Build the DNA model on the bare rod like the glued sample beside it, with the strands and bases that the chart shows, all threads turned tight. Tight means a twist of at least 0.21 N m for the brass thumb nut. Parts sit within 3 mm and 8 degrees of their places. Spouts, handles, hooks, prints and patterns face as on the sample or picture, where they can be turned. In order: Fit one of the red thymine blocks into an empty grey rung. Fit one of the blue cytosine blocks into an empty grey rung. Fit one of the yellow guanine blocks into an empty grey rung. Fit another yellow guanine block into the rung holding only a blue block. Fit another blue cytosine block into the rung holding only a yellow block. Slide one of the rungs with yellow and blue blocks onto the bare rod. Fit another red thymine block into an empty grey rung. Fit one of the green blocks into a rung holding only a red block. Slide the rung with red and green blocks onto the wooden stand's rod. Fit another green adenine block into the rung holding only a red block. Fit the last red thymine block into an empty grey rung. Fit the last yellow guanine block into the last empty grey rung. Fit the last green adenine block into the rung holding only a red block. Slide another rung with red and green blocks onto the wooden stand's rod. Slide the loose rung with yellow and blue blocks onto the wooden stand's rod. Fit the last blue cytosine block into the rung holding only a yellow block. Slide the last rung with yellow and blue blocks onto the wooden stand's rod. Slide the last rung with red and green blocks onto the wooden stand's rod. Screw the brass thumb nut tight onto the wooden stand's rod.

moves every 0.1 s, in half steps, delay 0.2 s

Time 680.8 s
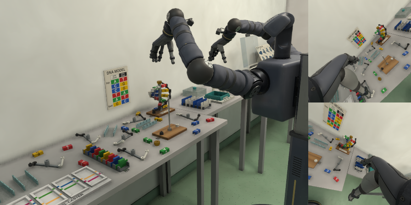C516 R588560657500600500443500582096t515488623i521606624m504606625r487607622l472604602e669526681 L510546582500600500557500418096t515512623i521394624m504394625r487393622l472396602e539545499

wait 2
Li501500500r500511501l500502501
Li502500500m501500500r500542494l502524507
Li502500500m502500500r502563467l506554496
Lr503550448l507560468
Ll505537455
Ll501510466
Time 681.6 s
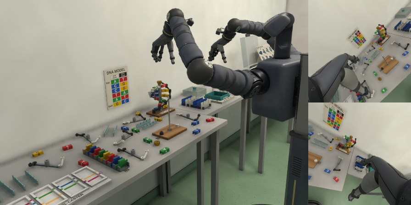C516 R588560657500600500443500582096t515488623i521606624m504606625r487607622l472604602e669526681 L510546582500600500557500418096t515512623i523395624m506394625r489458590l477451596e539545499

Ll500500486
Lt500499500i500502501m500501500r500499495l500499494
L503514505t500491501i500512501m500509500
L510536510500502500500t500489501i500514501m500512500
R500500500 L515562517t500486501i501511500m500512500
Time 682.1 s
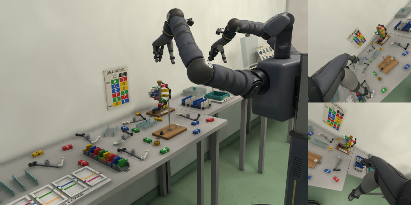C516 R588560657500600500443500582096t515488623i521606624m504606625r487607622l472604602e669526681 L511547582500600500557500418096t515509624i523399626m506397625r490460567l478461560e539546499

L518582524500504500500t500487500i501510500m500512500
L518582526t500487500i500511500m500512500
L518568524500504500500t500487500i500511500m501512500e440628572
L518558522t500488500i500511500m501512500e451620578
L518564522498502500500t500490500i500506500m500511500e479588549
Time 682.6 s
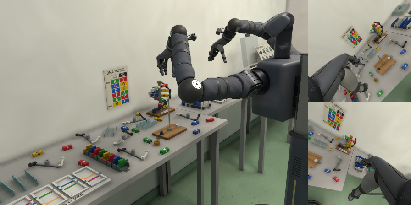C516 R588560657500600500443500582096t515488623i521606624m504606625r487607622l472604602e669526681 L515566588500600500555500416055t515488624i524419626m506417625r490460566l479461560e527571508

L525582527498504500500t500498500i500506500m500505500e502564511
L534598535500506500500t500498500m500504500e516548491
L539604544500506500500t500500499i500502500m500501500e514548490
L541602550500504500500t500493499i500504499m500504499r500500499l500500499e509542506
L546596559500504500500t500498500i500501500m500501500r500499500
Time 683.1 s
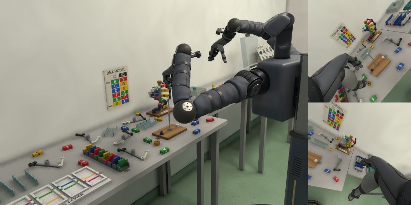C516 R588560657500600500443500582096t515488623i521606624m504606625r487607622l472604602e669526681 L523589597500600500551500414037t515480624i524428626m506428625r490460566l479461560e526590513

L551590562500506500500t500496500i500503500m500502500r500500499e495520526
L559582568502506500500t500501500i500499500m500499500r500500501l501500500e489548557
L561574574502506500500t500501500e489562581
L563568579m500499500e494568597
L566562581500504500500
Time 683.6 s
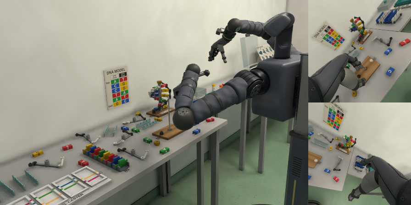C516 R588560657500600500443500582096t515488623i521606624m504606625r487607622l472604602e669526681 L537614614500600500547500412033t515477624i524430625m506429625r490460566l479461559e525601525

L570556584500506500500
L572550585500506500500
L574546585502506500500
L573544587502506500500
L573542587
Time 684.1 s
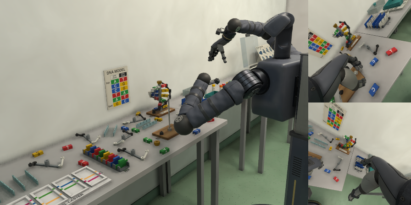C516 R588560657500600500443500582096t515488623i521606624m504606625r487607622l472604602e669526681 L556629638500600500543500410034t515477624i524429625m506429625r490460567l479461559e530619555

L571540586500504500500
L567538580500506500500
L557536567
L540534548502502500500
L527528531502502500500
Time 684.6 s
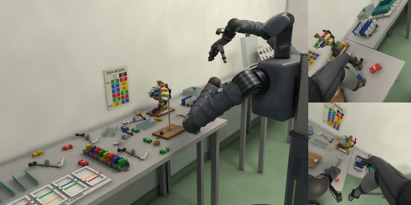C516 R588560657500600500443500582096t515488623i521606624m504606625r487607622l472604602e669526681 L575640660500600499539499408034t515477624i524429625m506429625r490460567l479461559e542627579

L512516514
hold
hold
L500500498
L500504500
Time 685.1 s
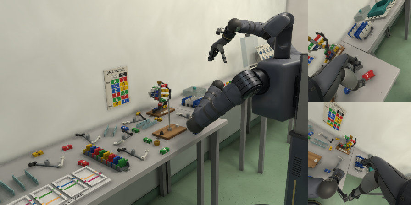C516 R588560657500600500443500582096t515488623i521606624m504606625r487607622l472604602e669526681 L578644664499600500538500408034t515477624i524429625m506429625r490460567l479461559e545628581

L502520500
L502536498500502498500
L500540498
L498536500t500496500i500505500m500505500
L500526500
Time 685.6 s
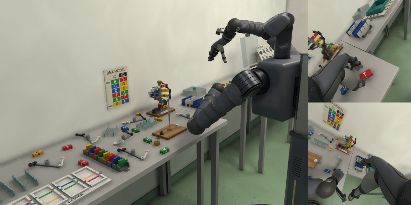C516 R588560657500600500443500582096t515488623i521606624m504606625r487607622l472604602e669526681 L578650664500600500537500407034t515477624i524429625m506429625r490460567l479461559e546631578

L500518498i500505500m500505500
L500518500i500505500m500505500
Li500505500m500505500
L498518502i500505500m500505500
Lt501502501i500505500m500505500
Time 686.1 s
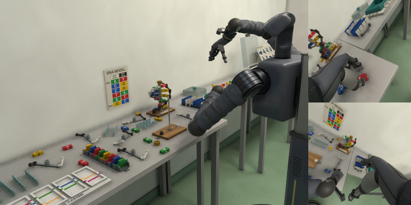C516 R588560656500600500443500582096t515488623i521606624m504606625r487607622l472604602e669526681 L579652664501600500537500407024t514476624i524437625m506437625r490460567l479461559e546631577

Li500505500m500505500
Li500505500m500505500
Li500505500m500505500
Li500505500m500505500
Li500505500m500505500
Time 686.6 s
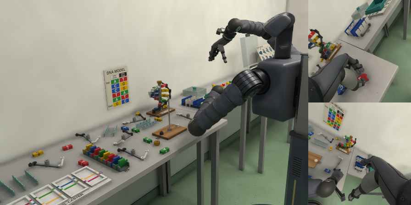C516 R588560657500600500443500582096t515488623i521606624m504606625r487607622l472604602e669526681 L579652664501600500537500407017t513476624i524445626m506445625r490460567l479461559e547631577

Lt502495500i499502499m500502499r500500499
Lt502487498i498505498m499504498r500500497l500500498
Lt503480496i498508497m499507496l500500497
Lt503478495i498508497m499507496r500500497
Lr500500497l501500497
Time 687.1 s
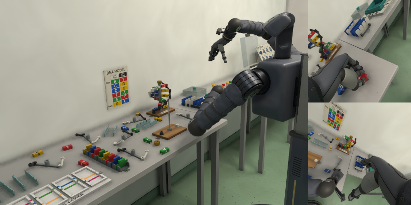C516 R588560656500600500443500582096t515488623i521606624m504606625r487607622l472604602e669526681 L579652664501600500537500407007t514473624i522452624m506449624r490460564l479461557e547631577

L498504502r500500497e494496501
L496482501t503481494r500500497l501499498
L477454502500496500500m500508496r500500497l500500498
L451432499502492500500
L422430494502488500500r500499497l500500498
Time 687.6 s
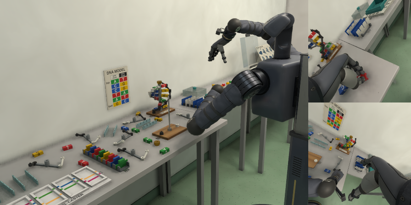C516 R588561657500600500443500582096t515488623i521606624m504606625r487607622l472604602e669526680 L577647665501600500538499408006t514470624i522452624m506448625r491460560l479460554e545629579

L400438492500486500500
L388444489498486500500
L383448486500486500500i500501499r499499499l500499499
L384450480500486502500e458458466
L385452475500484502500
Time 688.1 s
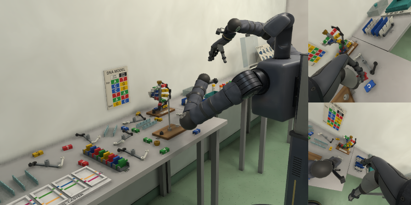C516 R588560657500600500443500582096t515488623i521606624m504606625r487607622l472604602e669526680 L550631662501600500550500413002t514467623i521457622m507445627r490459557l479460552e534620574

L385458471500484500500r500498499l500499500
L384462466500486500500
L383466464500486502500
L383470460500484502500
L384478456500484500500
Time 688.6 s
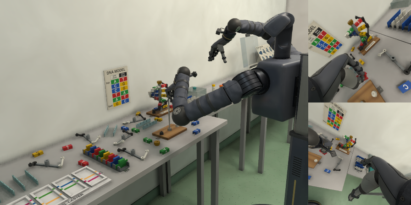C516 R588560657500600500443500582096t515488623i521606624m504606625r487607622l472604602e669526681 L517619654500600500561500421002t514467623i522456622m507445627r490457556l478459551e525610564

L385486452500486500500
L386498448500486500500
L388508445500484502500
L393526441500484502500
L399542441502486500500
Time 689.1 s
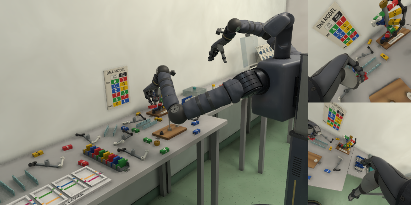C516 R588560657500600500443500582096t515488623i521606624m504606625r487607622l472604602e669526681 L486617640501600500572499431002t514467623i522456622m507445627r490457556l478459551e521604554

L405558440502486500500e500498457
L413570441500484502500
L425576443500486502500
L438574450500488502500
L453564459500488502500
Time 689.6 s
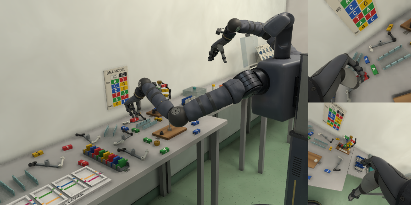C516 R588560657500600500443500582096t515488623i521606624m504606625r487607622l472604602e669526681 L461633623501600500581500441002t514467623i522456622m507445627r490457556l478459551e522605544

L465548467500492502500
L479530480500494500500
L491512492
hold
hold
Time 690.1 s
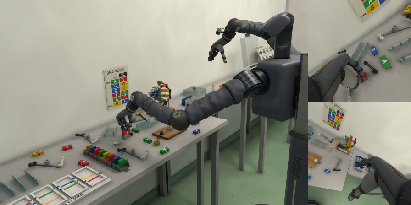C516 R588560657500600500443500582096t515488623i521606624m504606625r487607622l472604602e669526681 L452644616501600500585500447002t514467623i522456622m507445627r490457556l478459551e523607542

L502500500
hold
hold
L505498497
L511496494
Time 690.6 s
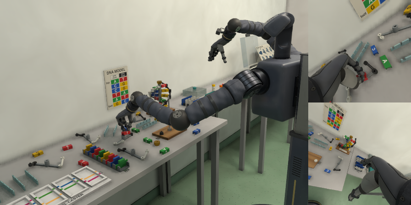C516 R588560657500600500443500582096t515488623i521606624m504606625r487607622l472604602e669526681 L452644616500600500585500447002t514467623i522456622m507445627r490457556l478459551e523607542

L518496489
L525498486
L530504483
L532508483
L529514485
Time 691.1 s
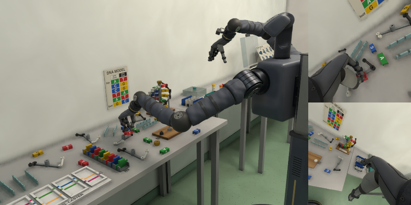C516 R588560657500600500443500582096t515488623i521606624m504606625r487607622l472604602e669526681 L458644613500600500585500447002t514467623i522456622m507445627r490457556l478459551e524607535

L525518486
L520520490
L514518492
L507516495
L502512498
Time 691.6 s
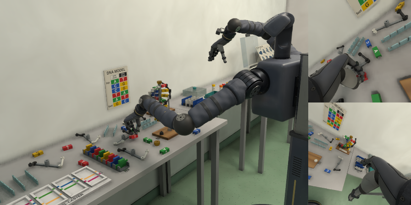C516 R588560657500600500443500582096t515488623i521606624m504606625r487607622l472604602e669526681 L464649610500600500585500447002t514467623i522456622m507445627r490457556l478459551e526607528

L500508500
hold
L500500500
Lt502488497i499504499m499506498
Lt500506503i502494503m500496503r500501502l500501502
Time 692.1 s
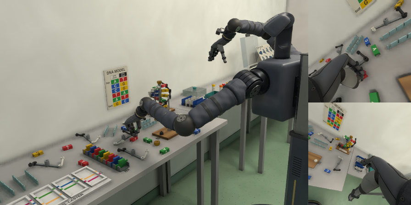C516 R588560657500600500443500582096t515488623i521606624m504606625r487607622l472604602e669526681 L464651609500600500585500447000t515462621i522454623m506454622r490457556l478459551e527608528

Li502486502m501484503r500503510l501502508
Lt500514502i503477503m501480502l501502508
Lt500512501i500484501m500483500
Li499488500m500488500
Li499495499
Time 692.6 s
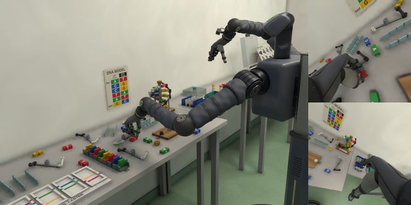C516 R588560657500600500443500582096t515488623i521606624m504606625r487607622l472604602e669526681 L464651609500600500585500447025t515474624i525434626m506435625r490460565l479461559e527608528

hold
hold
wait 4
L501496496
L499494492
L496490487
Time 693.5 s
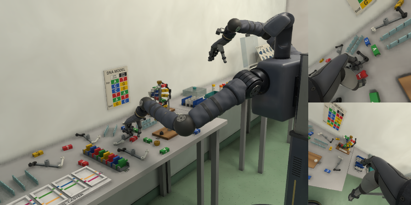C516 R588560657500600500443500582096t515488623i521606624m504606625r487607622l472604602e669526681 L464651609500600500585500447034t515478625i524429625m506428625r490460566l479461560e527608527

L497488485
L497488483
L497488483
L496490487
L498494491
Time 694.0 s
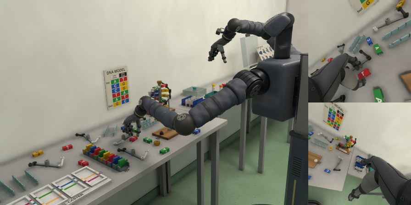C516 R588560657500600500443500582096t515488623i521606624m504606625r487607622l472604602e669526681 L463648605500600500585500447034t515478625i524429625m506428625r490460566l479461560e527605524

hold
hold
hold
L497508508500496500500
L494518513500492502500
L494528509
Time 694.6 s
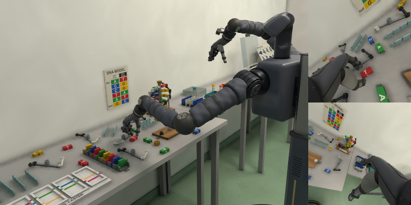C516 R588560657500600500443500582096t515488623i521606624m504606625r487607622l472604602e669526681 L463647604500600500585500448034t515478625i524429625m506428625r490460566l479461560e526605524

L497530504500498500500t500493500i500504500m500504500
L500524500i500505500m500505500
L500514498t500493500i500505500m500505500
Lt500494500i500505500m500505500
L500502500t500495500i500505500m500505500
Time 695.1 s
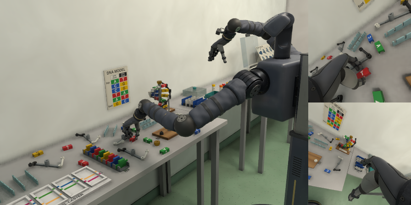C516 R588560657500600500443500582096t515488623i521606624m504606625r487607622l472604602e669526681 L462653606500600500587500450025t515472625i524433625m506432625r490460566l479461560e527608526

Lt500500499i500503500m500505500
Lt501492498i499503499m500503499
Lt502484495i499506498m500505497r500500497l500500497
Lt503477492i499509497m499507496
Lt502479493m499508496r500500497l501500497
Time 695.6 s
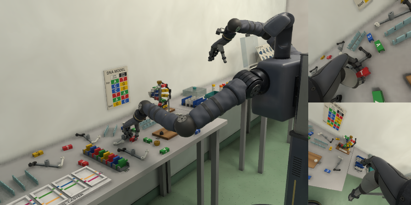C516 R588560657500600500443500582096t515488623i521606624m504606625r487607622l472604602e669526681 L462654606500600500587500450018t515469625i524436626m507436625r490460565l479461559e527608526

Li498510496m499509496r500500497l501499498
L500496500l501499498
L500482500i498510497r500500497l500500498
L500464502m500509497r500500497l500500498
L492450509
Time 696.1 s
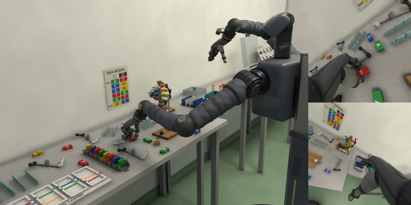C516 R588560657500600500443500582096t515488623i521606624m504606625r487607622l472604602e669526681 L462653606500600500587500450017t515468624i523436625m506436625r490460560l479460555e527608526

L482444519500502500500r500499498l500499498
L469460535500504500500
L461482546500506500500
L468502541r499499499l500499499
L479514527500504500500
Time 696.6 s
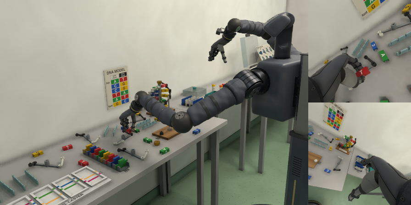C516 R588560657500600500443500582096t515488623i521606624m504606625r487607622l472604602e669526681 L455642613500600500585500448017t515468624i523436625m506436625r490459558l479459552e524606536

L490510510
L498502502500500502500r500499499
hold
hold
L502518498504500503500
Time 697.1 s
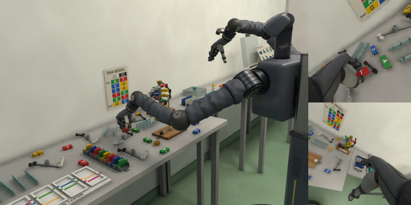C516 R588560657500600500443500582096t515488623i521606624m504606625r487607622l472604602e669526681 L452644616500600500585500447017t515468624i523436625m506436625r490458556l478458551e523607542

L505534497506502503500
L503534494504502503500
L499524496499500504500
L496520497
L498518498
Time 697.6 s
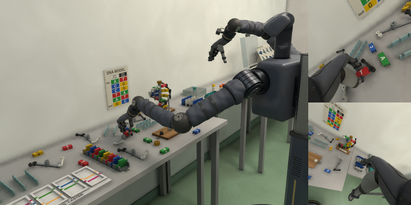C516 R588560657500600500443500582096t515488623i521606624m504606625r487607622l472604602e669526681 L453650615497600502584503446017t515468624i523436625m506436625r490458556l478458551e525610539

L500516498500500498500
L500512498502500498500
L500514498502500498500
L500518498t501481493i499511497r500499499
L500516498
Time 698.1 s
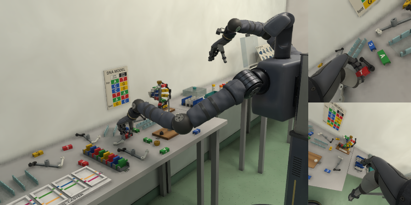C516 R588560657500600500443500582096t515488623i521606624m504606625r487607622l472604602e669526681 L452654615497600503584504446017t515468624i523436625m506436625r490458556l478458551e526611539

hold
hold
hold
hold
L500508500t501490497i500505498m500505498
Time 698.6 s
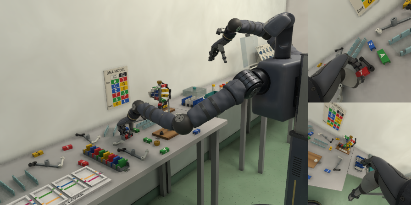C516 R588560657500600500443500582096t515488623i521606624m504606625r487607622l472604602e669526681 L452654615497600503584504446017t514468624i523436625m506436625r490457556l478458551e526611539

L500504500t501500500i500500501m500501500
L500502500t500501500i500498500m500499500
L500496500t500502500i500497500m500497500
L500478500t500503500i500496500m500496500
L503456494t500503500
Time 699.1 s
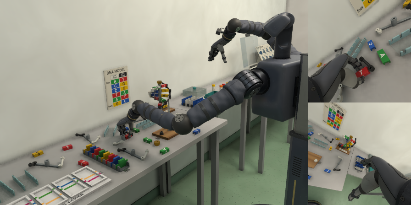C516 R588560657500600500443500582096t515488623i521606624m504606625r487607622l472604602e669526681 L452654615498600502584503446021t514470624i524434626m506434625r490457556l478458551e526611539

L514446468t500503500i500498500m500499500r500501502l500501501e494470454
L528448438500502500500t501504500i500498500m500498500r500502504l501502503
L538458416t501505500i500497500m500497500l501502505
L543468408498502498500r500501506l500501505
L539476432498502498500m500499500l500500503
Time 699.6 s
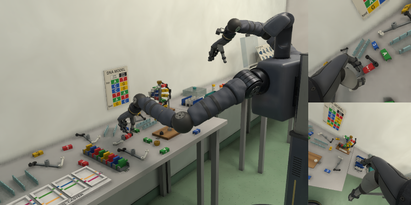C516 R588560657500600500443500582096t515488623i521606624m504606625r487607622l472604602e669526681 L457642603497600503584504446031t515476624i524430626m506430625r490459559l479460554e526602523

L528484456r500500504l500500502e507418440
L520490467500502500500r500500502l500500502e502394456
Re500500500 L520490469r500500502e498344477
L528488469500502498500l501500501e502320500
L534486460498502498500r500500501l501500501e515344509
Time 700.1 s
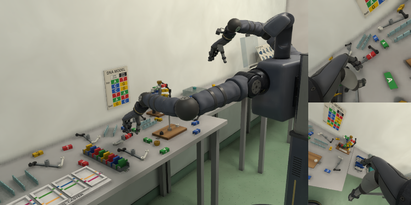C516 R588560657500600500443500582096t515488623i521606624m504606625r487607622l472604602e669526681 L465638590497600502583503444034t515478624i524428626m506429625r490460565l478461559e527573507

L552482449
L577476437500502500500
L599476451500504498500
L614482487
L615490529498504498500
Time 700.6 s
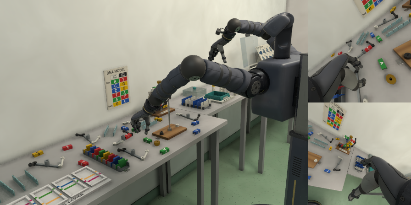C516 R588560657500600500443500582096t515488623i521606624m504606625r487607622l472604602e669526681 L483632577498600502582503442034t515478624i524428626m506429625r490459566l479461560e537539505

L605498560
L595504579498504500500
L589506588498506500500
L580508584
L568508572
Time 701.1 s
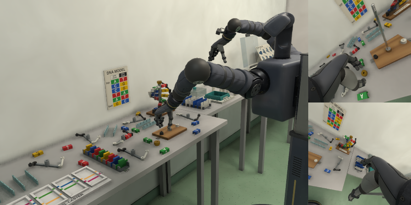C516 R588560657500600500443500582096t515488623i521606624m504606625r487607622l472604602e669526681 L511632592499600501580501440034t515478624i524428626m506429625r490459566l479461560e534551503

L560508562500502500500
L555508557
L566514561498502500500
L585520569498504500500
L596526565
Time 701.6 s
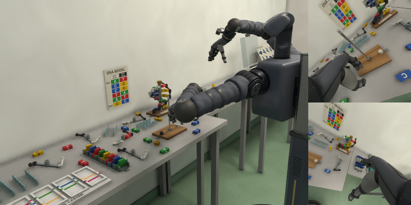C516 R588560657500600500443500582096t515488623i521606624m504606625r487607622l472604602e669526681 L529634610500600501579501438034t515478624i524428626m506429625r490459566l479461560e526595517

L592530550500504500500
L576534528
L557534513
L534524504e509518516
L512510500e501502504
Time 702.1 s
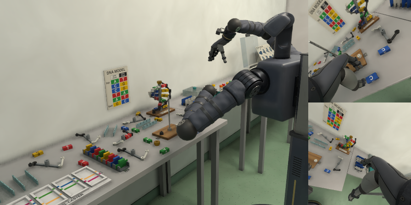C516 R588560657500600500443500582096t515488623i521606624m504606625r487607622l472604602e669526681 L550643622499600500577501436034t515478624i524428626m506429625r490459566l479461560e531620539

hold
hold
L500502500
L500518500
L500534500498502498500
L500540500
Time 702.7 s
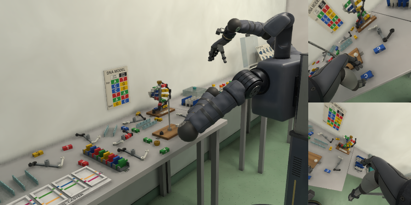C516 R588560657500600500443500582096t515488623i521606624m504606625r487607622l472604602e669526681 L552645622500600500577501436034t515478624i524428626m506429625r490459566l479461560e532620539

L500538500500500500500t500497500i500506499m500504500
L500526500t500496500i500507499m500505500
L500516500t500496500i500506500m500505500
Lt500496500i500504500m500505500
Lt500497500i500504500m500505500
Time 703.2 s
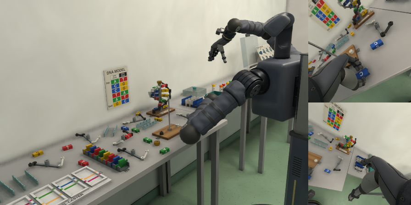C516 R588560657500600500443500582096t515488623i521606624m504606625r487607622l472604602e669526681 L552654622500600500577499436026t515475624i524434625m506433625r490459566l479461560e533622535

Lt500497500i500505500m500505500
Lt500501500i500505500m500505500
Lt500496499i499501499m500502499
Lt501487497i499503498m500504498r500500498l500500498
Lt502479494i499506497m499506496r500500497
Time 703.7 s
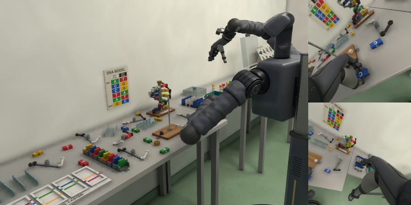C516 R588560657500600500443500582096t515488623i521606624m504606625r487607622l472604602e669526681 L552654622500600500577500436020t515474624i524439626m506439626r490459566l479461560e533622535

Lt502480494i499509497m499508496l501500497
L500496498i498510497m499510496r500500497
L500476498r500500497l501499498
L500454502r500500497l500500498
L487436514500502500500i499510497r500500497l500500498
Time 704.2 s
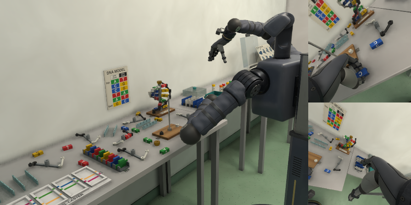C516 R588560657500600500443500582096t515488623i521606624m504606625r487607622l472604602e669526681 L552653621500600500577499436017t515470624i523438625m506439625r490460562l479461556e533621536

L473426524500504500500
L471436525500504500500t501481494m500509496r500499497l500499498
L476452520
L486474512500502500500
Lr499499499l500499498e493490505
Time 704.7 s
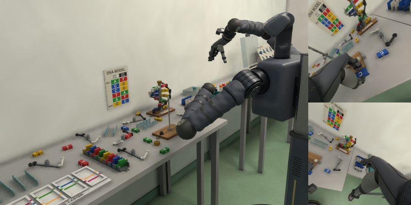C516 R588560657500600500443500582096t515488623i521606624m504606625r487607622l472604602e669526681 L547637626500600500575500434017t515471624i523439625m506439625r490459558l479460553e529617544

hold
hold
L502498498r500499499
R500492500e500492500 L500492498e500492500
R500478500e500478500 L500480500e500480500
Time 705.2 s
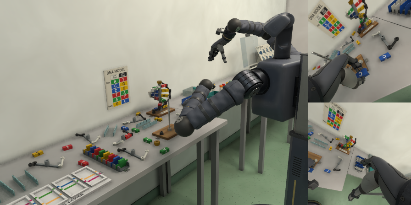C516 R588560657500600500443500582096t515488623i521606624m504606625r487607622l472604602e669526681 L546634627500600500575500434017t515471624i523439625m506439625r490458557l478458551e528616545

R500464500e500466500 L500466500e502466502
R502454498e500458500 L502454500e499460504
R502450498e500456498 L502448500e499456506
R500454500e500456498 L500452500e499458504
R500460500e500460500 L500460500e500460500
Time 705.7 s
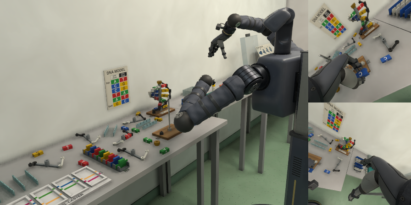C516 R588552657500600500443500582096t515488623i521606624m504606625r487607622l472604602e669517680 L546626627500600500575500434017t515471624i523439625m506439625r490457556l478458551e528607545

R500462500e500462500 L500462500e500460500
R500462500e500462500 L500462500e500460500
R500462500e500462500 L500462500e500462500
R502464500e500462500 L500464500e500462498
R502462500e500462500 L500462500e500462498
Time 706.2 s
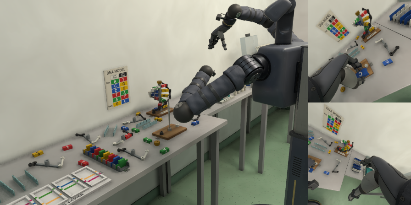C516 R588540657500600500443500582096t515488623i521606624m504606625r487607622l472604602e669506680 L546614627500600500575500434017t515471624i523439625m506439625r490457556l478458551e527596545

R500460500e500460500 L500460500e500462500
R500464500e500462502 L500464500e500462498
R500474500e499466504 L500474500e503464492
R500488500 Le503480494
hold
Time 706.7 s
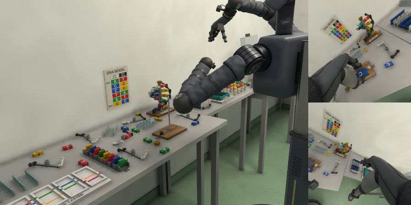C516 R588530657500600500443500582096t515488623i521606624m504606625r487607622l472604602e669496680 L546604627500600500575500434017t515471624i523439625m506439625r490457556l478458551e528586545

L500500500
hold
hold
hold
B500500504
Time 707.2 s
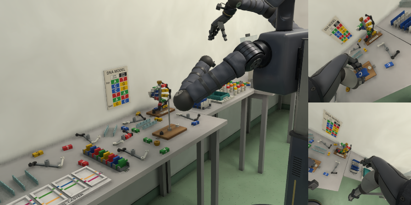C516 R588529657500600500443500582096t515488623i521606624m504606625r487607622l472604602e669495681 L546604627500600500575500434017t515471624i523439625m506439625r490457556l478458551e528585544

B500500513
B500500523
L498500498 B500500533
B500500541
R498500498 L499498496 B500500550
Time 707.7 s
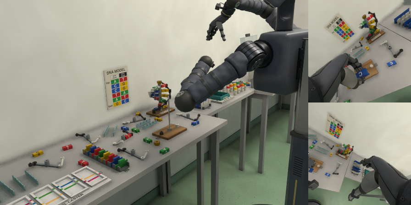C516 R583529653500600500438500578096t515488623i521606624m504606625r487607622l472604602e662495681 L542604620500600500579500438017t515471624i523439625m506439625r490457556l478458551e530585537

R498500498 B500500557
L500500498 B500500563
B500500568
B500500573
R500498498 L500498498500498500500 B500500577
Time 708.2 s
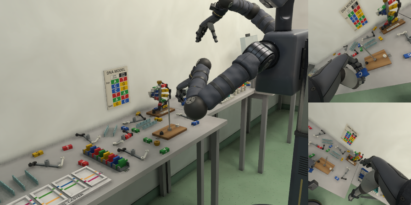C516 R565530635500600500422500563096t515488623i521606624m504606625r487607622l472604602e637495680 L533604594500600500590500457017t515471624i523439625m506439625r490457556l478458551e540585509

B500500579
B500500580
B500500579
B500500578
B500500576
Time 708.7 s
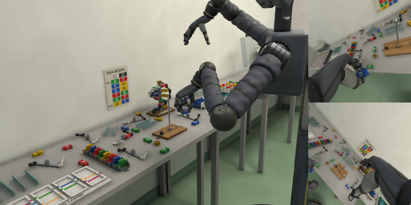C516 R550529605500600500407500536096t515488623i521606624m504606625r487607622l472604602e604495670 L531603557500600500599500487017t515471624i523439625m506439625r490457556l478458551e563585478

B500500572
B500500567
B500500561
L500500502 B500500554
B500500546
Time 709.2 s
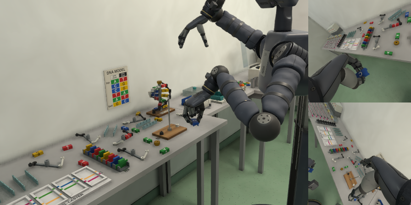C516 R544529576500600500401500510096t515488623i521606624m504606625r487607622l472604602e579495653 L539603524500600500599500514017t515471624i523439625m506439625r490457556l478458551e590585457

B500500537
R501500504 B500500529
B500500519
L499500504 B500500510
R499500504 L499500504500502500500 B503500502
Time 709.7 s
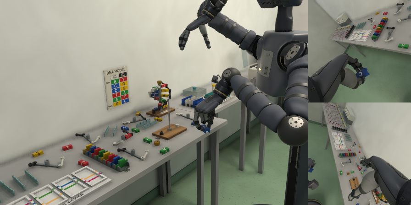C516 R544529562500600500400500497096t515488623i521606624m504606625r487607622l472604602e568495643 L546603510500600500596500527017t515471624i523439625m506439625r490457556l478458551e605585450

B510500499
B519500499
B529500499
B538500499
B546500499
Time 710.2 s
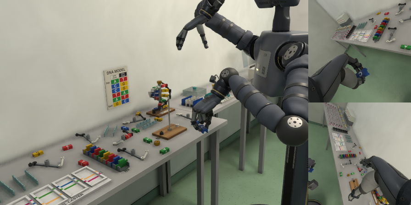C516 R537529562500600500400500497096t515488623i521606624m504606625r487607622l472604602e560495642 L539603510500600500596500526017t515471624i523439625m506439625r490457556l478458551e598585450

B553500499
L498500502 B559500499
B563500499
B566500500
B568500500
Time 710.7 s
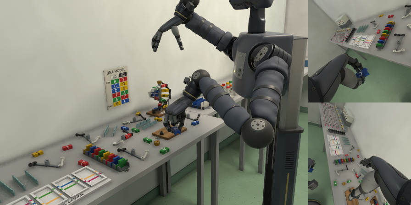C516 R506529561500600500400500497096t515488623i521606624m504606625r487607622l472604602e531495642 L508603509500600500597500526017t515471624i523439625m506439625r490457556l478458551e567585449

B568500499
B566500499
B563500499
B559500499
B554500499
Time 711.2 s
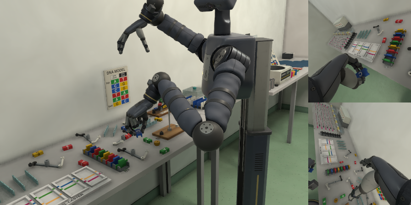C516 R469530560500600500400500497096t515488623i521606624m504606625r487607622l472604602e494495641 L471604508500600500597500526017t515471624i523439625m506439625r490457556l478458551e530585448

B547500499
B539500500
Lt500481494i499509497m500508497 B531500500
B522500500
B512500500
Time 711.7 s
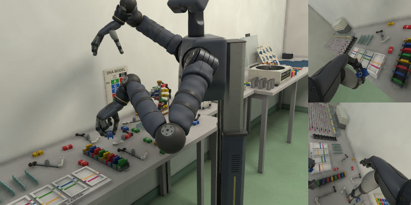C516 R444530560500600500400500497096t515488623i521606624m504606625r487607622l472604602e470495640 L446604508501600500597499526017t515471624i524439625m506439625r490457556l478458551e506585447

B503500498
B499500493
Lt502481494m499510496 B499500486
B500500477
B500500469
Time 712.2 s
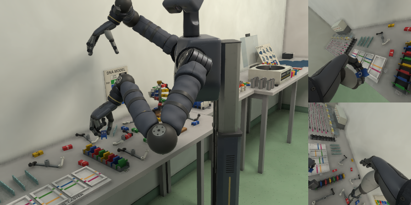C516 R443529562500600500400500500096t515488623i521606624m504606625r487607622l472604602e469495642 L443603510500600500597500524017t513470624i524439625m507438626r490457556l478458551e501585448

B500500462
B500500455
R504498503 L504498503t503481494 B500500448
L502498502 B500500442
B500500437
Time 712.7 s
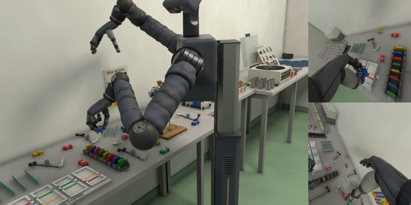C516 R443529579500600500401500515096t515488623i521606624m504606625r487607622l472604602e482495654 L435604528500600500600500508017t514470624i524439625m506438626r490457556l478458551e483585458

B500500432
L500500502 B500500428
B500500424
B500500421
B500500419
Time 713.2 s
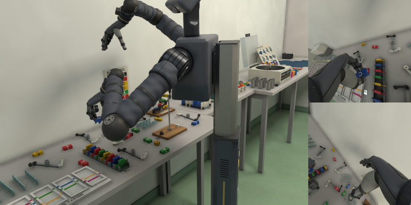C516 R450529607500600500409500540096t515488623i521606624m504606625r487607622l472604602e507495670 L429604560500600500598500482017t514470624i524439625m506438626r490457556l478458551e457585480

R502500500 B500500419
R502500500 B500500418
Lt504481494 B500500418
L502498500 B500500419
B500500422
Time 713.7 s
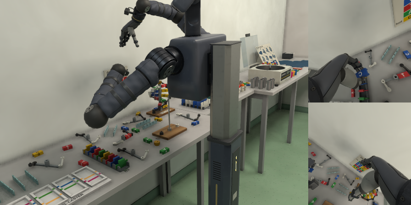C516 R468529637500600500425500567096t515488623i521606624m504606625r487607622l472604602e542495679 L434604598500600500588500452017t514470624i524439625m506438626r490457556l478458551e435585514

B500500425
B500500428
L500500498 B500500432
B500500437
B500500443
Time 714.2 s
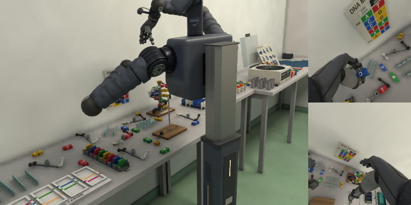C516 R492529658500600500447500585096t515488623i521606624m504606625r487607622l472604602e574495677 L448603630500600500571500430017t515471624i524439625m506439626r490457556l478458551e426585549

B500500450
L498500498 B500500457
B500500463
R496500497 B500500470
B500500478
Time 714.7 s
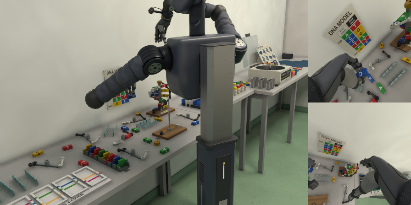C516 R510529667500600500464500593096t515488623i521606624m504606625r487607622l472604602e594495671 L461603648500600500557500418017t515471624i524439625m506439626r490457556l478458551e425585572

B500500487
L498500498 B500500495
hold
hold
hold
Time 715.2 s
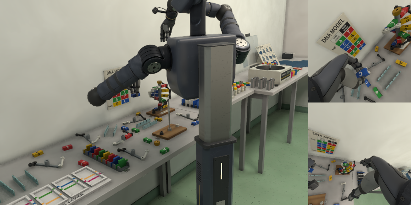C516 R514529669500600500468500595096t515488623i521606624m504606625r487607622l472604602e599495669 L465603652500600500553500415017t515471624i524439625m506439626r490457556l478458551e425585578

hold
L494520509500502500500
L487544518
L478564531500504500500
L470578543500506500500
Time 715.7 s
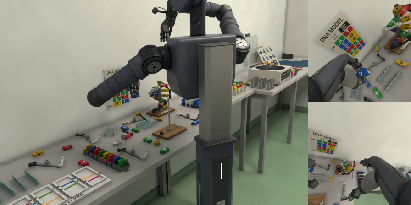C516 R514529669500600500468500595096t515488623i521606624m504606625r487607622l472604602e599495669 L464608654500600500552500415017t515471624i524439625m506439626r490457556l478458551e425586576

L461590556500506500500t501481494
L456594563502506500500
L458592559502506500500
L467586549502506500500
L475570534502504502500e510512510
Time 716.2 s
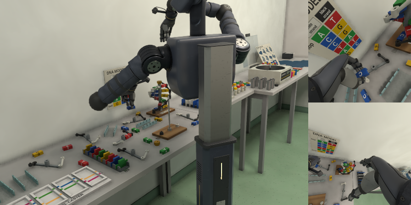C516 R514529669500600500468500595096t515488623i521606624m504606625r487607622l472604602e599495669 L453632668501600499547499412017t515471624i524439625m506439626r490457556l478458551e428591575

L486552520502504502500
L494528511502502500500
hold
hold
hold
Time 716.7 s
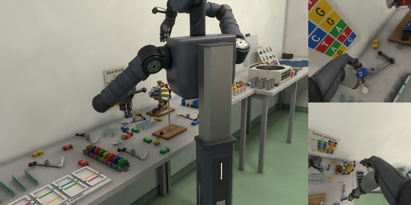C516 R514529669500600500468500595096t515488623i521606624m504606625r487607622l472604602e599495669 L450644674500600500545500411017t515471624i524439625m506439626r490457556l478458551e430593576

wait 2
L502518500500498502500t502479493m499510495
L504534503499496504500
L506534503500498500500
L504526503
L504520501
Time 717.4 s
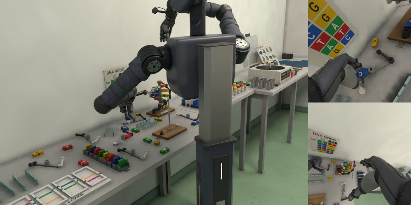C516 R514529669500600500468500595096t515488623i521606624m504606625r487607622l472604602e599495669 L450649674499600500546500411017t515471624i524439625m506439625r490457556l478458551e433596577

L504516501
L502514500
L502514500500500502500
L502516500
L502520500
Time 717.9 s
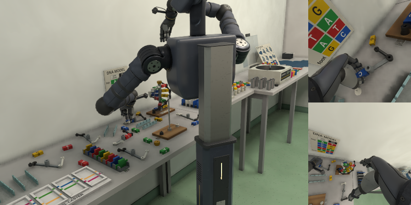C516 R514529669500600500468500595096t515488623i521606624m504606625r487607622l472604602e599495669 L451653674499600500546501411017t515470624i524439625m506439625r490457556l478458551e434597577

hold
hold
hold
L499508496t501489497i499505498m500505498
L499504496t500501500i500501500m500501500
L501502496t500502500i500499500m500499500
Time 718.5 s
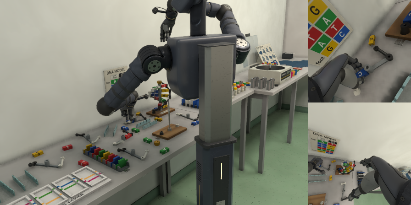C516 R514529669500600500468500595096t515488623i521606624m504606625r487607622l472604602e599495669 L451654675498600500546501411017t515470624i524439625m506438625r490457556l478458551e435598577

L500496498t500502500i500497500m500497500
L500480498t500503500i500496500m500496500
L502460500500502500500i500496500m500496500
L508448501500512500500t500501500i500496500m500496500r500501502l500501501
L518442501500524500500t500502500i500495500m500495500r500503503l501503503
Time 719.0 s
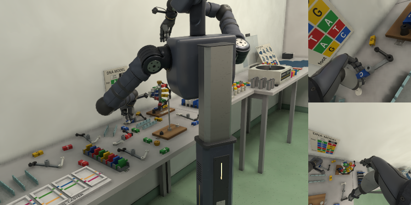C516 R514529669500600500468500595096t515488623i521606624m504606625r487607622l472604602e599495669 L451650674499600500546500411026t514475624i524434625m506434625r490457556l478458551e433597577

L544442502500538500500t501503500i500496500r500502506l501502505
L572448505500550500500m500497500r500501504
L594462507498558500500r500500503l500500502e493482529
L608476510498562498500i500499500r500500502l500500502
L612492511500562498500r500500502
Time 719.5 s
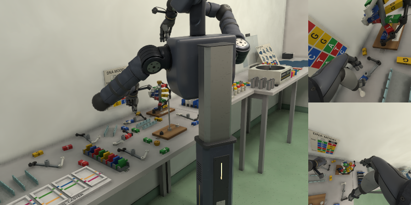C516 R514529669500600500468500595096t515488623i521606624m504606625r487607622l472604602e599495669 L466636676498600500509500400034t515478624i524429625m506429625r490460562l479461556e429591581

L608506508500560498500r500500502
L596522508500556498500r500500502l500500502
L578532506500548498500r500500502
L554536504500538498500
L532534504500528498500r500500501l501500501
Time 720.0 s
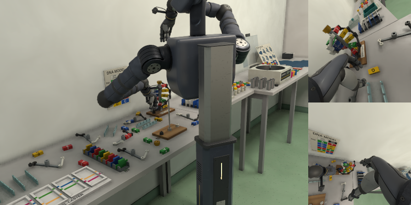C516 R514529669500600500468500595096t515488623i521606624m504606625r487607622l472604602e599495669 L494639678499600500456500410035t515478624i524429625m506429625r490460565l478461559e435593592

L514522501
L502508498500504500500
hold
hold
L500516500
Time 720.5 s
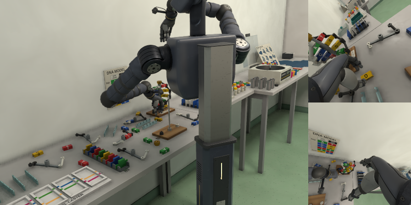C516 R514529669500600500468500595096t515488623i521606624m504606625r487607622l472604602e599495669 L498644678500600500444500417035t515478624i524429625m506429625r490460566l479461559e437593594

L498534502498500500500
L498540500
L500536500t500497500i500503500m500504500
L502526500t500496500i500504500m500505500
L500516500t500496500i500504500
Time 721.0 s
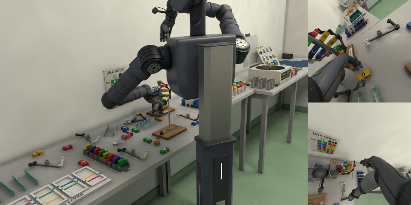C516 R514529669500600500468500595096t515488623i521606624m504606625r487607622l472604602e599495669 L497652678500600499444499417033t515477624i524429625m506429625r490460566l479461559e439596594

Lt500496500i500504500m500505500
L500502500i500504500m500505500
Lt500497500i500504500m500505500
Lt500497500i500504500m500505500
Lt500501500i500504500m501500500
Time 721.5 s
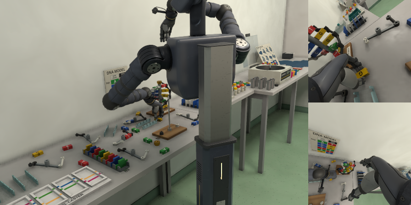C516 R514529669500600500468500595096t515488623i521606624m504606625r487607622l472604602e599495669 L498654678500600500444500417021t515472624i524436625m506437625r490460566l479461559e439596594

Lt500499500i499500500m500501500
Lt500491498i499502499m500504498r500500499l500500499
Lt501483495i499505498m499508497r500500497l500500497
L500496500t502479493i499509497m500510495
L500480500t501481494r500500497l501499497
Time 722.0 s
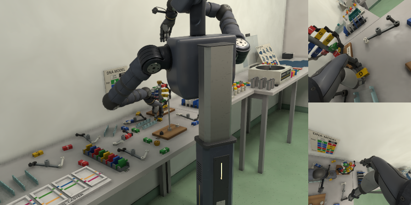C516 R514529669500600500468500595096t515488623i521606624m504606625r487607622l472604602e599495669 L498654678500600500444500417018t515471624i524437625m506438625r490460565l479461558e439596594

L502460498i499510497r500500497
L516444489500506500500m499510496r500500497l501499498
L536438480500512500500i498509497r500500497l500500498
L564440475500514500500
L588450474500516500500r500499497l500500498e520498534
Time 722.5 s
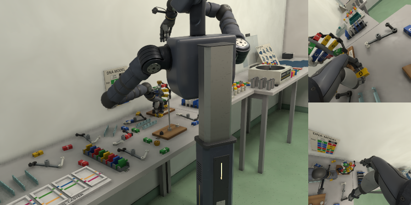C516 R514529669500600500468500595096t515488623i521606624m504606625r487607622l472604602e599495669 L501643676500600500441500419017t515470624i524438625m507439625r490460560l479460554e437594595

L604466487500520500500
L608482508500520500500
L604500533500518500500r499499499l500499499
L594512554500518500500
L572522562500516500500
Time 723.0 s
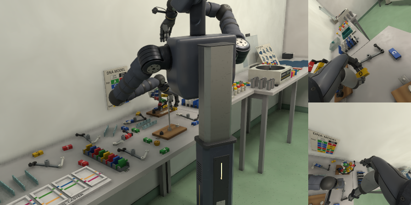C516 R514529669500600500468500595096t515488623i521606624m504606625r487607622l472604602e599495669 L528635676500600500428500431017t515470624i523438625m506439625r490459557l479460552e450595609

L550530560500514498500r500499499l500499499
L530534548500512498500
L517532532500508500500
L505518515
hold
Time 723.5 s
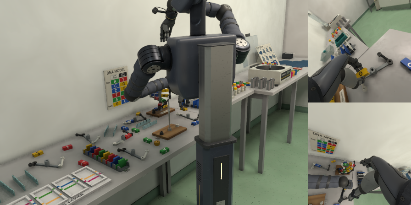C516 R514529669500600500468500595096t515488623i521606624m504606625r487607622l472604602e599495669 L541643690500600499420499440017t515470624i523438625m506439625r490458556l478458551e466594621

L498500502502500498500
hold
hold
L500518498502504500500
L503534496502508502500t502480493m499511495r500499500
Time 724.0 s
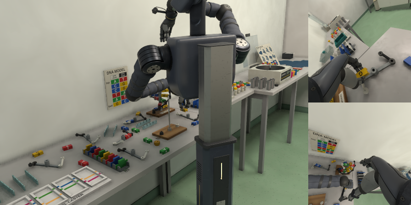C516 R514529669500600500468500595096t515488623i521606624m504606625r487607622l472604602e599495669 L541644691500600500420500440017t515470624i523438625m506439625r490458556l478458551e466594621

L505534495500506500500
L503526494498502498500
L501522494
L502518498
L502514498502500502500
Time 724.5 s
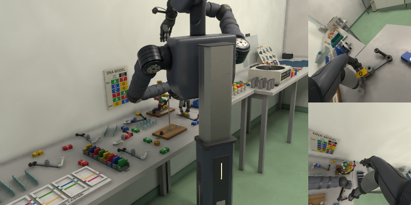C516 R514529669500600500468500595096t515488623i521606624m504606625r487607622l472604602e599495669 L542652690500600500417500444017t515470624i523438625m506439625r490457556l478458551e468597620

L500514498
L501518496
L500520498
L498514498500500500500
L496514497
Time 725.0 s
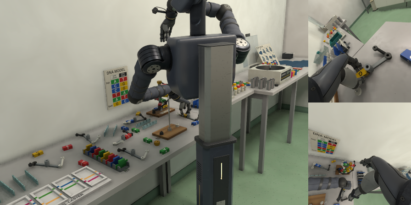C516 R514529669500600500468500595096t515488623i521606624m504606625r487607622l472604602e599495669 L543654690500600501417500444017t515470624i523438625m506439625r490457556l478458551e469598619

hold
Lt501480493i499509497m500510496
Lt500484496i499507498m500507498
L498508498t500495499i500502499m500503499
L498504498t500501500i500499500m500499500
L498502500t500502500i500498500m500498500
L498496500t500503500i500497500m500497500
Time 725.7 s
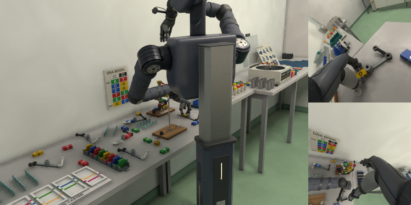C516 R514529669500600500468500595096t515488623i521606624m504606625r487607622l472604602e599495669 L542654690500600501417500444019t515472624i523438625m506438625r490457556l478458551e469598619

L498474500t500503500i500496500m500497500
L497452495500498500500i500497500m500497500
L483440470502492502500t500501500m500496500r500502504l500501501
L463440446505484505500t500503500i500495500m500494500r500501503l501502505
L435448433505478505500t500512500i500487500m500486500r500502507l500502504e420500447
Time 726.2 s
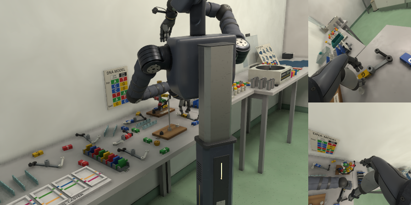C516 R514529669500600500468500595096t515488623i521606624m504606625r487607622l472604602e599495669 L541646687499600501419500442027t515475624i523433625m506434625r490458557l478458551e464596618

L411460433505474505500t500515500i500484500m500484500l500500504e412496435
L391474451505474505500r500500504l500501504
L379482473505474505500t500506500r500500502l501501504
L374490497503474507500r500500502
L375494513503474507500
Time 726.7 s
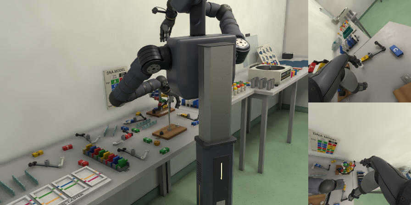C516 R514529669500600500468500595096t515488623i521606624m504606625r487607622l472604602e599495669 L515636673493600507435501424059t515490624i523416625m506416625r490459564l478461558e442595600

L377498526503474507500
L378500534504474509500
L381502547504474509500
L387506558504474509500
L401512573502474509500
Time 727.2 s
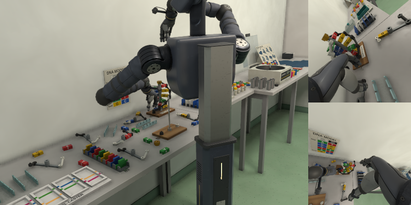C516 R514529669500600500468500595096t515488623i521606624m504606625r487607622l472604602e599495669 L481635681485599508456500410060t515491624i523416625m506416625r490459566l479461559e431588591

L418516589502476509500e518494546
L450522596503478507500e537500566
L476530595503478507500
L498532577503482507500
L509528552503488507500
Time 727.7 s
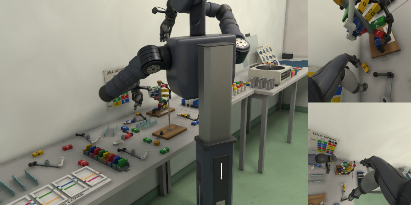C516 R514529669500600500468500595096t515488623i521606624m504606625r487607622l472604602e599495669 L462640704477597505477500403060t515491624i523416625m506416625r490459566l479461559e438588604

L507516526
L505506507
hold
L502500498500500500500
hold
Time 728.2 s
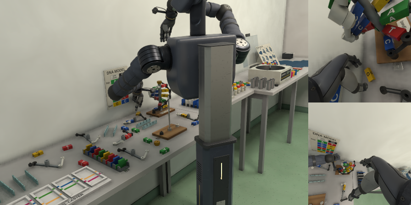C516 R514529669500600500468500595096t515488623i521606624m504606625r487607622l472604602e599495669 L462644711474597505482500402060t515491624i523416625m506416625r490459566l479461559e444589610

L502502500
L502518500
L502534500
L502540500
L500536500t500494500i500505500m500504500
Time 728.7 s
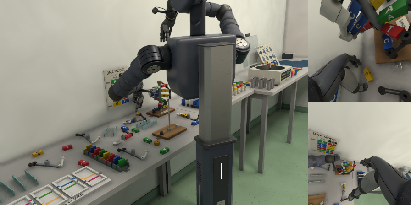C516 R514529669500600500468500595096t515488623i521606624m504606625r487607622l472604602e599495669 L463648711474597504482500402060t515491624i523416625m506416625r490459566l479461559e446590610

L500526498i500506500m500505500
L502516498t500494500
Lt500496500i500505500m500505500
L500502500t500496500m500505500
Lt500501500i500499500
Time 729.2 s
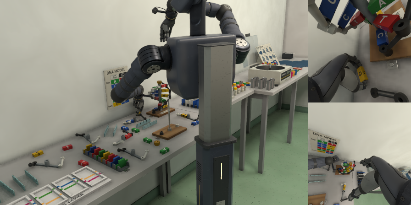C516 R514529669500600500468500595096t515488623i521606624m504606625r487607622l472604602e599495669 L463654711474597504482500402048t515485624i523422625m506421625r490459566l479461559e448592610

Lt500498500i500500501m500501500
Lt501489499i500504500m500503499r500500498l500499499
Lt501481497i500509499m500507498r500500497l501500497
Lt501480497i499509499m500509498l501500497
Lt501480496i499511498m500511497r500500497l501500497
L500496500r500500497
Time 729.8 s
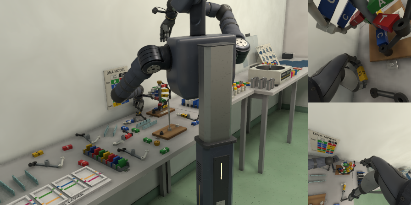C516 R514529669500600500468500595096t515488623i521606624m504606625r487607622l472604602e599495669 L463654711474597504482500402044t515482624i524423625m506423625r490460563l479461557e448592610

L500480500l500500498
L500458498500498500500t502480496r500500497l500500498
L506444481500488500500
L514440460500474500500r500499497l500499498
L528444436500462500500e484508475
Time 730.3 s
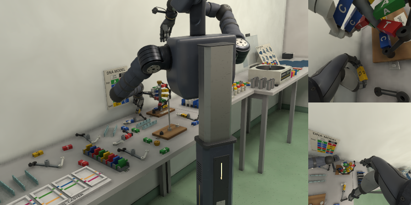C516 R514530669500600500468500595096t515488623i521606624m504606625r487607622l472604602e599495669 L463647709474596504486500401044t515483624i524424625m506424625r490460559l479461554e445591609

L544452419500456500500
L563466412498454500500m500510498r499499499l500499499
L576480419498452500500
L590494429498452500500
L598510441498452500500r500499499l500499499
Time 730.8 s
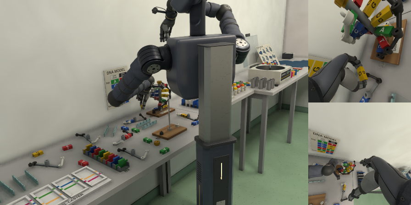C516 R514529669500600500468500595096t515488623i521606624m504606625r487607622l472604602e599495669 L477635689475597494526500403044t515483624i524424625m507424625r490458557l478459552e447597603

L603526458498452502500e598536530
L602540474498452502500e608530532
L592550489500458500500e607524526
L576554498500464500500e596516520
L553546502500472502500e574508516
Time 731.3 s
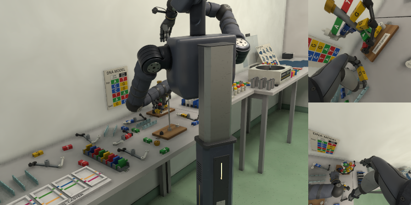C516 R514529669500600500468500595096t515488623i521606624m504606625r487607622l472604602e599495669 L503643678481597484565500424044t515483624i524424625m507424625r490457556l478458551e473607610

L534538504500480500500e548500515
L516530503500488500500e518494512
L504522501e501494508
L500516500
L500510500
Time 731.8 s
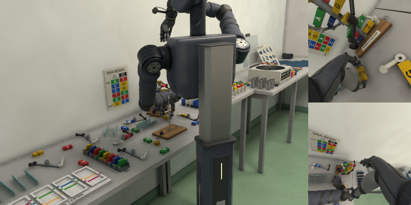C516 R514529669500600500468500595096t515488623i521606624m504606625r487607622l472604602e599495669 L512653679483596480576500436044t515483624i524424625m507424625r490457556l478458551e484607613

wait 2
Lt501485497i499508499m499508498
Lt500495500i500503500m500503500
Lt500501500i500499500m500499500
Lt500502500i500498500m500498500
Lt500503500i500497500m500497500
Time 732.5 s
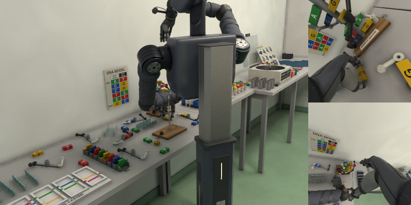C516 R514529669500600500468500595096t515488623i521606624m504606625r487607622l472604602e599495669 L512654679483597480576500435046t515484624i524423625m506423625r490457556l478458551e484607613

Lt500504500i500496500m500496500
Lt500506500i500494500m500494500r500500503l500502504
Lt500504500r500501504l500501503
Lr500502507l501502505
Lr500501504l501500503
Lr500499503l500500503
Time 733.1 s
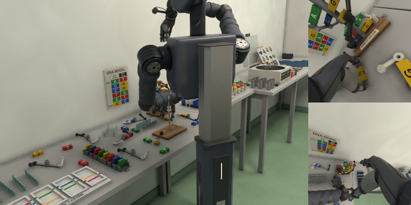C516 R514529669500600500468500595096t515488623i521606624m504606625r487607622l472604602e599495669 L512655679483596480576500435060t515490624i524416625m506416625r490458559l478459554e484607613

L500498500r500500502l500500502
L500494500r500501503
L500476500l500500501
L500458500500502498500l500500501
L500448500503516496500
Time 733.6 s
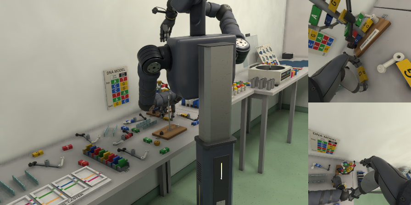C516 R514529669500600500468500595096t515488623i521606624m504606625r487607622l472604602e599495669 L512653679483596480576500435060t515491624i524416625m506416625r490460565l478460558e483607613

L498446498503534496500t500496500i500504500m500504500l501501501
L499436496503550494500t500488500i500512500m500512500
L498422498506560491500t500488500i500512500m500512500e423478498
L498416498506566489500t500497500i500501500m500501500e417468499
L498418498504568491500t501491499i499504500m500504499r500500498l500500499
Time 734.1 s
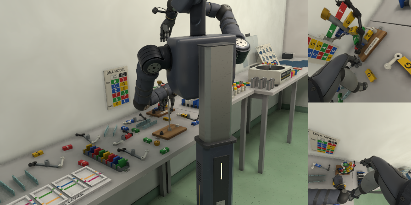C516 R514529669500600500468500595096t515488623i521606624m504606625r487607622l472604602e599495669 L512637679482598488554500416045t515484625i524424625m506423625r490460566l479461559e470604613

L498434500502566490500t500501500i500501500m500501500r500500501l500500501
L498460500500566488500t500494499i500506499m500505499r500500499l500500499
L496514501498566487500t500501500i500501500m500501500r500500501l500500501
L496564501496566487500t500495499i500503499m500502499r500500499l500500499
L496586499496566487500t500501501i500499501m500500501r500500501l500500501
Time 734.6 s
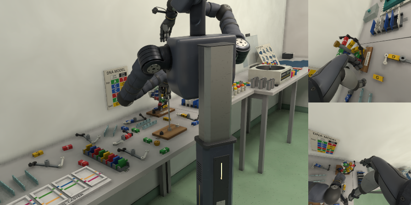C516 R514529669500600500468500595096t515488623i521606624m504606625r487607622l472604602e599495669 L512621679489599501493500400033t515477624i524429625m506429625r490460565l479461559e450596608

L496586501496564489500
L496574501496554491500
L497556504496540491500t500501500
L498532502499522496500
hold
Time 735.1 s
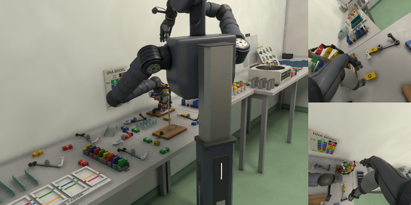C516 R514529669500600500468500595096t515488623i521606624m504606625r487607622l472604602e599495669 L511641679499600500440500420034t515477625i524429626m506429626r490460566l478461560e442594602

hold
L500500500
L500504500
L500518500498500500500
L500534500498502500500
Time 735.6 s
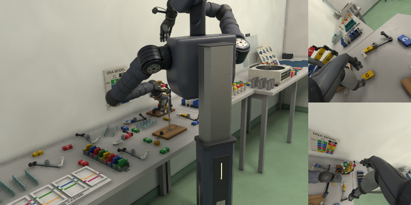C516 R514529669500600500468500595096t515488623i521606624m504606625r487607622l472604602e599495669 L511644679500600500435500424034t515478625i524429626m506429626r490460566l478461560e442594602

L500540500
L502538498t500495500i500506500m500505500
L502528498t500494500i500507500m500506500
L500516500i500508500m500506500
L500506500t500495500i500508500m500506500
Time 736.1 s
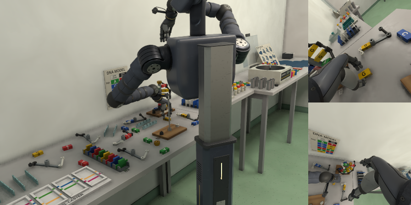C516 R514529669500600500468500595096t515488623i521606624m504606625r487607622l472604602e599495669 L511653679500600499435500424029t515475625i524432626m506431626r490460566l478461560e444597601

Lt500495500i500508500m500506500
Lt500500499i500503499m500506500
Lt501492498i499505498m500503498r500500499l501500499
Lt502483495i499508497m499505497r500500497l501500497
Lt502477493i498510497m499507496
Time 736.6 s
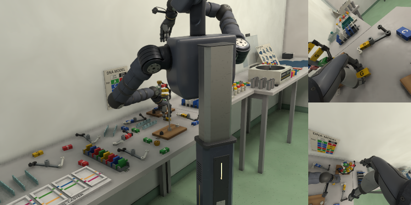C516 R514529669500600500468500595096t515488623i521606624m504606625r487607622l472604602e599495669 L511654679500600500435500424019t515473625i524440626m507439626r490460566l478461560e445597601

Li498511496r500500497l501500497
Li498512496m500509496r500500497l501500497
L500496500r500500497
L498478500r500500497l500500498e491488504
L498460498500498500500t503479493r500500497l500500498e485482505
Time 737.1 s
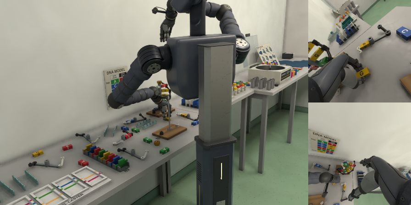C516 R514529669500600500468500595096t515488623i521606624m504606625r487607622l472604602e599495669 L511654679500600500435500424017t515471624i524440626m506438625r490460562l479461555e445597600

L491448492500484500500
L479446480500470500500r500499498l500499498
L454446465500456500500
L429450456500444500500
L407462462500436500500r499499499l500499499
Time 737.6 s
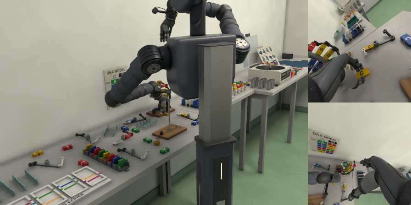C516 R514530669500600500468500595096t515488623i521606624m504606625r487607622l472604602e599495669 L507642676500600500448500415017t515471624i524440626m507438625r491460558l479460552e439595595

L394478478500434500500
L391496506498434500500
L397510530498434500500r500499499l500499500
L412524547498440502500
L433532555500446502500
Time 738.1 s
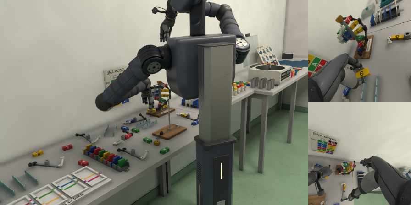C516 R514529669500600500468500595096t515488623i521606624m504606625r487607622l472604602e599495669 L480635671501600500506500400017t515471624i524440626m507438625r490459557l478459551e433594583

L457536547500458502500
L478534532500470502500e525514527
L491520517500482502500
L497508506
hold
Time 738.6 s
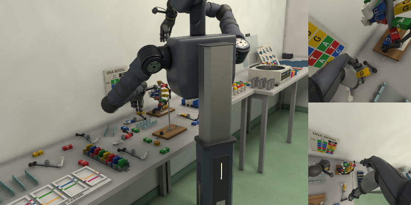C516 R514529669500600500468500595096t515488623i521606624m504606625r487607622l472604602e599495669 L467644682500600499545499411017t515471624i524440626m507438625r490458556l478458551e440599589

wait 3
L502500500
hold
Lt504479494r500499499
hold
hold
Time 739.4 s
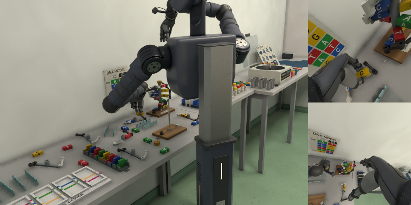C516 R514529669500600500468500595096t515488623i521606624m504606625r487607622l472604602e599495669 L467644683500600499546499411017t515471624i524440626m507438625r490458556l478458551e440599589

L500516500502492500500t503477492i497513495m499510496
L500532498502484502500
L499534496499488504500
L496524497499496504500
L496520497
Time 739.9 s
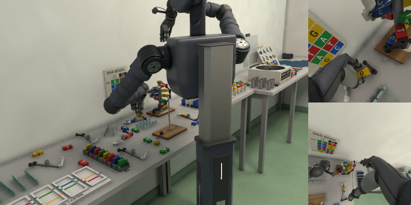C516 R514529669500600500468500595096t515488623i521606624m504606625r487607622l472604602e599495669 L467649682499600500552500414017t516471624i523439626m506439625r490457556l478458551e443601589

L498518500
L498516500
L498514500502500498500
L498518498
L498520498
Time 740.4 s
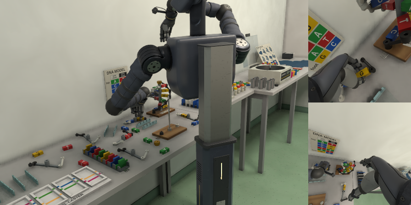C516 R514529669500600500468500595096t515488623i521606624m504606625r487607622l472604602e599495669 L466653682498600500552501415017t515471624i523440626m506439625r490457556l478458551e444602588

L498516498
hold
hold
hold
hold
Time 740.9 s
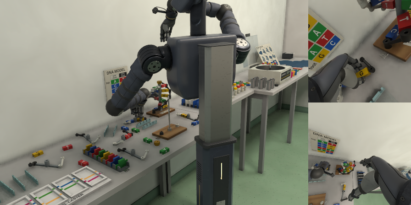C516 R514529669500600500468500595096t515488623i521606624m504606625r487607622l472604602e599495669 L466654682498600501552502415017t515471624i523440626m506439625r490457556l478458551e444603588

Ri501500500r500492501l500499501
Ri502500500m501500500r500462496l502480507
Rm502500500r502438471l505448498
Ri502500500m502500500r502448450l507438471
Rr503476452l505461452
Rr501496474l502488464
Rl500501484
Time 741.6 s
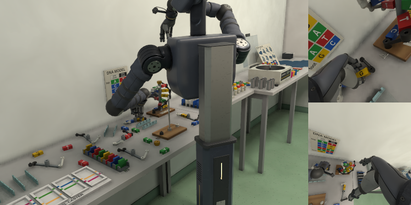C516 R514529669500600500468500595096t515488623i524605624m506606625r490541582l478542588e599495669 L466654682498600501552502415016t515471624i523440626m506439625r490457556l478458551e444603588

Rr500500498
R503508507493504507500t500508501i500489501m500492500r500500499l500500497 L498512498t502488497i499506498m500505498
R510522512478512518500t500512501i500485501m500488500 L498506498t501500500i500501500m500501500
R519538518462520530500t500513501i500487500m500488500 L498504498t500502500i500499500m500499500
R526550523450528538500t500512500i500489500m500488500 L500502498498498500500t500503500i500498500m500498500
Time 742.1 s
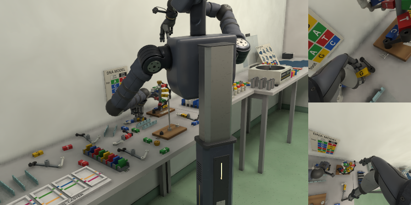C516 R515531669496600496470503595092t515493624i524598626m506602625r490540566l478539560e602498671 L466654682498600501552502415017t515471624i523439626m507438625r490457556l478458551e444603588

R531558522441536542500t500513500i500488500m500488500 L500486498t500503500i500496500m500496500
R533562518433544542500t500512500i500488500m500488500 L500464500t500504500i500492500m500494500r500501502l500501501
R534564516430548540500t500512500i500488500m500488500 L493442493500506500500t500502500i500494500r500503503l500500503
R532564514430550538500t500510500i500495500m500488500 L484424479500514500500t500500499r500502506l500501503e454464485
R529562509431548532500t500508500i500495500m500495500 L470412462500522500500t500499500r500501504l501503504
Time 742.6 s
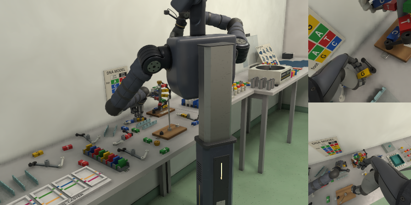C516 R520545673453576456493547588052t515512624i524578625m506582625r490540566l478539560e624523677 L466650682499600500553501415029t515476624i524433626m507433625r490458557l478459552e441601587

R526558505434546526500t500502500m500496500e576566473 L457410445498528500500l501502505
R524552500437544523500t500499500i500499500m500499500 L451410434498530498500r500500502l500500503
R523550498441542520500t500504499i499497499m500496499r500500499 L448410429500530498500r500500502l500500503
R523548498444540518500t500502500i500499500m500499500r500500499 L446412429500530498500r500500502
R521544498446536514500t500504500i500498500m500498500 L446412431498530498500r500500502
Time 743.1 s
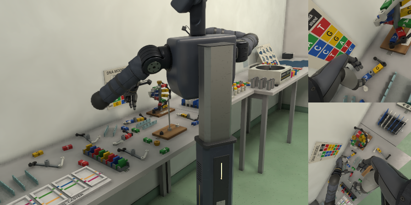C516 R526559675416527453505590543037t515520624i524572625m506573625r490540566l478539560e644542670 L456626668499600500532501405030t515476624i524431626m507431625r490460562l478461558e423584572

R519540497449534511500t500500501i500501500m500501500r500500501 L446414429498530500500r500500502
R517538495453532510500i500501500 L444414429500530500500r500500502
R516536493455532510500t500499500 L444416429500530498500
R516534493456530508500 L448418431498530498500
R516532493456528508500 L451422436498528498500
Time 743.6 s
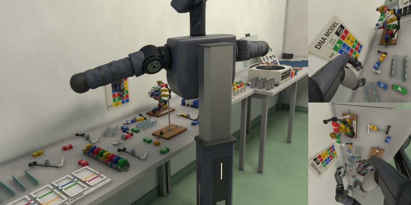C516 R531569675402498479499600494034t515523625i524571625m506572625r490540566l478539560e655550661 L441602649499600501504501400030t515475624i524431626m507431625r490460566l478461559e413549547

R513532494458528506500 L454428443500524498500e532386435
R514532492458528506500 L460440454500520498500
R512528492458528506500 L468452464500516498500
R512528492458526504500 L478470476500510500500
R512530492458526504500 L490488488
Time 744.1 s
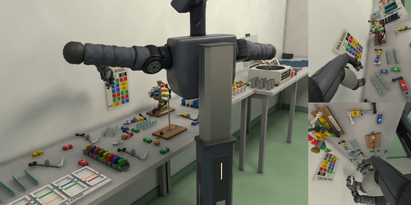C516 R535578674401488510485589456034t515522624i524571625m506572625r490540566l478539560e661553654 L429583634500600501481501402030t515475624i524431626m507431625r490460566l478461559e420523531

R512530492458528504500
R512530492458528504500
R514530490457528504500
R512530488455530504500
R512532488452530505500 L500500500
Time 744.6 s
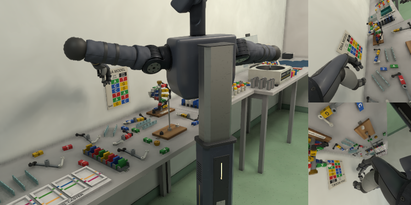C516 R538586673408494539467564431034t515522624i524571625m506572625r490540566l478539560e665555649 L427580631500600501478500403030t515475624i524431626m507431625r490460566l478461559e421522529

R512532488452532505500
R512534488450534505500
R512534488448536505500
R512538488444538504500
R512540488442540504500
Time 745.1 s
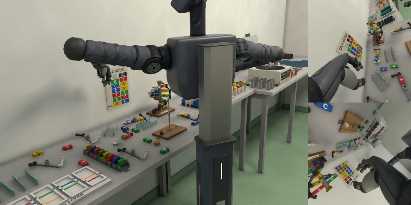C516 R542596671424515564441527424034t515522624i524571625m506572625r490540566l478539560e667555647 L427580631500600500478500402030t515475624i524431626m507431625r490460566l478461559e421522529

R513544486438542503500
R515546484436546504500
R515550484434550504500
R513554484434552504500
R512558482432556504500
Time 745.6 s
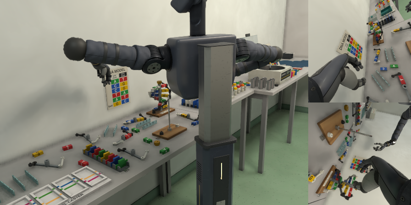C516 R547609668452553570414486451034t515522624i524571625m506572625r490540566l478539560e665557648 L427580631500600500478500402030t515475624i524431626m507431625r490460566l478461559e421522529

R512562482431560501500
R512566480431564499500
R512568480433570498500
R510568479440570497500
R510564479448566494500
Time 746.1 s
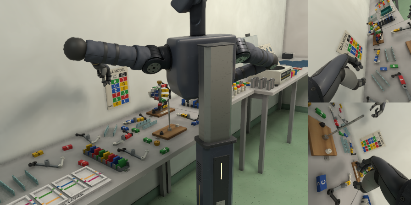C516 R552628661484591539406474521034t515522624i524571625m506572625r490540566l478539560e658569651 L427580631500600500478500402030t515475624i524431626m507431625r490460566l478461559e421522529

R507554483456556494500
R505542487467546494500
R504528491479530494500
R503512494492512497500
hold
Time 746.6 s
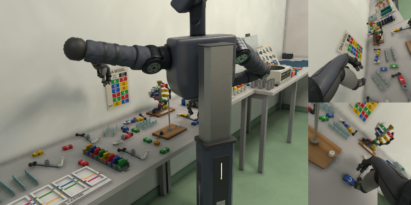C516 R555643655499600502431498573034t515522624i524571625m506572625r490540566l478539560e650581652 L427580631500600500478500402030t515475624i524431626m507431625r490460566l478461559e421522529

hold
R500500500500500500500
hold
hold
L498500500
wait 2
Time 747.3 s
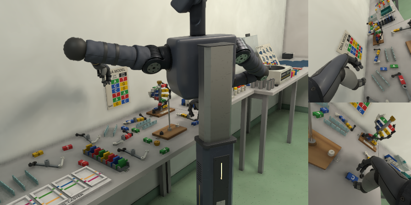C516 R555644655500600500434500575034t515522624i524571625m506572625r490540566l478539560e650581652 L427580631500600500478500402030t515475624i524431626m507431625r490460566l478461559e421522529

hold
R500516500
R498534500
R498540500
R500536500t500505500i500496500m500496500
R500528500e496506499
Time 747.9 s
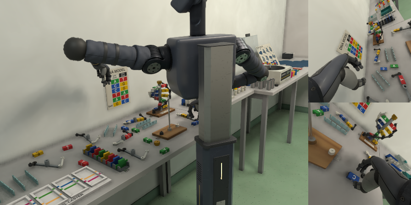C516 R555649655500600500433500575034t515522624i524571625m506572625r490540566l478539560e649584651 L427580631500600500478500402030t515475624i524431626m507431625r490460566l478461559e421522529

R500516500t500505500i500495500m500496500
R500506500t500505500i500495500m500496500
Rt500504500i500495500m500496500
Rt500504500i500495500m500496500
Rt500499500i500501500m500496500
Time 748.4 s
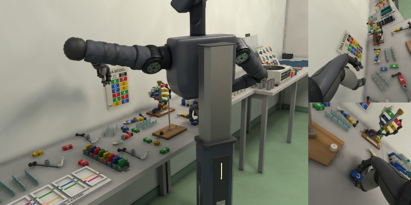C516 R555654655500600500433500575021t515529625i524565625m506566625r490540566l478539560e648585651 L427580631500600500478500402030t515475624i524431626m507431625r490460566l478461559e421522529

Rt500502499i500499499m501500500
Rt501510498i499495499m500498499r500500498l501501499
Rt501518495i499491498m500494498r500500497l501500497
Rt502521493i498489497m499491496r500500497l501500497
R500496500r500500497l501500497
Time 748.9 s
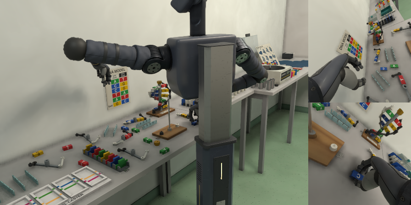C516 R555654655500600500434500575018t515530624i524563626m506564625r490540565l479539559e648585651 L427580631500600500478500402030t515475624i524431626m507431625r490460566l478461559e421522529

R500478500t502520493i498488496m499490496r500500497l501501497
R500460502500498502500r500500497
R500460502500484502500r500500497l500500498
R501470504500468500500r500500497l500500498
R500472512500452498500
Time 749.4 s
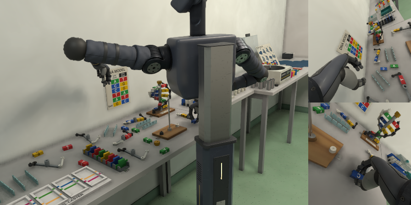C516 R554648655499600500432500573017t515532624i524563626m506564625r490540561l479540554e650581652 L427580631500600500478500402030t515475624i524431626m507431625r490460566l478461559e421522529

R500472520500440500500e515430527
R499476526500440500500r500501498l500501499
R498482530500444500500
R496488530498448500500
R497492528498454500500r499501499l500501499
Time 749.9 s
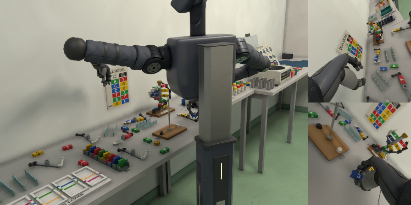C516 R554641659500600500405500533017t515532624i524563626m506564625r491540557l479540552e653565659 L427580631500600500478500402030t515475624i524431626m507431625r490460566l478461559e421522529

R498496524500460502500
R500498522500462502500
R500498520500466500500r500502499e468458531
R498500520500468498500
R498502520500468498500
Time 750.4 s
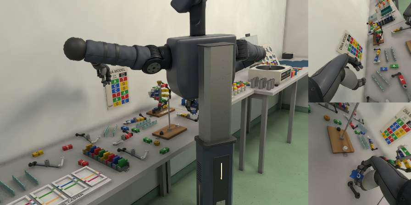C516 R554640667500600500400500493017t515532624i524563626m506564625r490541556l478542551e646552668 L427580631500600500478500402030t515475624i524431626m507431625r490460566l478461559e421522529

R498504520500466500500
R498506522500462500500
R500510520500456500500
R499516516500456502500
R498518512500460502500
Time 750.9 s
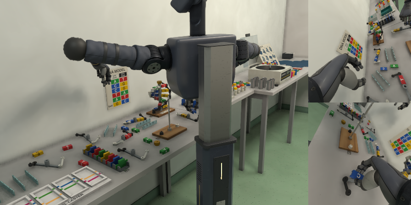C516 R553641673500600501408501461017t515532624i524563626m506564625r490543556l478542551e640554671 L427580631500600500478500402030t515475624i524431626m507431625r490460566l478461559e421522529

R497512506500476500500
hold
hold
R502500498500500500500
hold
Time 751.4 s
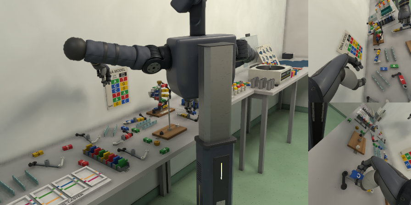C516 R553644675500600500420500440017t515532624i524563626m506564625r490543556l478542551e636558672 L427581631500600500478500402030t515475624i524431626m507431625r490460566l478461559e421522529

R502504500e495496503
R502518500500504500500
R500532500500510500500
R500534502500508502500
R497526504502502502500
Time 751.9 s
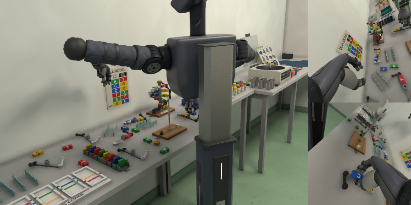C516 R553647675500600500418500442017t515532624i524563626m506564625r490543556l478542551e636559672 L427581631500600500478500402030t515475624i524431626m507431625r490460566l478461559e421522529

R498520502502500502500
R497516504
R498516502500500500500
R500514502498500498500
R502518502
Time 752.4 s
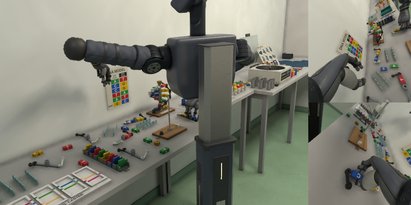C516 R552653675498600500417499444016t515531624i524563625m506563625r490543556l478542551e635563672 L427580631500600500478500402030t515475624i524431626m507431625r490460566l478461559e421522529

R502520502 L500502502
R502516500
hold
Rt502522493i498488496
hold
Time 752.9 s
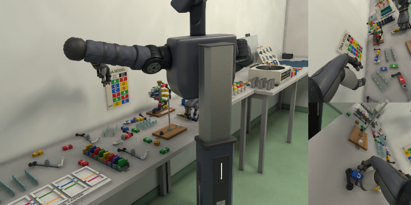C516 R552654675499600500417499444016t515531624i524562625m506563624r490543556l478542551e634564672 L427581631500600501478501402030t515475624i524431626m507431625r490460566l478461559e421522529

Rt502517495i499491497m500493498
R504508501t501506498i500497499m500498499
R504504501t500499500i500501500m500501500
R504502501t500498500i500502500m500502500
R504498501t500497500i500503500m500503500
R502480500t500496500i500504500m500504500e501482504
R500464500498500500500
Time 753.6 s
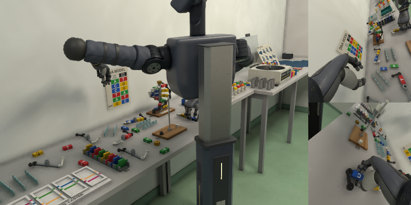C516 R552655676499600499417499444022t515528624i524565625m506566625r490543556l478542551e634564672 L427581631500600500478500402030t515475624i524431626m507431625r490460566l478461559e421522529

R498460502491498494500m500501500r500499502l501498502
R495464507482498488500t500497500i500503500m500502500r500498506l500498505
R487470518473498481500r500499505l500499504
R481476525462496473500r500499503l500499503
R474482532459496468500m500501501r500498503l500500502
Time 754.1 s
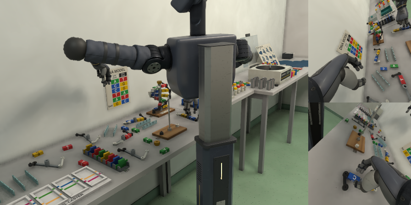C516 R552645677508599487418499443031t514524624i524570625m506570625r490541561l478540555e630559675 L427581631500600501478500402030t515475624i524431626m507431625r490460566l478461559e421522529

R471490533459496470500r500498503e387518520
R477500526464496473500r500499503l501500502e388526510
R484506519473498479500e404530501
R492506511486500487500l500500502
Rr500501501l500500502
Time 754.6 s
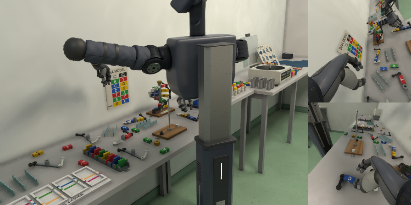C516 R546643683532583455419500441032t514523624i524570625m506571626r490539565l479539558e601566679 L427581631500600500478500402030t515475624i524431626m507431625r490460566l478461559e421522529

Rr500501501
R504500501500500500500
R502500500
hold
R500504500
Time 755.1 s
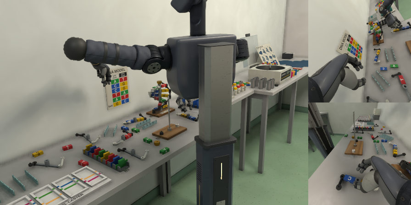C516 R546643683534582454419500441032t514523624i524570625m506571626r490540566l479539560e599566679 L427581631500600500478500402030t515475624i524431626m507431625r490460566l478461559e421522529

R502518500500498500500
R502532498500496500500
R500540498
R500538500t501504500i500496500m500495500
R500526500t501505500m500494500
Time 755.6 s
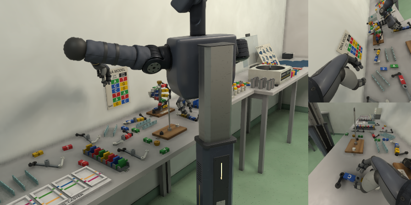C516 R546649683535582454420500440032t514523624i524570625m506571626r490540566l479539560e596571677 L427581631500600500478500402030t515475624i524431626m507431625r490460566l478461559e421522529

R500514500i500495500m500494500
R500506500t500504500i500495500m500494500
R500502500t500504500i500495500m500494500
Rt500504500i500495500m500494499
Rt500499500i500495500m500499499
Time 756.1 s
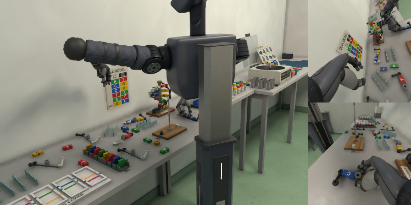C516 R546653683535582454420500440018t515529624i524563625m506562626r490540566l479539560e593574676 L427581631500600500478500402030t515475624i524431626m507431625r490460566l478461559e421522529

Ri500495500
Rt500505499i500499500m500497499
Rt501512497i499498498m500494498r500500499l500500498
Rt501515496i499497498m500494498r500500497l501500497
R500496500t501513497i499495499
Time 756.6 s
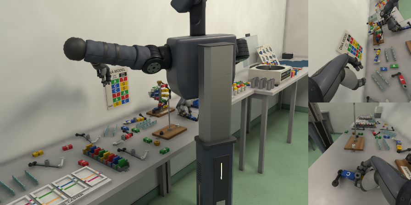C516 R546653683535582454420500440016t515529624i524560626m506560625r490540566l478539559e593574676 L427581631500600500478500402030t515475624i524431626m507431625r490460566l478461559e421522529

R500478500i499495499m500494498r500500497l501501497
R500456500500502500500i499494498m500493497r500500497
R502434500500510500500r500500497l500500498e547450519
R502418500500520500500t500513496i499494498r500500497l500500498e566440518
R504400503500536500500t501515496i499494498m499492497l500500498e589434513
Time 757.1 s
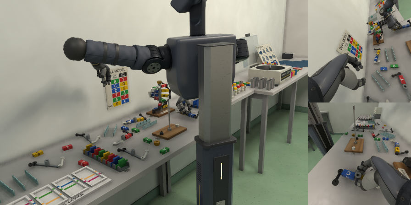C516 R546644683533582453418500442015t516530625i524560625m506560625r490540561l479540555e599567678 L427581631500600500478500402030t515475624i524431626m507431625r490460566l478461559e421522529

R504386503500548502500t501516495i499493498m499491496r500501497l500501498e603430505
R506378503500552502500l500501498e609428492
R506376501500554500500e605430481
R504374501498554500500r499501499l500501499e592432474
R502376500498552502500e585436467 Le500496500
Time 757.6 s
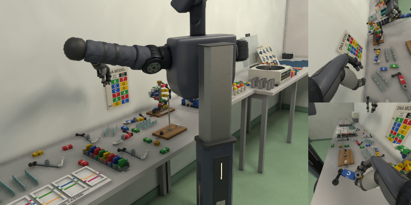C516 R547613684511583445402500481014t515531624i524560625m506560625r491541557l478541552e627548678 L427581631500600500478500403030t515475624i524431626m507431625r490460566l478461559e421522529

R504386501498548502500e574440463
R504402499498544500500r500502499
R502422500498534500500
R502444500500524500500
R500470500500512500500
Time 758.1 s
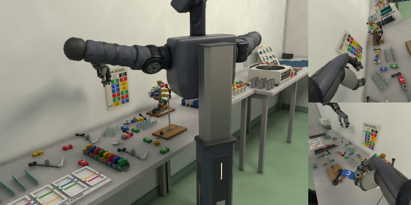C516 R546585684486582444403500524014t515531624i524560625m506560625r490543556l478542551e645533669 L427581631500600500478500403030t515475624i524431626m507431625r490460566l478461559e421522529

hold
R500502500498500500500
hold
hold
B495500507
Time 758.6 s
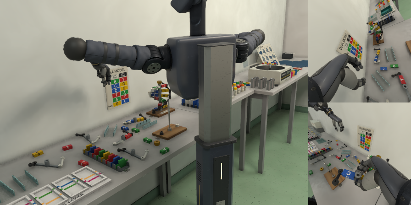C516 R546581684483582445404500529014t515531624i524560625m506560625r490543556l478542551e647532667 L427581631500600500478500402030t515475624i524431626m507431625r490460566l478461559e421522529

B486500521
R499496496 L501498494 B476499537
L500496488 B468499550
R498494489 B462498560
R501498494502500500500 L499498492 B457497567
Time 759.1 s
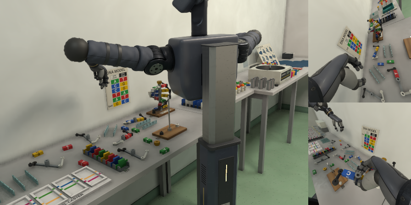C516 R538581675489582443402500520014t515531624i524560625m506560625r490543556l478542551e640532668 L424581610500600500487500401030t515475624i524431626m507431625r490460566l478461559e429522508

B455497571
R502500500 B454497569
B456497566
B460497561
L502500502 B466498552
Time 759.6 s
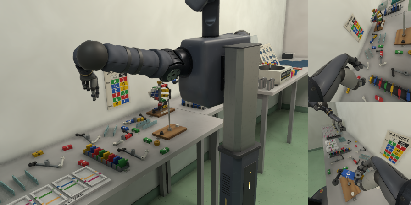C516 R520581644504582443400500493014t515531624i524560625m506560625r490543556l478542551e620532665 L428581552500600501514501401030t515475624i524431626m507431625r490460566l478461559e459521455

B473499539
R501502508 L499500508 B482499525
B492499512
L498502510
R497502506
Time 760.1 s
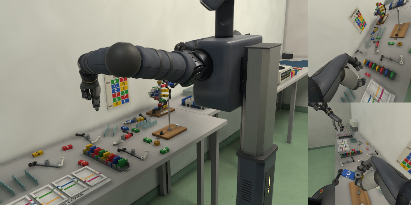C516 R516580627511582444402500480014t515531624i524560625m506560625r490543556l478542551e612532662 L436580524499600501527501404030t515475624i524431626m507431625r490460566l478461559e480521432

hold
hold
hold
hold
hold
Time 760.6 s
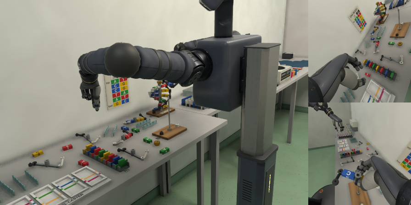C516 R515581628511582444402500480014t515531624i524560625m506560625r490543556l478542551e612532662 L436581525500600500527501404030t515475624i524431626m507431625r490460566l478461559e479522433

hold
hold
R502506498500518500500 B500500500
R502514498500536500500
R504520499500548500500
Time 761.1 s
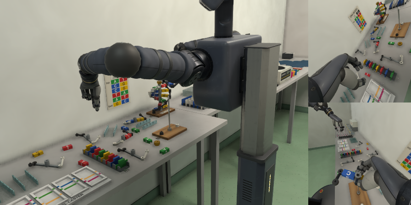C516 R515581628509582443401500485014t515531624i524560625m506560625r490543556l478542551e613532661 L436581525500600500527500404030t515475624i524431626m507431625r490460566l478461559e479522432

R504520501500554500500
R504518499500550500500
R503514496500540500500
R501512496500532500500t500515495e515488495
R500510498500528500500e509508498
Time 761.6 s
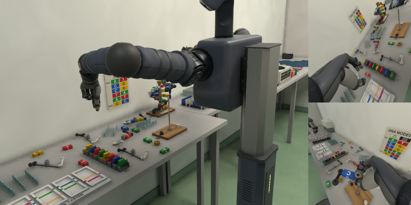C516 R515587628483582445404500529014t515531624i524560625m506560625r490543556l478542551e623528659 L436581525500600500527500404030t515475624i524431626m507431625r490460566l478461559e479522433

R500510500500524500500e508514499
R502508500500522500500e506518499
R502510498500522498500e506520501
R500510498500526498500e502518502
R500512498500532500500e498522502
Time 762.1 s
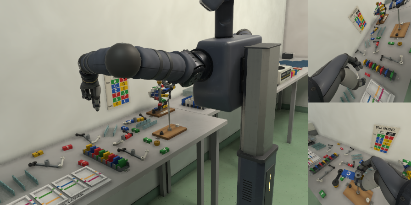C516 R515589627472582450413500550014t515530624i524560625m506560625r490543556l478542551e626531659 L436581525500600500527500404030t515475624i524431626m507431625r490460566l478461559e479522433

R500512498500534502500e499520504
R500506500500522502500e494514501
hold
hold
hold
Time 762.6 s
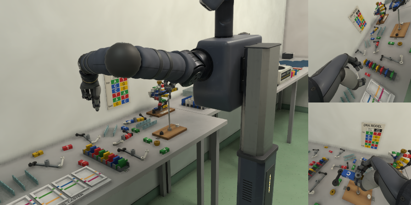C516 R514592627461582457426500567014t515530624i524560625m506560625r490543556l478542551e625535659 L436581525500600500527500404030t515475624i524431626m507431625r490460566l478461559e479522432

R500510498504500499500
R500518498506500499500t501515496m500490496
R498520498504500499500
R498518500
R500522500
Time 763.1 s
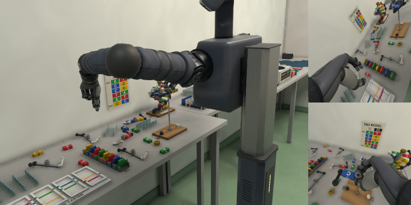C516 R514595627462583460426498567014t515530624i524559625m506560625r490543556l478542551e624536660 L436581525500600500527500404030t515475624i524431626m507431625r490460566l478461559e479522432

R502524498
R502532498
R502540500
R502552500
R502562498
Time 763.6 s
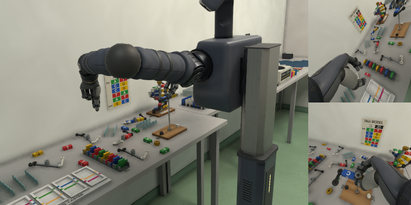C516 R514603627462583460426498567014t515530624i524559625m506560626r490543556l478542551e622541660 L436581525500600500527500404030t515475624i524431626m507431625r490460566l478461559e479522432

R502576498e486540501
R502586500e482548499
R502590500e484552497
R502588498e485554495
R502580498e487550494
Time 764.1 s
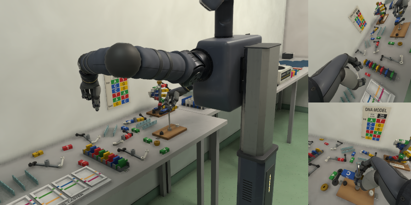C516 R514624627462583460426498567014t515530624i524560625m506560626r490543556l478542551e618553660 L436581525500600500527500404030t515475624i524431626m507431625r490460566l478461559e479522432

R502568498e489544492
R502556498e491536492
R502544498e493530493
R502524498e497518495
Rm499489495e500506498
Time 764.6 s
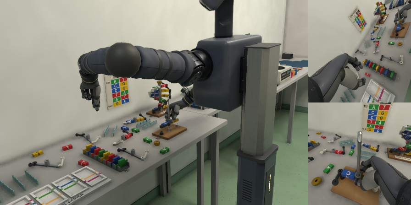C516 R514641627462583460426498567014t515530624i524560625m506560626r490543556l478542551e615564659 L436581525500600500527500404030t515475624i524431626m507431625r490460566l478461559e479522433

hold
R502500500
R502502500
R502506500
R502512500
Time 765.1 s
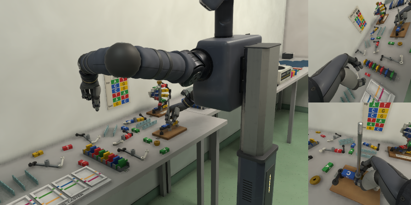C516 R514642627462583460426498567014t515531624i524560625m506560626r490543556l478542551e615565658 L436581525500600500527500404030t515475624i524431626m507431625r490460566l478461559e479522433

R502514500
R502512498
R502510498
R502508500
hold
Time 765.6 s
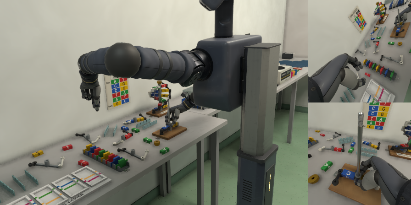C516 R514645627462583460426498567014t515530624i524560625m506560626r490543556l478542551e615567658 L436581525500600500527500404030t515475624i524431626m507431625r490460566l478461559e479522433

hold
hold
Rt501511497i499495498m500492496 L493516507500484500500t500502500i500498500m500498500
R504502501t500504499i500498499m500497499 L484532511500466500500
R502500500t500499500i500501500m500501500 L481540513500458500500m500498500
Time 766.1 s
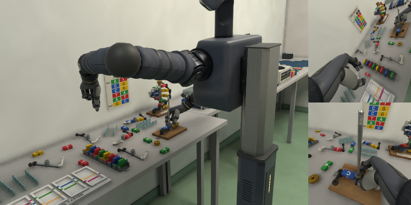C516 R514645627462583460426498567014t516530624i524560625m506560625r490543556l478542551e615567658 L435582525500600500532500405030t515476624i524431626m507431625r490460566l478461559e478522433

R504496501t500498500i500502500m500502500 L481540515500458500500
R511480508t500497500i500503500m500503500 L481542515500456500500
R519460518t500496500i500504500m500503500e525462507 L479544514500452500500
R529438528502498498500t500493500i500509500m500509499r500498504l501498502e537438509 L475552516500444500500
R536424535505494497500t500495500i499508500m500508500r500499503l500499503e546422506 L470558519500436502500
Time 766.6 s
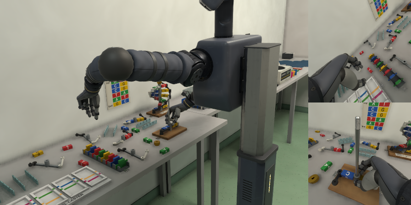C516 R516641629462584460426498567022t516527625i524564626m506564626r490543556l478542551e618563658 L430594529500600500567500426034t515477624i524429626m507429625r490460566l478461559e472528437

R545418541510488492500i499505500m500505500r500498506l500498506e551414499 L468562520500432502500
R551420542515482486500r500500504e561418491 L465566522500430502500
R552426540515482486500r500500504l500500503e566440482 L465568522500428500500
R550436536514482488500r500500502l501500502e566468476 L468568520500428500500
R545448531512484490500r500500502e560486473 L470568521498428502500
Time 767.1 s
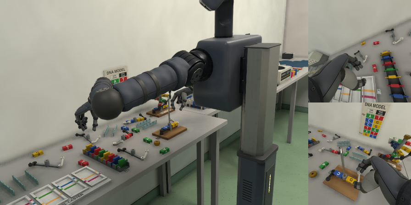C516 R529620640473590466419498559035t515522625i523572626m506572626r490541563l478539557e633543657 L421611535500600501598500480034t515477624i524429626m507429625r490460566l478461559e462562450

R540456528512486492500r500500502 L470568521498428502500
R538456527512486492500l500500501 L470570521498428500500
R541454530512484492500r500499501 L470572521498430500500
R552446536516482491500r500499501 L472570519500432500500e502552596
R561436542518480489500 L477568516500434500500e503540592
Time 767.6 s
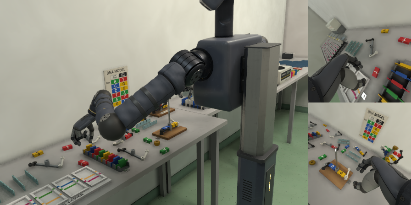C516 R541607649485595474412499547035t515522625i523572626m506572626r490541565l479539559e648540649 L412630540500600500589500546034t515477624i524429626m507429625r490460566l478461559e461586475

R569428545520478490500 L483558513498442500500e505530580
R574426550522476490500 L488544510498456500500
R570432548522478490500 L493524505500476502500
R561438542520480491500
R549450533515484495500
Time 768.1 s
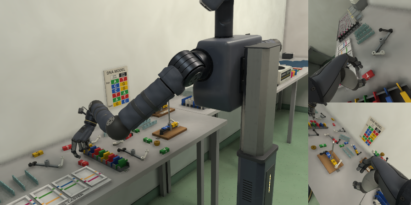C516 R560588662497600491404499528035t515522625i523572626m506572626r490540566l478539559e662545638 L408644543500600500558500581034t515477624i524429626m507429625r490460566l478461559e462593493

R536464525511490496500 L500500498500500500500
R518482513507494497500
R505496505
hold
R500500500
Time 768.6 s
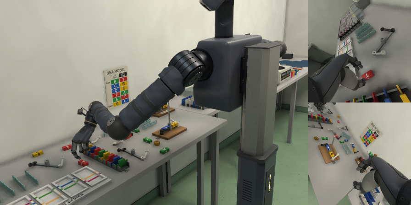C516 R568580668500600500402500519035t515522625i523572626m506572626r490540566l478539559e664547635 L408644543500600500558500581034t515477624i524429626m507429625r490460566l478461559e462593493

L500502500
L500516502
L499532504500502500500
L499540504
L500538502t500495500i500506500m500505500
L500526498t500494500i500507500
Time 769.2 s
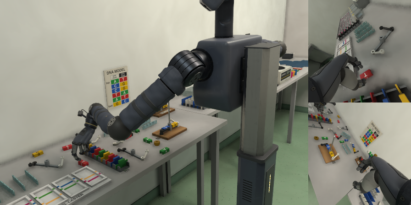C516 R569580668500600500402500519035t515522625i523572626m506572626r490540566l478539559e664547635 L408649544500600500559500581034t515477624i524429626m507429625r490460566l478461559e463595495

L500514498i500507500m500506500
L500506500t500495500i500507500m500506500
Lt500496500i500507500m500506500
Lt500501500i500502499m500506500
Lt501493498i499505498m500503498r500500499
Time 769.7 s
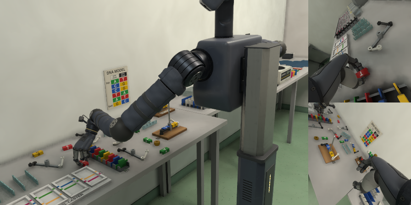C516 R568580668500600500402500519035t515522625i523572626m506572626r490540566l478539559e664547635 L408654544500600500559500581020t515472625i524438626m507436626r490460566l478461559e464596496

Lt502484495i499508497m499505497r500500497l501499498
Lt502477493i498510497m499507496
Lr500500497l501499497
Li498511496m500509496r500500497
L500496500i499512496r500500497l500500498
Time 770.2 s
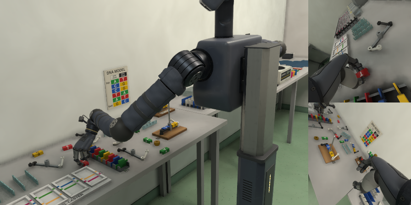C516 R568580668500600500402500519035t515522625i523572626m506572626r490540566l478539559e664547635 L408654544500600500559500581017t515470624i524439626m506438625r490460563l479460558e464596496

L500476500r500500497l500500498
L500456500500504500500
L502456500500520500500r500499497l500499498
L508464503500538500500
L517464507500556500500l500499498e491476441
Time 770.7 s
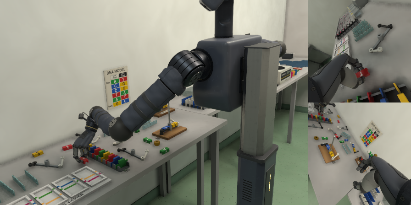C516 R568580668500600500402500519035t515522625i523572626m506572626r490540566l478539559e664547635 L408648544500600500561500579017t515470624i525440626m507438625r490460559l479460554e463594492

L523460510500566500500r499499498l500499498e488468433
L530462512500572498500
L536466517500574498500
L537468519500572500500t503479493i497511496r500498499
L541474520500572500500
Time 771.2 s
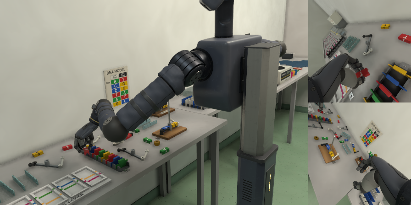C516 R568580668500600500402500519035t515522625i523572626m506572626r490540566l478539559e664546635 L414637547500600500595500532017t515470624i525440626m507438625r490458556l478458551e461587475

L543480520500574500500
L545484521500574498500
L545488523502572498500e497458461
L547494523502572498500e496460467
L547498523500572500500
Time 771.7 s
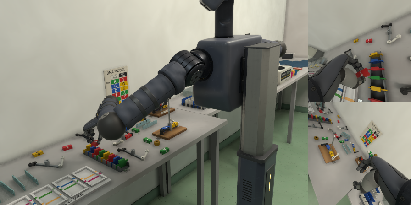C516 R568580668500600500402500519035t515522625i523572626m506572626r490540566l478539559e664546635 L425631552500600499593500463017t515470624i524439626m507438625r490457556l478458551e460577462

L547502523500572500500
L545504523502574498500
L543508522502572498500
L541510522500568500500
L539512521500566500500
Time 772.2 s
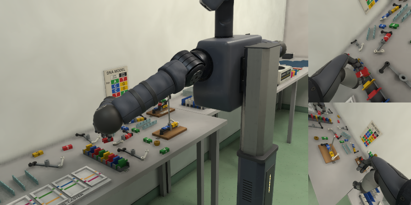C516 R569580668500600500402500519035t515522625i523572626m506572626r490540566l478539559e664546635 L438632559500600500548500412017t515470624i524439626m507438625r490457556l478458551e459570458

L537512521500564500500
L537514519500564500500
L539518518500566500500
L539520518500568500500
L537524519500570500500
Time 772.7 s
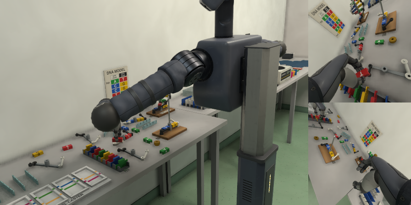C516 R568580668500600500402500519035t515522625i523572626m506572626r490540566l478539559e664546635 L449635564500600500488500401017t515470624i524439626m507438625r490457556l478458551e457572465

L535530519500568500500
L528530513500560500500
L519526508500548500500
L509514504500528500500
hold
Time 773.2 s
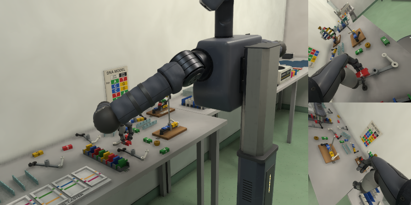C516 R568580668500600500402500519035t515522625i523572626m506572626r490540566l478539559e664546635 L458643569500600500433500425017t515470624i524439626m507438625r490457556l478458551e455580478

L498500500
hold
L500502500500498498500
L500518502498494498500t504478492i498512496
L497532504497490495500
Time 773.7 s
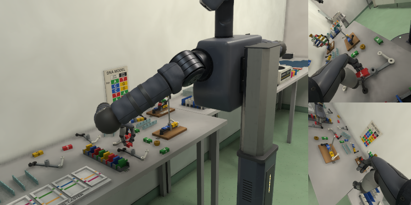C516 R568580668500600500402500519035t515522625i523572626m506572626r490540566l478539559e664546635 L459644569500600500428500431017t515470624i524439626m507438625r490457556l478458551e456581480

L500534500497492495500
L503526496496498497500
L503520496
L502516498500500500500
L503516496502500500500
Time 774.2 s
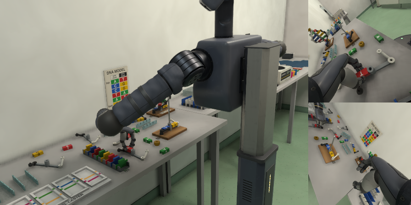C516 R568580668500600500402500519035t515522625i523572626m506572626r490540566l478539559e664546635 L459652569503600497431500427017t516470624i524439626m507438625r490457556l478458551e457584482

L501514496504500503500
L501518496
L500520498
Lt502478493
hold
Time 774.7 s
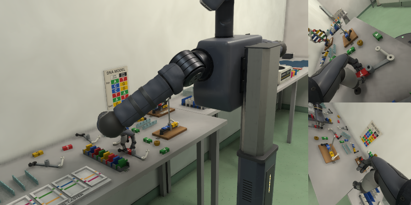C516 R569580668500600500402500519035t515522625i523572626m506572626r490540566l478539559e664546635 L459654569502600499431501427017t516470624i524439626m507438625r490457556l478458551e458585481

hold
L498510498t501489497i499506498m499504499e498496502
L498504498t500499500i500499500m500500501
L498502498t500501500i500498500m500498500
L500498498t500502500i500497500m500497500
L500480498t500503500i500497500m500496500
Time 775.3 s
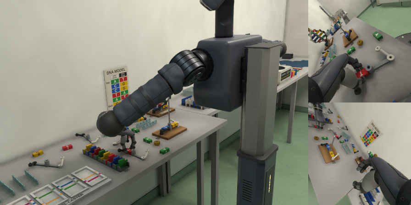C516 R569580668500600500402500519035t515522625i523572626m506572626r490540566l478539559e664546635 L459654569502600499431501427020t516472624i524437626m507437625r490457556l478458551e457584481

L502458500t500504500i500493500m500496500r500501502l500501501
L508438512t500502500i500495500m500497500r500504503l500500503
L518430526t500502500i500496500m500497500r500501505l500501504
L537436552500502502500t499502500i500497500m500496500r500501504
L553450575r500499505l501503504
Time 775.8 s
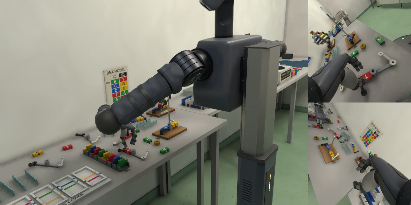C516 R568580668500600500402500519035t515522625i523572626m506572626r490540566l478539559e664546635 L461642571502600499431501427029t516476624i524431626m507432625r490460559l478459554e455580481

L561472587r500501505l501502503
L565496589502502500500t500501500l501501503e503516582
L558518580r500500502
L547530566502500502500r500500501
L531538542502500502500l500500501
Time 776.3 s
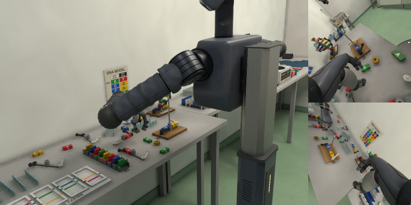C516 R569580668500600500402500519035t515522625i523572626m506572626r490540566l478539559e664546635 L477637594501600499430500429034t515477624i524428626m507429625r490460565l479461559e455584500

L518536524
L509522508
L502508500
hold
hold
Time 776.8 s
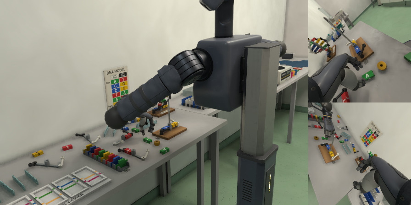C516 R568580668500600500402500519035t515522625i523572626m506572626r490540566l478539559e664546635 L482644600500600500430500429034t515478624i524428626m507429625r490460566l478461560e458588507

L500516500
L500534500500502500500
L500540500
L500536500t500496500i500506499m500504500
L500528500t500495500i500507499m500505500
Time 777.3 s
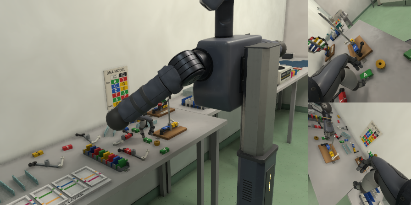C516 R568580668500600500402500519035t515522625i523572626m506572626r490540566l478539559e664546635 L482650600500600500429500429034t515478624i524428626m507429625r490460566l478461560e460590508

L498516500i500506500m500505500
Lt500496500i500504500m500505500
Lt500496500i500504500m500505500
Lt500496500i500505500m500505500
Lt500501500i500501500m500502500
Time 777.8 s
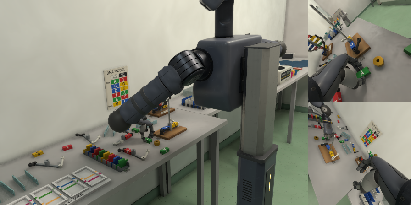C516 R568580668500600500402500519035t515522625i523572626m506572626r490540566l478539559e664546635 L481654600500600500429500429021t515472624i524437625m507436625r490460566l478461560e461592508

Lt500493498i499503499m499503499r500500499l500500499
Lt501484495i499506497m499506497r500500497l501500497
Lt502479493i498509497m499508496
Lr500500497l501499497
L500496500t502481494m500509496r500500497l501499497
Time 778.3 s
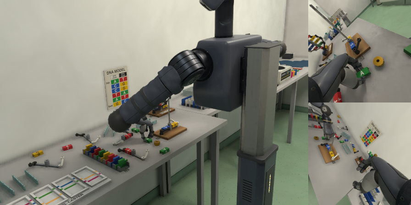C516 R568580668500600500402500519035t515522625i523572626m506572626r490540566l478539559e664546635 L481654600500600500429500429017t515470624i524438625m506438625r490460563l479461557e461592508

L500478500i499510497r500500497
L501456496r500500497l500500498
L496438479
L490428455r500499497l500500498
L482438421e472462422
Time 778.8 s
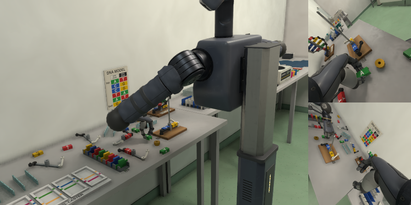C516 R568580668500600500402500519035t515522625i523572626m506572626r490540566l478539559e664546635 L481645598500600500429500429017t515470624i524438625m507438625r490460559l479460554e459588505

L477456396e478460398
L475478383500502498500r499499499l500499499e490462388
L475498383
L477518394
L480532411r500499499l500499499
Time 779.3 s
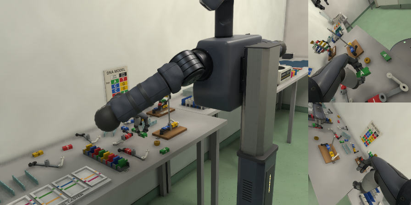C516 R568580668500600500402500519035t515522625i523572626m506572626r490540566l478539559e664546635 L475635571500600501429501430017t515470624i524438625m507438625r490459557l478459552e455578478

L485538438
L492538464
L497524483
hold
hold
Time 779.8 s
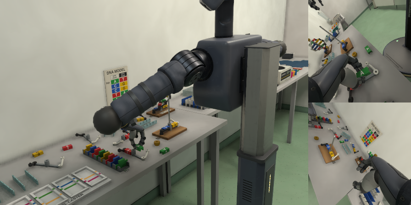C516 R568580668500600500402500519035t515522625i523572626m506572626r490540566l478539559e664546635 L472644556500600501429501430017t515470624i524438625m507438625r490458556l478458551e458575466

L500500500
L500504500
L500518500500500498500t502480494i498510497m499510496r500499500
L498532502501498496500
L497532504503498496500
L495526503504500501500
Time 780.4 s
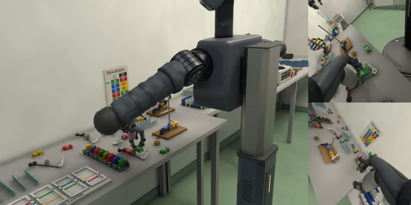C516 R568580668500600500402500519035t515522625i523572626m506572626r490540566l478539559e664546635 L472647556501600501429501430017t515470624i523438625m506438625r490457556l478458551e458577466

L498520502
L498516502
L497516504
L498516502498500498500
L500518500
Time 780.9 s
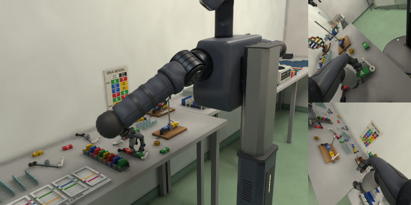C516 R569580668500600500402500519035t515522625i523572626m506572626r490540566l478539559e664546635 L471653557502600502429503429017t515470624i523438625m506438625r490457556l478458551e459580468

L500518500
L500514500
hold
hold
L500508498t501484495i499508497m500507497
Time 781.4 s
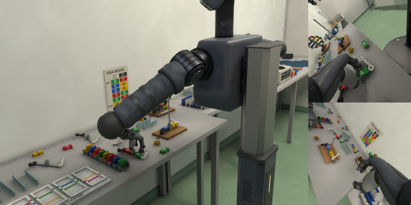C516 R569580668500600500402500519035t515522625i523572626m506572626r490540566l478539559e664546635 L471654557503600502429503429017t515470624i523438625m506439624r490457556l478458551e460581469

L500504498t500495498i500503499m500502499
L500502498t500501500i500499500m500499500
L498498498t500502500i500498500m500498500
L498482498t500503500i500496500m500497500
L500466500498500500500t500503500i500496500m500496500
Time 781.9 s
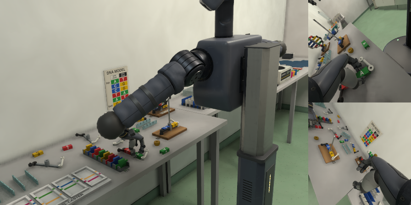C516 R569580668500600500402500519035t515522625i523572626m506572626r490540566l478539559e664546635 L471654557503600502429503429021t515472624i523437625m506437625r490457556l478458551e460581468

L499462504493500495500
L495466505486500487500t500503500i500496500m500496500r500502503l500501504
L488472512476500477500r500502506l500501503
L482478519467500469500m500497501r500500505l501502505e480508574
L477482526461500466500r500500502l500500503
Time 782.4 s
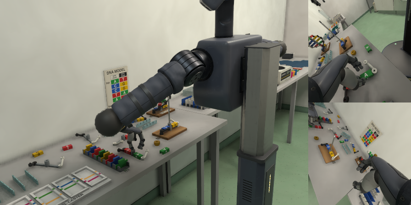C516 R569580668500600500402500519035t515522625i523572626m506572626r490540566l478539559e664546635 L470645558512599491430502429030t515476624i523431625m506431624r490459559l478459553e457579473

L472488529461500466500i500499500r500500502l500500503
L477498526467502469500r500500502l500500503
L484504519474502477500r500500502l500500502
L492504509484500489500r500500502l501500501
L498502500494500497500l501500501
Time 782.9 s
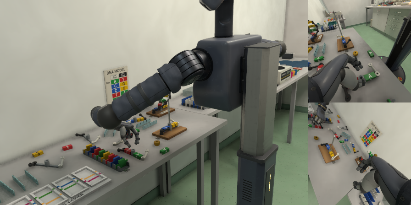C516 R568580668500600500402500519035t515522625i523572626m506572626r490540566l478539559e664546635 L465643564539583461429500429032t515477624i523430625m506430625r490459563l478460558e455583497

hold
Lr500501501l500501501
L500502500
L500518500r500501501
L500534500
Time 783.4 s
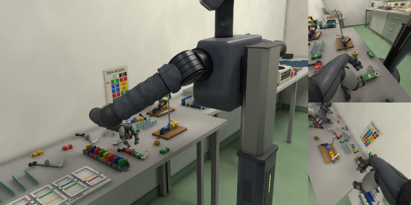C516 R568580668500600500402500519035t515522625i523572626m506572626r490540566l478539559e664546635 L465643563540582459429500429032t515477624i523430625m506430625r490459565l478461560e455583499

L500538500
L500536500t500497500i500503500m500505500
L500528500t500496500i500504500
L500516500t500496500i500504500m500505500
L500506500t500497500i500504500m500505500
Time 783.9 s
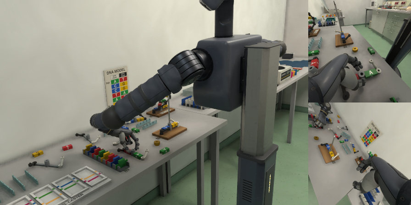C516 R568580668500600500402500519035t515522625i523572626m506572626r490540566l478539559e664546635 L465652563541582459429500429027t515475624i523432625m506433625r490460566l478461560e457586502

Lt500497500i500504500m500505500
Lt500497500i500504500m500506500
Lt500499500i500504500m500506500
Lt500501500i500504500m500501499
Lt500501500i500504500
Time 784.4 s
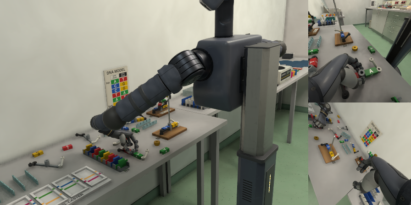C516 R568580668500600500402500519035t515522625i523572626m506572626r490540566l478539559e664546635 L465653564540582459429500429018t515472624i523438625m507440626r490460566l478461560e457587503

Li500505500
Lt500498500i500501500m500501500
L500496500t501492498i500502499m500504499r500500499l501500499
L500476500t501489497i499502498m499505498r500500497l501500497
L500452500500498500500t501489497i499504498
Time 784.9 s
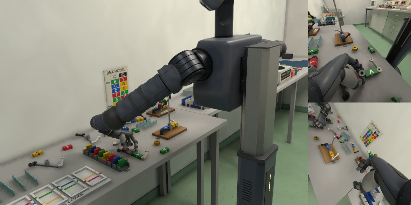C516 R568580668500600500402500519035t515522625i523572626m506572626r490540566l478539559e664546635 L465652563540582459429500429017t515473624i524441626m507441625r490460566l479461559e457587502

L499440506502488500500t501489497i499505498m500505498r500500497l501500497e481474470
L501436516500474500500i499506498m500505498r500500497l501500497
L503432537500456500500t501488497i499507498m500506498r500500497
L507430558500442498500t501486497r500500497l500500498
L515432572500432498500t501485496i499508498m500507497r500500497l500500498
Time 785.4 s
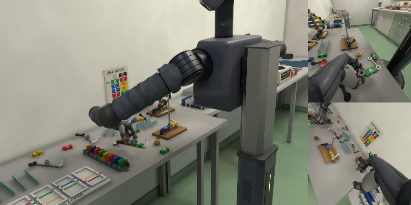C516 R568580668500600500402500519035t515522625i523572626m506572626r490540566l478539559e664546635 L465637568547582468444499417015t515471624i523441625m506441625r490460561l479461555e454581494

L522434577500430500500
L527440572500434500500m499507497r500499498l500499498e493478470
L531448565502440500500
L531458554502446500500
L530464548500452500500t501486496r499499499l500499499
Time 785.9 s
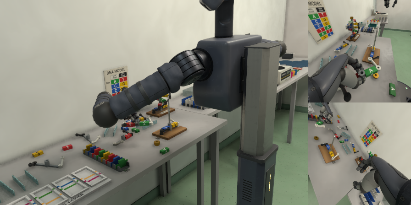C516 R568580668500600500402500519035t515522625i523572626m506572626r490540566l478539559e664546635 L472620589557582501502500400015t515470624i524441625m506441625r491460557l479460552e452576486

L531468542500458498500
L531470540500462498500
L532472538500464500500r500498499l500499500
L534470537500462500500
L537468539500458500500
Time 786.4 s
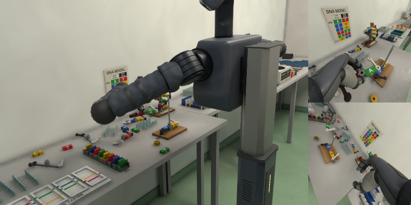C516 R568580668500600500402500519035t515522625i523572626m506572626r490540566l478539559e664546635 L480611602552582523540500408015t515471624i524441625m506441625r490458556l478459551e451575489

L543466543500454500500
L554462549500446500500
L565456555502438500500
L574454552502434500500e554538646
L579456547500436500500e570522658
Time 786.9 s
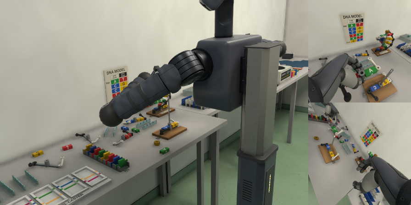C516 R568580668500600500402500519035t515522625i523572626m506572626r490540566l478539559e664546635 L493601615536582544577500437015t515470624i524441625m506441625r490457556l478458551e457586510

L578462539500440500500e584510652
L574470530500446500500e589502633
L561482520498460500500e567484600
L543494512498474500500e511430573
L517502505500486502500e484428542
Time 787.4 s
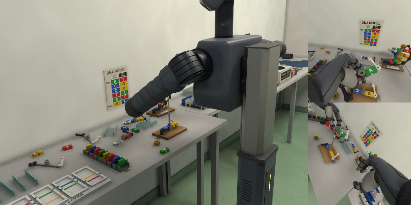C516 R569580668500600500402500519035t515522625i523572626m506572626r490540566l478539559e664546635 L512592625510582557599500483015t515471624i524441625m506441625r490457556l478458551e477587546

Le489466514
hold
hold
hold
hold
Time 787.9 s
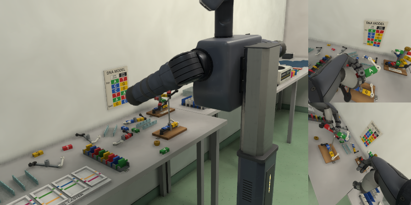C516 R568580668500600500402500519035t515522625i523572626m506572626r490540566l478539559e664546635 L513592626505582558599501489015t515471624i524441625m506441625r490457556l478458551e475578551

L498502500496512501500
L496504499495522505500
L496508499497516504500
L498512500
L500516500t500486496i498508497
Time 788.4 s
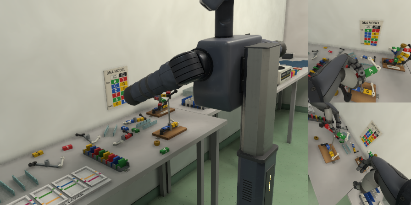C516 R568580668500600500402500519035t515522625i523572626m506572626r490540566l478539559e664546635 L513593626510583555598503479015t515471624i524441625m506441625r490457556l478458551e472577549

L502518500
L500522500
L498524498
L500534498e499508492
L502542500
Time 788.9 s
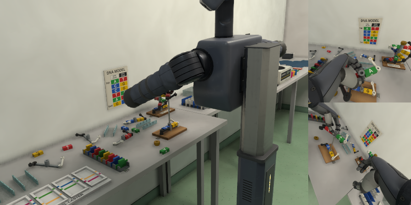C516 R568580668500600500402500519035t515522625i523572626m506572626r490540566l478539559e664546635 L513599626510583554598502479015t514470624i523441625m506441625r490457556l478458551e472580547

L502554498
L502568498
L502580500e506528481
L502586498e508528481
L502582498e510528481
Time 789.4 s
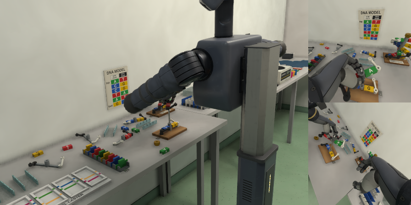C516 R568580668500600500402500519035t515522625i523572626m506572626r490540566l478539559e664546635 L513615626510583554598502479015t514470624i523441625m506441625r490457556l478458551e473586543

L502574498e511526484
L502560498e510520488
L502546500e508516491
L502526498
hold
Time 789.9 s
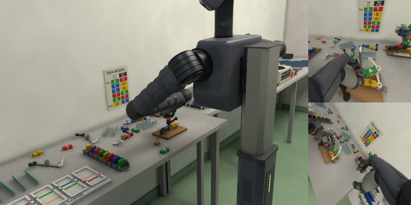C516 R568580668500600500402500519035t515522625i523572626m506572626r490540566l478539559e664546635 L513634626510583555598502479015t514470624i523441625m506441625r490457556l478458551e476593539

hold
hold
L502502500500498500500
L502508500500496500500
L502510498
L502510498
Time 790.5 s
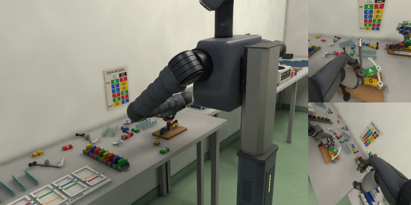C516 R568580668500600500402500519035t515522625i523572626m506572626r490540566l478539559e664546635 L513636626509583555598502481015t514470624i523441625m506441625r490457556l478458551e477594539

L502510500
L502508500
hold
hold
hold
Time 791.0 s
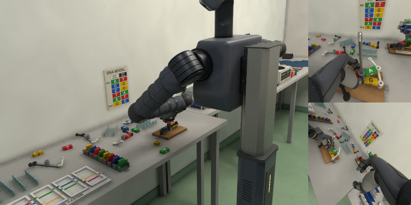C516 R568580668500600500402500519035t515522625i523572626m506572626r490540566l478539559e664546635 L513638626509583555598503481014t514470624i523441625m506441625r490457556l478458551e478595538

Lt501493498i500505498m500504498
Lt500499500i500500501m500501500
L502500500t500502500i500498500m500498500
L500496498t500503500i499498500m500497500
L498480487t500504500i499497499m500496500
L495460475t500508500i500491499m500490500r500501502l500501501e479486492
L493442460498502502500t500504500i500490499m500490499r500503503l500500503e470478488
L491440448494506501500t501502500i501493500m500494500r500502506l500501503e465476481
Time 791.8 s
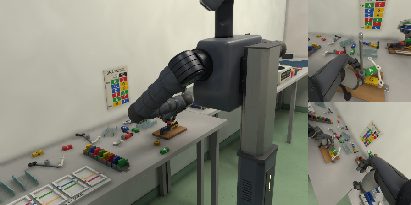C516 R569580668500600500402500519035t515522625i523572626m506572626r490540566l478539559e664546635 L513635624509583555598502481023t514474624i523436626m506436625r490457556l478458551e475593537

L487476428483516503500i501498500r500501504l501502506e456478463
L482516411472526507500e449480446
L480532399468534510500i500501500r500500502l500500503e449476436
L482532389467536512500r500500502l500500502e450472432
L483528385467536514500r500500502e455468435
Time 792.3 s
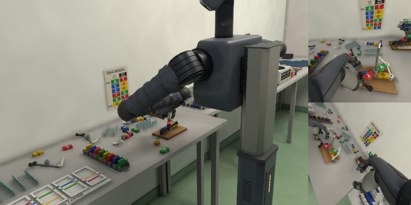C516 R569580668500600500402500519035t515522625i523572626m506572626r490540566l478539559e664546635 L510629605512591540594502466034t515477624i524428625m506428625r490460562l479461558e463587525

L484524387466536516500r500500502e462466442
L484528399470532517500r500500502e471472450
L487536414475528516500r500500502e481482458
L491538439481522515500e493492474
L495536462488516512500e498500489
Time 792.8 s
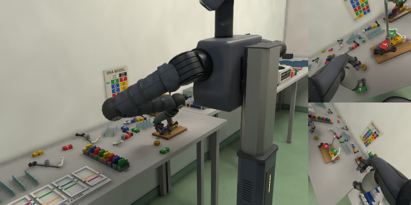C516 R569580668500600500402500519035t515522625i523572626m506572626r490540566l478539559e664546635 L506638574506599508578500437034t515477624i524429625m506428625r490460565l478461559e454580510

L499524484493508505500
hold
hold
hold
L500518500500500502500
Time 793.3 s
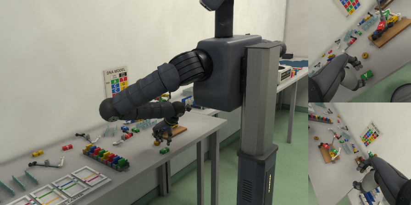C516 R568580668500600500402500519035t515522625i523572626m506572626r490540566l478539559e664547635 L505644566500600500571500430034t515477624i524429625m506428625r490460566l478461559e454580508

L498534500
L500540500
L500538500t500497500i500503500m500505500
L500526500t500496500i500504500
L500514500i500504500m500505499
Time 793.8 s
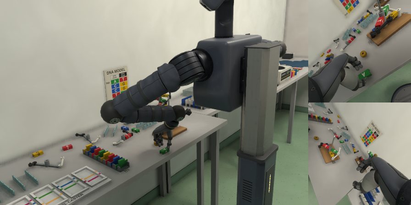C516 R568580668500600500402500519035t515522625i523572626m506572626r490540566l478539559e664547635 L504651566500600500571500430034t515477624i524429625m506429625r490460566l478461559e456583508

L500506500t500497500i500504500m500505499
Lt500497500i500504500m500505500
Lt500497500i500504500
Lt500497500i500504500m500504500
Lt500501500i500504500m501500500
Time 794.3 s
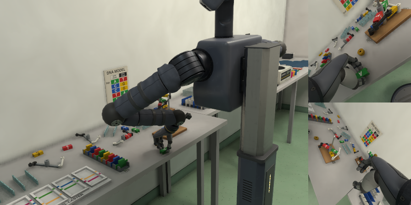C516 R568580668500600500402500519035t515522625i523572626m506572626r490540566l478539559e664547635 L504654566500600500571500430021t515472624i524435625m506437625r490460566l478461559e456584507

Lt500497499i500501499m500501499
Lt501488497i499503499m500505498r500500498l501500499
Lt502481495i499506498m499508497r500500497l501500497
L500498500t502481494i499508497m499509496r500500497e497494506
L500480500t501482494i499510497m500510496r500500497l501500497e493486505
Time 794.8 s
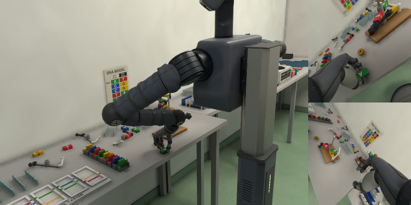C516 R568580668500600500402500519035t515522625i523572626m506572626r490540566l478539559e664547635 L504654566500600500571500430018t516471624i523437625m506438625r490460565l479461559e456584507

L498458502r500500497e489480502
L480442510500498500500r500500497l500500498e482468499
L457436523500494500500r500500497l500500498e474456495
L432444538500492500500e472446489
L411456551500492500500t501482494r500499497l500499498e474442485
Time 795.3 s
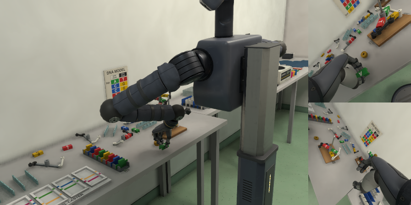C516 R569580668500600500402500519035t515522625i523572626m506572626r490540566l478539559e664547635 L501644568500600500572500431017t515470624i524438625m507438625r490460560l479461554e452577508

L400470555500492500500e479448484
L396482556500492500500e484458487
L396490558500492500500r499499499l500499499e491468496
L396496558500490500500e493476505
L396504558502490500500e497484514
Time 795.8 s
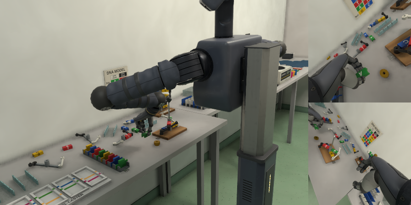C516 R568580668500600500402500519035t515522625i523572626m506572626r490540566l478539559e664546635 L476635582500600500577500436017t515470624i524438625m507438625r491459557l479460552e447564505

L398512556502492500500t502482494r500498499l500499499e500492520
L409522550500492500500e503502525
L423528541500494502500e507510528
L446532529502496502500e508514524
L466532518502496502500
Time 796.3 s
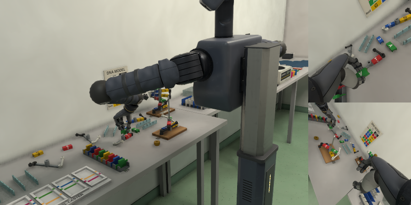C516 R568580668500600500402500519035t515522625i523572626m506572626r490540566l478539559e664546635 L449638597501600499582499443017t516470624i524438625m507438625r490457556l478458551e447563510

L484522507
L498508502
hold
hold
hold
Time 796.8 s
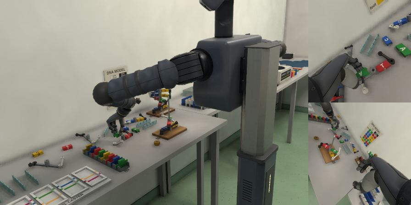C516 R568580668500600500402500519035t515522625i523572626m506572626r490540566l478539559e664546635 L442644600500600500583500445017t516470624i524438625m507438625r490457556l478458551e448565513

hold
L500518502500504500500t502480494i498510497m499511496
L502534502500508500500
L504534503
L504526503502502498500
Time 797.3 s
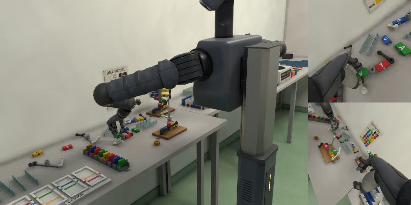C516 R568580668500600500402500519035t515522625i523572626m506572626r490540566l478539559e664546635 L443648601499600500582500442017t516470624i524438625m507439625r490457556l478458551e449567513

L503520505
L502518502
L502514502
L500514502498500502500
L500518500
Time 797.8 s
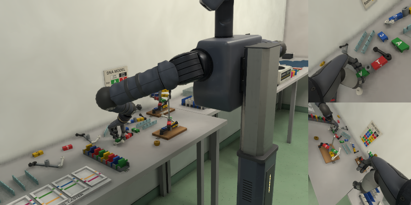C516 R569580668500600500402500519035t515522625i523572626m506572626r490540566l478539559e664546635 L443653602500600501581501441017t516470624i523438625m507439625r490457556l478458551e450570514

L500522498
L502518498
Le501500506
hold
hold
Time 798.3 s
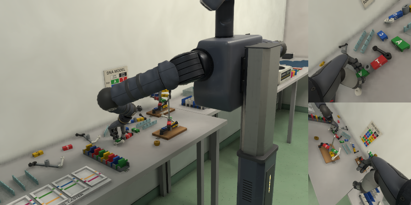C516 R569580668500600500402500519035t515522625i523572626m506572626r490540566l478539559e664546635 L443654602499600500581501442017t516470624i523438625m507439625r490457556l478458551e451571516

L500510498t501484495i499507498m499508497
L500504498t500495499i500502499m500503499
L502502498t500501500i500499500m500499500
L502498498t500502500i500498500m500498500
L500476498t500503500i500497500m500497500
L497452495t500504500i500496500m500496500
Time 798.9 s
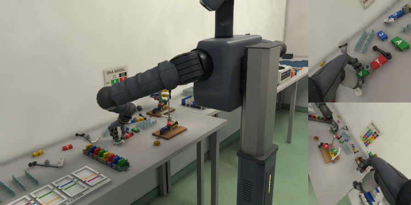C516 R568580668500600500402500519035t515522625i523572626m506572626r490540566l478539559e664547635 L443654602499600500581500441020t515472624i524437625m507438625r490457556l478458551e451570515

L484432479500506500500t500503500i500496500m500495500r500502504l500502504
L469430458500514500500i500496500m500495500l500501503e474446440
L452444438500518500500t500502500i500496500m500495500r500502507l501502506e478446423
L444466427500520498500r500500504l500500503e485458414
L451476436500516498500r500500504l500500503
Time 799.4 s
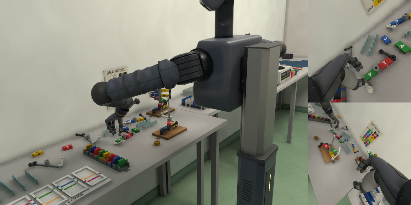C516 R569580668500600500402500519035t515522625i523572626m506572626r490540566l478539559e664546635 L438639596499600500577501436030t515476624i524431625m507431625r490459559l478459554e446559503

L466480455500510500500l500500502
L482488478500506500500r500500502
hold
Lr500501501l501500501
Lr500501501
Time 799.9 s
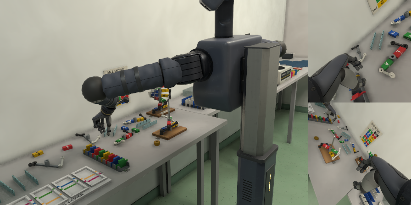C516 R568580668500600500402500519035t515522625i523572626m506572626r490540566l478539559e664546635 L429634583500600500569501428034t515477624i524429625m507429625r490459565l478460558e445554491

Ll500501501 B501500501
Ll500501501 B505500510
B512500525
L496502499 B520501543
R489502502 B527501556
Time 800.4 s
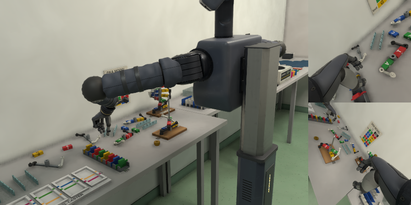C516 R565580668500600500402500517035t515522625i523572626m506572626r490540566l478539559e659547639 L427634581499600500571501429034t515477624i524429625m507429625r490460566l478461560e444554488

B531502563
B532502564
L501500496500498500500 B530502560
B525501550
L504498499500500500500 B518501537
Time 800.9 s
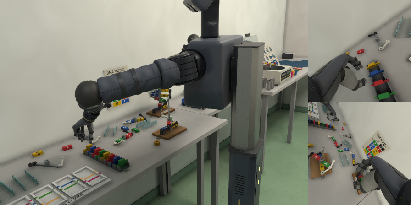C516 R520581672500600500400500495035t515522625i523572626m506572626r490540566l478539559e618546665 L405635556500600500585500447034t515477624i524429625m507429625r490460566l479461560e444554468

L504496503 B510500521
L504496503 B505500502
R508498501 L506496503 B508500482
B517500464
R501502506 L499502508 B526499450
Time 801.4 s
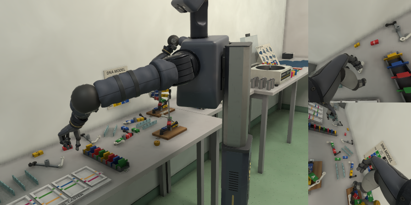C516 R503580670500600500401500487035t515522625i523572626m506572626r490540566l478539559e605546670 L398634545500600500589500455034t515477624i524429625m507429625r490460566l479461560e442554465

B531499440
R495504505500502500500 L495504507498502500500 B533498436
B532498437
R507498497500500500500 B527499445
B520499460
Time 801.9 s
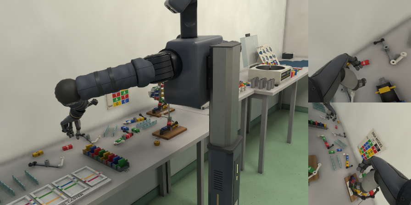C516 R518580687500600500400500508035t515522625i523572626m506572626r490540566l478539559e619547664 L389635587500600500577500437034t515477624i524429625m507429625r490460566l479461560e414554501

R501498496 L501498494 B512500476
R499498496
R497498493 L498498491502498500500
hold
hold
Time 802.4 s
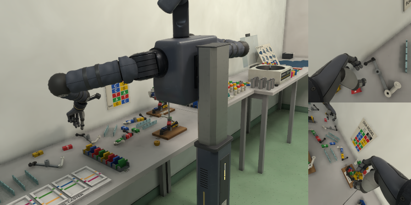C516 R527581694500600500402500519035t515522625i523572626m506572626r490540566l478539559e623546662 L389634607500600499570500429034t515477624i524429625m507429625r490460566l479461560e406554515

hold
R499502504
hold
hold
L490506486500504500500
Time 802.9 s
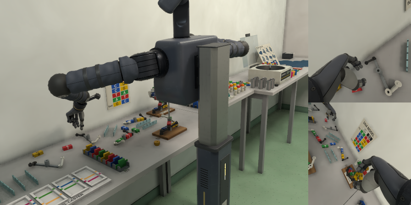C516 R527581694500600500402500518035t515522625i523572626m506572626r490540566l478539559e623546662 L388634606499600500571500430034t515477624i524429625m507429625r490460566l479461560e406555514

L478514474500508500500
L465518457500512500500
L457516445500514500500
L454518441500514500500
L456520443500514500500
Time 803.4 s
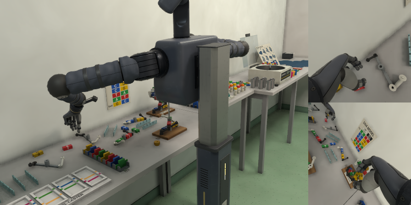C516 R527581693500600500402500518035t515522625i523572626m506572626r490540566l478539559e623546662 L383637599499600500566500425034t515477624i524429625m507429625r490460566l479461560e407554507

L469524460500514500500e503492482
L482528478500510500500e500498498
L493520493e499500504
hold
hold
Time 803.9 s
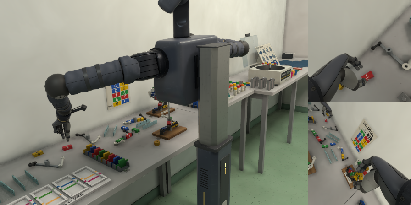C516 R527580693500600500402500518035t515522625i523572626m506572626r490540566l478539559e623546662 L374644588500600500557500418034t515477624i524429625m507429625r490460566l479461560e408553503

hold
L500500500
hold
L500510500
L502526500500498498500
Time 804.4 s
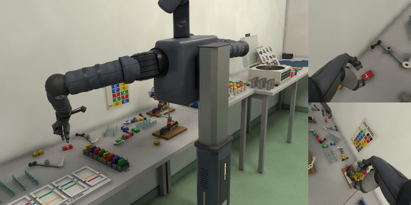C516 R527580693500600500402500518035t515522625i523572626m506572626r490540566l478539559e623546662 L374644588499600500557500418034t515477624i524429625m507429625r490460566l479461560e408553503

L502538500
L500540500
L500534500t500495500i500504500m499505500
L502522500
L500510500t500495500i500504500m500505500
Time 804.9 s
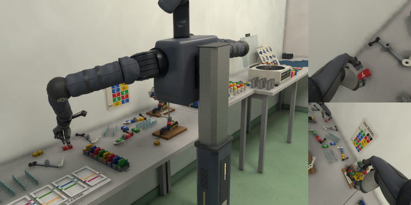C516 R527580693500600500402500518035t515522625i523572626m506572626r490540566l478539559e623546662 L375652589500600500558500418033t515477624i524429625m507429625r490460566l479461560e408558506

Lt500496500i500504500m500505500
Lt500496500i500504500m500505500
Lt500496500i500504500m500505500
Lt500501500i500504500m500500499
Lt500495499i500501500m500502499
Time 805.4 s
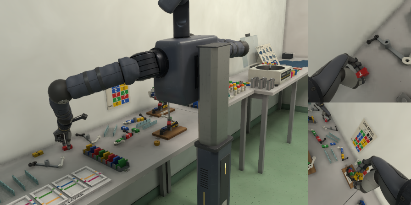C516 R527580693500600500402500518035t515522625i523572626m506572626r490540566l478539559e623546662 L375654589500600500558500418020t515471625i524436625m506436626r490460566l479461560e408559507

Lt501487496i499504498m500506497r500499498l500499498
Lt502480493i499507497m500509496r500500497l501500497
Lt502480493i499509497m499510496r500500497l501499497
L500486500r500500497l501499497
L500464500t501482494r500500497
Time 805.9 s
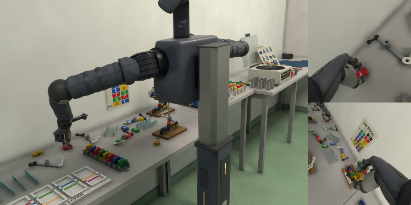C516 R527580693500600500402500518035t515522625i523572626m506572626r490540566l478539559e623546662 L375654589500600500558500418017t516469624i524436625m507437625r490460564l479461557e408559507

L501454496500490500500r500500497l500500498
L501458492500472500500r500500497l500500498
L501462482500454500500e504494478
L498460469500440500500r500499497l500499498e504492476
L496462457500432500500
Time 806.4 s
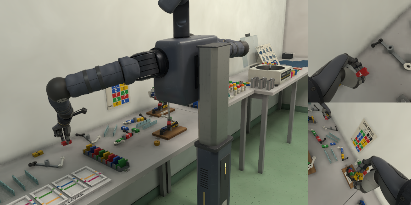C516 R527580693500600500402500518035t515522625i523572626m506572626r490540566l478539559e623546662 L375645587500600500569500427017t516469624i524437625m506437625r490460559l479460554e408556501

L500470447500428500500
L498476443500426500500r499499499l500499498
L499482441498426500500
L497490438498428498500
L497496438498428498500r500498499e499500504
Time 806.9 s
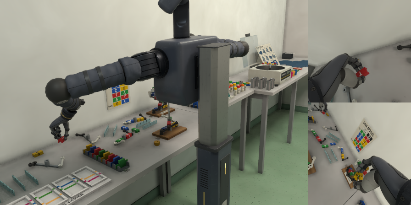C516 R527580693500600500402500518035t515522625i523572626m506572626r490540566l478539559e623547662 L374636574500600501599500485017t516469624i524437625m506437625r490458557l478458551e410556496

L499500439498428500500e499502506
L499504439498428500500e499506508
L499510439500428498500e499508508
L497512440500426498500
L498518443498428500500
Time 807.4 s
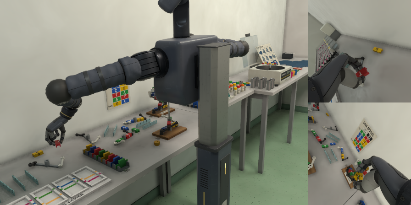C516 R527581693500600500402500518035t515522625i523572626m506572626r490540566l478539559e623546662 L374635557500600500586500551017t516469624i524437625m506437625r490457556l478458550e410557496

L500526445498430500500
L498530455500436500500
L500532469500446500500
L499526484498464500500
hold
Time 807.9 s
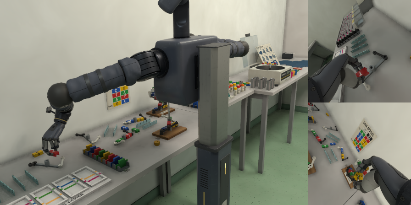C516 R527580693500600500402500518035t515522625i523572626m506572626r490540566l478539559e623546662 L373642543500600500537500593017t516469624i524437625m506437625r490457556l478458550e411562499

L500502498500498500500
hold
hold
hold
L499502506498504500500t500481494i498510497
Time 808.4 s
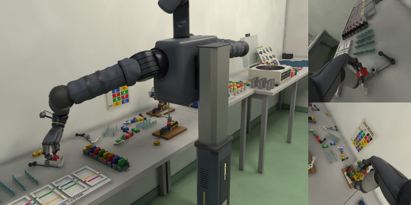C516 R527580693500600500402500518035t515522625i523572626m506572626r490540566l478539559e623546662 L373644541500600500527500596017t516469624i524437625m506437625r490457556l478458550e410563500

L498506510498508500500
L499518506e498504512
L502528502t502480493m500510496e497506514
L498528502500500502500
L496524501501500504500
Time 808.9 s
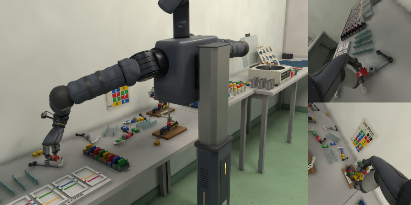C516 R527580693500600500402500518035t515522625i523572626m506572626r490540566l478539559e623547662 L373647543500600499530501595017t515469624i523437625m506437625r490457556l478458550e410564503

L496520501
L496518499
L498516500498500500500
L498514500498500498500
L500516500
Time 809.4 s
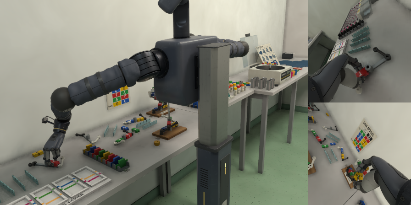C516 R527580693500600500402500518035t515522625i523572626m506572626r490540566l478539559e623547662 L372653543498600499530501595017t515469624i523437625m506437625r490457556l478458550e410567505

L500520500
hold
L500512500
hold
hold
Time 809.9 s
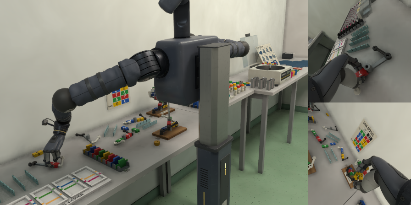C516 R527580693500600500402500518035t515522625i523572626m506572626r490540566l478539559e623547662 L372655543499600499530502595017t515469624i523437625m506437625r490457556l478458550e410568506

L500508500t501490497i500505498m500505498
L500504500t500501500i500501500m500501500
L500502500t500501500i500498500m500499500
L500496500t500502500i500497500m500497500
L500478500t500502500i500496500m500496500
L498454502500502500500t500502500
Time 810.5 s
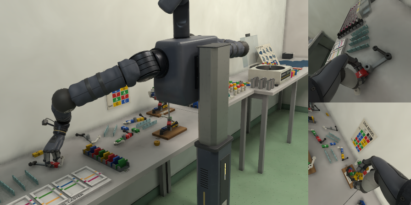C516 R527580693500600500402500518035t515522625i523572626m506572626r490540566l478539559e623547662 L372654543499600499530501595021t515472624i523435625m506436625r490457556l478458550e410568506

L488434512503508507500t500502500i500499500m500498500r500501501l500501501
L473426525507516518500t500505500i500497500m500496500r500501502l501503503
L452436550510520524500t500513500i500488500m500488500r500502506l500501504e494472501
L432454569514522525500t500516500i500484500m500484500r500501504l501502504e489482526
L422478581516526525500r500501507l501501505e490498541
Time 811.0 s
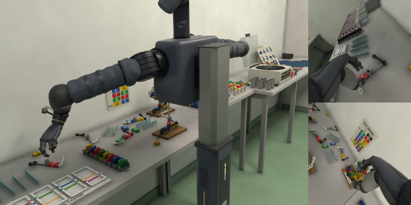C516 R527580693500600500402500518035t515522625i523572626m506572626r490540566l478539559e623546662 L365638549488599504540501592035t515478624i523428625m506428625r490458559l478460553e409561503

L418500580516526525500i500494500m500494500r500501505e494510546
L425520574516522523500r500501503l500500503
L438536560514520521500r500500502
L458542539511516516500r500500501l500500501
L478540522510512512500
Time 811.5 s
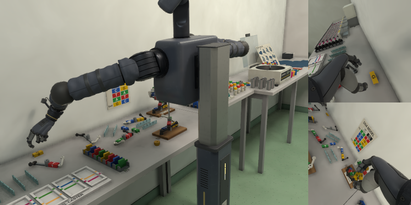C516 R527580693500600500402500518035t515522625i523572626m506572626r490540566l478539559e623546662 L344639570470593522559500581059t515490624i523416625m506416625r490460565l479461559e408564514

L490528508507506507500
hold
hold
L502500500
L500502500
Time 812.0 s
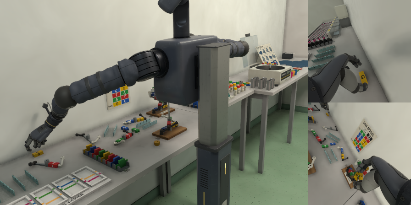C516 R527580693500600500402500518035t515522625i523572626m506572626r490540566l478539559e623546662 L341644573466590528563500578060t515490624i523416625m506416625r490460566l479461559e409567517

L500518502
L502534502500498500500
L502540500
L500538500t500495500i500505500m500504500
L500526500t500494500m500505500e503508515
L502514500i500505500
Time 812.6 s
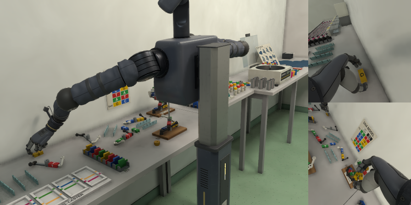C516 R527580693500600500402500518035t515522625i523572626m506572626r490540566l478539559e623546662 L341652574466590528562500578059t515490624i523416625m506416625r490460566l479461559e410572520

L500504500t500496500i500505500m500505500
Lt500496500m500504500
Lt500501500i500505500m500504500
Lt500498500i500501500m500501500
Lt501489499i500503500m500504499r500500498l500499499
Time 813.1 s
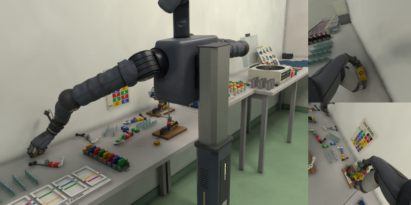C516 R527580693500600500402500518035t515522625i523572626m506572626r490540566l478539559e623546662 L341654574466590528562500578047t515485624i523423625m506423625r490460566l479461559e411572521

Lt502480497i499506499m500506498r500500497l501500497
Lt502479496i499509499m499508498r500500497l501499497
Lt501480496i499511498m499510498r500500497
L500498498m499511498r500500497l500500498
L500480498r500500497l500500498
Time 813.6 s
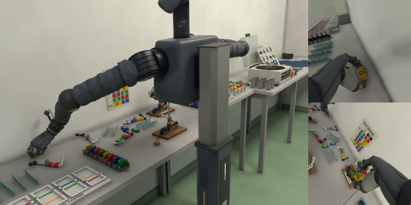C516 R527580693500600500402500518035t515522625i523572626m506572626r490540566l478539559e623546662 L341654574466590528562500578044t515482624i523424625m506423625r490460563l479460556e411572521

L502462498t501480496r500500497l500500498
L516462499
L531474500r500499497l500499498
L527504499
L514530499
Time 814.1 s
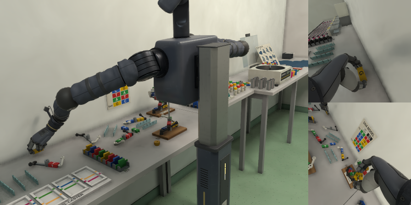C516 R527580693500600500402500518035t515522625i523572626m506572626r490540566l478539559e623546662 L344648573466590528562500578044t515483624i523424625m506424625r490460559l479460553e409569516

L506536501r499499499l500499499
L500526500
L500516500
L502510500m500510497r500499499
hold
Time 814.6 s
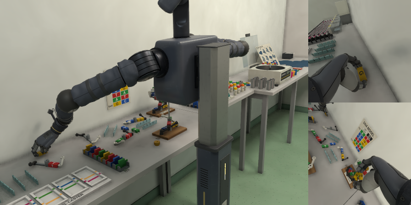C516 R527580693500600500402500518035t515522625i523572626m506572626r490540566l478539559e623546662 L347654573466590528562500578044t515483624i523424625m506424625r490458557l478458551e411572518

L500504500
hold
L500502500500500500500
Lt500485498i500508499m500507499
Lt500495500i500503500m500503500
Lt500501500i500499500m500499500
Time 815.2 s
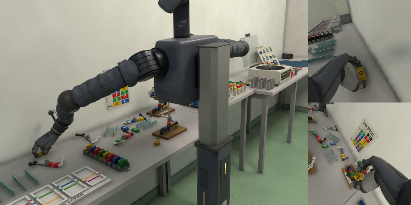C516 R527580693500600500402500518035t515522625i523572626m506572626r490540566l478539559e623546662 L347654573466590527562500578044t515483624i524424625m506424625r490458556l478458551e411573518

L500500500t500502500i500498500m500498500
L498496500t500502500i500496500m500496500
L498478500t500503500i500496500m500496500e493482495
L498462500500502500500t500506500i500494500m500494500r500500503l500501501
L500466498498516500500t500505500r500501504l501502505
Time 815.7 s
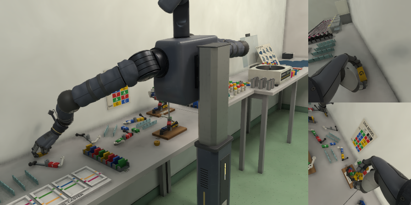C516 R527580693500600500402500518035t515522625i523572626m506572626r490540566l478539559e623546662 L347653573466590527562500578051t515486624i524420625m507420625r490458556l478458551e410571518

L498482498498532498500t500494500i500505500m500505500r500502509l501502508
L496492497498546498500i500509500m500509500
L496494497498558498500i500503500m500502500
L496492497496566497500t500498500i500502500m500502500e502470447
L494492497496568499500t500496500i500505500m500505500r500500501e503468454
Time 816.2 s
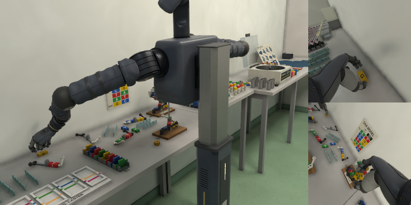C516 R527580693500600500402500518035t515522625i523572626m506572626r490540566l478539559e623546662 L347647573478591535585500553045t515483625i524423625m507423625r490460565l479461559e410565507

L494490499496566499500i500505500m500505500e503474464
L496494499496564499500t500496500i500504500m500504500e500474478
L494494499496558499500t500493499i500503500m500502500r500500499
L496494499496550499500t500498500i500501500r500501500
L496494499498540500500t500494499i500503500m500503500r500500499l500500499
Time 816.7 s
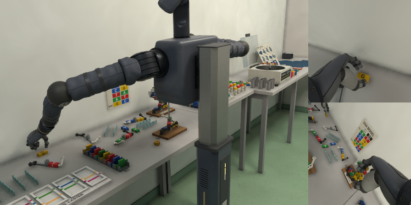C516 R527580693500600500402500518035t515522625i523572626m506572626r490540566l478539559e623546662 L346646573502593538600500495035t515478624i524429625m507428625r490460566l479461559e409558499

L498496502500530500500t500502500i500499500m500500501r500500501l500501500
L498496502500522500500i500499500e492476521
L496496499498516502500m500499500l500500501
L498498500498512502500e499498504
L500500500500510500500e503506496
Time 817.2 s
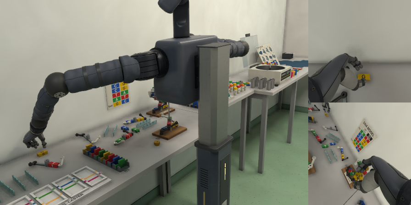C516 R527580693500600500402500518035t515522625i523572626m506572626r490540566l478539559e623546662 L346644573511593535595500468034t515477624i524429625m507429626r490460566l478461560e407551504

L500500500500514500500
L498500500498518500500
L498498500498522500500
L498496500498528502500
L498500500498532502500
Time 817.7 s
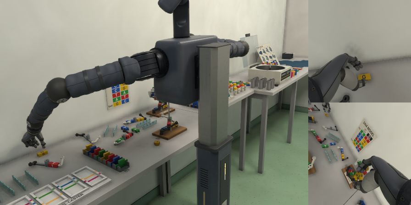C516 R527580693500600500402500518035t515522625i523572626m506572626r490540566l478539559e623546662 L345644573517593532589499455034t515478624i524429625m507429625r490460567l478461560e409558501

L498502500498530502500
L500502500500520502500
hold
hold
hold
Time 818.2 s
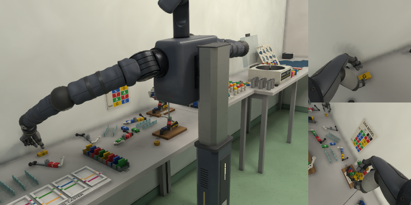C516 R527580693500600500402500518035t515522625i523572626m506572626r490540566l478539559e623546662 L345644573521594527578500437034t515478624i524429625m507429625r490460567l478461560e410565502

hold
L500516500
L500534502500502500500
L502542502
L500538500t500496500i500504500m500504500
L500526500t500495500i500505500m500505500
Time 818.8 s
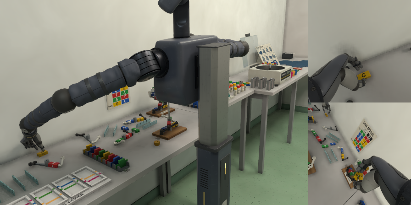C516 R527580693500600500402500518035t515522625i523572626m506572626r490540566l478539559e623546662 L345650573522594527578500437034t515478624i524429625m507429625r490460567l478461560e411569505

L500514500i500505500m500505500
Lt500496500i500505500m500505500
L500502500t500497500i500505500m500505500
Lt500497500i500505500m500505500
Lt500501500i500506500m500506500
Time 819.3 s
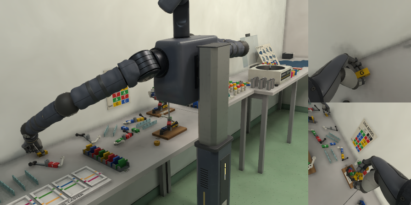C516 R527580693500600500402500518035t515522625i523572626m506572626r490540566l478539559e623546662 L345654573522594527578500437021t515472624i524436626m507436626r490460567l478461560e412572508

Lt500494499i499503499m500503499r500500499l501500499
Lt501485496i499505498m499505497r500500497l501500497
Lt502477493i498507497m499507496
Lt502480493r500500497l501500497
L500496500t502480494i499510497m500510496r500500497l501500497
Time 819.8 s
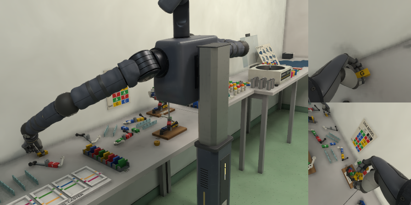C516 R527580693500600500402500518035t515522625i523572626m506572626r490540566l478539559e623546662 L345654573522594527578500437017t515470624i524438625m506438625r490460564l479461558e412572508

L500478500r500500497
L500458500500498500500r500500497l500500498
L505452505500490500500r500500497l500500498e489448472
L512456510500482500500e486440475
L517466515500480500500r500499497l500499498e491444480
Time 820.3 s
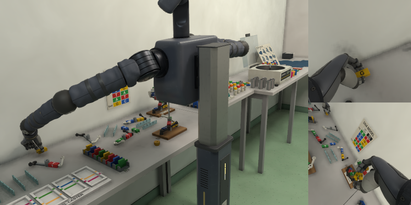C516 R527580693500600500402500518035t515522625i523572626m506572626r490540566l478539559e623546662 L346647574521594527580500440017t515470624i524438625m507438625r490460560l479461554e410565503

L519476518500482500500
L517482517500484500500
L515484517500486498500e493460507
L517488515500488498500r499499499l500499499e492470511
L518492513500488498500e494474509
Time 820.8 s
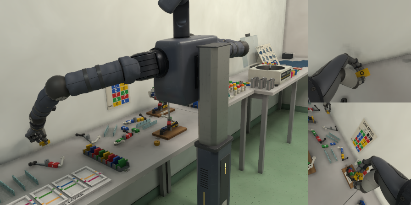C516 R527580693500600500402500518035t515522625i523572626m506572626r490540566l478539559e623546662 L350640578516594530588500453017t515470624i524438625m507438625r490459557l479460552e408552502

L517492515500488498500e497486504
L519490520500486500500r500498499l500499500e501498496
L524488525500482500500
L531488530500476500500
L543488543500466500500
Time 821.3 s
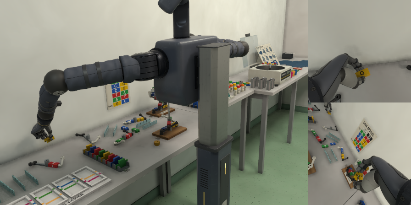C516 R527580693500600500402500518035t515522625i523572626m506572626r490540566l478539559e623547662 L355638583513594532594500465017t515470624i524438625m507438625r490457556l478458551e408549502

L556486559500458500500
L570490574500450502500
L576496581500444502500e490526586
L584504587500440500500e495532615
L586512587500438500500e508544634
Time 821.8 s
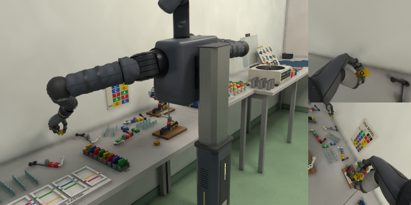C516 R527580693500600500402500518035t515522625i523572626m506572626r490540566l478539559e623547662 L371635600498594534600500506017t515470624i524438625m507438625r490457556l478458551e407557512

L581524578500442500500e521548636
L567530567500448500500e532544626
L548534550498460500500
L531534530498472498500
L514522513500484500500
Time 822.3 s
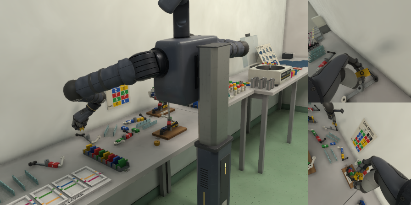C516 R527581693500600500402500518035t515522625i523572626m506572626r490540566l478539559e623547662 L390641620482594529585500553017t515470624i524438625m507438625r490457556l478458551e412569545

L504508503
hold
hold
hold
hold
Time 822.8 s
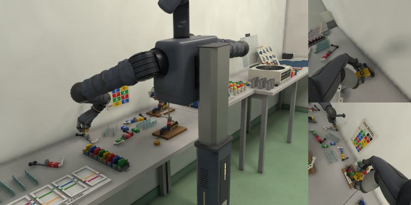C516 R527580693500600500402500518035t515522625i523572626m506572626r490540566l478539559e623547662 L391644621479594528581500559017t515470624i524438625m507438625r490457556l478458551e415571549

L502518500t503479493i498511496m499511495
L504534501498498500500
L506534499
L505524497498500500500
L503520496498500500500
L503518496
L503516496
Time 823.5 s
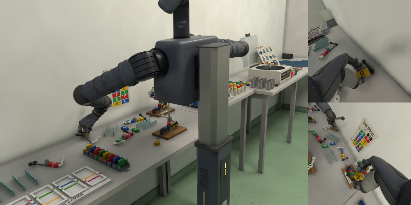C516 R527580693500600500402500518035t515522625i523572626m506572626r490540566l478539559e623547662 L392651621480594526580501559017t515470624i524439625m507438625r490457556l478458551e417576551

L500516498502500502500
L500518498e504504503
L500522498e504502501
L500516498500500498500
hold
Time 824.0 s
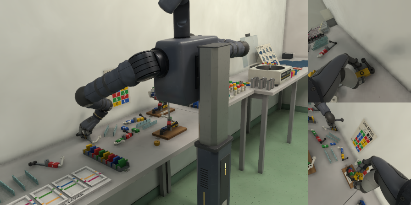C516 R527580693500600500402500518035t515522625i523572626m506572626r490540566l478539559e623546662 L393654621478594527580502559017t516470624i524439625m507439625r490457556l478458551e418577551

hold
hold
L500508498t501484495i498508498m499507498
L500504498t500494498i499503499m500502499
L498502500t500501500i500499500m500499500
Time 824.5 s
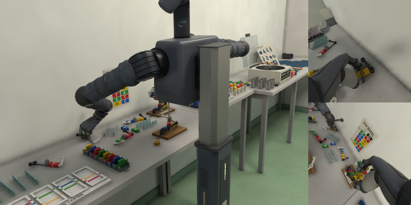C516 R527580693500600500402500518035t515522625i523572626m506572626r490540566l478539559e623546662 L393655621479594527580501559017t517470624i524438625m507439625r490457556l478458551e418577551

L498498500t500502500i500498500m500498500
L500478500t500503500i500497500m500497500
L500458500500502500500t500504500i500496500m500496500
L504452503500514500500t500503500i500496500m500496500r500501501l500500501
L510460510496530497500t499502500i500496500m500495500r500502504l501502503
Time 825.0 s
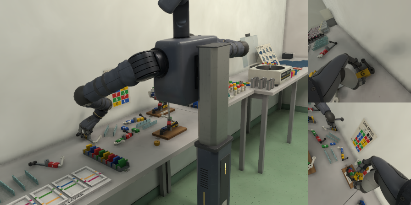C516 R527580693500600500402500518035t515522625i523572626m506572626r490540566l478539559e623546662 L393650621479594527581501559025t516474624i524435625m507435625r490457556l478458551e417575550

L518464522494548497500t499502500i500496500m500495500l501503504e479462482
L529466532494560497500t499502500r500501506l500501504e479460482
L538470538492566499500i500498500m499498500r500501505l500501503e484468487
L544474539492568499500r500501504e487470492
L548478539492568499500r500500502l501500502e489470494
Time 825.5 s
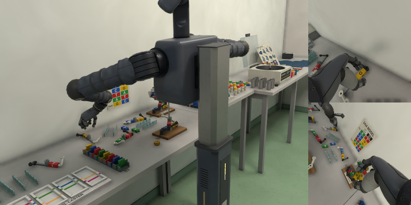C516 R527580693500600500402500518035t515522625i523572626m506572626r490540566l478539559e623546662 L399640627494596528599501517034t515477624i524429625m507429625r490460563l478460556e411566545

L550482538492568501500r500500502l501500502e491472494
L553486532494568501500e494474501
L557488531494568501500l500500502
L560492527493568503500
L563494524493570505500
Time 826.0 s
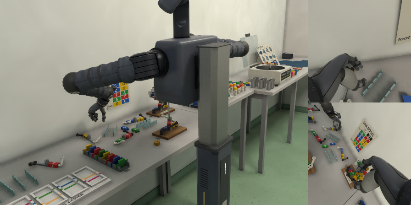C516 R527580693500600500402500518035t515522625i523572626m506572626r490540566l478539559e623546662 L414636637510598519588501453034t515478624i524429625m506429625r490460566l479461559e409558544

L563496520495568505500e499474514
L564500516495568505500e502466523
L565500514497568508500e505464529
L565502510497568508500
L566504504497568508500
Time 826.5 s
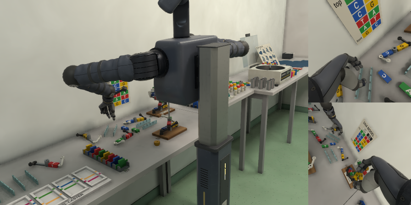C516 R527580693500600500402500518035t515522625i523572626m506572626r490540566l478539559e623546662 L432635642512599506541501409034t515478624i524429625m506429625r490460566l478461560e410550550

L567506502499568508500
L566510496499570506500
L563512491501566506500e530448556
L546510492503550507500e525470541
L530508491501534504500e517486528
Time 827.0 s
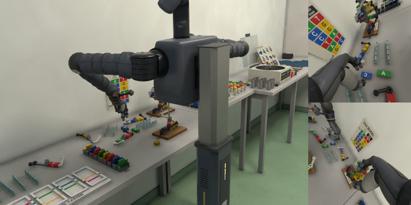C516 R527580693500600500402500518035t515522625i523572626m506572626r490540566l478539559e623547662 L450637642507600499478500402034t515478624i524429625m506429625r490460566l478461560e415538563

L520506493502524502500e503504505
L520508491500520502500e490530486
L525512488500528502500e483560472
L530516489502538502500
L529522487503540505500
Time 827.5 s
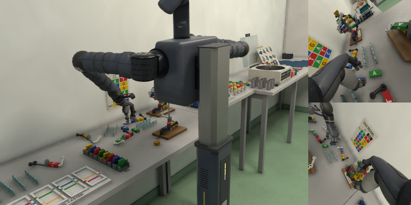C516 R527580693500600500402500518035t515522625i523572626m506572626r490540566l478539559e623547662 L457639640503600498452500412034t515478624i524429625m506429625r490460566l478461560e416543564

L525522488503538505500
L516514493502524502500
L505506497
hold
hold
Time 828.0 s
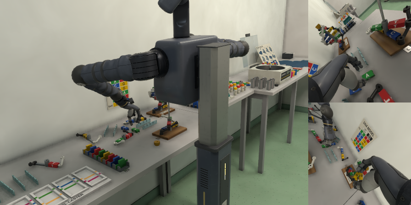C516 R527580693500600500402500518035t515522625i523572626m506572626r490540566l478539559e623546662 L462644638500600500432500427034t515478624i524429625m506429625r490460566l478461560e415555561

L500518500
L500536500502500500500
L500542500
L500536502t500496500i500504500m500503500e509522506
L500526500i500505500m500504500
L500516500t500496500i500505500m500504500
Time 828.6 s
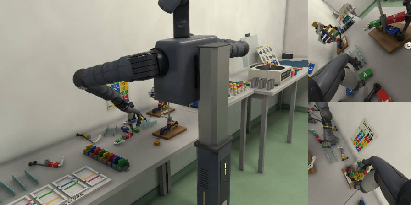C516 R527580693500600500402500518035t515522625i523572626m506572626r490540566l478539559e623546662 L462651638500600500432500427034t515478624i524429625m506429625r490460566l478461560e417561561

L500506500t500496500i500505500m500504500
Li500505500m500504500
Lt499496500i500505500m500504500
Lt499496500i500506500m500504500
Lt500501500i499500500m500505500
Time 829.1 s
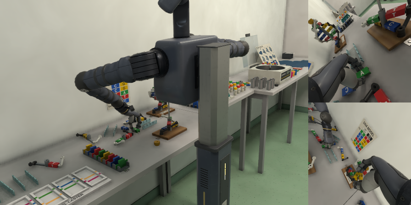C516 R527580693500600500402500518035t515522625i523572626m506572626r490540566l478539559e623546662 L462654638500600500432500427021t515472624i524437626m506435625r490460566l478461560e417562561

Lt501495499i499503499m500501499
Lt502486496i499506498m500504498r500499498l501500498
Lt502479494i499510497m500506497r500500497
L500498500t502480493i498510496m500508496r500500497l501500497
L500478498t502480493i498512496m500509496r500500497
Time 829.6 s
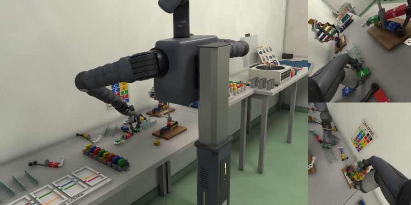C516 R527580693500600500402500518035t515522625i523572626m506572626r490540566l478539559e623546662 L462654638500600500432500427018t515470624i524438626m506437625r490459565l479461559e417562561

L498458498500496500500r500500497l501500498
L491454494500486500500m499509497r500500497l500500498
L486462487500476500500r500500497l500500498e487442495
L483472485500474500500e488454490
L481478482498476500500r500499497l500499498e486478477
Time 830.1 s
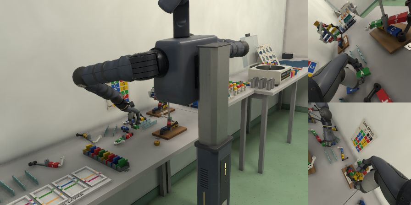C516 R527580693500600500402500518035t515522625i523572626m506572626r490540566l478539559e623546662 L461646637500600501437500422017t515470624i524439626m506437625r490460560l479461555e415551560

L479482482498478498500e484498466
L477484480500476498500e481516452
L464480465500460500500r499499499l500499498e473542414
L444472451500442500500e474554387
L429470442500432500500e482542387
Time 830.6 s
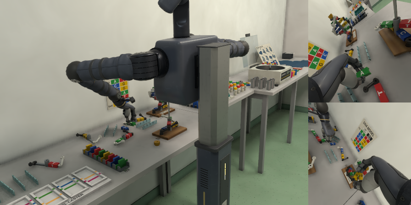C516 R527581693500600500402500518035t515522625i523572626m506572626r490540566l478539559e623546662 L455640632500600500458500409017t515470624i524439626m506437625r490459557l479460553e409553547

L426472439500430500500t502481494r500498499e490528399
L427478442500430500500e498522414
L427484442500430500500e502516423
L426488439500430500500e504508434
L426492437500430500500
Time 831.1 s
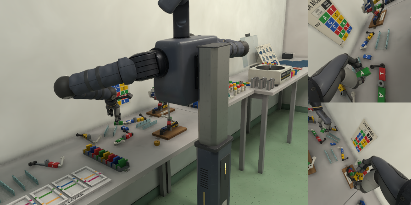C516 R527580693500600500402500518035t515522625i523572626m506572626r490540566l478539559e623546662 L436633615501600501521500402017t515470624i524439626m506437625r490457556l478459551e407561520

L427494435498430500500
L426496437498430500500
L426500439498430500500e505502471
L426502437498430500500e504498476
L426504437500430500500e504498480
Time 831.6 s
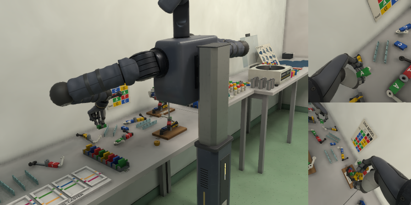C516 R527580693500600500402500518035t515522625i523572626m506572626r490540566l478539559e623546662 L415631598501600501577500436017t515470624i524439626m506438625r490457556l478459551e409562507

L426506437500430502500e503500486
L426508437498430500500e502500490
L426508437498430500500
L426510439498430500500
L426512439500430500500
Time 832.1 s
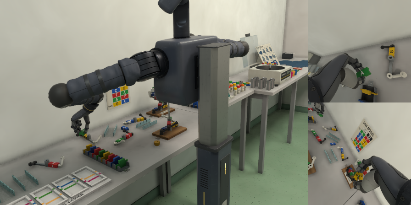C516 R527580693500600500402500518035t515522625i523572626m506572626r490540566l478539559e623546662 L395632580501600501600499498017t515470624i524439626m506438625r490457556l478459551e410562502

L426512437500430500500
L426514437498432500500e498500510
L426518439498432500500e494496519
L426518439500430502500e496504522
L429522442500432502500e497512526
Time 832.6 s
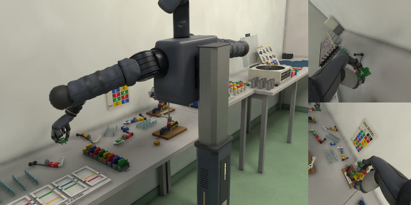C516 R527580693500600500402500518035t515522625i523572626m506572626r490540566l478539559e623546662 L374636563501600500580499561017t515470624i524439626m506438625r490457556l478459551e410563504

L435526445498436500500
L447528456500446500500
L463526467500460502500
L481516482500478502500
hold
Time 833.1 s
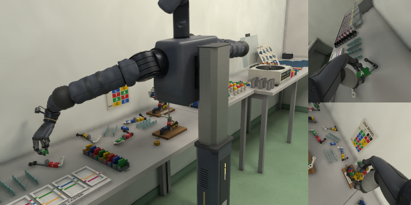C516 R527580693500600500402500518035t515522625i523572626m506572626r490540566l478539559e623547662 L357643549501600501533499595017t515470624i524439626m506438625r490457556l478459551e409567512

hold
hold
L500516500498496500500t502479493m500509496
L500532500498492502500
L504532503498494500500
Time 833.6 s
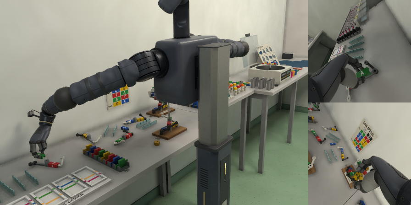C516 R527580693500600500402500518035t515522625i523572626m506572626r490540566l478539559e623547662 L356645548500600500526500596017t515470624i524439626m506438625r490457556l478459551e409568514

L506524499498498498500
L504520499
L502518498
L504516499
L502514498502500502500
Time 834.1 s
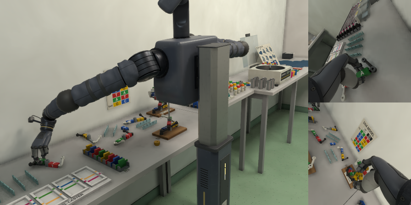C516 R527580693500600500402500518035t515522625i523572626m506572626r490540566l478539559e623547662 L357652548501600499523501597017t515470624i524439626m507438625r490457556l478459551e411572518

L502516500
L502520500
hold
hold
hold
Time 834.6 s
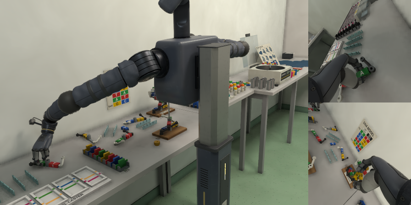C516 R527580693500600500402500518035t515522625i523572626m506572626r490540566l478539559e623546662 L357654547499600500523501597017t515470624i524439626m507438624r490457556l478459551e411573518

L502510500t502484495i498509497m499507497
L502506500t501495499i499503499m500503499
L502504500t500501500i500499500m500499500
L502498500t500502500i500498500m500498500
L502482500t500503500i500497500m500497500
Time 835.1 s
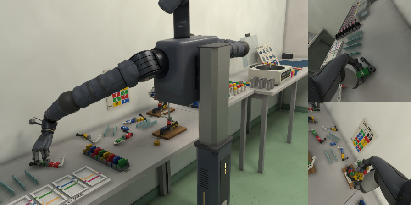C516 R527580693500600500402500518035t515522625i523572626m506572626r490540566l478539559e623547662 L357654547499600500523501597019t515471624i524438626m507437625r490457556l478459551e411573517

L500464500502500502500t500504500i500496500m500496500e493476482
L502458498504502511500t500503500i500496500m500497500
L509466496506502523500t500502500i500495500m500497500r500501502l501502503
L520472493510504536500t500502500i500496500m500497501r500502506l501502505
L528476491512506547500r500501504l500501504
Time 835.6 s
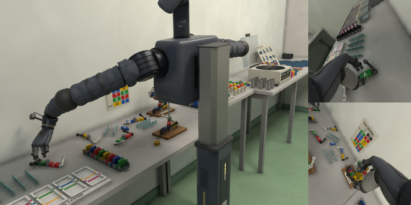C516 R527580693500600500402500518035t515522625i523572626m506572626r490540566l478539559e623546662 L358647547490600502524500597028t515475624i524432626m507432625r490457556l478459551e410569510

L535484488513506549500t500501500r500501506l500500502
L536492490514506545500r500501505l500500502
L529502495513504537500r500502503e526530458
L519506497511502528500r500500502l500500502e537558464
L509506494505500515500r500500501e529544477
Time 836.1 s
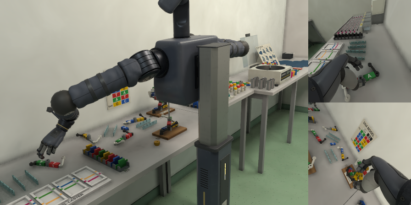C516 R527580693500600500402500518035t515522625i523572626m506572626r490540566l478539559e623546662 L364642546451586515529500596032t515477624i524430626m507430626r490460565l478461557e415570494

L503502496501500506500l501500502
hold
hold
L502518500l500500501
L502536500
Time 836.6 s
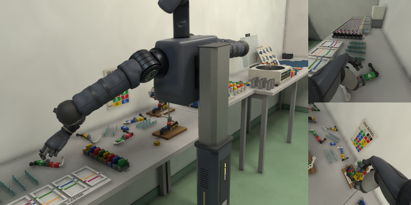C516 R527580693500600500402500518035t515522625i523572626m506572626r490540566l478539559e623546662 L365643545445582517529500596032t515477624i524430626m507430626r490460566l479461559e418575491

L502542500e513530508
L500536500t500496500i500505500m500505500e513530506
L502526500i500506500e509520506
L500514500t500496500i499506500m500506500
Lt500496501i499507500m500506500
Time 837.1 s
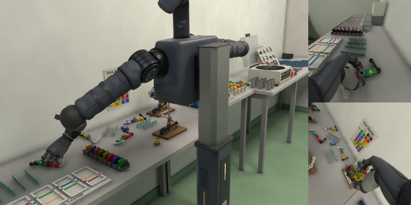C516 R527580693500600500402500518035t515522625i523572626m506572626r490540566l478539559e623546662 L366652545445582517529500596026t515474624i524434626m507433626r490460566l479461560e421581493

Lt500496501i500506500m500506500
Lt500496500i500507500m500506500
Lt500497499i500503499m500501499
L500502500t500491497i499504498m499503498r500500499l500500499
Lt501484495i499506497m499505497r500500497l501500497
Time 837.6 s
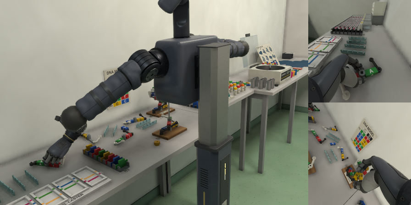C516 R527580693500600500402500518035t515522625i523572626m506572626r490540566l478539559e623546662 L366653545445582517529500596017t515472625i524440626m507440626r490460566l479461560e421582493

Lt502482494i498508497m499507497
Lt502483495i498509497r500500497l501499497
L500496500t501488497i499507498m500505498r500500497
L500476500t501489497l500500498e502496490
L502454500500502500500r500500497l500500498e506494481
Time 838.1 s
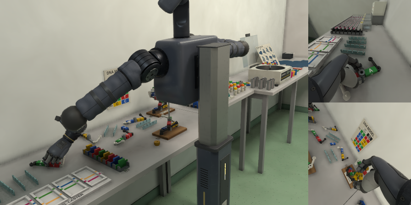C516 R527580693500600500402500518035t515522625i523572626m506572626r490540566l478539559e623546662 L366653545445582517529500596015t515469624i524440626m506440625r490460562l479460556e421582493

L509444504500510498500l500500498e509492471
L521444510500522500500t502488497r500499497l500499498e509484463
L545450521500540500500t502486496i498508497m500506497l500499498e507468452
L565456532500556500500t502484495i498509497m500507497l500499498e506454448
L580460541500566500500r499499498e507450450
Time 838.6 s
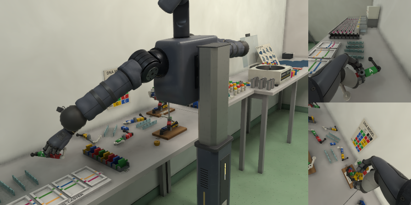C516 R527580693500600500402500518035t515522625i523572626m506572626r490540566l478539559e623546662 L371639548449582526545500589015t515470624i524440626m506440625r490459558l479459552e423577485

L587464545500570500500l500499499e507448452
L591466547502570500500r500499499
L589466549502570500500
L589468549500572500500
L589470549500572500500
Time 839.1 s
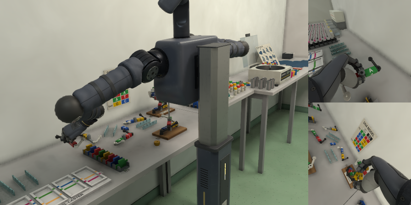C516 R527580693500600500402500518035t515522625i523572626m506572626r490540566l478539559e623546662 L396629562475582551590500543015t515469624i524440625m507440625r490458556l478458551e425564473

L588470551500570498500
L586468553500570498500
L586466553502572500500
L586468553502572500500
L587468555500572498500
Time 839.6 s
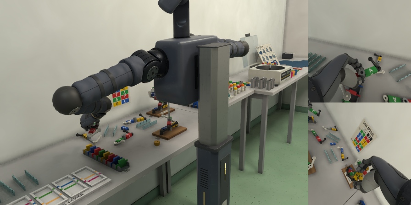C516 R527580693500600500402500518035t515522625i523572626m506572626r490540566l478539559e623546662 L422620576513582555597500477015t515469624i524440625m507440625r490458556l478458551e426556468

L585468556500570498500
L581470556502568498500
L580470553502564498500e470520551
L580470553500564500500
L583470556500566500500
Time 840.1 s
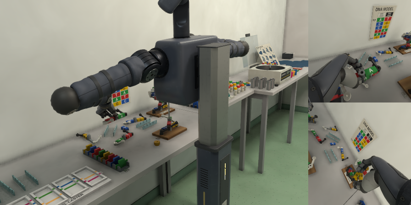C516 R527580693500600500402500518035t515522625i523572626m506572626r490540566l478539559e623546662 L446612590544582537564500423015t515469624i524440625m507440625r490458556l478458551e421559476

L587468559500568498500
L589468559500570500500
L591468558500570500500
L595466558500570500500
L595466558502570500500e490508661
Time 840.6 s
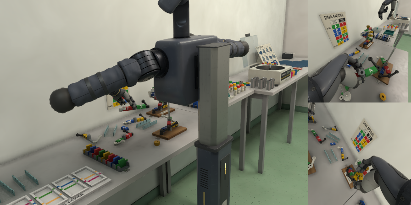C516 R527580693500600500402500518035t515522625i523572626m506572626r490540566l478539559e623546662 L471604604557582502505499400015t515469624i524440626m507440625r490458556l478458551e410566506

L595466556502572500500e506504664
L597466557500570498500e527502670
L599468557500570498500
L598472555500568500500
L591476549502562500500e575478646
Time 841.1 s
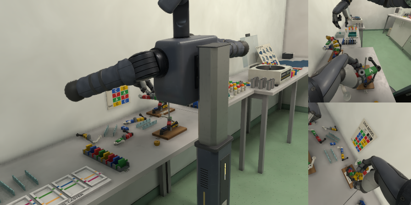C516 R527580693500600500402500518035t515522625i523572626m506572626r490540566l478539559e623546662 L497595618546582466441500419015t515469624i524440626m507440625r490458556l478458551e414567551

L574484540502550500500
L556494529502536500500
L530498514500518498500
hold
hold
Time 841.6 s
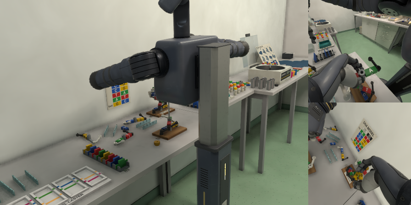C516 R527581694500600500402500518035t515522625i523572626m506572626r490540566l478539559e623546662 L514592628529582450413500450015t515469624i524440626m507440625r490458556l478458551e431564579

hold
L500510500502508500500
L502520502502516500500
L502522502500512500500
L500520500
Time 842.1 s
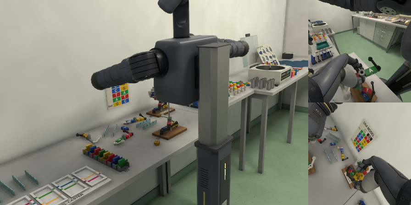C516 R527580693500600500402500518035t515522625i523572626m506572626r490540566l478539559e623546662 L514594628526582449411501455015t515469624i524440626m507440625r490458556l478458551e433566580

L498522498
L498524498
L500534500
L500544500
L500560500e505520495
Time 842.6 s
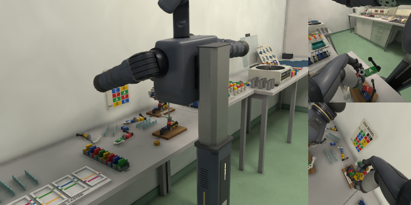C516 R527580693500600500402500518035t515522625i523572626m506572626r490540566l478539559e623546662 L513601628525582448410501457015t515469624i524440626m507440625r490458556l478458551e434569579

L500574500e509528494
L500580500e514536492
L500578498
L500566498502500502500t502485496m499506498r499499500
L500548500t502484495
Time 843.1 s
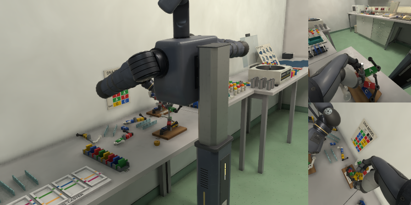C516 R527580693500600500402500518035t515522625i523572626m506572626r490540566l478539559e623547662 L513620628525582448410501457015t515469624i524440626m507440625r490458556l478458551e437578577

L500526500
Lt502489497i499507498m500504498
hold
hold
hold
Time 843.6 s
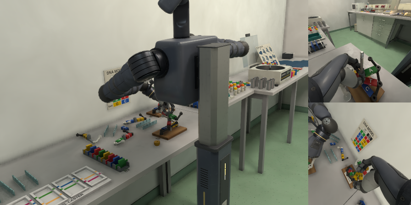C516 R527580693500600500402500518035t515522625i523572626m506572626r490540566l478539559e623547662 L513627628525582449410500457015t515470624i524440626m506440625r490457556l478458551e439581577

hold
L500498498
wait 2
L500504500500502500500
L500510500500504500500
L502514498
L502514498
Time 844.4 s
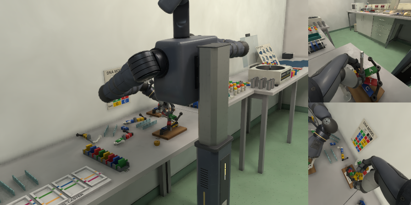C516 R527580693500600500402500518035t515522625i523572626m506572626r490540566l478539559e623547662 L513628628524582448409500458015t516470624i524440626m506440625r490457556l478458551e440581577

L500510500
L500508500t501486496i498508497
Lt501488497
Lt501487497
Lt501486496m500505498
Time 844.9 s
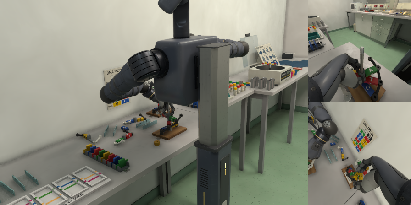C516 R527580693500600500402500518035t515522625i523572626m506572626r490540566l478539559e623547662 L514630628524582448409500458015t515470624i523440625m506440625r490457556l478458551e441582577

Lt501484495i499509497
L500502498t501487497i499507498m500504499
L500500498t500496499i500502499m500501499
L500498498t500501500i500499500m500499500
Lt500502500i500498500m500498500
L500494502t500503500i499497500m500496500
L494478511t500504500i499496500m500495500
L487458524t500507500i500491500m500491500r500501502l501502502
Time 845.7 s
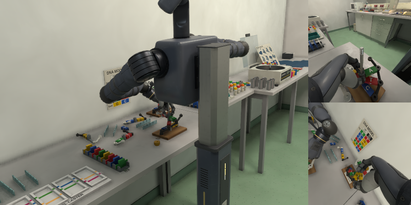C516 R527580693500600500402500518035t515522625i523572626m506572626r490540566l478539559e623547662 L514630628524582448409500458020t515473625i523438625m507438625r490457556l478458551e440582577

L481444535500496500500t500504500r500502506l500501503
L476442542500490500500t500501500i501496500m500497500r500502506l501502505e493464515
L459464547500472500500m500499500r500500502l500501503e478474498
L442492548500454498500r500500502l501502503e466492475
L425516553500442498500r500500502l501501503e461506458
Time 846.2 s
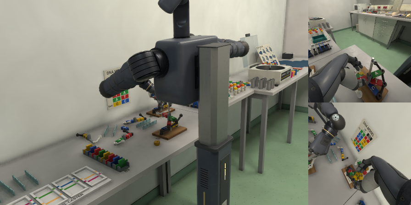C516 R527580693500600500402500518035t515522625i523572626m506572626r490540566l478539559e623546662 L507618638529582451414500449033t515477625i524430625m507430625r490459562l478460556e438575580

L416528558500434500500e462512452
L413536561500430500500r500500502e466512455
L415536562500428500500r500500502l500500501
L415536562500428500500
L417536562502428500500
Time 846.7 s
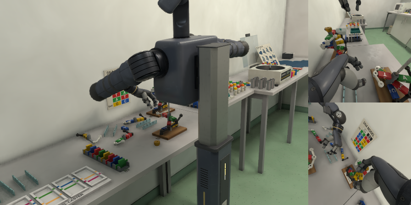C516 R527580693500600500402500518035t515522625i523572626m506572626r490540566l478539559e623546662 L486625655552582477460500408033t515477625i524430625m507429625r490460565l479461559e429577569

L420538560502430500500
L424540557500432500500e494490499
L436540551500440500500
L449538543502448502500
L464538532502456502500
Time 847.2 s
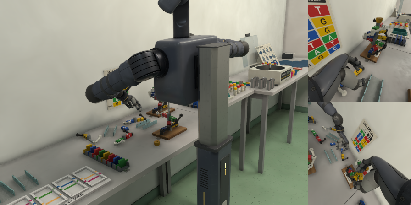C516 R527580693500600500402500518035t515522625i523572626m506572626r490540566l478539559e623546662 L465635672557582512522500402032t515477625i524430625m507429625r490459566l479461559e427577566

L474534522502466500500
L486524512500480500500
hold
hold
hold
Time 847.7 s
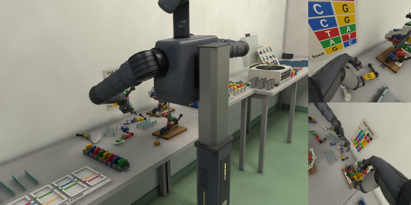C516 R527580693500600500402500518035t515522625i523572626m506572626r490540566l478539559e623546662 L458642678551582527546500411032t515477625i524430625m507429625r490459566l479461559e430580568

hold
hold
hold
L500502498
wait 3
L500518500
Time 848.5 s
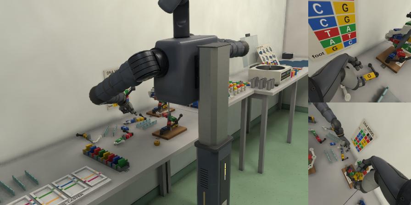C516 R527580693500600500402500518035t515522625i523572626m506572626r490540566l478539559e623546662 L458642678551582527546500411032t515477625i524430625m507429625r490459566l479461559e430580567

L500536498
L502542498
L500536500t500495500i500504500m499504500
L500526500t500494500i500505500e511504508
L500516500t500494500i500505500m500504501e505498507
Lt500495500i500505500m500504501
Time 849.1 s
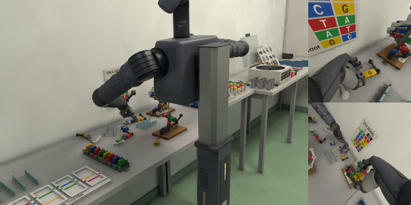C516 R527580693500600500402500518035t515522625i523572626m506572626r490540566l478539559e623546662 L458651677551582526546500411028t515475625i524432626m506432625r490459566l479461559e434584569

Lt500495500i500505500m500505500
Lt500495500i500506500m500506500
Lt500499500i500504500m500501500
Lt500493498i499503499m500503499
Lt501486496i499505498m500505497r500500497l500499498
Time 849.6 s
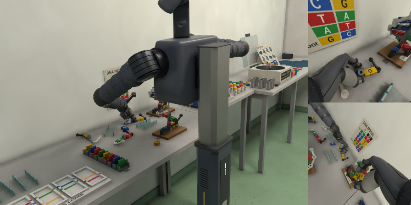C516 R527580693500600500402500518035t515522625i523572626m506572626r490540566l478539559e623546662 L458653678551582527546500411017t515469625i524439626m506437626r490459566l479461559e434584570

Lt502482494i498507497m500508496l501500497
Lr500500497l501499497
L500496500t502483494i499508497m499509496r500500497l501499497
L500476500
L500452498r500500497l500500498
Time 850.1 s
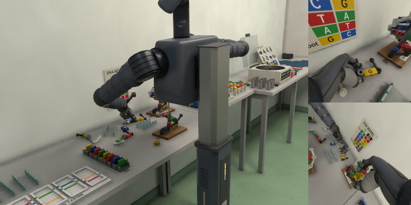C516 R527580693500600500402500518035t515522625i523572626m506572626r490540566l478539559e623546662 L459653678551582527546500411014t515467624i523439625m507437625r490459562l479461556e434584570

L510430490500508500500t502484495r500499497l500500498
L522414478500518500500
L542410461500528500500m500509497r500499497l500499498e453448479
L559412446500532500500e455446477
L569414437498534500500
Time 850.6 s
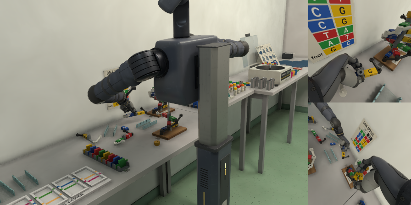C516 R527580693500600500402500518035t515522625i523572626m506572626r490540566l478539559e623546662 L462636674553582522538500408014t515467624i524440625m506437625r490459558l479460553e425575565

L571414436498536500500r500499499l500499499
L571416436500538500500
L573418436500536498500
L573420436498536498500e485458495
L575422435498536500500e489458502
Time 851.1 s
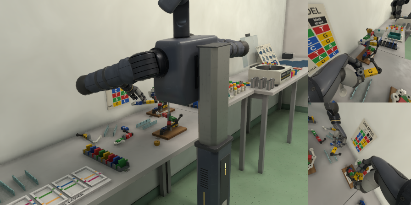C516 R527580693500600500402500518035t515522625i523572626m506572626r490540566l478539559e623546662 L481613657557582504507501400014t515467624i524440625m506437626r490458556l478458551e417563560

L578428433498536500500e495468505
L580436431498536498500e500474510
L578452431500534498500e504480513
L573470436500530500500
L559488448500522500500
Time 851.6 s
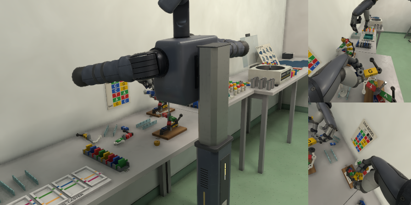C516 R527580693500600500402500518035t515522625i523572626m506572626r490540566l478539559e623546662 L502593638555582485474500403014t515467624i524440625m506437626r490458556l478458551e415554561

L541502463498516500500
L522506480
L507502493500504498500
L500500500
hold
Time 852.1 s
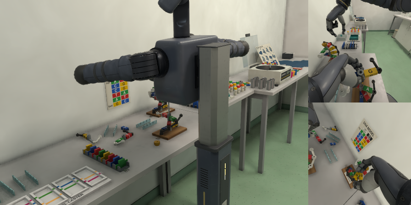C516 R527580693500600500402500518035t515522625i523572626m506572626r490540566l478539559e623546662 L513592627552582476459500409014t515467624i524440625m506437626r490458556l478458551e417555564

L500502500500498500500
L503510496503490505500
L501518492507482507500
L501518494
L501518496502496500500
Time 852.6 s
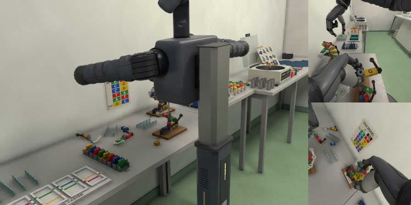C516 R527580693500600500402500518035t515522625i523572626m506572626r490540566l478539559e623546662 L514593627551584480463501407014t515467624i524440625m506437626r490458556l478458551e416554563

L500520500e498506498
L498524500
L500536500
L500550500
L500566500
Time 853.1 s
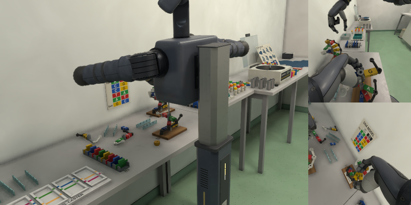C516 R527580693500600500402500518035t515522625i523572626m506572626r490540566l478539559e623546662 L513600627551584484467502406014t515467624i524440625m506437626r490458556l478458551e417557562

L500576500
L502570500
L502554500e507526497
L500528498
hold
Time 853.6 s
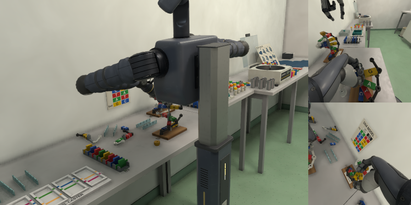C516 R527580693500600500402500518035t515522625i523572626m506572626r490540566l478539559e623546662 L513617627552584484467502406014t515467624i524440625m506438626r490458556l478458551e419568561

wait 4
L502498500
hold
hold
L500504500
L500510500
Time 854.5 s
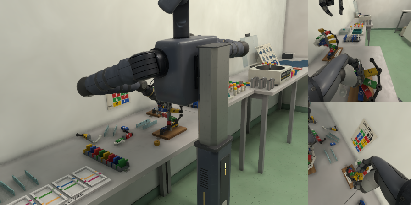C516 R527580693500600500402500518035t515522625i523572626m506572626r490540566l478539559e623547662 L513620627551584484467502406014t515467624i524440625m506438626r490458556l478458551e419568561

L502514500
L502514500
L500512500
L500508500
hold
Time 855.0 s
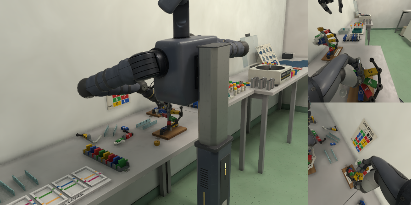C516 R527580693500600500402500518035t515522625i523572626m506572626r490540566l478539559e623547662 L513623627552584484467502406014t515467624i524440625m506438626r490458556l478458551e420570561

hold
Lt501491498i499504499m500505498
L502500500t499500500i500500501m500501500
Lt500501500i500498500m500498500
L498494500t500502500i500497500m500497500
L487478502t500503500i500496500m500496500
L474460507t500508500i500492500m500493500r500501502l500501501
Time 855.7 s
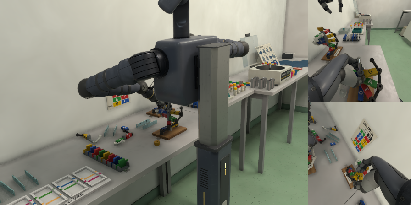C516 R527580693500600500402500518035t515522625i523572626m506572626r490540566l478539559e623547662 L513622627551584484467502406018t515470625i524438625m506436626r490458556l478458551e420570561

L459442513502502502500i500493500r500503503l501503503
L444438518503506507500i500494500r500502506l501502505
L423476522505512515500
L403518529508518522500r500500503l500500502
L395540531510520524500r500500502l500500502
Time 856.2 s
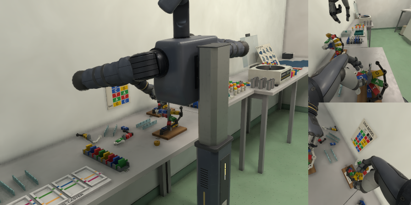C516 R527580693500600500402500518035t515522625i523572626m506572626r490540566l478539559e623547662 L500611631545588484462502407034t515477625i524429625m506429626r490460562l479461555e415558558

L393546531510520524500r500500502
L395548529512520525500r500500502e499510492
L395550529514520525500r500500502l501500502e501508496
L397556528516520525500r500500502
L403560527516520523500l500500502
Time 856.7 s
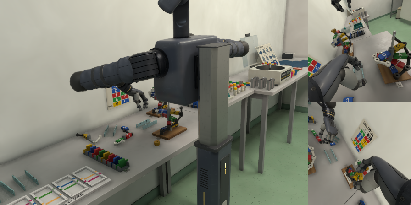C516 R527580693500600500402500518035t515522625i523572626m506572626r490540566l478539559e623546662 L470624639522597487446501416034t515478625i524429625m506429626r490460565l479461558e414561555

L416564523514518521500l500500501
L432564518515516519500
L451556511512514514500
L468544508508510512500
L485524505505504507500
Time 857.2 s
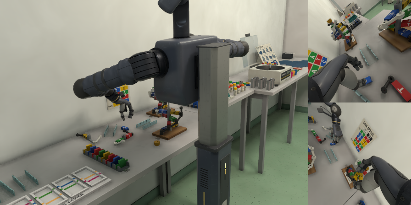C516 R527580693500600500402500518035t515522625i523572626m506572626r490540566l478539559e623546662 L448641645503600497433500426034t515478625i524429625m506429626r490460566l479461559e417570556

L496508501
hold
hold
L502516500502500500500
L502534500e509514506
L500540500
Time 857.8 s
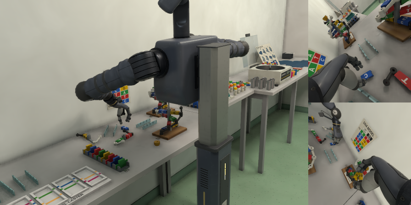C516 R527580693500600500402500518035t515522625i523572626m506572626r490540566l478539559e623546662 L446644646500600500431500427034t515478625i524429625m506429626r490460566l479461559e418573556

L500536500t500494500i500505500m500505500
L500526500t500493500m500506500
L500516500t500494500i499506500m500506500
Lt500494500i499506500m500506500
Lt500495500i500506500m500506500
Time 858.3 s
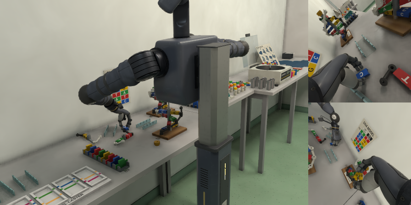C516 R527580693500600500402500518035t515522625i523572626m506572626r490540566l478539559e623546662 L446653646500600500431500427024t515472625i524433626m506434626r490460566l479461559e421577557

Lt500499499m500501499
Lt500491497i500503499m500504498r500500499l500500499
Lt501483494i499506497m499507496r500500497l500500497
Lt502477493i498509497m499510496l501500497
Lt502479493i498509497r500500497
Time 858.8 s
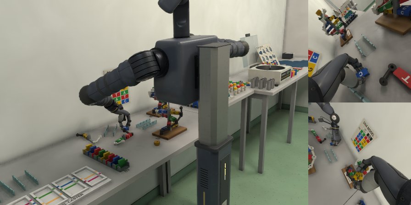C516 R527580693500600500402500518035t515522625i523572626m506572626r490540566l478539559e623546662 L446654646500600500431500427018t515470624i524437626m507437626r490460565l479461559e421577557

Lr500500497l501499498
L500496500i499510497r500500497l501499498
L500476500r500500497l500500498
L500458498500496500500r500500497l500500498
L496456497500482500500
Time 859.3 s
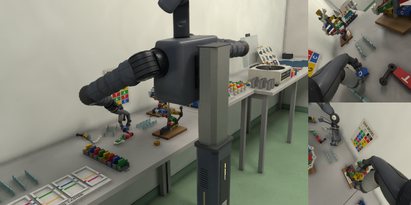C516 R527580693500600500402500518035t515522625i523572626m506572626r490540566l478539559e623546662 L446653646500600500431500427017t515469624i524437625m506437625r490460561l479460555e421576557

L493466493500468500500r500499498l500499498e473462479
L490472490500460500500e472458476
L484474487500456498500e474462475
L483478485500458498500r499499499l500499499
L483480483500458500500
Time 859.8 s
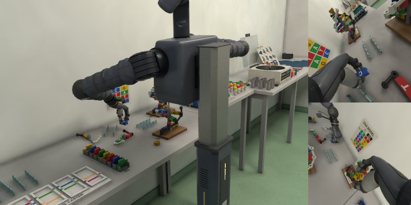C516 R527581693500600500402500518035t515522625i523572626m506572626r490540566l478539559e623547662 L444643644500600500452500412017t515469624i524437625m506437626r491459558l479459552e414566551

L481484480498456500500
L478484478498454500500r500499499
L472486474500448500500
L469486472500440500500
L463486469500432500500
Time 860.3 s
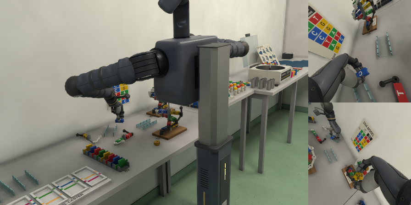C516 R527580693500600500402500518035t515522625i523572626m506572626r490540566l478539559e623547662 L439638639500600500492500400017t515469624i524437625m506437626r490458556l478458551e410565542

L460488466502428500500
L460492464500428500500e504522478
L460494464500428500500e506516491
L460496464500426500500e507518497
L460500462500426500500e509520504
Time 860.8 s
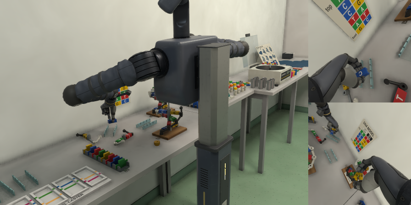C516 R527580693500600500402500518035t515522625i523572626m506572626r490540566l478539559e623546662 L428635630500600500554500416017t515469624i524437625m506437626r490458556l478458551e411572534

L460502464498428500500e510520510
L460504464498428500500t503481494r500499499e510518512
L462508464498428500500i498511497e511518516
L462510464498428500500
L462512464498428500500
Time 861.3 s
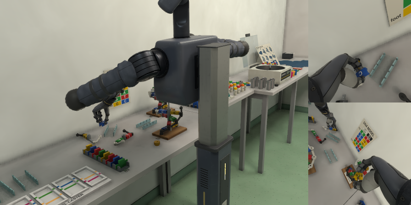C516 R527580693500600500402500518035t515522625i523572626m506572626r490540566l478539559e623546662 L417635619500600501595500470017t515469624i524437625m506437625r490458556l478458551e414577536

L462516464500428500500
L463522467500428500500e517520519
L469526472498432500500e518518524
L475528479498442500500e518520524
L484526485500456500500e517520519
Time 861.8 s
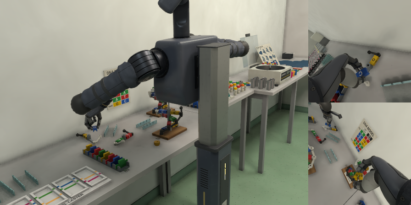C516 R527580693500600500402500518035t515522625i523572626m506572626r490540566l478539559e623546662 L407639610500600501593500537017t516469624i524437626m506437625r490457556l478458551e418583541

L493514493500474500500e510510510
hold
hold
L500500500
L500502500500502502500t502479493i498511496m500510496
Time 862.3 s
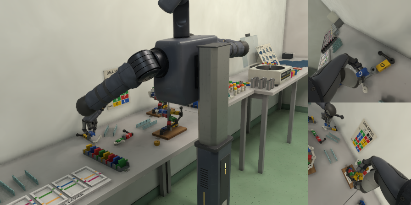C516 R527580693500600500402500518035t515522625i523572626m506572626r490540566l478539559e623546662 L404644607500600500579500561017t516469624i524437626m506437625r490457556l478458551e421586543

L500518502501504504500
L502532502501506504500
L499532504501504504500
L497526504503502505500
L497520504
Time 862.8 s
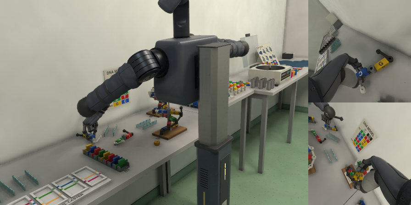C516 R527580693500600500402500518035t515522625i523572626m506572626r490540566l478539559e623546662 L404649608497600501581502559017t516469624i523437625m506438625r490457556l478458551e422588544

L500518502
L498516502498500498500
L498514502
L500516502
L500520502
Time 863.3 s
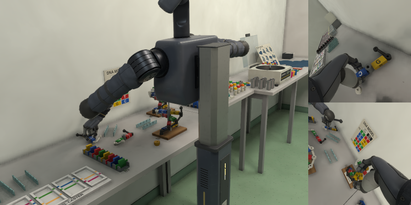C516 R527580693500600500402500518035t515522625i523572626m506572626r490540566l478539559e623546662 L403653608497600501581502559017t515469624i523437625m506438625r490457556l478458551e424589545

hold
L500512500
hold
hold
L500508500498500498500t501489497i499506498m500505498
L500504500t501500500i500501500m500501500
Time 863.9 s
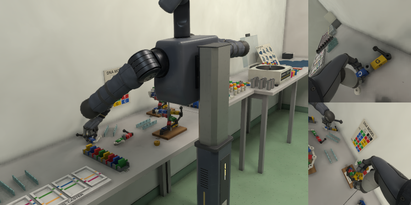C516 R527580693500600500402500518035t515522625i523572626m506572626r490540566l478539559e623546662 L403654609497600501581502559017t515469624i523437625m506438625r490457556l478458551e424589545

L500502500t500502500i500499500m500499500
L500496500t500502500i500497500m500497500
L502474500t500503500i500496500m500496500
L500454500504500503500t500504500i500495500m500495500r500501502l500501501e483480493
L498454500514498511500i500497500r500502506l501503503
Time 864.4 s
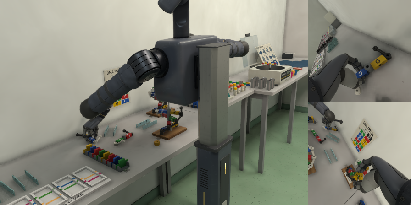C516 R527580693500600500402500518035t515522625i523572626m506572626r490540566l478539559e623546662 L403652609498600501581502559023t515472625i523434625m506435625r490457556l478458551e423589545

L498466502529498520500t500503500i500498500m500497500r500501504l500502505
L492476511543496530500i500499500m500498500r500501503l500501503
L485482517550496536500r500501505l500500502
L484492519547498533500l501500502
L489502516538498527500r500500504e504512478
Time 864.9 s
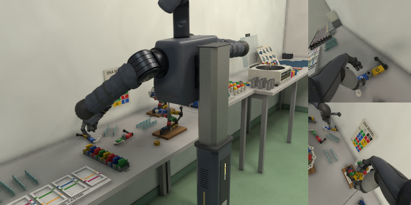C516 R527580693500600500402500518035t515522625i523572626m506572626r490540566l478539559e623546662 L400643612476592530579501561031t515476625i523430625m506430625r490460562l478461556e421589535

L494504509522498514500l500500502
Ll500500502
L500500500
Ll500500501
hold
hold
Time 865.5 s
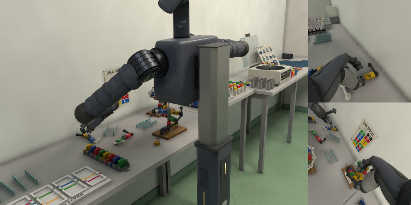C516 R527580693500600500402500518035t515522625i523572626m506572626r490540566l478539559e623546662 L398643615465582545578500562032t515477625i523430625m507430625r490460566l478461559e421590532

L500502500500500502500
L498502500
hold
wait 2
L500516498
L502534498500498498500
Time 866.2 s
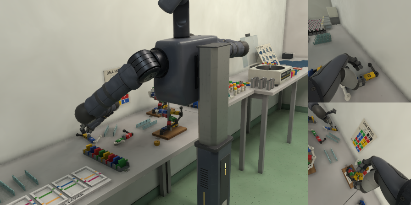C516 R527580693500600500402500518035t515522625i523572626m506572626r490540566l478539559e623546662 L398643615464582545578500562032t515477625i523430625m507430625r490460566l478461559e422591532

L502542500e518524501
L500536500t500495500i501504500m500504500e523528498
L500526498t500494500i501505500m500505500
L500514500i500505500m500505500
L500506500t500495500i500505500m500505500
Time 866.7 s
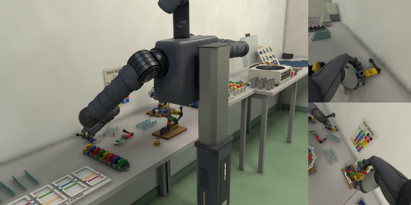C516 R527580693500600500402500518035t515522625i523572626m506572626r490540566l478539559e623546662 L398652615464582545578500563025t515473625i524433625m506433625r490460566l478461559e426596532

L500502500t500496500i500505500m500505500
Lt500495500i500505500m500505500
Lt500497499i499502499m500502499
Lt500491497i499504498m499503498r500500498l501500499
Lt501485495i499506498m499506497r500500497l501499497
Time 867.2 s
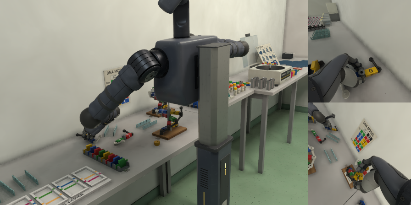C516 R527580693500600500402500518035t515522625i523572626m506572626r490540566l478539559e623546662 L398653615464582545578500563017t515470625i524438626m507438626r490460566l478461559e426596533

Lt501484495i499507498
Lt501490497i499505498m500504498r500500497l501500497
L500496500i499506498r500500497l500500498
L500478500l500500498
L502454500500502500500r500500497l500500498
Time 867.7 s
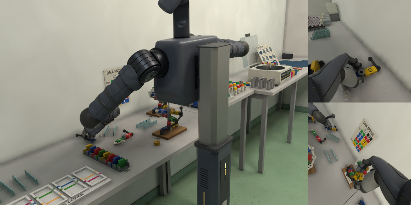C516 R527580693500600500402500518035t515522625i523572626m506572626r490540566l478539559e623546662 L398653615464582545578500563015t515468624i524438625m506438625r490460561l479460555e426596533

L510438500500510500500
L525432498500520500500t501489497r500499497l500499498
L555432502500536500500t501487496m500505498e475472471
L580432507500548502500t501486496i499507498m500506498e475470469
L594436507500554500500t501485496i499508498r499499499l500499499e481474472
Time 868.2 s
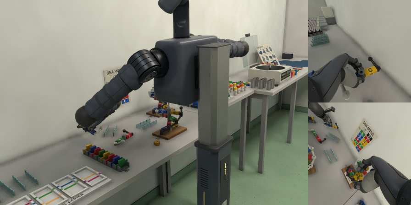C516 R527580693500600500402500518035t515522625i523572626m506572626r490540566l478539559e623546662 L405637615472582550587500550015t515468624i524438625m506438625r491459558l479460552e421591527

L600438508500556500500e484476479
L602440509500556500500t501486495r499499499l500499499e484476487
L602440511500556500500e485476495
L602440511500556500500e487476504
L604440511500556498500e488476512
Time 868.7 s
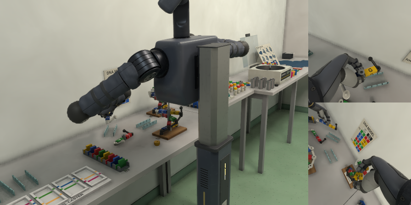C516 R527580693500600500402500518035t515522625i523572626m506572626r490540566l478539559e623547662 L433619618500582557600500500015t515468624i524438625m506438625r490458556l478458551e416584522

L603442513500556498500e488476520
L603442513500556500500e489476528
L605444513500556500500e491476539
L605446513500556498500e493476548
L607450516500556498500e496474556
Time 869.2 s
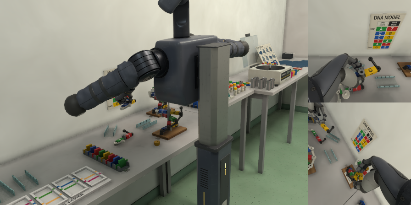C516 R527580693500600500402500518035t515522625i523572626m506572626r490540566l478539559e623546662 L463603621529582549586500449015t515468624i524438625m506438625r490458556l478458551e413578530

L609454516500556500500e502474567
L613462515500556500500e509476573
L613468515500554498500e516480576
L607480516500550498500e521484573
L595492514500546500500
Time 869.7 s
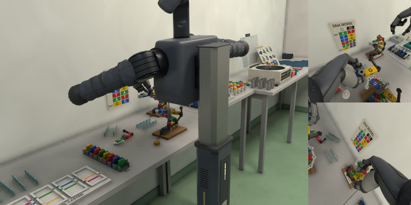C516 R527580693500600500402500518035t515522625i523572626m506572626r490540566l478539559e623546662 L494592625550582528548500412015t515468624i524438625m506438625r490458556l478458551e415571549

L575500512500536500500
L553504508500524498500
L528506503500512498500
hold
Lt502486496m500507497r500499499
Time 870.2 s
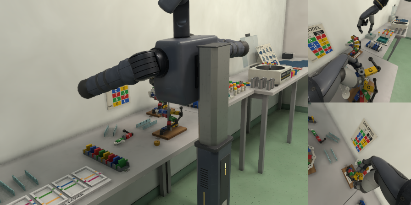C516 R527581693500600500402500518035t515522625i523572626m506572626r490540566l478539559e623546662 L513592627556582512521500402015t515468624i524438625m506438625r490458556l478458551e420570561

hold
hold
L500508500502504498500
L498520498502508498500
L496522497
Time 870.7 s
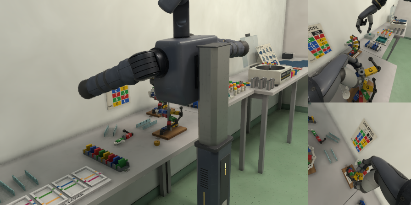C516 R527580693500600500402500518035t515522625i523572626m506572626r490540566l478539559e623546662 L513592627557582512519501402015t515468624i524438625m507438625r490457556l478458551e420571560

L498520500
L502520500
L500526500
L500540500e503520486
L500552500e505528483
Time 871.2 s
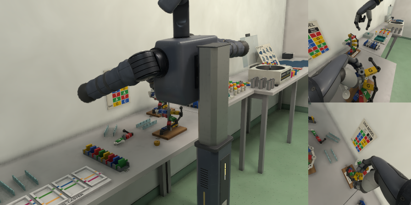C516 R527580693500600500402500518035t515522625i523572626m506572626r490540566l478539559e623546662 L513599626557581511517501402015t515468624i524438625m507438625r490457556l478458551e420575557

L500558500e508532481
L500556500e508530481
L500534498
Lt502488496m499505498
Lt502490497i498506498m499504499
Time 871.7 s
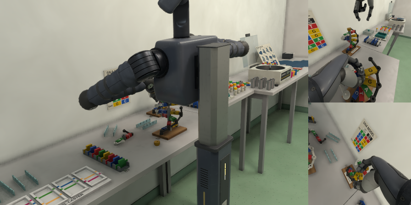C516 R527580693500600500402500518035t515522625i523572626m506572626r490540566l478539559e623546662 L513612626557581511517501402015t515468624i524439625m507438625r490457556l478458551e422582552

L502500500
hold
L500506500500502500500m500503499
L500510500500504500500
L500512500
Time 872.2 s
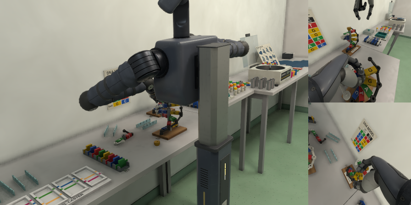C516 R527580693500600500402500518035t515522625i523572626m506572626r490540566l478539559e623546662 L513613626557581511517501401015t516469624i523438625m506439625r490457556l478458551e422582552

L500512500
L500510500
L500508500
hold
L500504500500500500500t501488497m500504499
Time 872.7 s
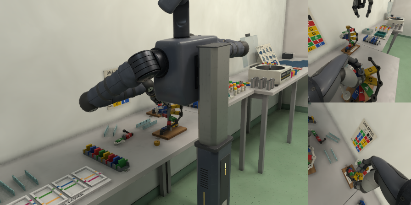C516 R527580693500600500402500518035t515522625i523572626m506572626r490540566l478539559e623546662 L513615626557581510515501401015t516469624i523438625m506439625r490457556l478458551e422583551

Lt501487496i499508497m500505498
Lt501485496
Lt500489497i499506498m500504498
L500502500t500496499i500502500m500501500
L500500500t500501500i500499500m500499500
Lt500502500i500498500m500498500
L498496500t500503500i500497500m500497500
L486478497t500504500i500496500m500495500
L472460495t500507500i500493500m500493500r500501504l500502504
L457444490500498500500m500494500r500501503l500501503e466450484
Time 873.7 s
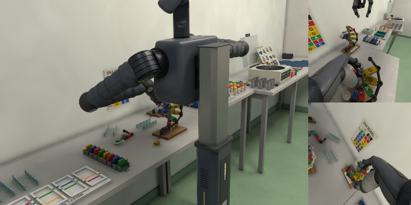C516 R527580693500600500402500518035t515522625i523572626m506572626r490540566l478539559e623546662 L512615626558581510515501401021t516471624i523435625m506436625r490457556l478458551e421582551

L441440487500492500500t499502500i500497500m500497500r500502506l501502506e461446468
L419472479500478500500l501500503e466472433
L400514469500466500500l500500503e476502400
L395546464500460500500r500500502l500500502e489520386
L399560465500460500500r500500502
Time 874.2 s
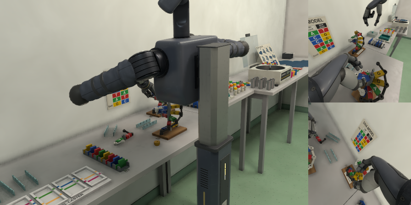C516 R527581694500600500402500518035t515522625i523572626m506572626r490540566l478539559e623546662 L496604623556581517527501404032t515477624i523429625m506429625r490460562l479460557e412574536

L402570468498460500500r500500502
L404574470498458500500r500500502l501500501
L406578470498458502500r500500502
L410578471500460502500e522518435
L419576475500462500500l500501501
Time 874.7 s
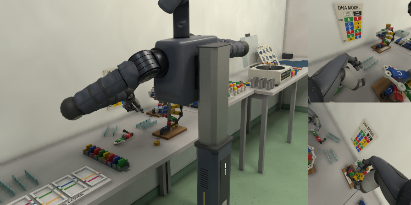C516 R527580693500600500402500518035t515522625i523572626m506572626r490540566l478539559e623546662 L468622614546581536562500421032t515476624i523429625m506429625r490460565l479460559e416581509

L433570477500466500500
L452558485500474500500
L469546490500482500500
L487526495500490502500
hold
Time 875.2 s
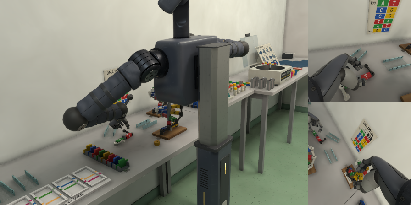C516 R527580693500600500402500518035t515522625i523572626m506572626r490540566l478539559e623546662 L449641609533581548582500443032t515476624i523429625m506429625r490460566l478461560e422586499

hold
L500498500
L500502500
L500516500500498500500
L502532500
L502540500498498500500e509514508
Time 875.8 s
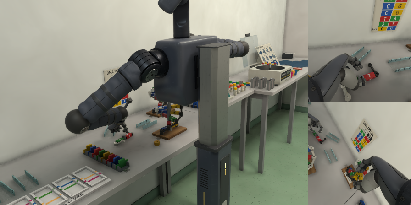C516 R527580693500600500402500518035t515522625i523572626m506572626r490540566l478539559e623546662 L448643608531582549584500446032t515476624i523429625m506429625r490460566l478461560e423588499

L500536500t500496500i500504500m500503500e507510507
L500526500t500495500i500505500m500504500e506508503
L500516498i500505500m500504500e504506499
Lt500496500i500505500m500504500e502504498
L500502500t500496500i500505500m500504500
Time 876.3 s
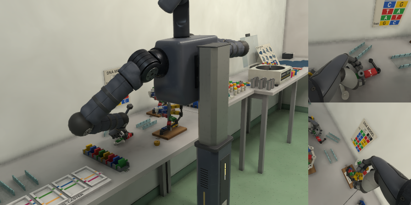C516 R527580693500600500402500518035t515522625i523572626m506572626r490540566l478539559e623546662 L448652609530582548585500447025t515473624i523433625m506433625r490460566l478461560e425591500

Lt500496500i500505500m500504500
Lt500496500i500505500m500504500
Lt500499500i500501500m499500500
Lt501493498i499503499m500502499r500500499l500500499
Lt501487496i499506498m500504498r500500497l501500497
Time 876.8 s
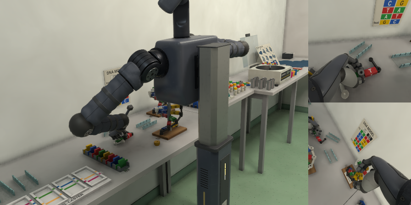C516 R527580693500600500402500518035t515522625i523572626m506572626r490540566l478539559e623546662 L448653609530582548585500447017t515470625i524439626m506437625r490460566l478461560e425591500

Lt501484494i499508497m500507497
L500496500t501485495r500500497l501499497
L500478500t501485495i499509497m499508497r500500497l501499497
L498456500
L495434503502498500500t502490497i499506498m500506498r500500497l500500498e480472498
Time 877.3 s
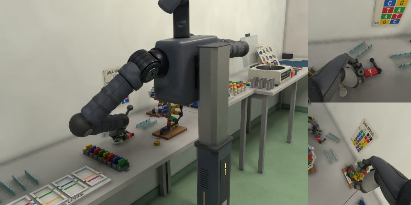C516 R527580693500600500402500518035t515522625i523572626m506572626r490540566l478539559e623546662 L448652608530582548585500447014t515467624i524439625m506437625r490460563l479461556e425591500

L488418508500494498500t502489497l500500498e477468506
L475406516500490498500t502487497i498507498m500507498r500499497l500500498e473466513
L461400523500488500500t502486496m500507497l500499498e472464521
L454398530500486500500t502485495i498508497m499508497r500499498e471464527
L451398532500486500500r500499498l500499499e471462533
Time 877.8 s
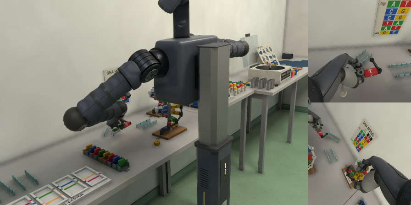C516 R527580693500600500402500518035t515522625i523572626m506572626r490540566l478539559e623546662 L444631611528582550588500452014t515468624i524440625m506438625r490460558l479460553e418582502

L449400533500486500500l500499499e473462536
L449400533500486500500e475460538
L449402533500486500500i499508498m500507497r499498499e476460540
L449404531500486500500e480460541
L454410530500488500500e483462538
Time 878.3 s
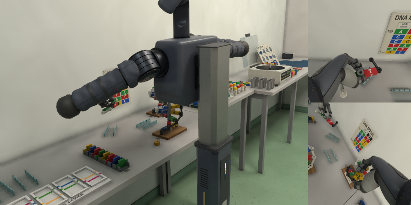C516 R527580693500600500402500518035t515522625i523572626m506572626r490540566l478539559e623546662 L430603620521582553593500464014t515468624i523440625m506438625r490458556l478458551e411571512

L459422525500490502500
L468440518500492502500
L477456514500492500500
L488476508
hold
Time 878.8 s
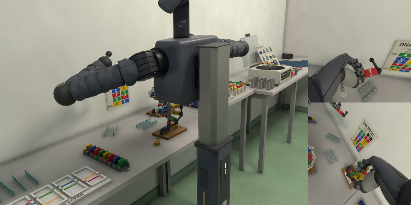C516 R527580693500600500402500518035t515522625i523572626m506572626r490540566l478539559e623546662 L418583627515582555596500474014t515468624i524440626m506438625r490457556l478458551e408563521

hold
hold
B497500497
B490500489
B478500478
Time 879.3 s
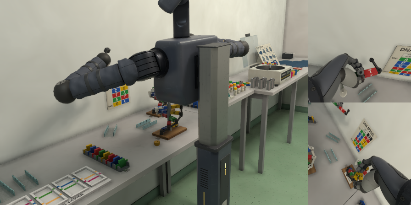C516 R527580693500600500402500518035t515522625i523572626m506572626r490540566l478539559e624546661 L417581628515582555597500475014t515468624i524440626m506438625r490457556l478458551e408563522

B467501468
R511496494 L511492494 B457501459
R509496494 B449502451
R505498495 B442502443
L500498498 B438503437
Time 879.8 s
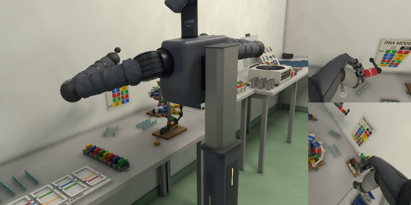C516 R556581682500600500405500530035t515522625i523572626m506572626r490540566l478539559e652546634 L439581631522582553593499463014t515468624i524440626m506438625r490457556l478458551e418563527

B436504433
L502498498 B436504432
B437504435
B441503439
B447503445
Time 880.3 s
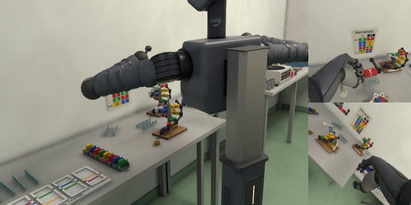C516 R611581647500600500415500553035t515522625i523572626m506572626r490540566l478539559e692546576 L485580626534582546581500441014t515468624i524440626m506438625r490457556l478458551e438563532

L494502501 B455502453
B464502462
B474501473
R495502507 L495502505 B485501485
L493502503
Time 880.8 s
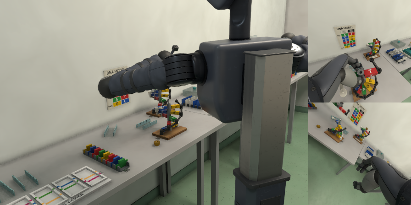C516 R645580612500600500427500568035t515522625i523572626m506572626r490540566l478539559e709547532 L517580615542582539568500427014t515468624i524440626m506438625r490457556l478458551e452563532

L493504505
hold
hold
R503498496
hold
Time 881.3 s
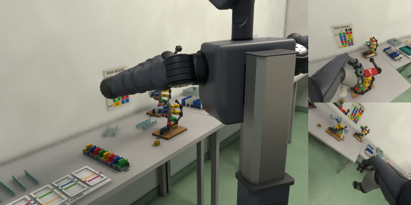C516 R646581611500600500427500569035t515522625i523572626m506572626r490540566l478539559e710546531 L518581615542582538568499426014t515468624i524440626m506438625r490457556l478458551e452563531

hold
hold
hold
hold
L496512509500498500500
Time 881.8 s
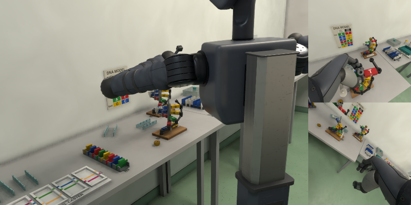C516 R646580610500600500428500569035t515522625i523572626m506572626r490540566l478539559e710546531 L519581615543582538567500426014t515468624i524440626m506438625r490457556l478458551e453563531

L490526523500494500500
L481536537500490500500
L477538545500490500500
L480534541502490500500
L487528528502492500500
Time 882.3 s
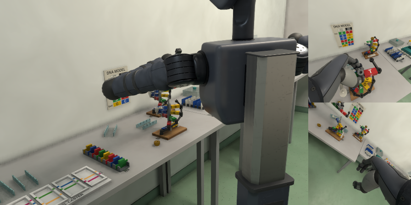C516 R647580610500600500428500569035t515522625i523572626m506572626r490540566l478539559e710546531 L516587621540582540571499430014t515468624i524440626m506438625r490457556l478458551e455566533

L494516513
L497504504t501488497m500507497
Lt501486496i498509497m500508497
hold
L500500500500498500500t502485496
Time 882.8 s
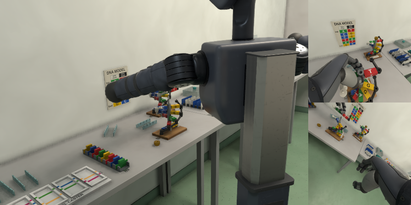C516 R647580610500600500428500569035t515522625i523572626m506572626r490540566l478539559e710546531 L513592626539582542574500433014t515468624i524440625m506438625r490457556l478458551e456568533

L504508501497490504500i499508497
L506516501497484506500
L506518501
L502518500e504502503
L498520498
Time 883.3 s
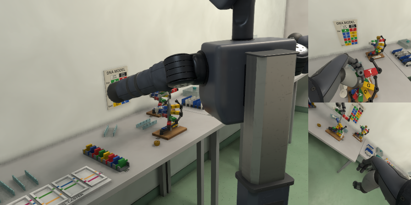C516 R647580610500600500428500569035t515522625i523572626m506572626r490540566l478539559e710546531 L514594627534583544579501438014t514468624i523441625m506438625r490457556l478458551e459570536

L498522498
L500526498
L502526500
L502526500
L502524500
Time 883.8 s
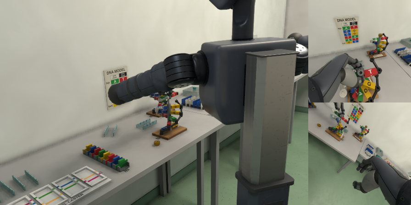C516 R646580610500600500428500569035t515522625i523572626m506572626r490540566l478539559e710546531 L514600626533583544579501438014t514468624i523441625m506438625r490457556l478458551e459572535

L500514498
hold
L502500500
hold
hold
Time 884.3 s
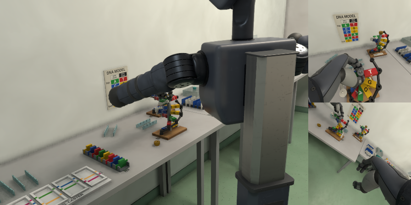C516 R646580610500600500428500569035t515522625i523572626m506572626r490540566l478539559e710546531 L514605626533583544579501438014t514468624i523441625m506438625r490457556l478458551e459574534

L502504500500496500500
L502510500500494500500
L502514500
L502514500t503485495m500508496
L500510500
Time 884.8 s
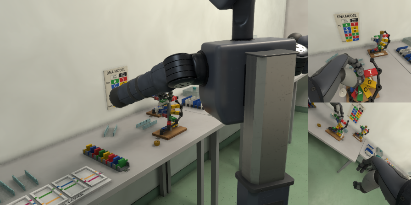C516 R646580610500600500428500569035t515522625i523572626m506572626r490540566l478539559e710546531 L514606626532583545580501441014t514468624i523441625m506438625r490457556l478458551e460575534

L500508500
hold
hold
hold
Lt502489497i499506498m500506498
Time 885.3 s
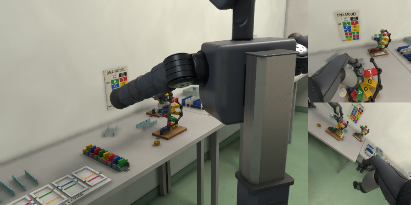C516 R646580610500600500428500569035t515522625i523572626m506572626r490540566l478539559e710546531 L514608626532583545580501441014t515468624i523441625m507438624r490457556l478458551e460576534

L502500500t500496499i500502499m500502499
Lt500501500i500499500m500499500
L500496498t500502500i500498500m500498500
L494480489t500503500i500497500m500497500e489484496
L486458479t500504500i500496500m500496500
L474440465498500502500t500507500i500491500m500492500r500502504l500501504
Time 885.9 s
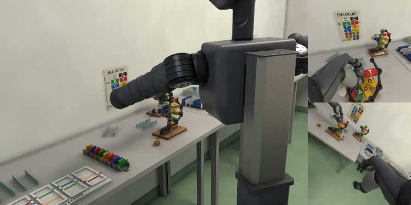C516 R647580610500600500428500569035t515522625i523572626m506572626r490540566l478539559e710546531 L513606626532583545580501440019t515470624i524437625m507435625r490457556l478458551e459575534

L467436449493500505500t500504500i500495500m500497500r500501503l500501503
L461458426488500510500t500509500i500490500m500492500r500502506l501502506
L458494407481500513500r500501504l501501503e460470450
L459528405477500516500r500500504l500500503e465480449
L463556416476500518500r500500502l500500502e476494455
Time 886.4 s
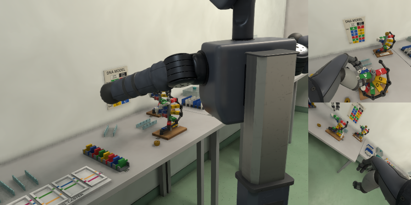C516 R647580610500600500428500569035t515522625i523572626m506572626r490540566l478539559e710546531 L504595608526589537580501441040t515480624i524425625m507425625r490459562l478461557e450566525

L475586438475500516500r500500502
L483606460475500516500r500500502l501500501
L488618475476500518500r500500502l501500501
L493618480477500516500e520536512
L495608483479500514500r500501501e521532516
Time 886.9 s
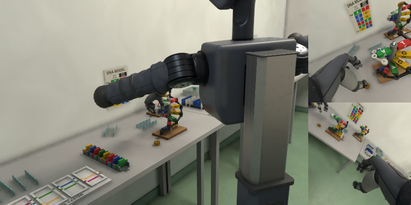C516 R646580610500600500428500569035t515522625i523572626m506572626r490540566l478539559e710546531 L497619592511598516580501440044t515482624i524424625m507424625r490459565l479460559e449571518

L494594487483500513500e524532515
L496576489486500512500e520528512
L498554491490500508500
L499528496495500505500
L498508500498500502500
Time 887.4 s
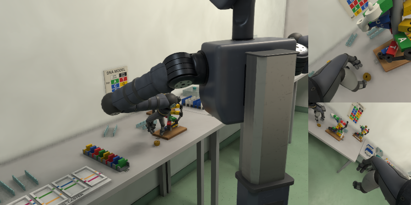C516 R646580610500600500428500569035t515522625i523572626m506572626r490540566l478539559e710546531 L495643588500600501580500440044t515482624i524424625m507424625r490460566l479461559e454579522

L498500500
hold
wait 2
L500516500
L500534500
L500542500
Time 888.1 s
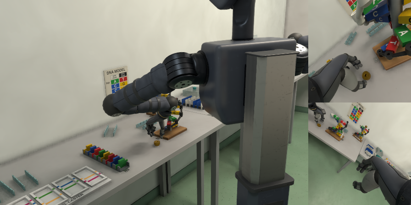C516 R647580610500600500428500569035t515522625i523572626m506572626r490540566l478539559e710546531 L495645588500600500580500440044t515482624i524424625m507424625r490460566l479461559e455580522

L500538500t500496500i500504500m499503500
L502526500t500495500i500505500m499504500
L502516498t500495500i500505500m500504501
L500506500t500496500i500505500m500504501
Lt500496500i500505500m500505500
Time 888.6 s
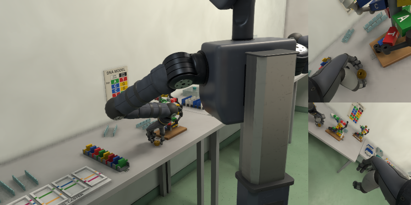C516 R646580610500600500428500569035t515522625i523572626m506572626r490540566l478539559e710546531 L495654588500600500580500440037t515479624i524428625m506427625r490460566l479461559e457584521

Lt500496500i500505500m500506500
Lt500496500i500505500m500506500
Lt499500500i500505500m500500499
Lt500499500i500501500m500502499
Lt501490498i499503499m500505498r500500499l500500499
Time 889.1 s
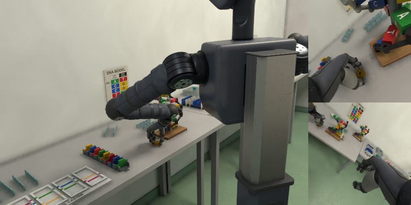C516 R646580610500600500428500569035t515522625i523572626m506572626r490540566l478539559e710546531 L495654588500600500580500440027t515475625i524435626m506433626r490460566l479461559e457584521

Lt502483496i499506498m500508498r500500497l500500497
Lt502481494i499508497m500509497
Lt501481494i499509497m500510497r500500497l501499497
L500496500r500500497
L500478500t501481495l501499498
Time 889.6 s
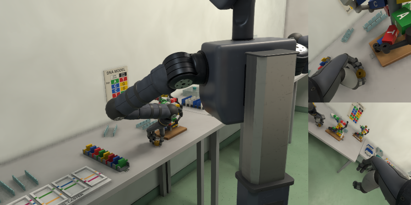C516 R647580610500600500428500569035t515522625i523572626m506572626r490540566l478539559e710546531 L495654588500600500580500440024t516473624i524435625m506433625r490460563l478461557e457584521

L498454502m499511496r500500497l500500498e487478504
L492430511i498510497l500500498e482466507
L486412522t502480494r500499497l500500498e482460509
L479398535l500499498e483456513
L478390543e488454520
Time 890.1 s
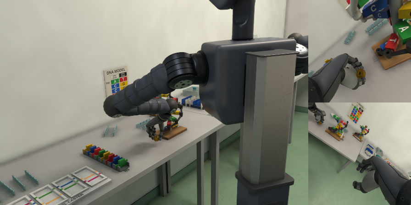C516 R646580610500600500428500569035t515522625i523572626m506572626r490540566l478539559e710546531 L494643590500600500580500440024t515473624i524436625m506434626r490460559l479460553e454577522

L483388550r500499498l500499499e495454529
L490388553e501456537
L509394559e515458552
L531402563r500498499
L557420564
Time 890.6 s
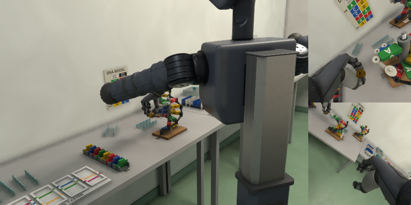C516 R646580610500600500428500569035t515522625i523572626m506572626r490540566l478539559e710546531 L490613602500600500580500440024t515473624i524436625m506434626r490459556l478458551e454565532

L580438564
L584456562
L575470559e569480566
L554484549
L532496538
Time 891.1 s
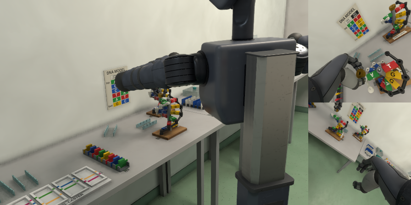C516 R647580610500600500428500569035t515522625i523572626m506572626r490540566l478539559e710546531 L508595620500600499580500440024t515473624i524436625m506434626r490457556l478458551e471559553

L514502521
L503500507
hold
hold
L500508500
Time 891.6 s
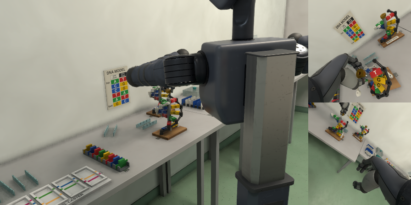C516 R646580610500600500428500569035t515522625i523572626m506572626r490540566l478539559e710546531 L514594627500600499580500440024t515473624i524436625m506434626r490457556l478458551e476558557

L502516500502498500500
L502518500
L500516500
L500514500
L500512498
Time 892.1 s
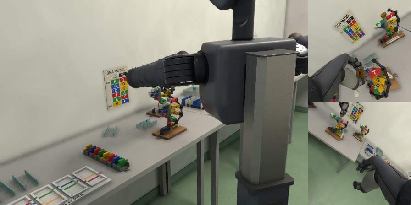C516 R647580610500600500428500569035t515522625i523572626m506572626r490540566l478539559e710546531 L514597627500600500581501441024t515473624i524436625m506434626r490457556l478458551e477560556

L500514498
L500514500
L500508500
hold
hold
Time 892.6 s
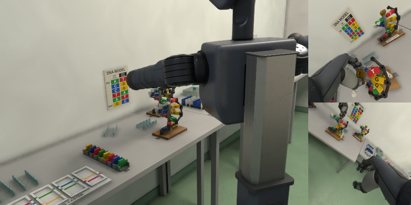C516 R646580610500600500428500569035t515522625i523572626m506572626r490540566l478539559e710546531 L514601627500600500581501441024t515473624i524436625m506434625r490457556l478458551e477562556

L502500500500546500500
L502500500498592500500e430488452
L500500500500608500500
L500500500500606498500
L500500500500602498500e450490452
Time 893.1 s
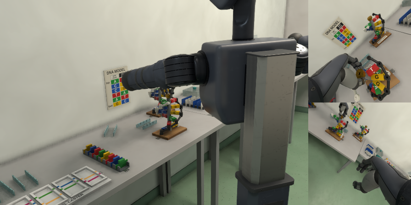C516 R646580610500600500428500569035t515522625i523572626m506572626r490540566l478539559e710546531 L514601627499600500548500412024t515473624i524436625m506434625r490457556l478458551e466560548

L500500500500598500500e462478464
L500500502500592500500
L500500502500586498500
L500500502500584498500
L500500502500584500500
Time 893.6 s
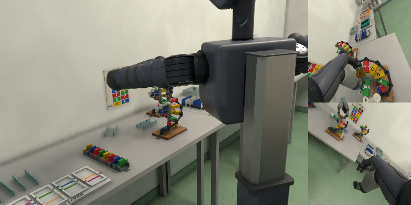C516 R646580610500600500428500569035t515522625i523572626m506572626r490540566l478539559e710546531 L514601627500600500459499409024t516474624i524436625m506434625r490457556l478458551e457557540

L502500502502586500500t500480494m500508497
L502500502500564500500t499490498i499504499m500504499
L502500500500530500500t499500500i500499500m500499500
Lt499501500i500498500m500498500
Lt499502500i500497500m500497500
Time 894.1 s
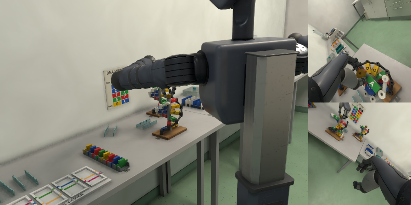C516 R646580610500600500428500569035t515522625i523572626m506572626r490540566l478539559e710546531 L514601627500600500411500454025t518475625i524436625m506435625r490457556l478458551e463559545

Lt499503500i500496500m500496500
Lt498503499i500495500m500495500r500502502l500501502
Li500496500r500501504l501502503
Lt498500500i500497500r500503504l501503504
Lr500501505l501501505
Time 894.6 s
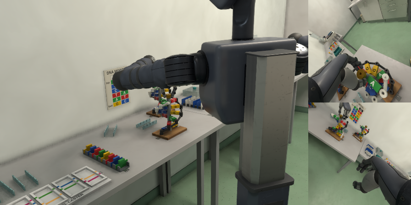C516 R647580610500600500428500569035t515522625i523572626m506572626r490540566l478539559e710546531 L514601627500600501410500456035t517479624i524430625m506429625r490458557l478459552e463559546

hold
Lr500500504l500500503
hold
Lm501500500r500500502l500500502
Lr500500502l500500501
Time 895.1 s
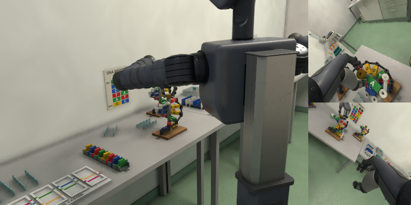C516 R647580610500600500428500569035t515522625i523572626m506572626r490540566l478539559e710546531 L514601627500600500410500456036t515479625i524428625m506428625r490460564l479461558e463559546

hold
L504500503
L511500506
L511500516500494500500
L505500527500484500500
L506500532500476500500t499494499e508492510
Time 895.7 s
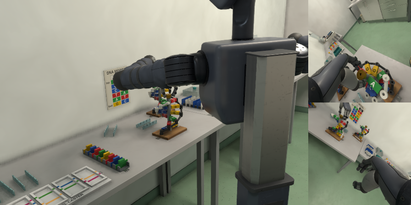C516 R646580610500600500428500569035t515522625i523572626m506572626r490540566l478539559e710546531 L515601628500600500411500455040t515483625i524428625m507428625r490460566l478461560e464559547

L515500531500474500500t499492499e508490510
L522500524500474500500t500489498e507492507
L528498513500474498500t502488498e503494505
L531498500500474498500t505488499
L527498487502474500500t508491500
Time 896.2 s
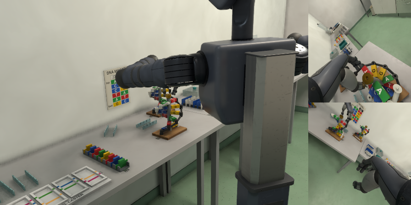C516 R646580610500600500428500569035t515522625i523572626m506572626r490540566l478539559e710546531 L517601635500600500423500436039t509482624i524428625m507428625r490460566l478461560e466557549

L517500475500474500500t510497501
L503502472500472500500t509503501
L489502473500472500500t506507501
L477502480500474500500t503507501
L470502488500474500500t499508501
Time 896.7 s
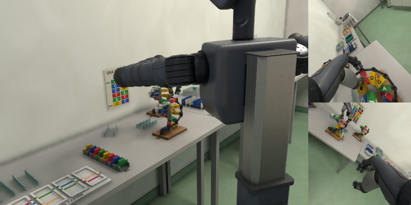C516 R647580610500600500428500569035t515522625i523572626m506572626r490540566l478539559e710546531 L522601631500600500440500420027t519470623i524428625m507428625r490460566l478461560e462556546

L466502498500474500500t497508502
L464502508500474500500t494508501
L466502518500474500500t492506501
L473502527500474500500t491501500
L484500534500476500500t490495500
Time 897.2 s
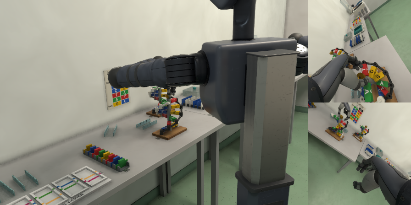C516 R647580609500600500428500569035t515522625i523572626m506572626r490540566l478539559e710546531 L515601629500600500462500408041t523484625i524428625m507428625r490460566l478461560e459556542

L500500533502476500500t492491499
L513500529502474502500t496488499e522492524
L525500517500474502500t502490499
R504500499 L529496507500476500500t506490499
L530498493500476498500t510494500
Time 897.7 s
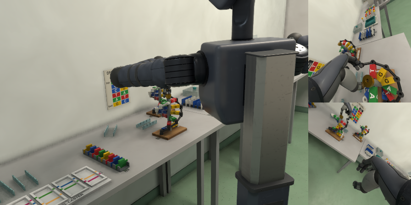C516 R646580610500600500428500569035t515522625i523572626m506572626r490540566l478539559e710546531 L512602637500600500485500401039t505482624i524428625m507428625r490460566l478461560e463555547

R502500498 L528500481500474500500t511499501
L518502471500472500500t511506502
L502504466500474500500t509512503
L485506469500474500500t505514503
R494498499 L472504474498474500500t501514502
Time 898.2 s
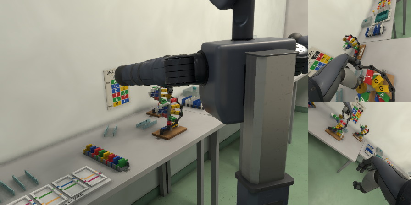C516 R647581610500600500428500569035t515522625i523572626m506572626r490540566l478539559e710546531 L518601634500600501509501400024t517467622i524428625m507428625r490460566l478461560e465555548

L464502485498474500500t498509501
L464502495500474502500t495505501
L470502507500474502500t494500500e503492505
L474500518500474500500t494496500
L481500525500474500500t494491499
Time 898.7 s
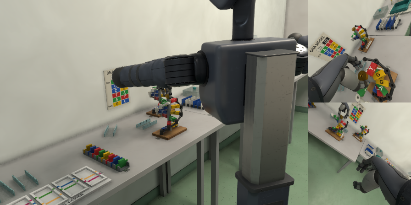C516 R646580610500600500428500569035t515522625i523572626m506572626r490540566l478539559e710546531 L510602629500600500533500406045t520488625i524428625m507428625r490460566l478461560e463555546

L491500529500476500500t497487499
L505498529500476500500t502484499
L518498524500474500500t507485499
R506502503 L532498514500474500500t511488500
R508502501 L538500503500474500500t512495501
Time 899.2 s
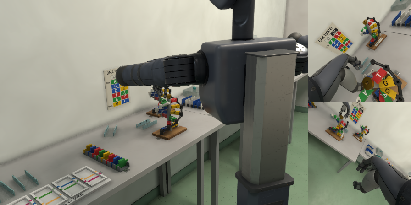C516 R646580610501600500428500569035t515522625i523572626m506572626r490540566l478539559e710546531 L506602634500600500555500416037t504480623i524428625m507428625r490460566l478461560e469555552

L535502488500474500500t512504502
L525504474500474500500t508510502
R496498497 L508502467500474500500t503513502
L496500467500476500500t499511501
L495500471500482500500t496508501e498498500
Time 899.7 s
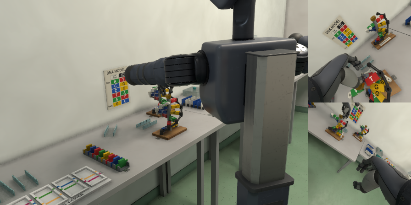C516 R647581610500600500428500569035t515522625i523572626m506572626r490540566l478539559e710546531 L513602633500600500574500432029t521472624i524428625m507428625r490460566l478461560e475557556

L504500478t494506501
L508498489t494502500
L507500495498500500500t496499500
Lt497497499
Lt499497500
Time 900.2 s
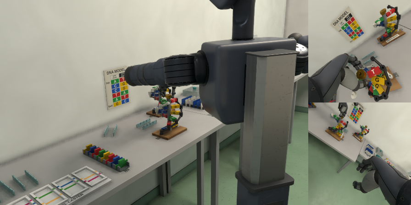C516 R646580610500600500428500569035t515522625i523572626m506572626r490540566l478539559e710546531 L513602627500600501580500441039t517482625i524428625m507428625r490460566l478461560e475557556

hold
L497500504t500499500
L490500510
L482500507
L474500495
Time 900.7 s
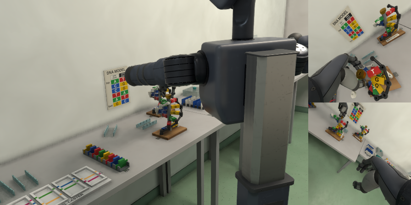C516 R646580610500600500428500569035t515522625i523572626m506572626r490540566l478539559e710546531 L513602628500600500581500441037t515480625i524428625m507428625r490460566l478461560e475557556

L469500494t499495499
L465500504500500502500t498493499
L468502517t499489499
L476500528t501486499
L491500535t505484499
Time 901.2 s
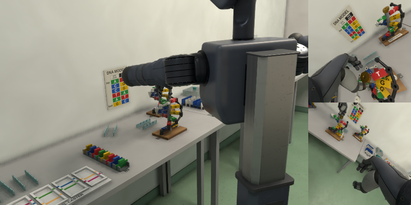C516 R647580609500600500428500569035t515522625i523572626m506572626r490540566l478539559e710546531 L507602628500600499580500440045t510488624i524428625m507428625r490460566l478461560e472557554

L510500536t510485499
L528502526t512491500
R506502501 L538502513t511499501
L537502497t508505502
L528502481t504509502e504498503
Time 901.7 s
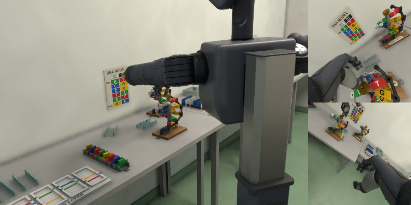C516 R646581610500600500428500569035t515522625i523572626m506572626r490540566l478539559e710546531 L508602635500600500580500440023t517466622i524428625m507428625r490460566l478461560e477556557

R496498499 L513500472t500509501
R496498499 L498500469t497508501
L487502473t494507501
R498500500 L473500479t492504500
L468500488t491500500
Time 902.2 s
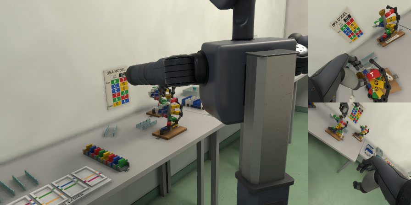C516 R647581610500600500428500569035t515522625i523572626m506572626r490540566l478539559e710546531 L512602629500600500580500440038t523481625i524428625m507428625r490460566l478461560e475557556

L463502501t491496499
R498498500 L462502519t494491499
L459500533t498489499
L478500543t503488499
L509500549t505491499
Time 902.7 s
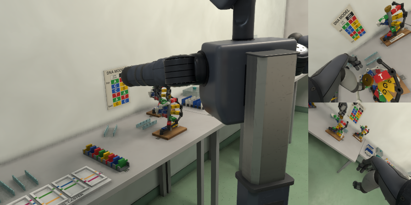C516 R646580610500600500428500569035t515522625i523572626m506572626r490540566l478539559e710546531 L503602630500600500580500441040t508483624i524428625m507428625r490460566l478461560e471557553

L538500536t504498500
L554498516t503502501e540494526
L550498491t502503501
L540498469
L521500455
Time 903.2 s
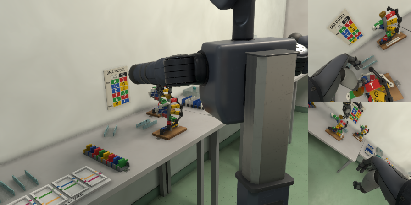C516 R647580610500600500428500569035t515522625i523572626m506572626r490540566l478539559e710546531 L512602637499600500580500441035t515478624i524428625m507428625r490460566l478461560e480556559

L497500451t500501500
L489500463
L493500484
hold
L502500500
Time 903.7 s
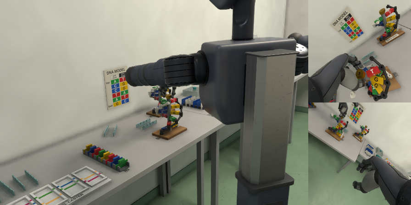C516 R646580610500600500428500569035t515522625i523572626m506572626r490540566l478539559e710546531 L513602627500600500580500441036t515479624i524428625m507428625r490460566l478461560e475558556

hold
hold
Lt500495500i500505500m500505500
L498498500500500498500
Lt501492498i499503499m499503499r500500499l500500499
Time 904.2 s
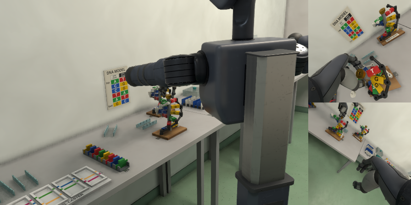C516 R647580610500600500428500569035t515522625i523572626m506572626r490540566l478539559e710546531 L514602627500600500580500441034t515478624i524429625m507429625r490460566l478461560e476558556

L500500500t501483495i499507498m499507497r500500497l501500497
Lt502476492i498510497m499510496
L498500500500508500500t502476493i499510498m500511497r500500497l501499497
R498500500 L498500502500546500500t503475492i499510498m500511496r500500497l501500497e464490477
L498500502500584500500i499510497m500511496l500500498
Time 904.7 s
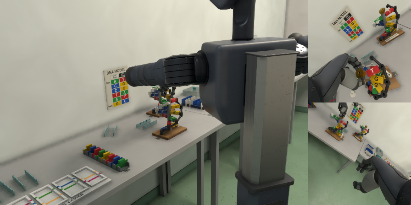C516 R647580610500600500428500569035t515522625i523572626m506572626r490540566l478539559e710546531 L514602627500600500579500439024t515472624i523434624m506433624r491460563l479461557e475558556

L498500500500604500500r500500497l500500498
L498500502500608500500l500500498e437492444
L500500502500602498500t501475491r499500497l500499498
L500500502502594498500e464482465
L500500502502588498500
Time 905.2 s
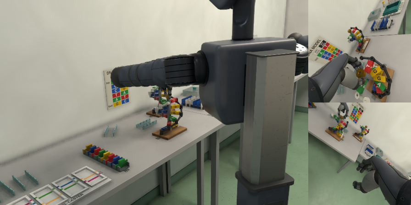C516 R646580610500600500428500569035t515522625i523572626m506572626r490540566l478539559e710546531 L514602627500600499501499400023t516472624i524434624m506434624r490460559l479460553e459555543

L500500502500584498500r500499499l500499499
L499500504500582498500
L499500504500582498500
L499500504500582498500t500475491r500499499l500499499
L501500504500586500500
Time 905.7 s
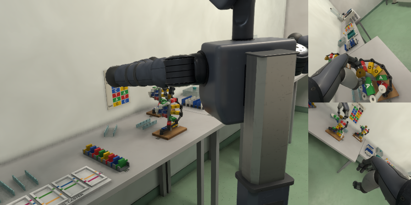C516 R646580610500600500428500569035t515522625i523572626m506572626r490540566l478539559e710546531 L513602626500600499430499429023t517472624i524434624m506434624r490459557l478459552e458555542

L502500502500594500500
L502500502500588498500t499476491i498511497r500498499e563494556
L504498503500552498500
L504498503500518500500
hold
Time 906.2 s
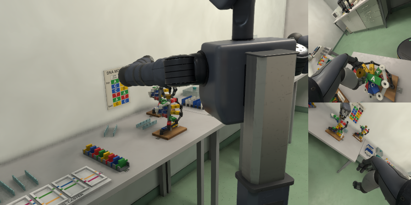C516 R646580610500600500428500569035t515522625i523572626m506572626r490540566l478539559e710546531 L513602627500600500400500493023t517472624i524434624m506434624r490457556l478458551e470556553

hold
L502498502500530500500t498476492
L502498502500560500500
L504500503500572500500
L504500503500568502500
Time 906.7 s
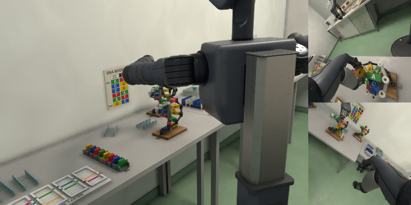C516 R646580610500600500428500569035t515522625i523572626m506572626r490540566l478539559e710546531 L513602627500600500401500516023t516472624i524434625m506433625r490457556l478458551e477554558

L504498503500544502500
hold
hold
hold
L504498501500498500500t498488496i499506498m500505498
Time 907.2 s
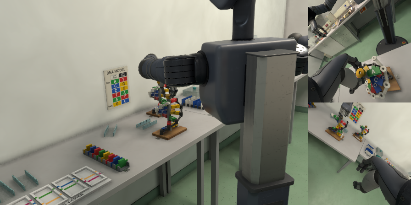C516 R646580610500600500428500569035t515522625i523572626m506572626r490540566l478539559e710546531 L513602627500600500412500547023t516472624i524434625m506433625r490457556l478458551e490551565

L504498501500492500500t501500500i500501500m500501500
L504498501500482500500t500501500i500498500m500499500
L502500502500468500500t500502500i500497500m500497500
L500500502500440500500t500502500i500496500m500496500e423514457
L500500500500414500500t500502500m500497500
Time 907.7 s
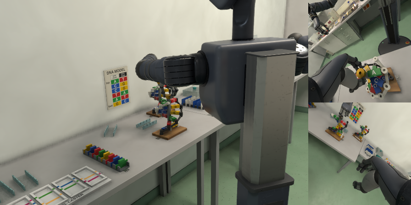C516 R647580610500600500428500569035t515522625i523572626m506572626r490540566l478539559e710546531 L514602627500600500406500535029t516475624i524431625m506432625r490457556l478458551e485553562

L499500496500404498500i500499500
L499500496500402498500i500501500e415506429
L500498498500406498500t500502500i499500500r500502502l500501502
L502500500502412498500t499502500i500499500m500499500r500501504l500501503
L502500500502416500500r500502507l501502506
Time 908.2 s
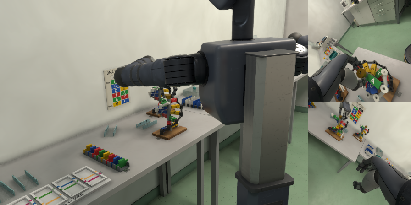C516 R646580610500600500428500569035t515522625i523572626m506572626r490540566l478539559e710546531 L513602627500600499412499452033t516477624i524430625m506429625r490457556l478458551e462555545

L502500498500418498500l500501504e478488478
L500500498500420498500r500500504l500500502e492510488
L500500500500418500500r500500502l500500502
L500498502500414500500r500500502
L500500502500408500500
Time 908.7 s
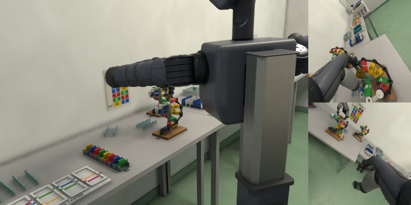C516 R646580610500600500428500569035t515522625i523572626m506572626r490540566l478539559e710546531 L514602627500600500471500404035t515479624i524428625m506428625r490459564l478460557e457555540

L500500502500402500500r500501502l501500501
L500500502500400500500
L500500500500404500500t500497500i500502500m500502500l501501501
L500500500500430502500t500490500i500510500m500510500l500501501
L500500500498460502500t500494499i499501500m500502500r500500499
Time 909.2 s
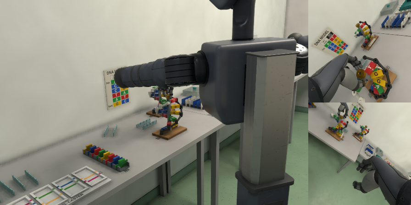C516 R646580610500600500428500569035t515522625i523572626m506572626r490540566l478539559e710546531 L514602627501600501556500417035t515478624i524429625m506429625r490460566l479460559e468558550

Lt501486496i499504499m500504498r500500497l500500498
L498502500500496500500t503477492i498507497m500508496
Lm500510496r500500497l501499497
L498500502500504500500t502477492i499510497m500511496r500500497l501499497
L496500501498540502500r500500497e471490480
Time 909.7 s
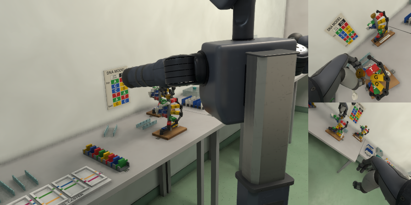C516 R647580610500600500428500569035t515522625i523572626m506572626r490540566l478539559e710546531 L514602627500600501570500429024t516472623i523434624m506432624r490460563l479461557e472559554

L496500501498582502500t502475492i499511498m500513496r500500497l500500498
L496500501500604500500r500500497l500500498
L496500501500608498500e443488447
L496502501500600498500t501474491r499499498l500499498
L498502502502590500500e474484475
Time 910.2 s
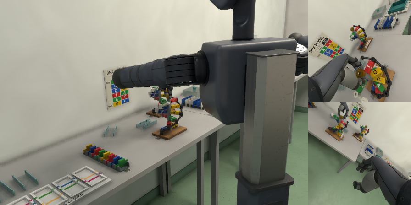C516 R646580610500600500428500569035t515522625i523572626m506572626r490540566l478539559e710546531 L514602627500600499507499400023t517472624i524435625m506433625r491460559l479460553e460556544

L497500504502572500500
L497500504502538498500t500474491i498510497r500499499l500499499
L497500504500512498500
hold
Lt499474491r500499499
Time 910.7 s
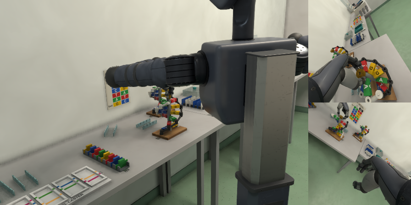C516 R646580610500600500428500569035t515522625i523572626m506572626r490540566l478539559e710546531 L514602626500600500458500409023t517473624i524435625m506434625r490459557l478458552e457554540

L497500504500514500500
L497502504500544500500
L497502504500568500500
L497502504500582500500
L499502506500588500500
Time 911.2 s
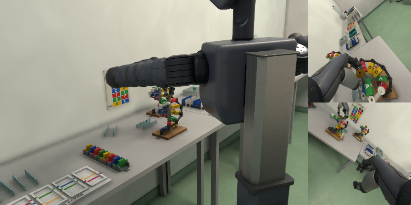C516 R647580610500600500428500569035t515522625i523572626m506572626r490540566l478539559e710546531 L514602626500600500434499425023t517472624i524435625m506434625r490458556l478458551e458555541

L499500506500592498500
L499500506500600498500e570494562
L501500504500594498500t497475491r500499499
L501500504502556498500
hold
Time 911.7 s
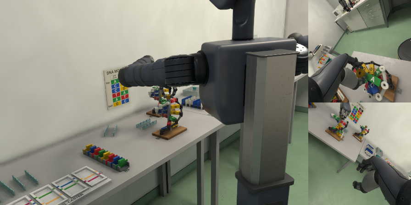C516 R646580610500600500428500569035t515522625i523572626m506572626r490540566l478539559e710546531 L513602627500600499400500500024t518472624i524434625m506434625r490458556l478458551e473556555

hold
hold
L502500502500524500500
L502500502500546500500
L502500502500554502500
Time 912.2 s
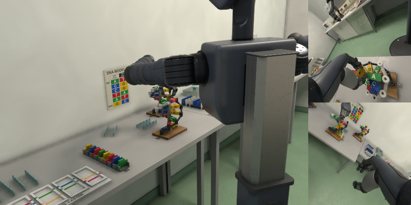C516 R646580610500600500428500569035t515522625i523572626m506572626r490540566l478539559e710546531 L513602627500600500401500515024t518472624i524434625m506434625r490457556l478458551e477555558

L502500502500552502500
L502500500500534500500t496475491m500510496
hold
hold
hold
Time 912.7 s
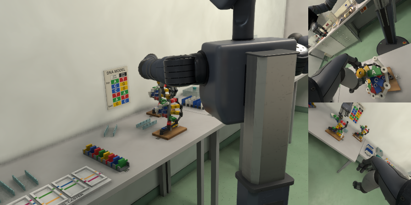C516 R647580610500600500428500569035t515522625i523572626m506572626r490540566l478539559e710546531 L514602627500600500412500547023t517472624i524434625m506435625r490457556l478458551e490552565

hold
hold
L502500500
L504500501t495475491i499512496
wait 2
L504500501500498500500t498487496i499506498m500505498
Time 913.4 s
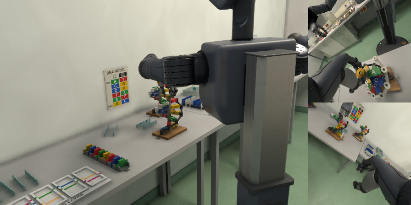C516 R646580610500600500428500569035t515522625i523572626m506572626r490540566l478539559e710546531 L513602627500600500412500547023t516472624i524434625m506434625r490457556l478458551e491552565

L504500501500494500500t501500500i499500500m500501500
L504500499500484498500t501501500i499498500m500499500
L502500500500470498500t500502500i500497500m500497500
L500500500500442500500t500502499i500496500m500495500e421512457
L500500500500414500500
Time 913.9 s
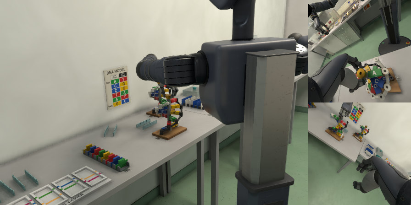C516 R647580610500600500428500569035t515522625i523572626m506572626r490540566l478539559e710546531 L514602627500600500406500535029t517476624i524432625m506433625r490457556l478458551e485554562

L499500496500402500500t500501500
L498498498502402498500
L498498498502406498500
L500500500500412498500t500501500r500501502l500501501e450488452
L502500500500416498500t499501500i500499500m500499500r500501504l500502503
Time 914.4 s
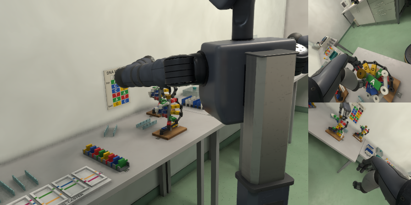C516 R646580610500600500428500569035t515522625i523572626m506572626r490540566l478539559e710546531 L514602627499600500412499452034t516478624i524429625m506429625r490457556l478458551e462556545

L502500500500418500500t499500500r500502507l501503504e479488480
L500500498500420500500l501501505e494516489
L500500500500418498500r500500502
L500500502500414498500r500500502l500500503
L500500502500408500500r500500502
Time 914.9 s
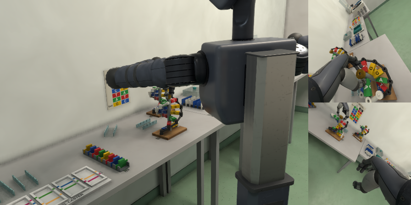C516 R646580610500600500428500569035t515522625i523572626m506572626r490540566l478539559e710546531 L514602627500600500471500404035t516479624i524428625m506428625r490459563l479461557e457556540

L500500502500402502500l500500502
L500500500500400502500m500499500r500500502
L500500500500404500500t500498500i500502500m500502500e560506552
L500500500500430500500t500490500i500510500m500510500
L500500500498462502500t500495499i499501500m500502500
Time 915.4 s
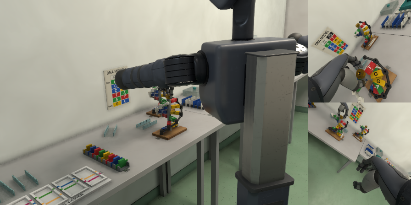C516 R647580610500600500428500569035t515522625i523572626m506572626r490540566l478539559e710546531 L514602627501600501557500418035t516478624i524429625m506428625r490460565l478461559e468559550

L498502500498484502500t501487497i499504499m500505498r500500498l500500498
Lt502478493i499507498m499509496r500500497l501500497
Lt501483495i499506498m499508497
L498500500500504500500t501483495i499506498m499509497r500500497l501499498
L498500500500540500500t501481494i499507498m500510496r500500497l500500498
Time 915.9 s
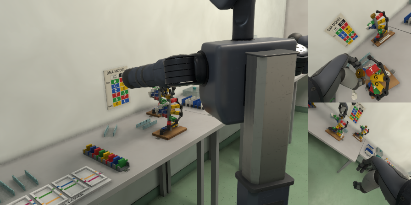C516 R647580610500600500428500569035t515522625i523572626m506572626r490540566l478539559e710546531 L514602627500600500570500429024t516472623i523434624m506432625r490460563l479461557e472559554

L496500499498582500500t502478493i499508498m500511496l500500498
L496500499500602500500t500478492r500500497l500500498e437486448
L498500502500604500500t497476492i499510498m500513496l500499498
L500500502502568500500t494476492i499511497r499499497l500499498
L497498504502526498500
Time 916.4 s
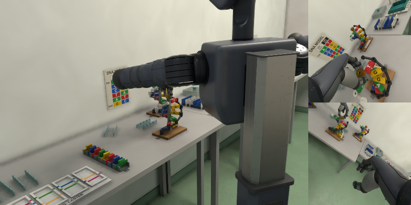C516 R646580610500600500428500569035t515522625i523572626m506572626r490540566l478539559e710546531 L514602627500600499509499400022t522470623i523434624m505433624r491460559l479460554e461557544

Lt491477491l500499498
Lr500499499
L496500501500504500500
L496500501500532500500t489477491i499507498m501512495r500498499e491490492
L496500501500566500500
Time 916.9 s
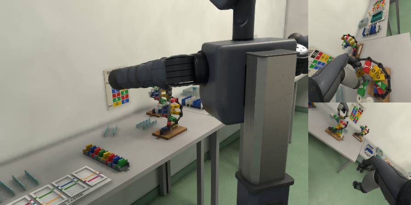C516 R647580610500600500428500569035t515522625i523572626m506572626r490540566l478539559e710546531 L515602627500600500497500400020t522470623i523437624m505434625r490458557l478458551e459557542

L495500503500566500500e488484490
L495500505502536500500t487478491
L491498506502510500500
hold
Lt488479491i500502499
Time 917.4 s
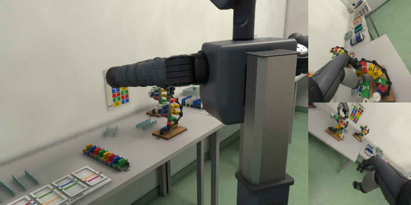C516 R647580609500600500428500569035t515522625i523572626m506572626r490540566l478539559e710546531 L516602626500600500459500409017t521469623i523440623m506434625r490457556l478458551e457555540

Lt495489497i500501500m500507498
L488500508500498500500t499499500i499500500m500501500
L489500506500496500500t500501500i500499500m500499500
L489500504500494500500t498502500i500497500m500497500
L491490504t498503500i500496500m500496500
L493466503t496507500i500493501m500493500r500501502l500501501
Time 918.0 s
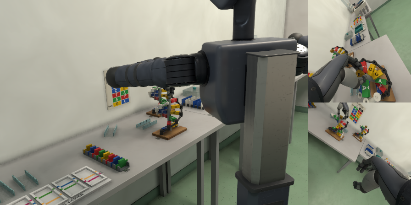C516 R647580610500600500428500569035t515522625i523572626m506572626r490540566l478539559e710546531 L515602626501600500461500408021t523471624i523438624m506433625r490457556l478458551e457554540

L489446492500498500500t494510500i500488501m500494500r500503503l500501504
L473436469500494500500t493509500m500495500r500502506l500501503
L454438443500490500500t496507500i500492500m500496500r500500504l501501505
L435446421500488500500i500495500m500496500r500500503l500500503
L427456411500488500500r500500502l500500503
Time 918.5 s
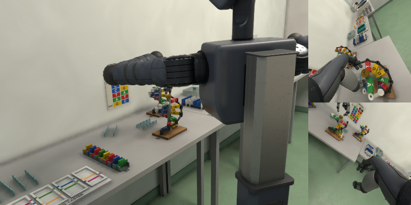C516 R647581610500600500428500569035t515522625i523572626m506572626r490540566l478539559e710546531 L510590623500600500465501406044t516483624i523425625m506424625r490459561l478460554e451549534

L428460415498490500500t500501501i500499501r500500502
L442462428498492500500r500500502e465476416
L457470445498492500500r500500502l501500501
L474482467
L488494486r500500502
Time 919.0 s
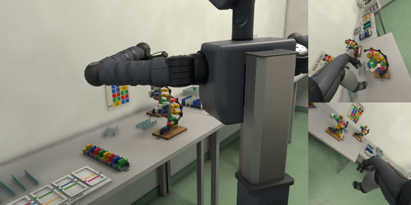C516 R646580610500600500428500569035t515522625i523572626m506572626r490540566l478539559e710546531 L493579601500600501474501403050t515486625i523421626m506421625r490459564l478460558e440544511

Ll500501501
hold
hold
hold
hold
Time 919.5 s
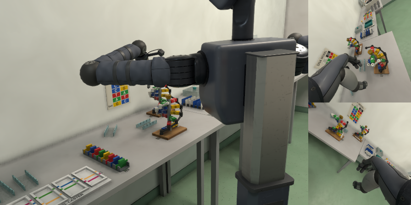C516 R646580610500600500428500569035t515522625i523572626m506572626r490540566l478539559e710546531 L490577598500600500475500403050t515486625i523421626m506421625r490459566l478461559e440543509

L498498500
hold
hold
hold
hold
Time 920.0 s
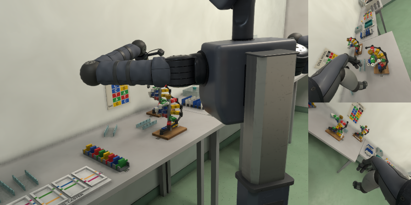C516 R646580610500600500428500569035t515522625i523572626m506572626r490540566l478539559e710546531 L490577598500600500475500403050t515486625i523421626m506421625r490459566l478461560e440543509

hold
hold
hold
hold
hold
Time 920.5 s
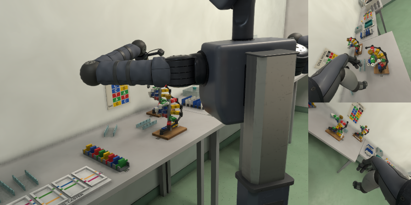C516 R646580610500600500428500569035t515522625i523572626m506572626r490540566l478539559e710546531 L490577598500600500476500403050t515486625i523421626m506421625r490459566l478461560e440543509

hold
hold
hold
hold
hold
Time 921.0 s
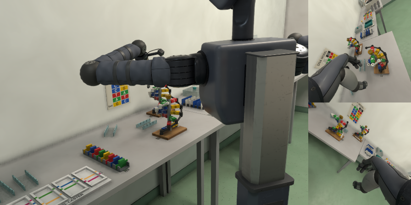C516 R646580610500600500428500569035t515522625i523572626m506572626r490540566l478539559e710546531 L490577598500600500476500403050t515486625i523421626m506421625r490459566l478461560e440543509

done
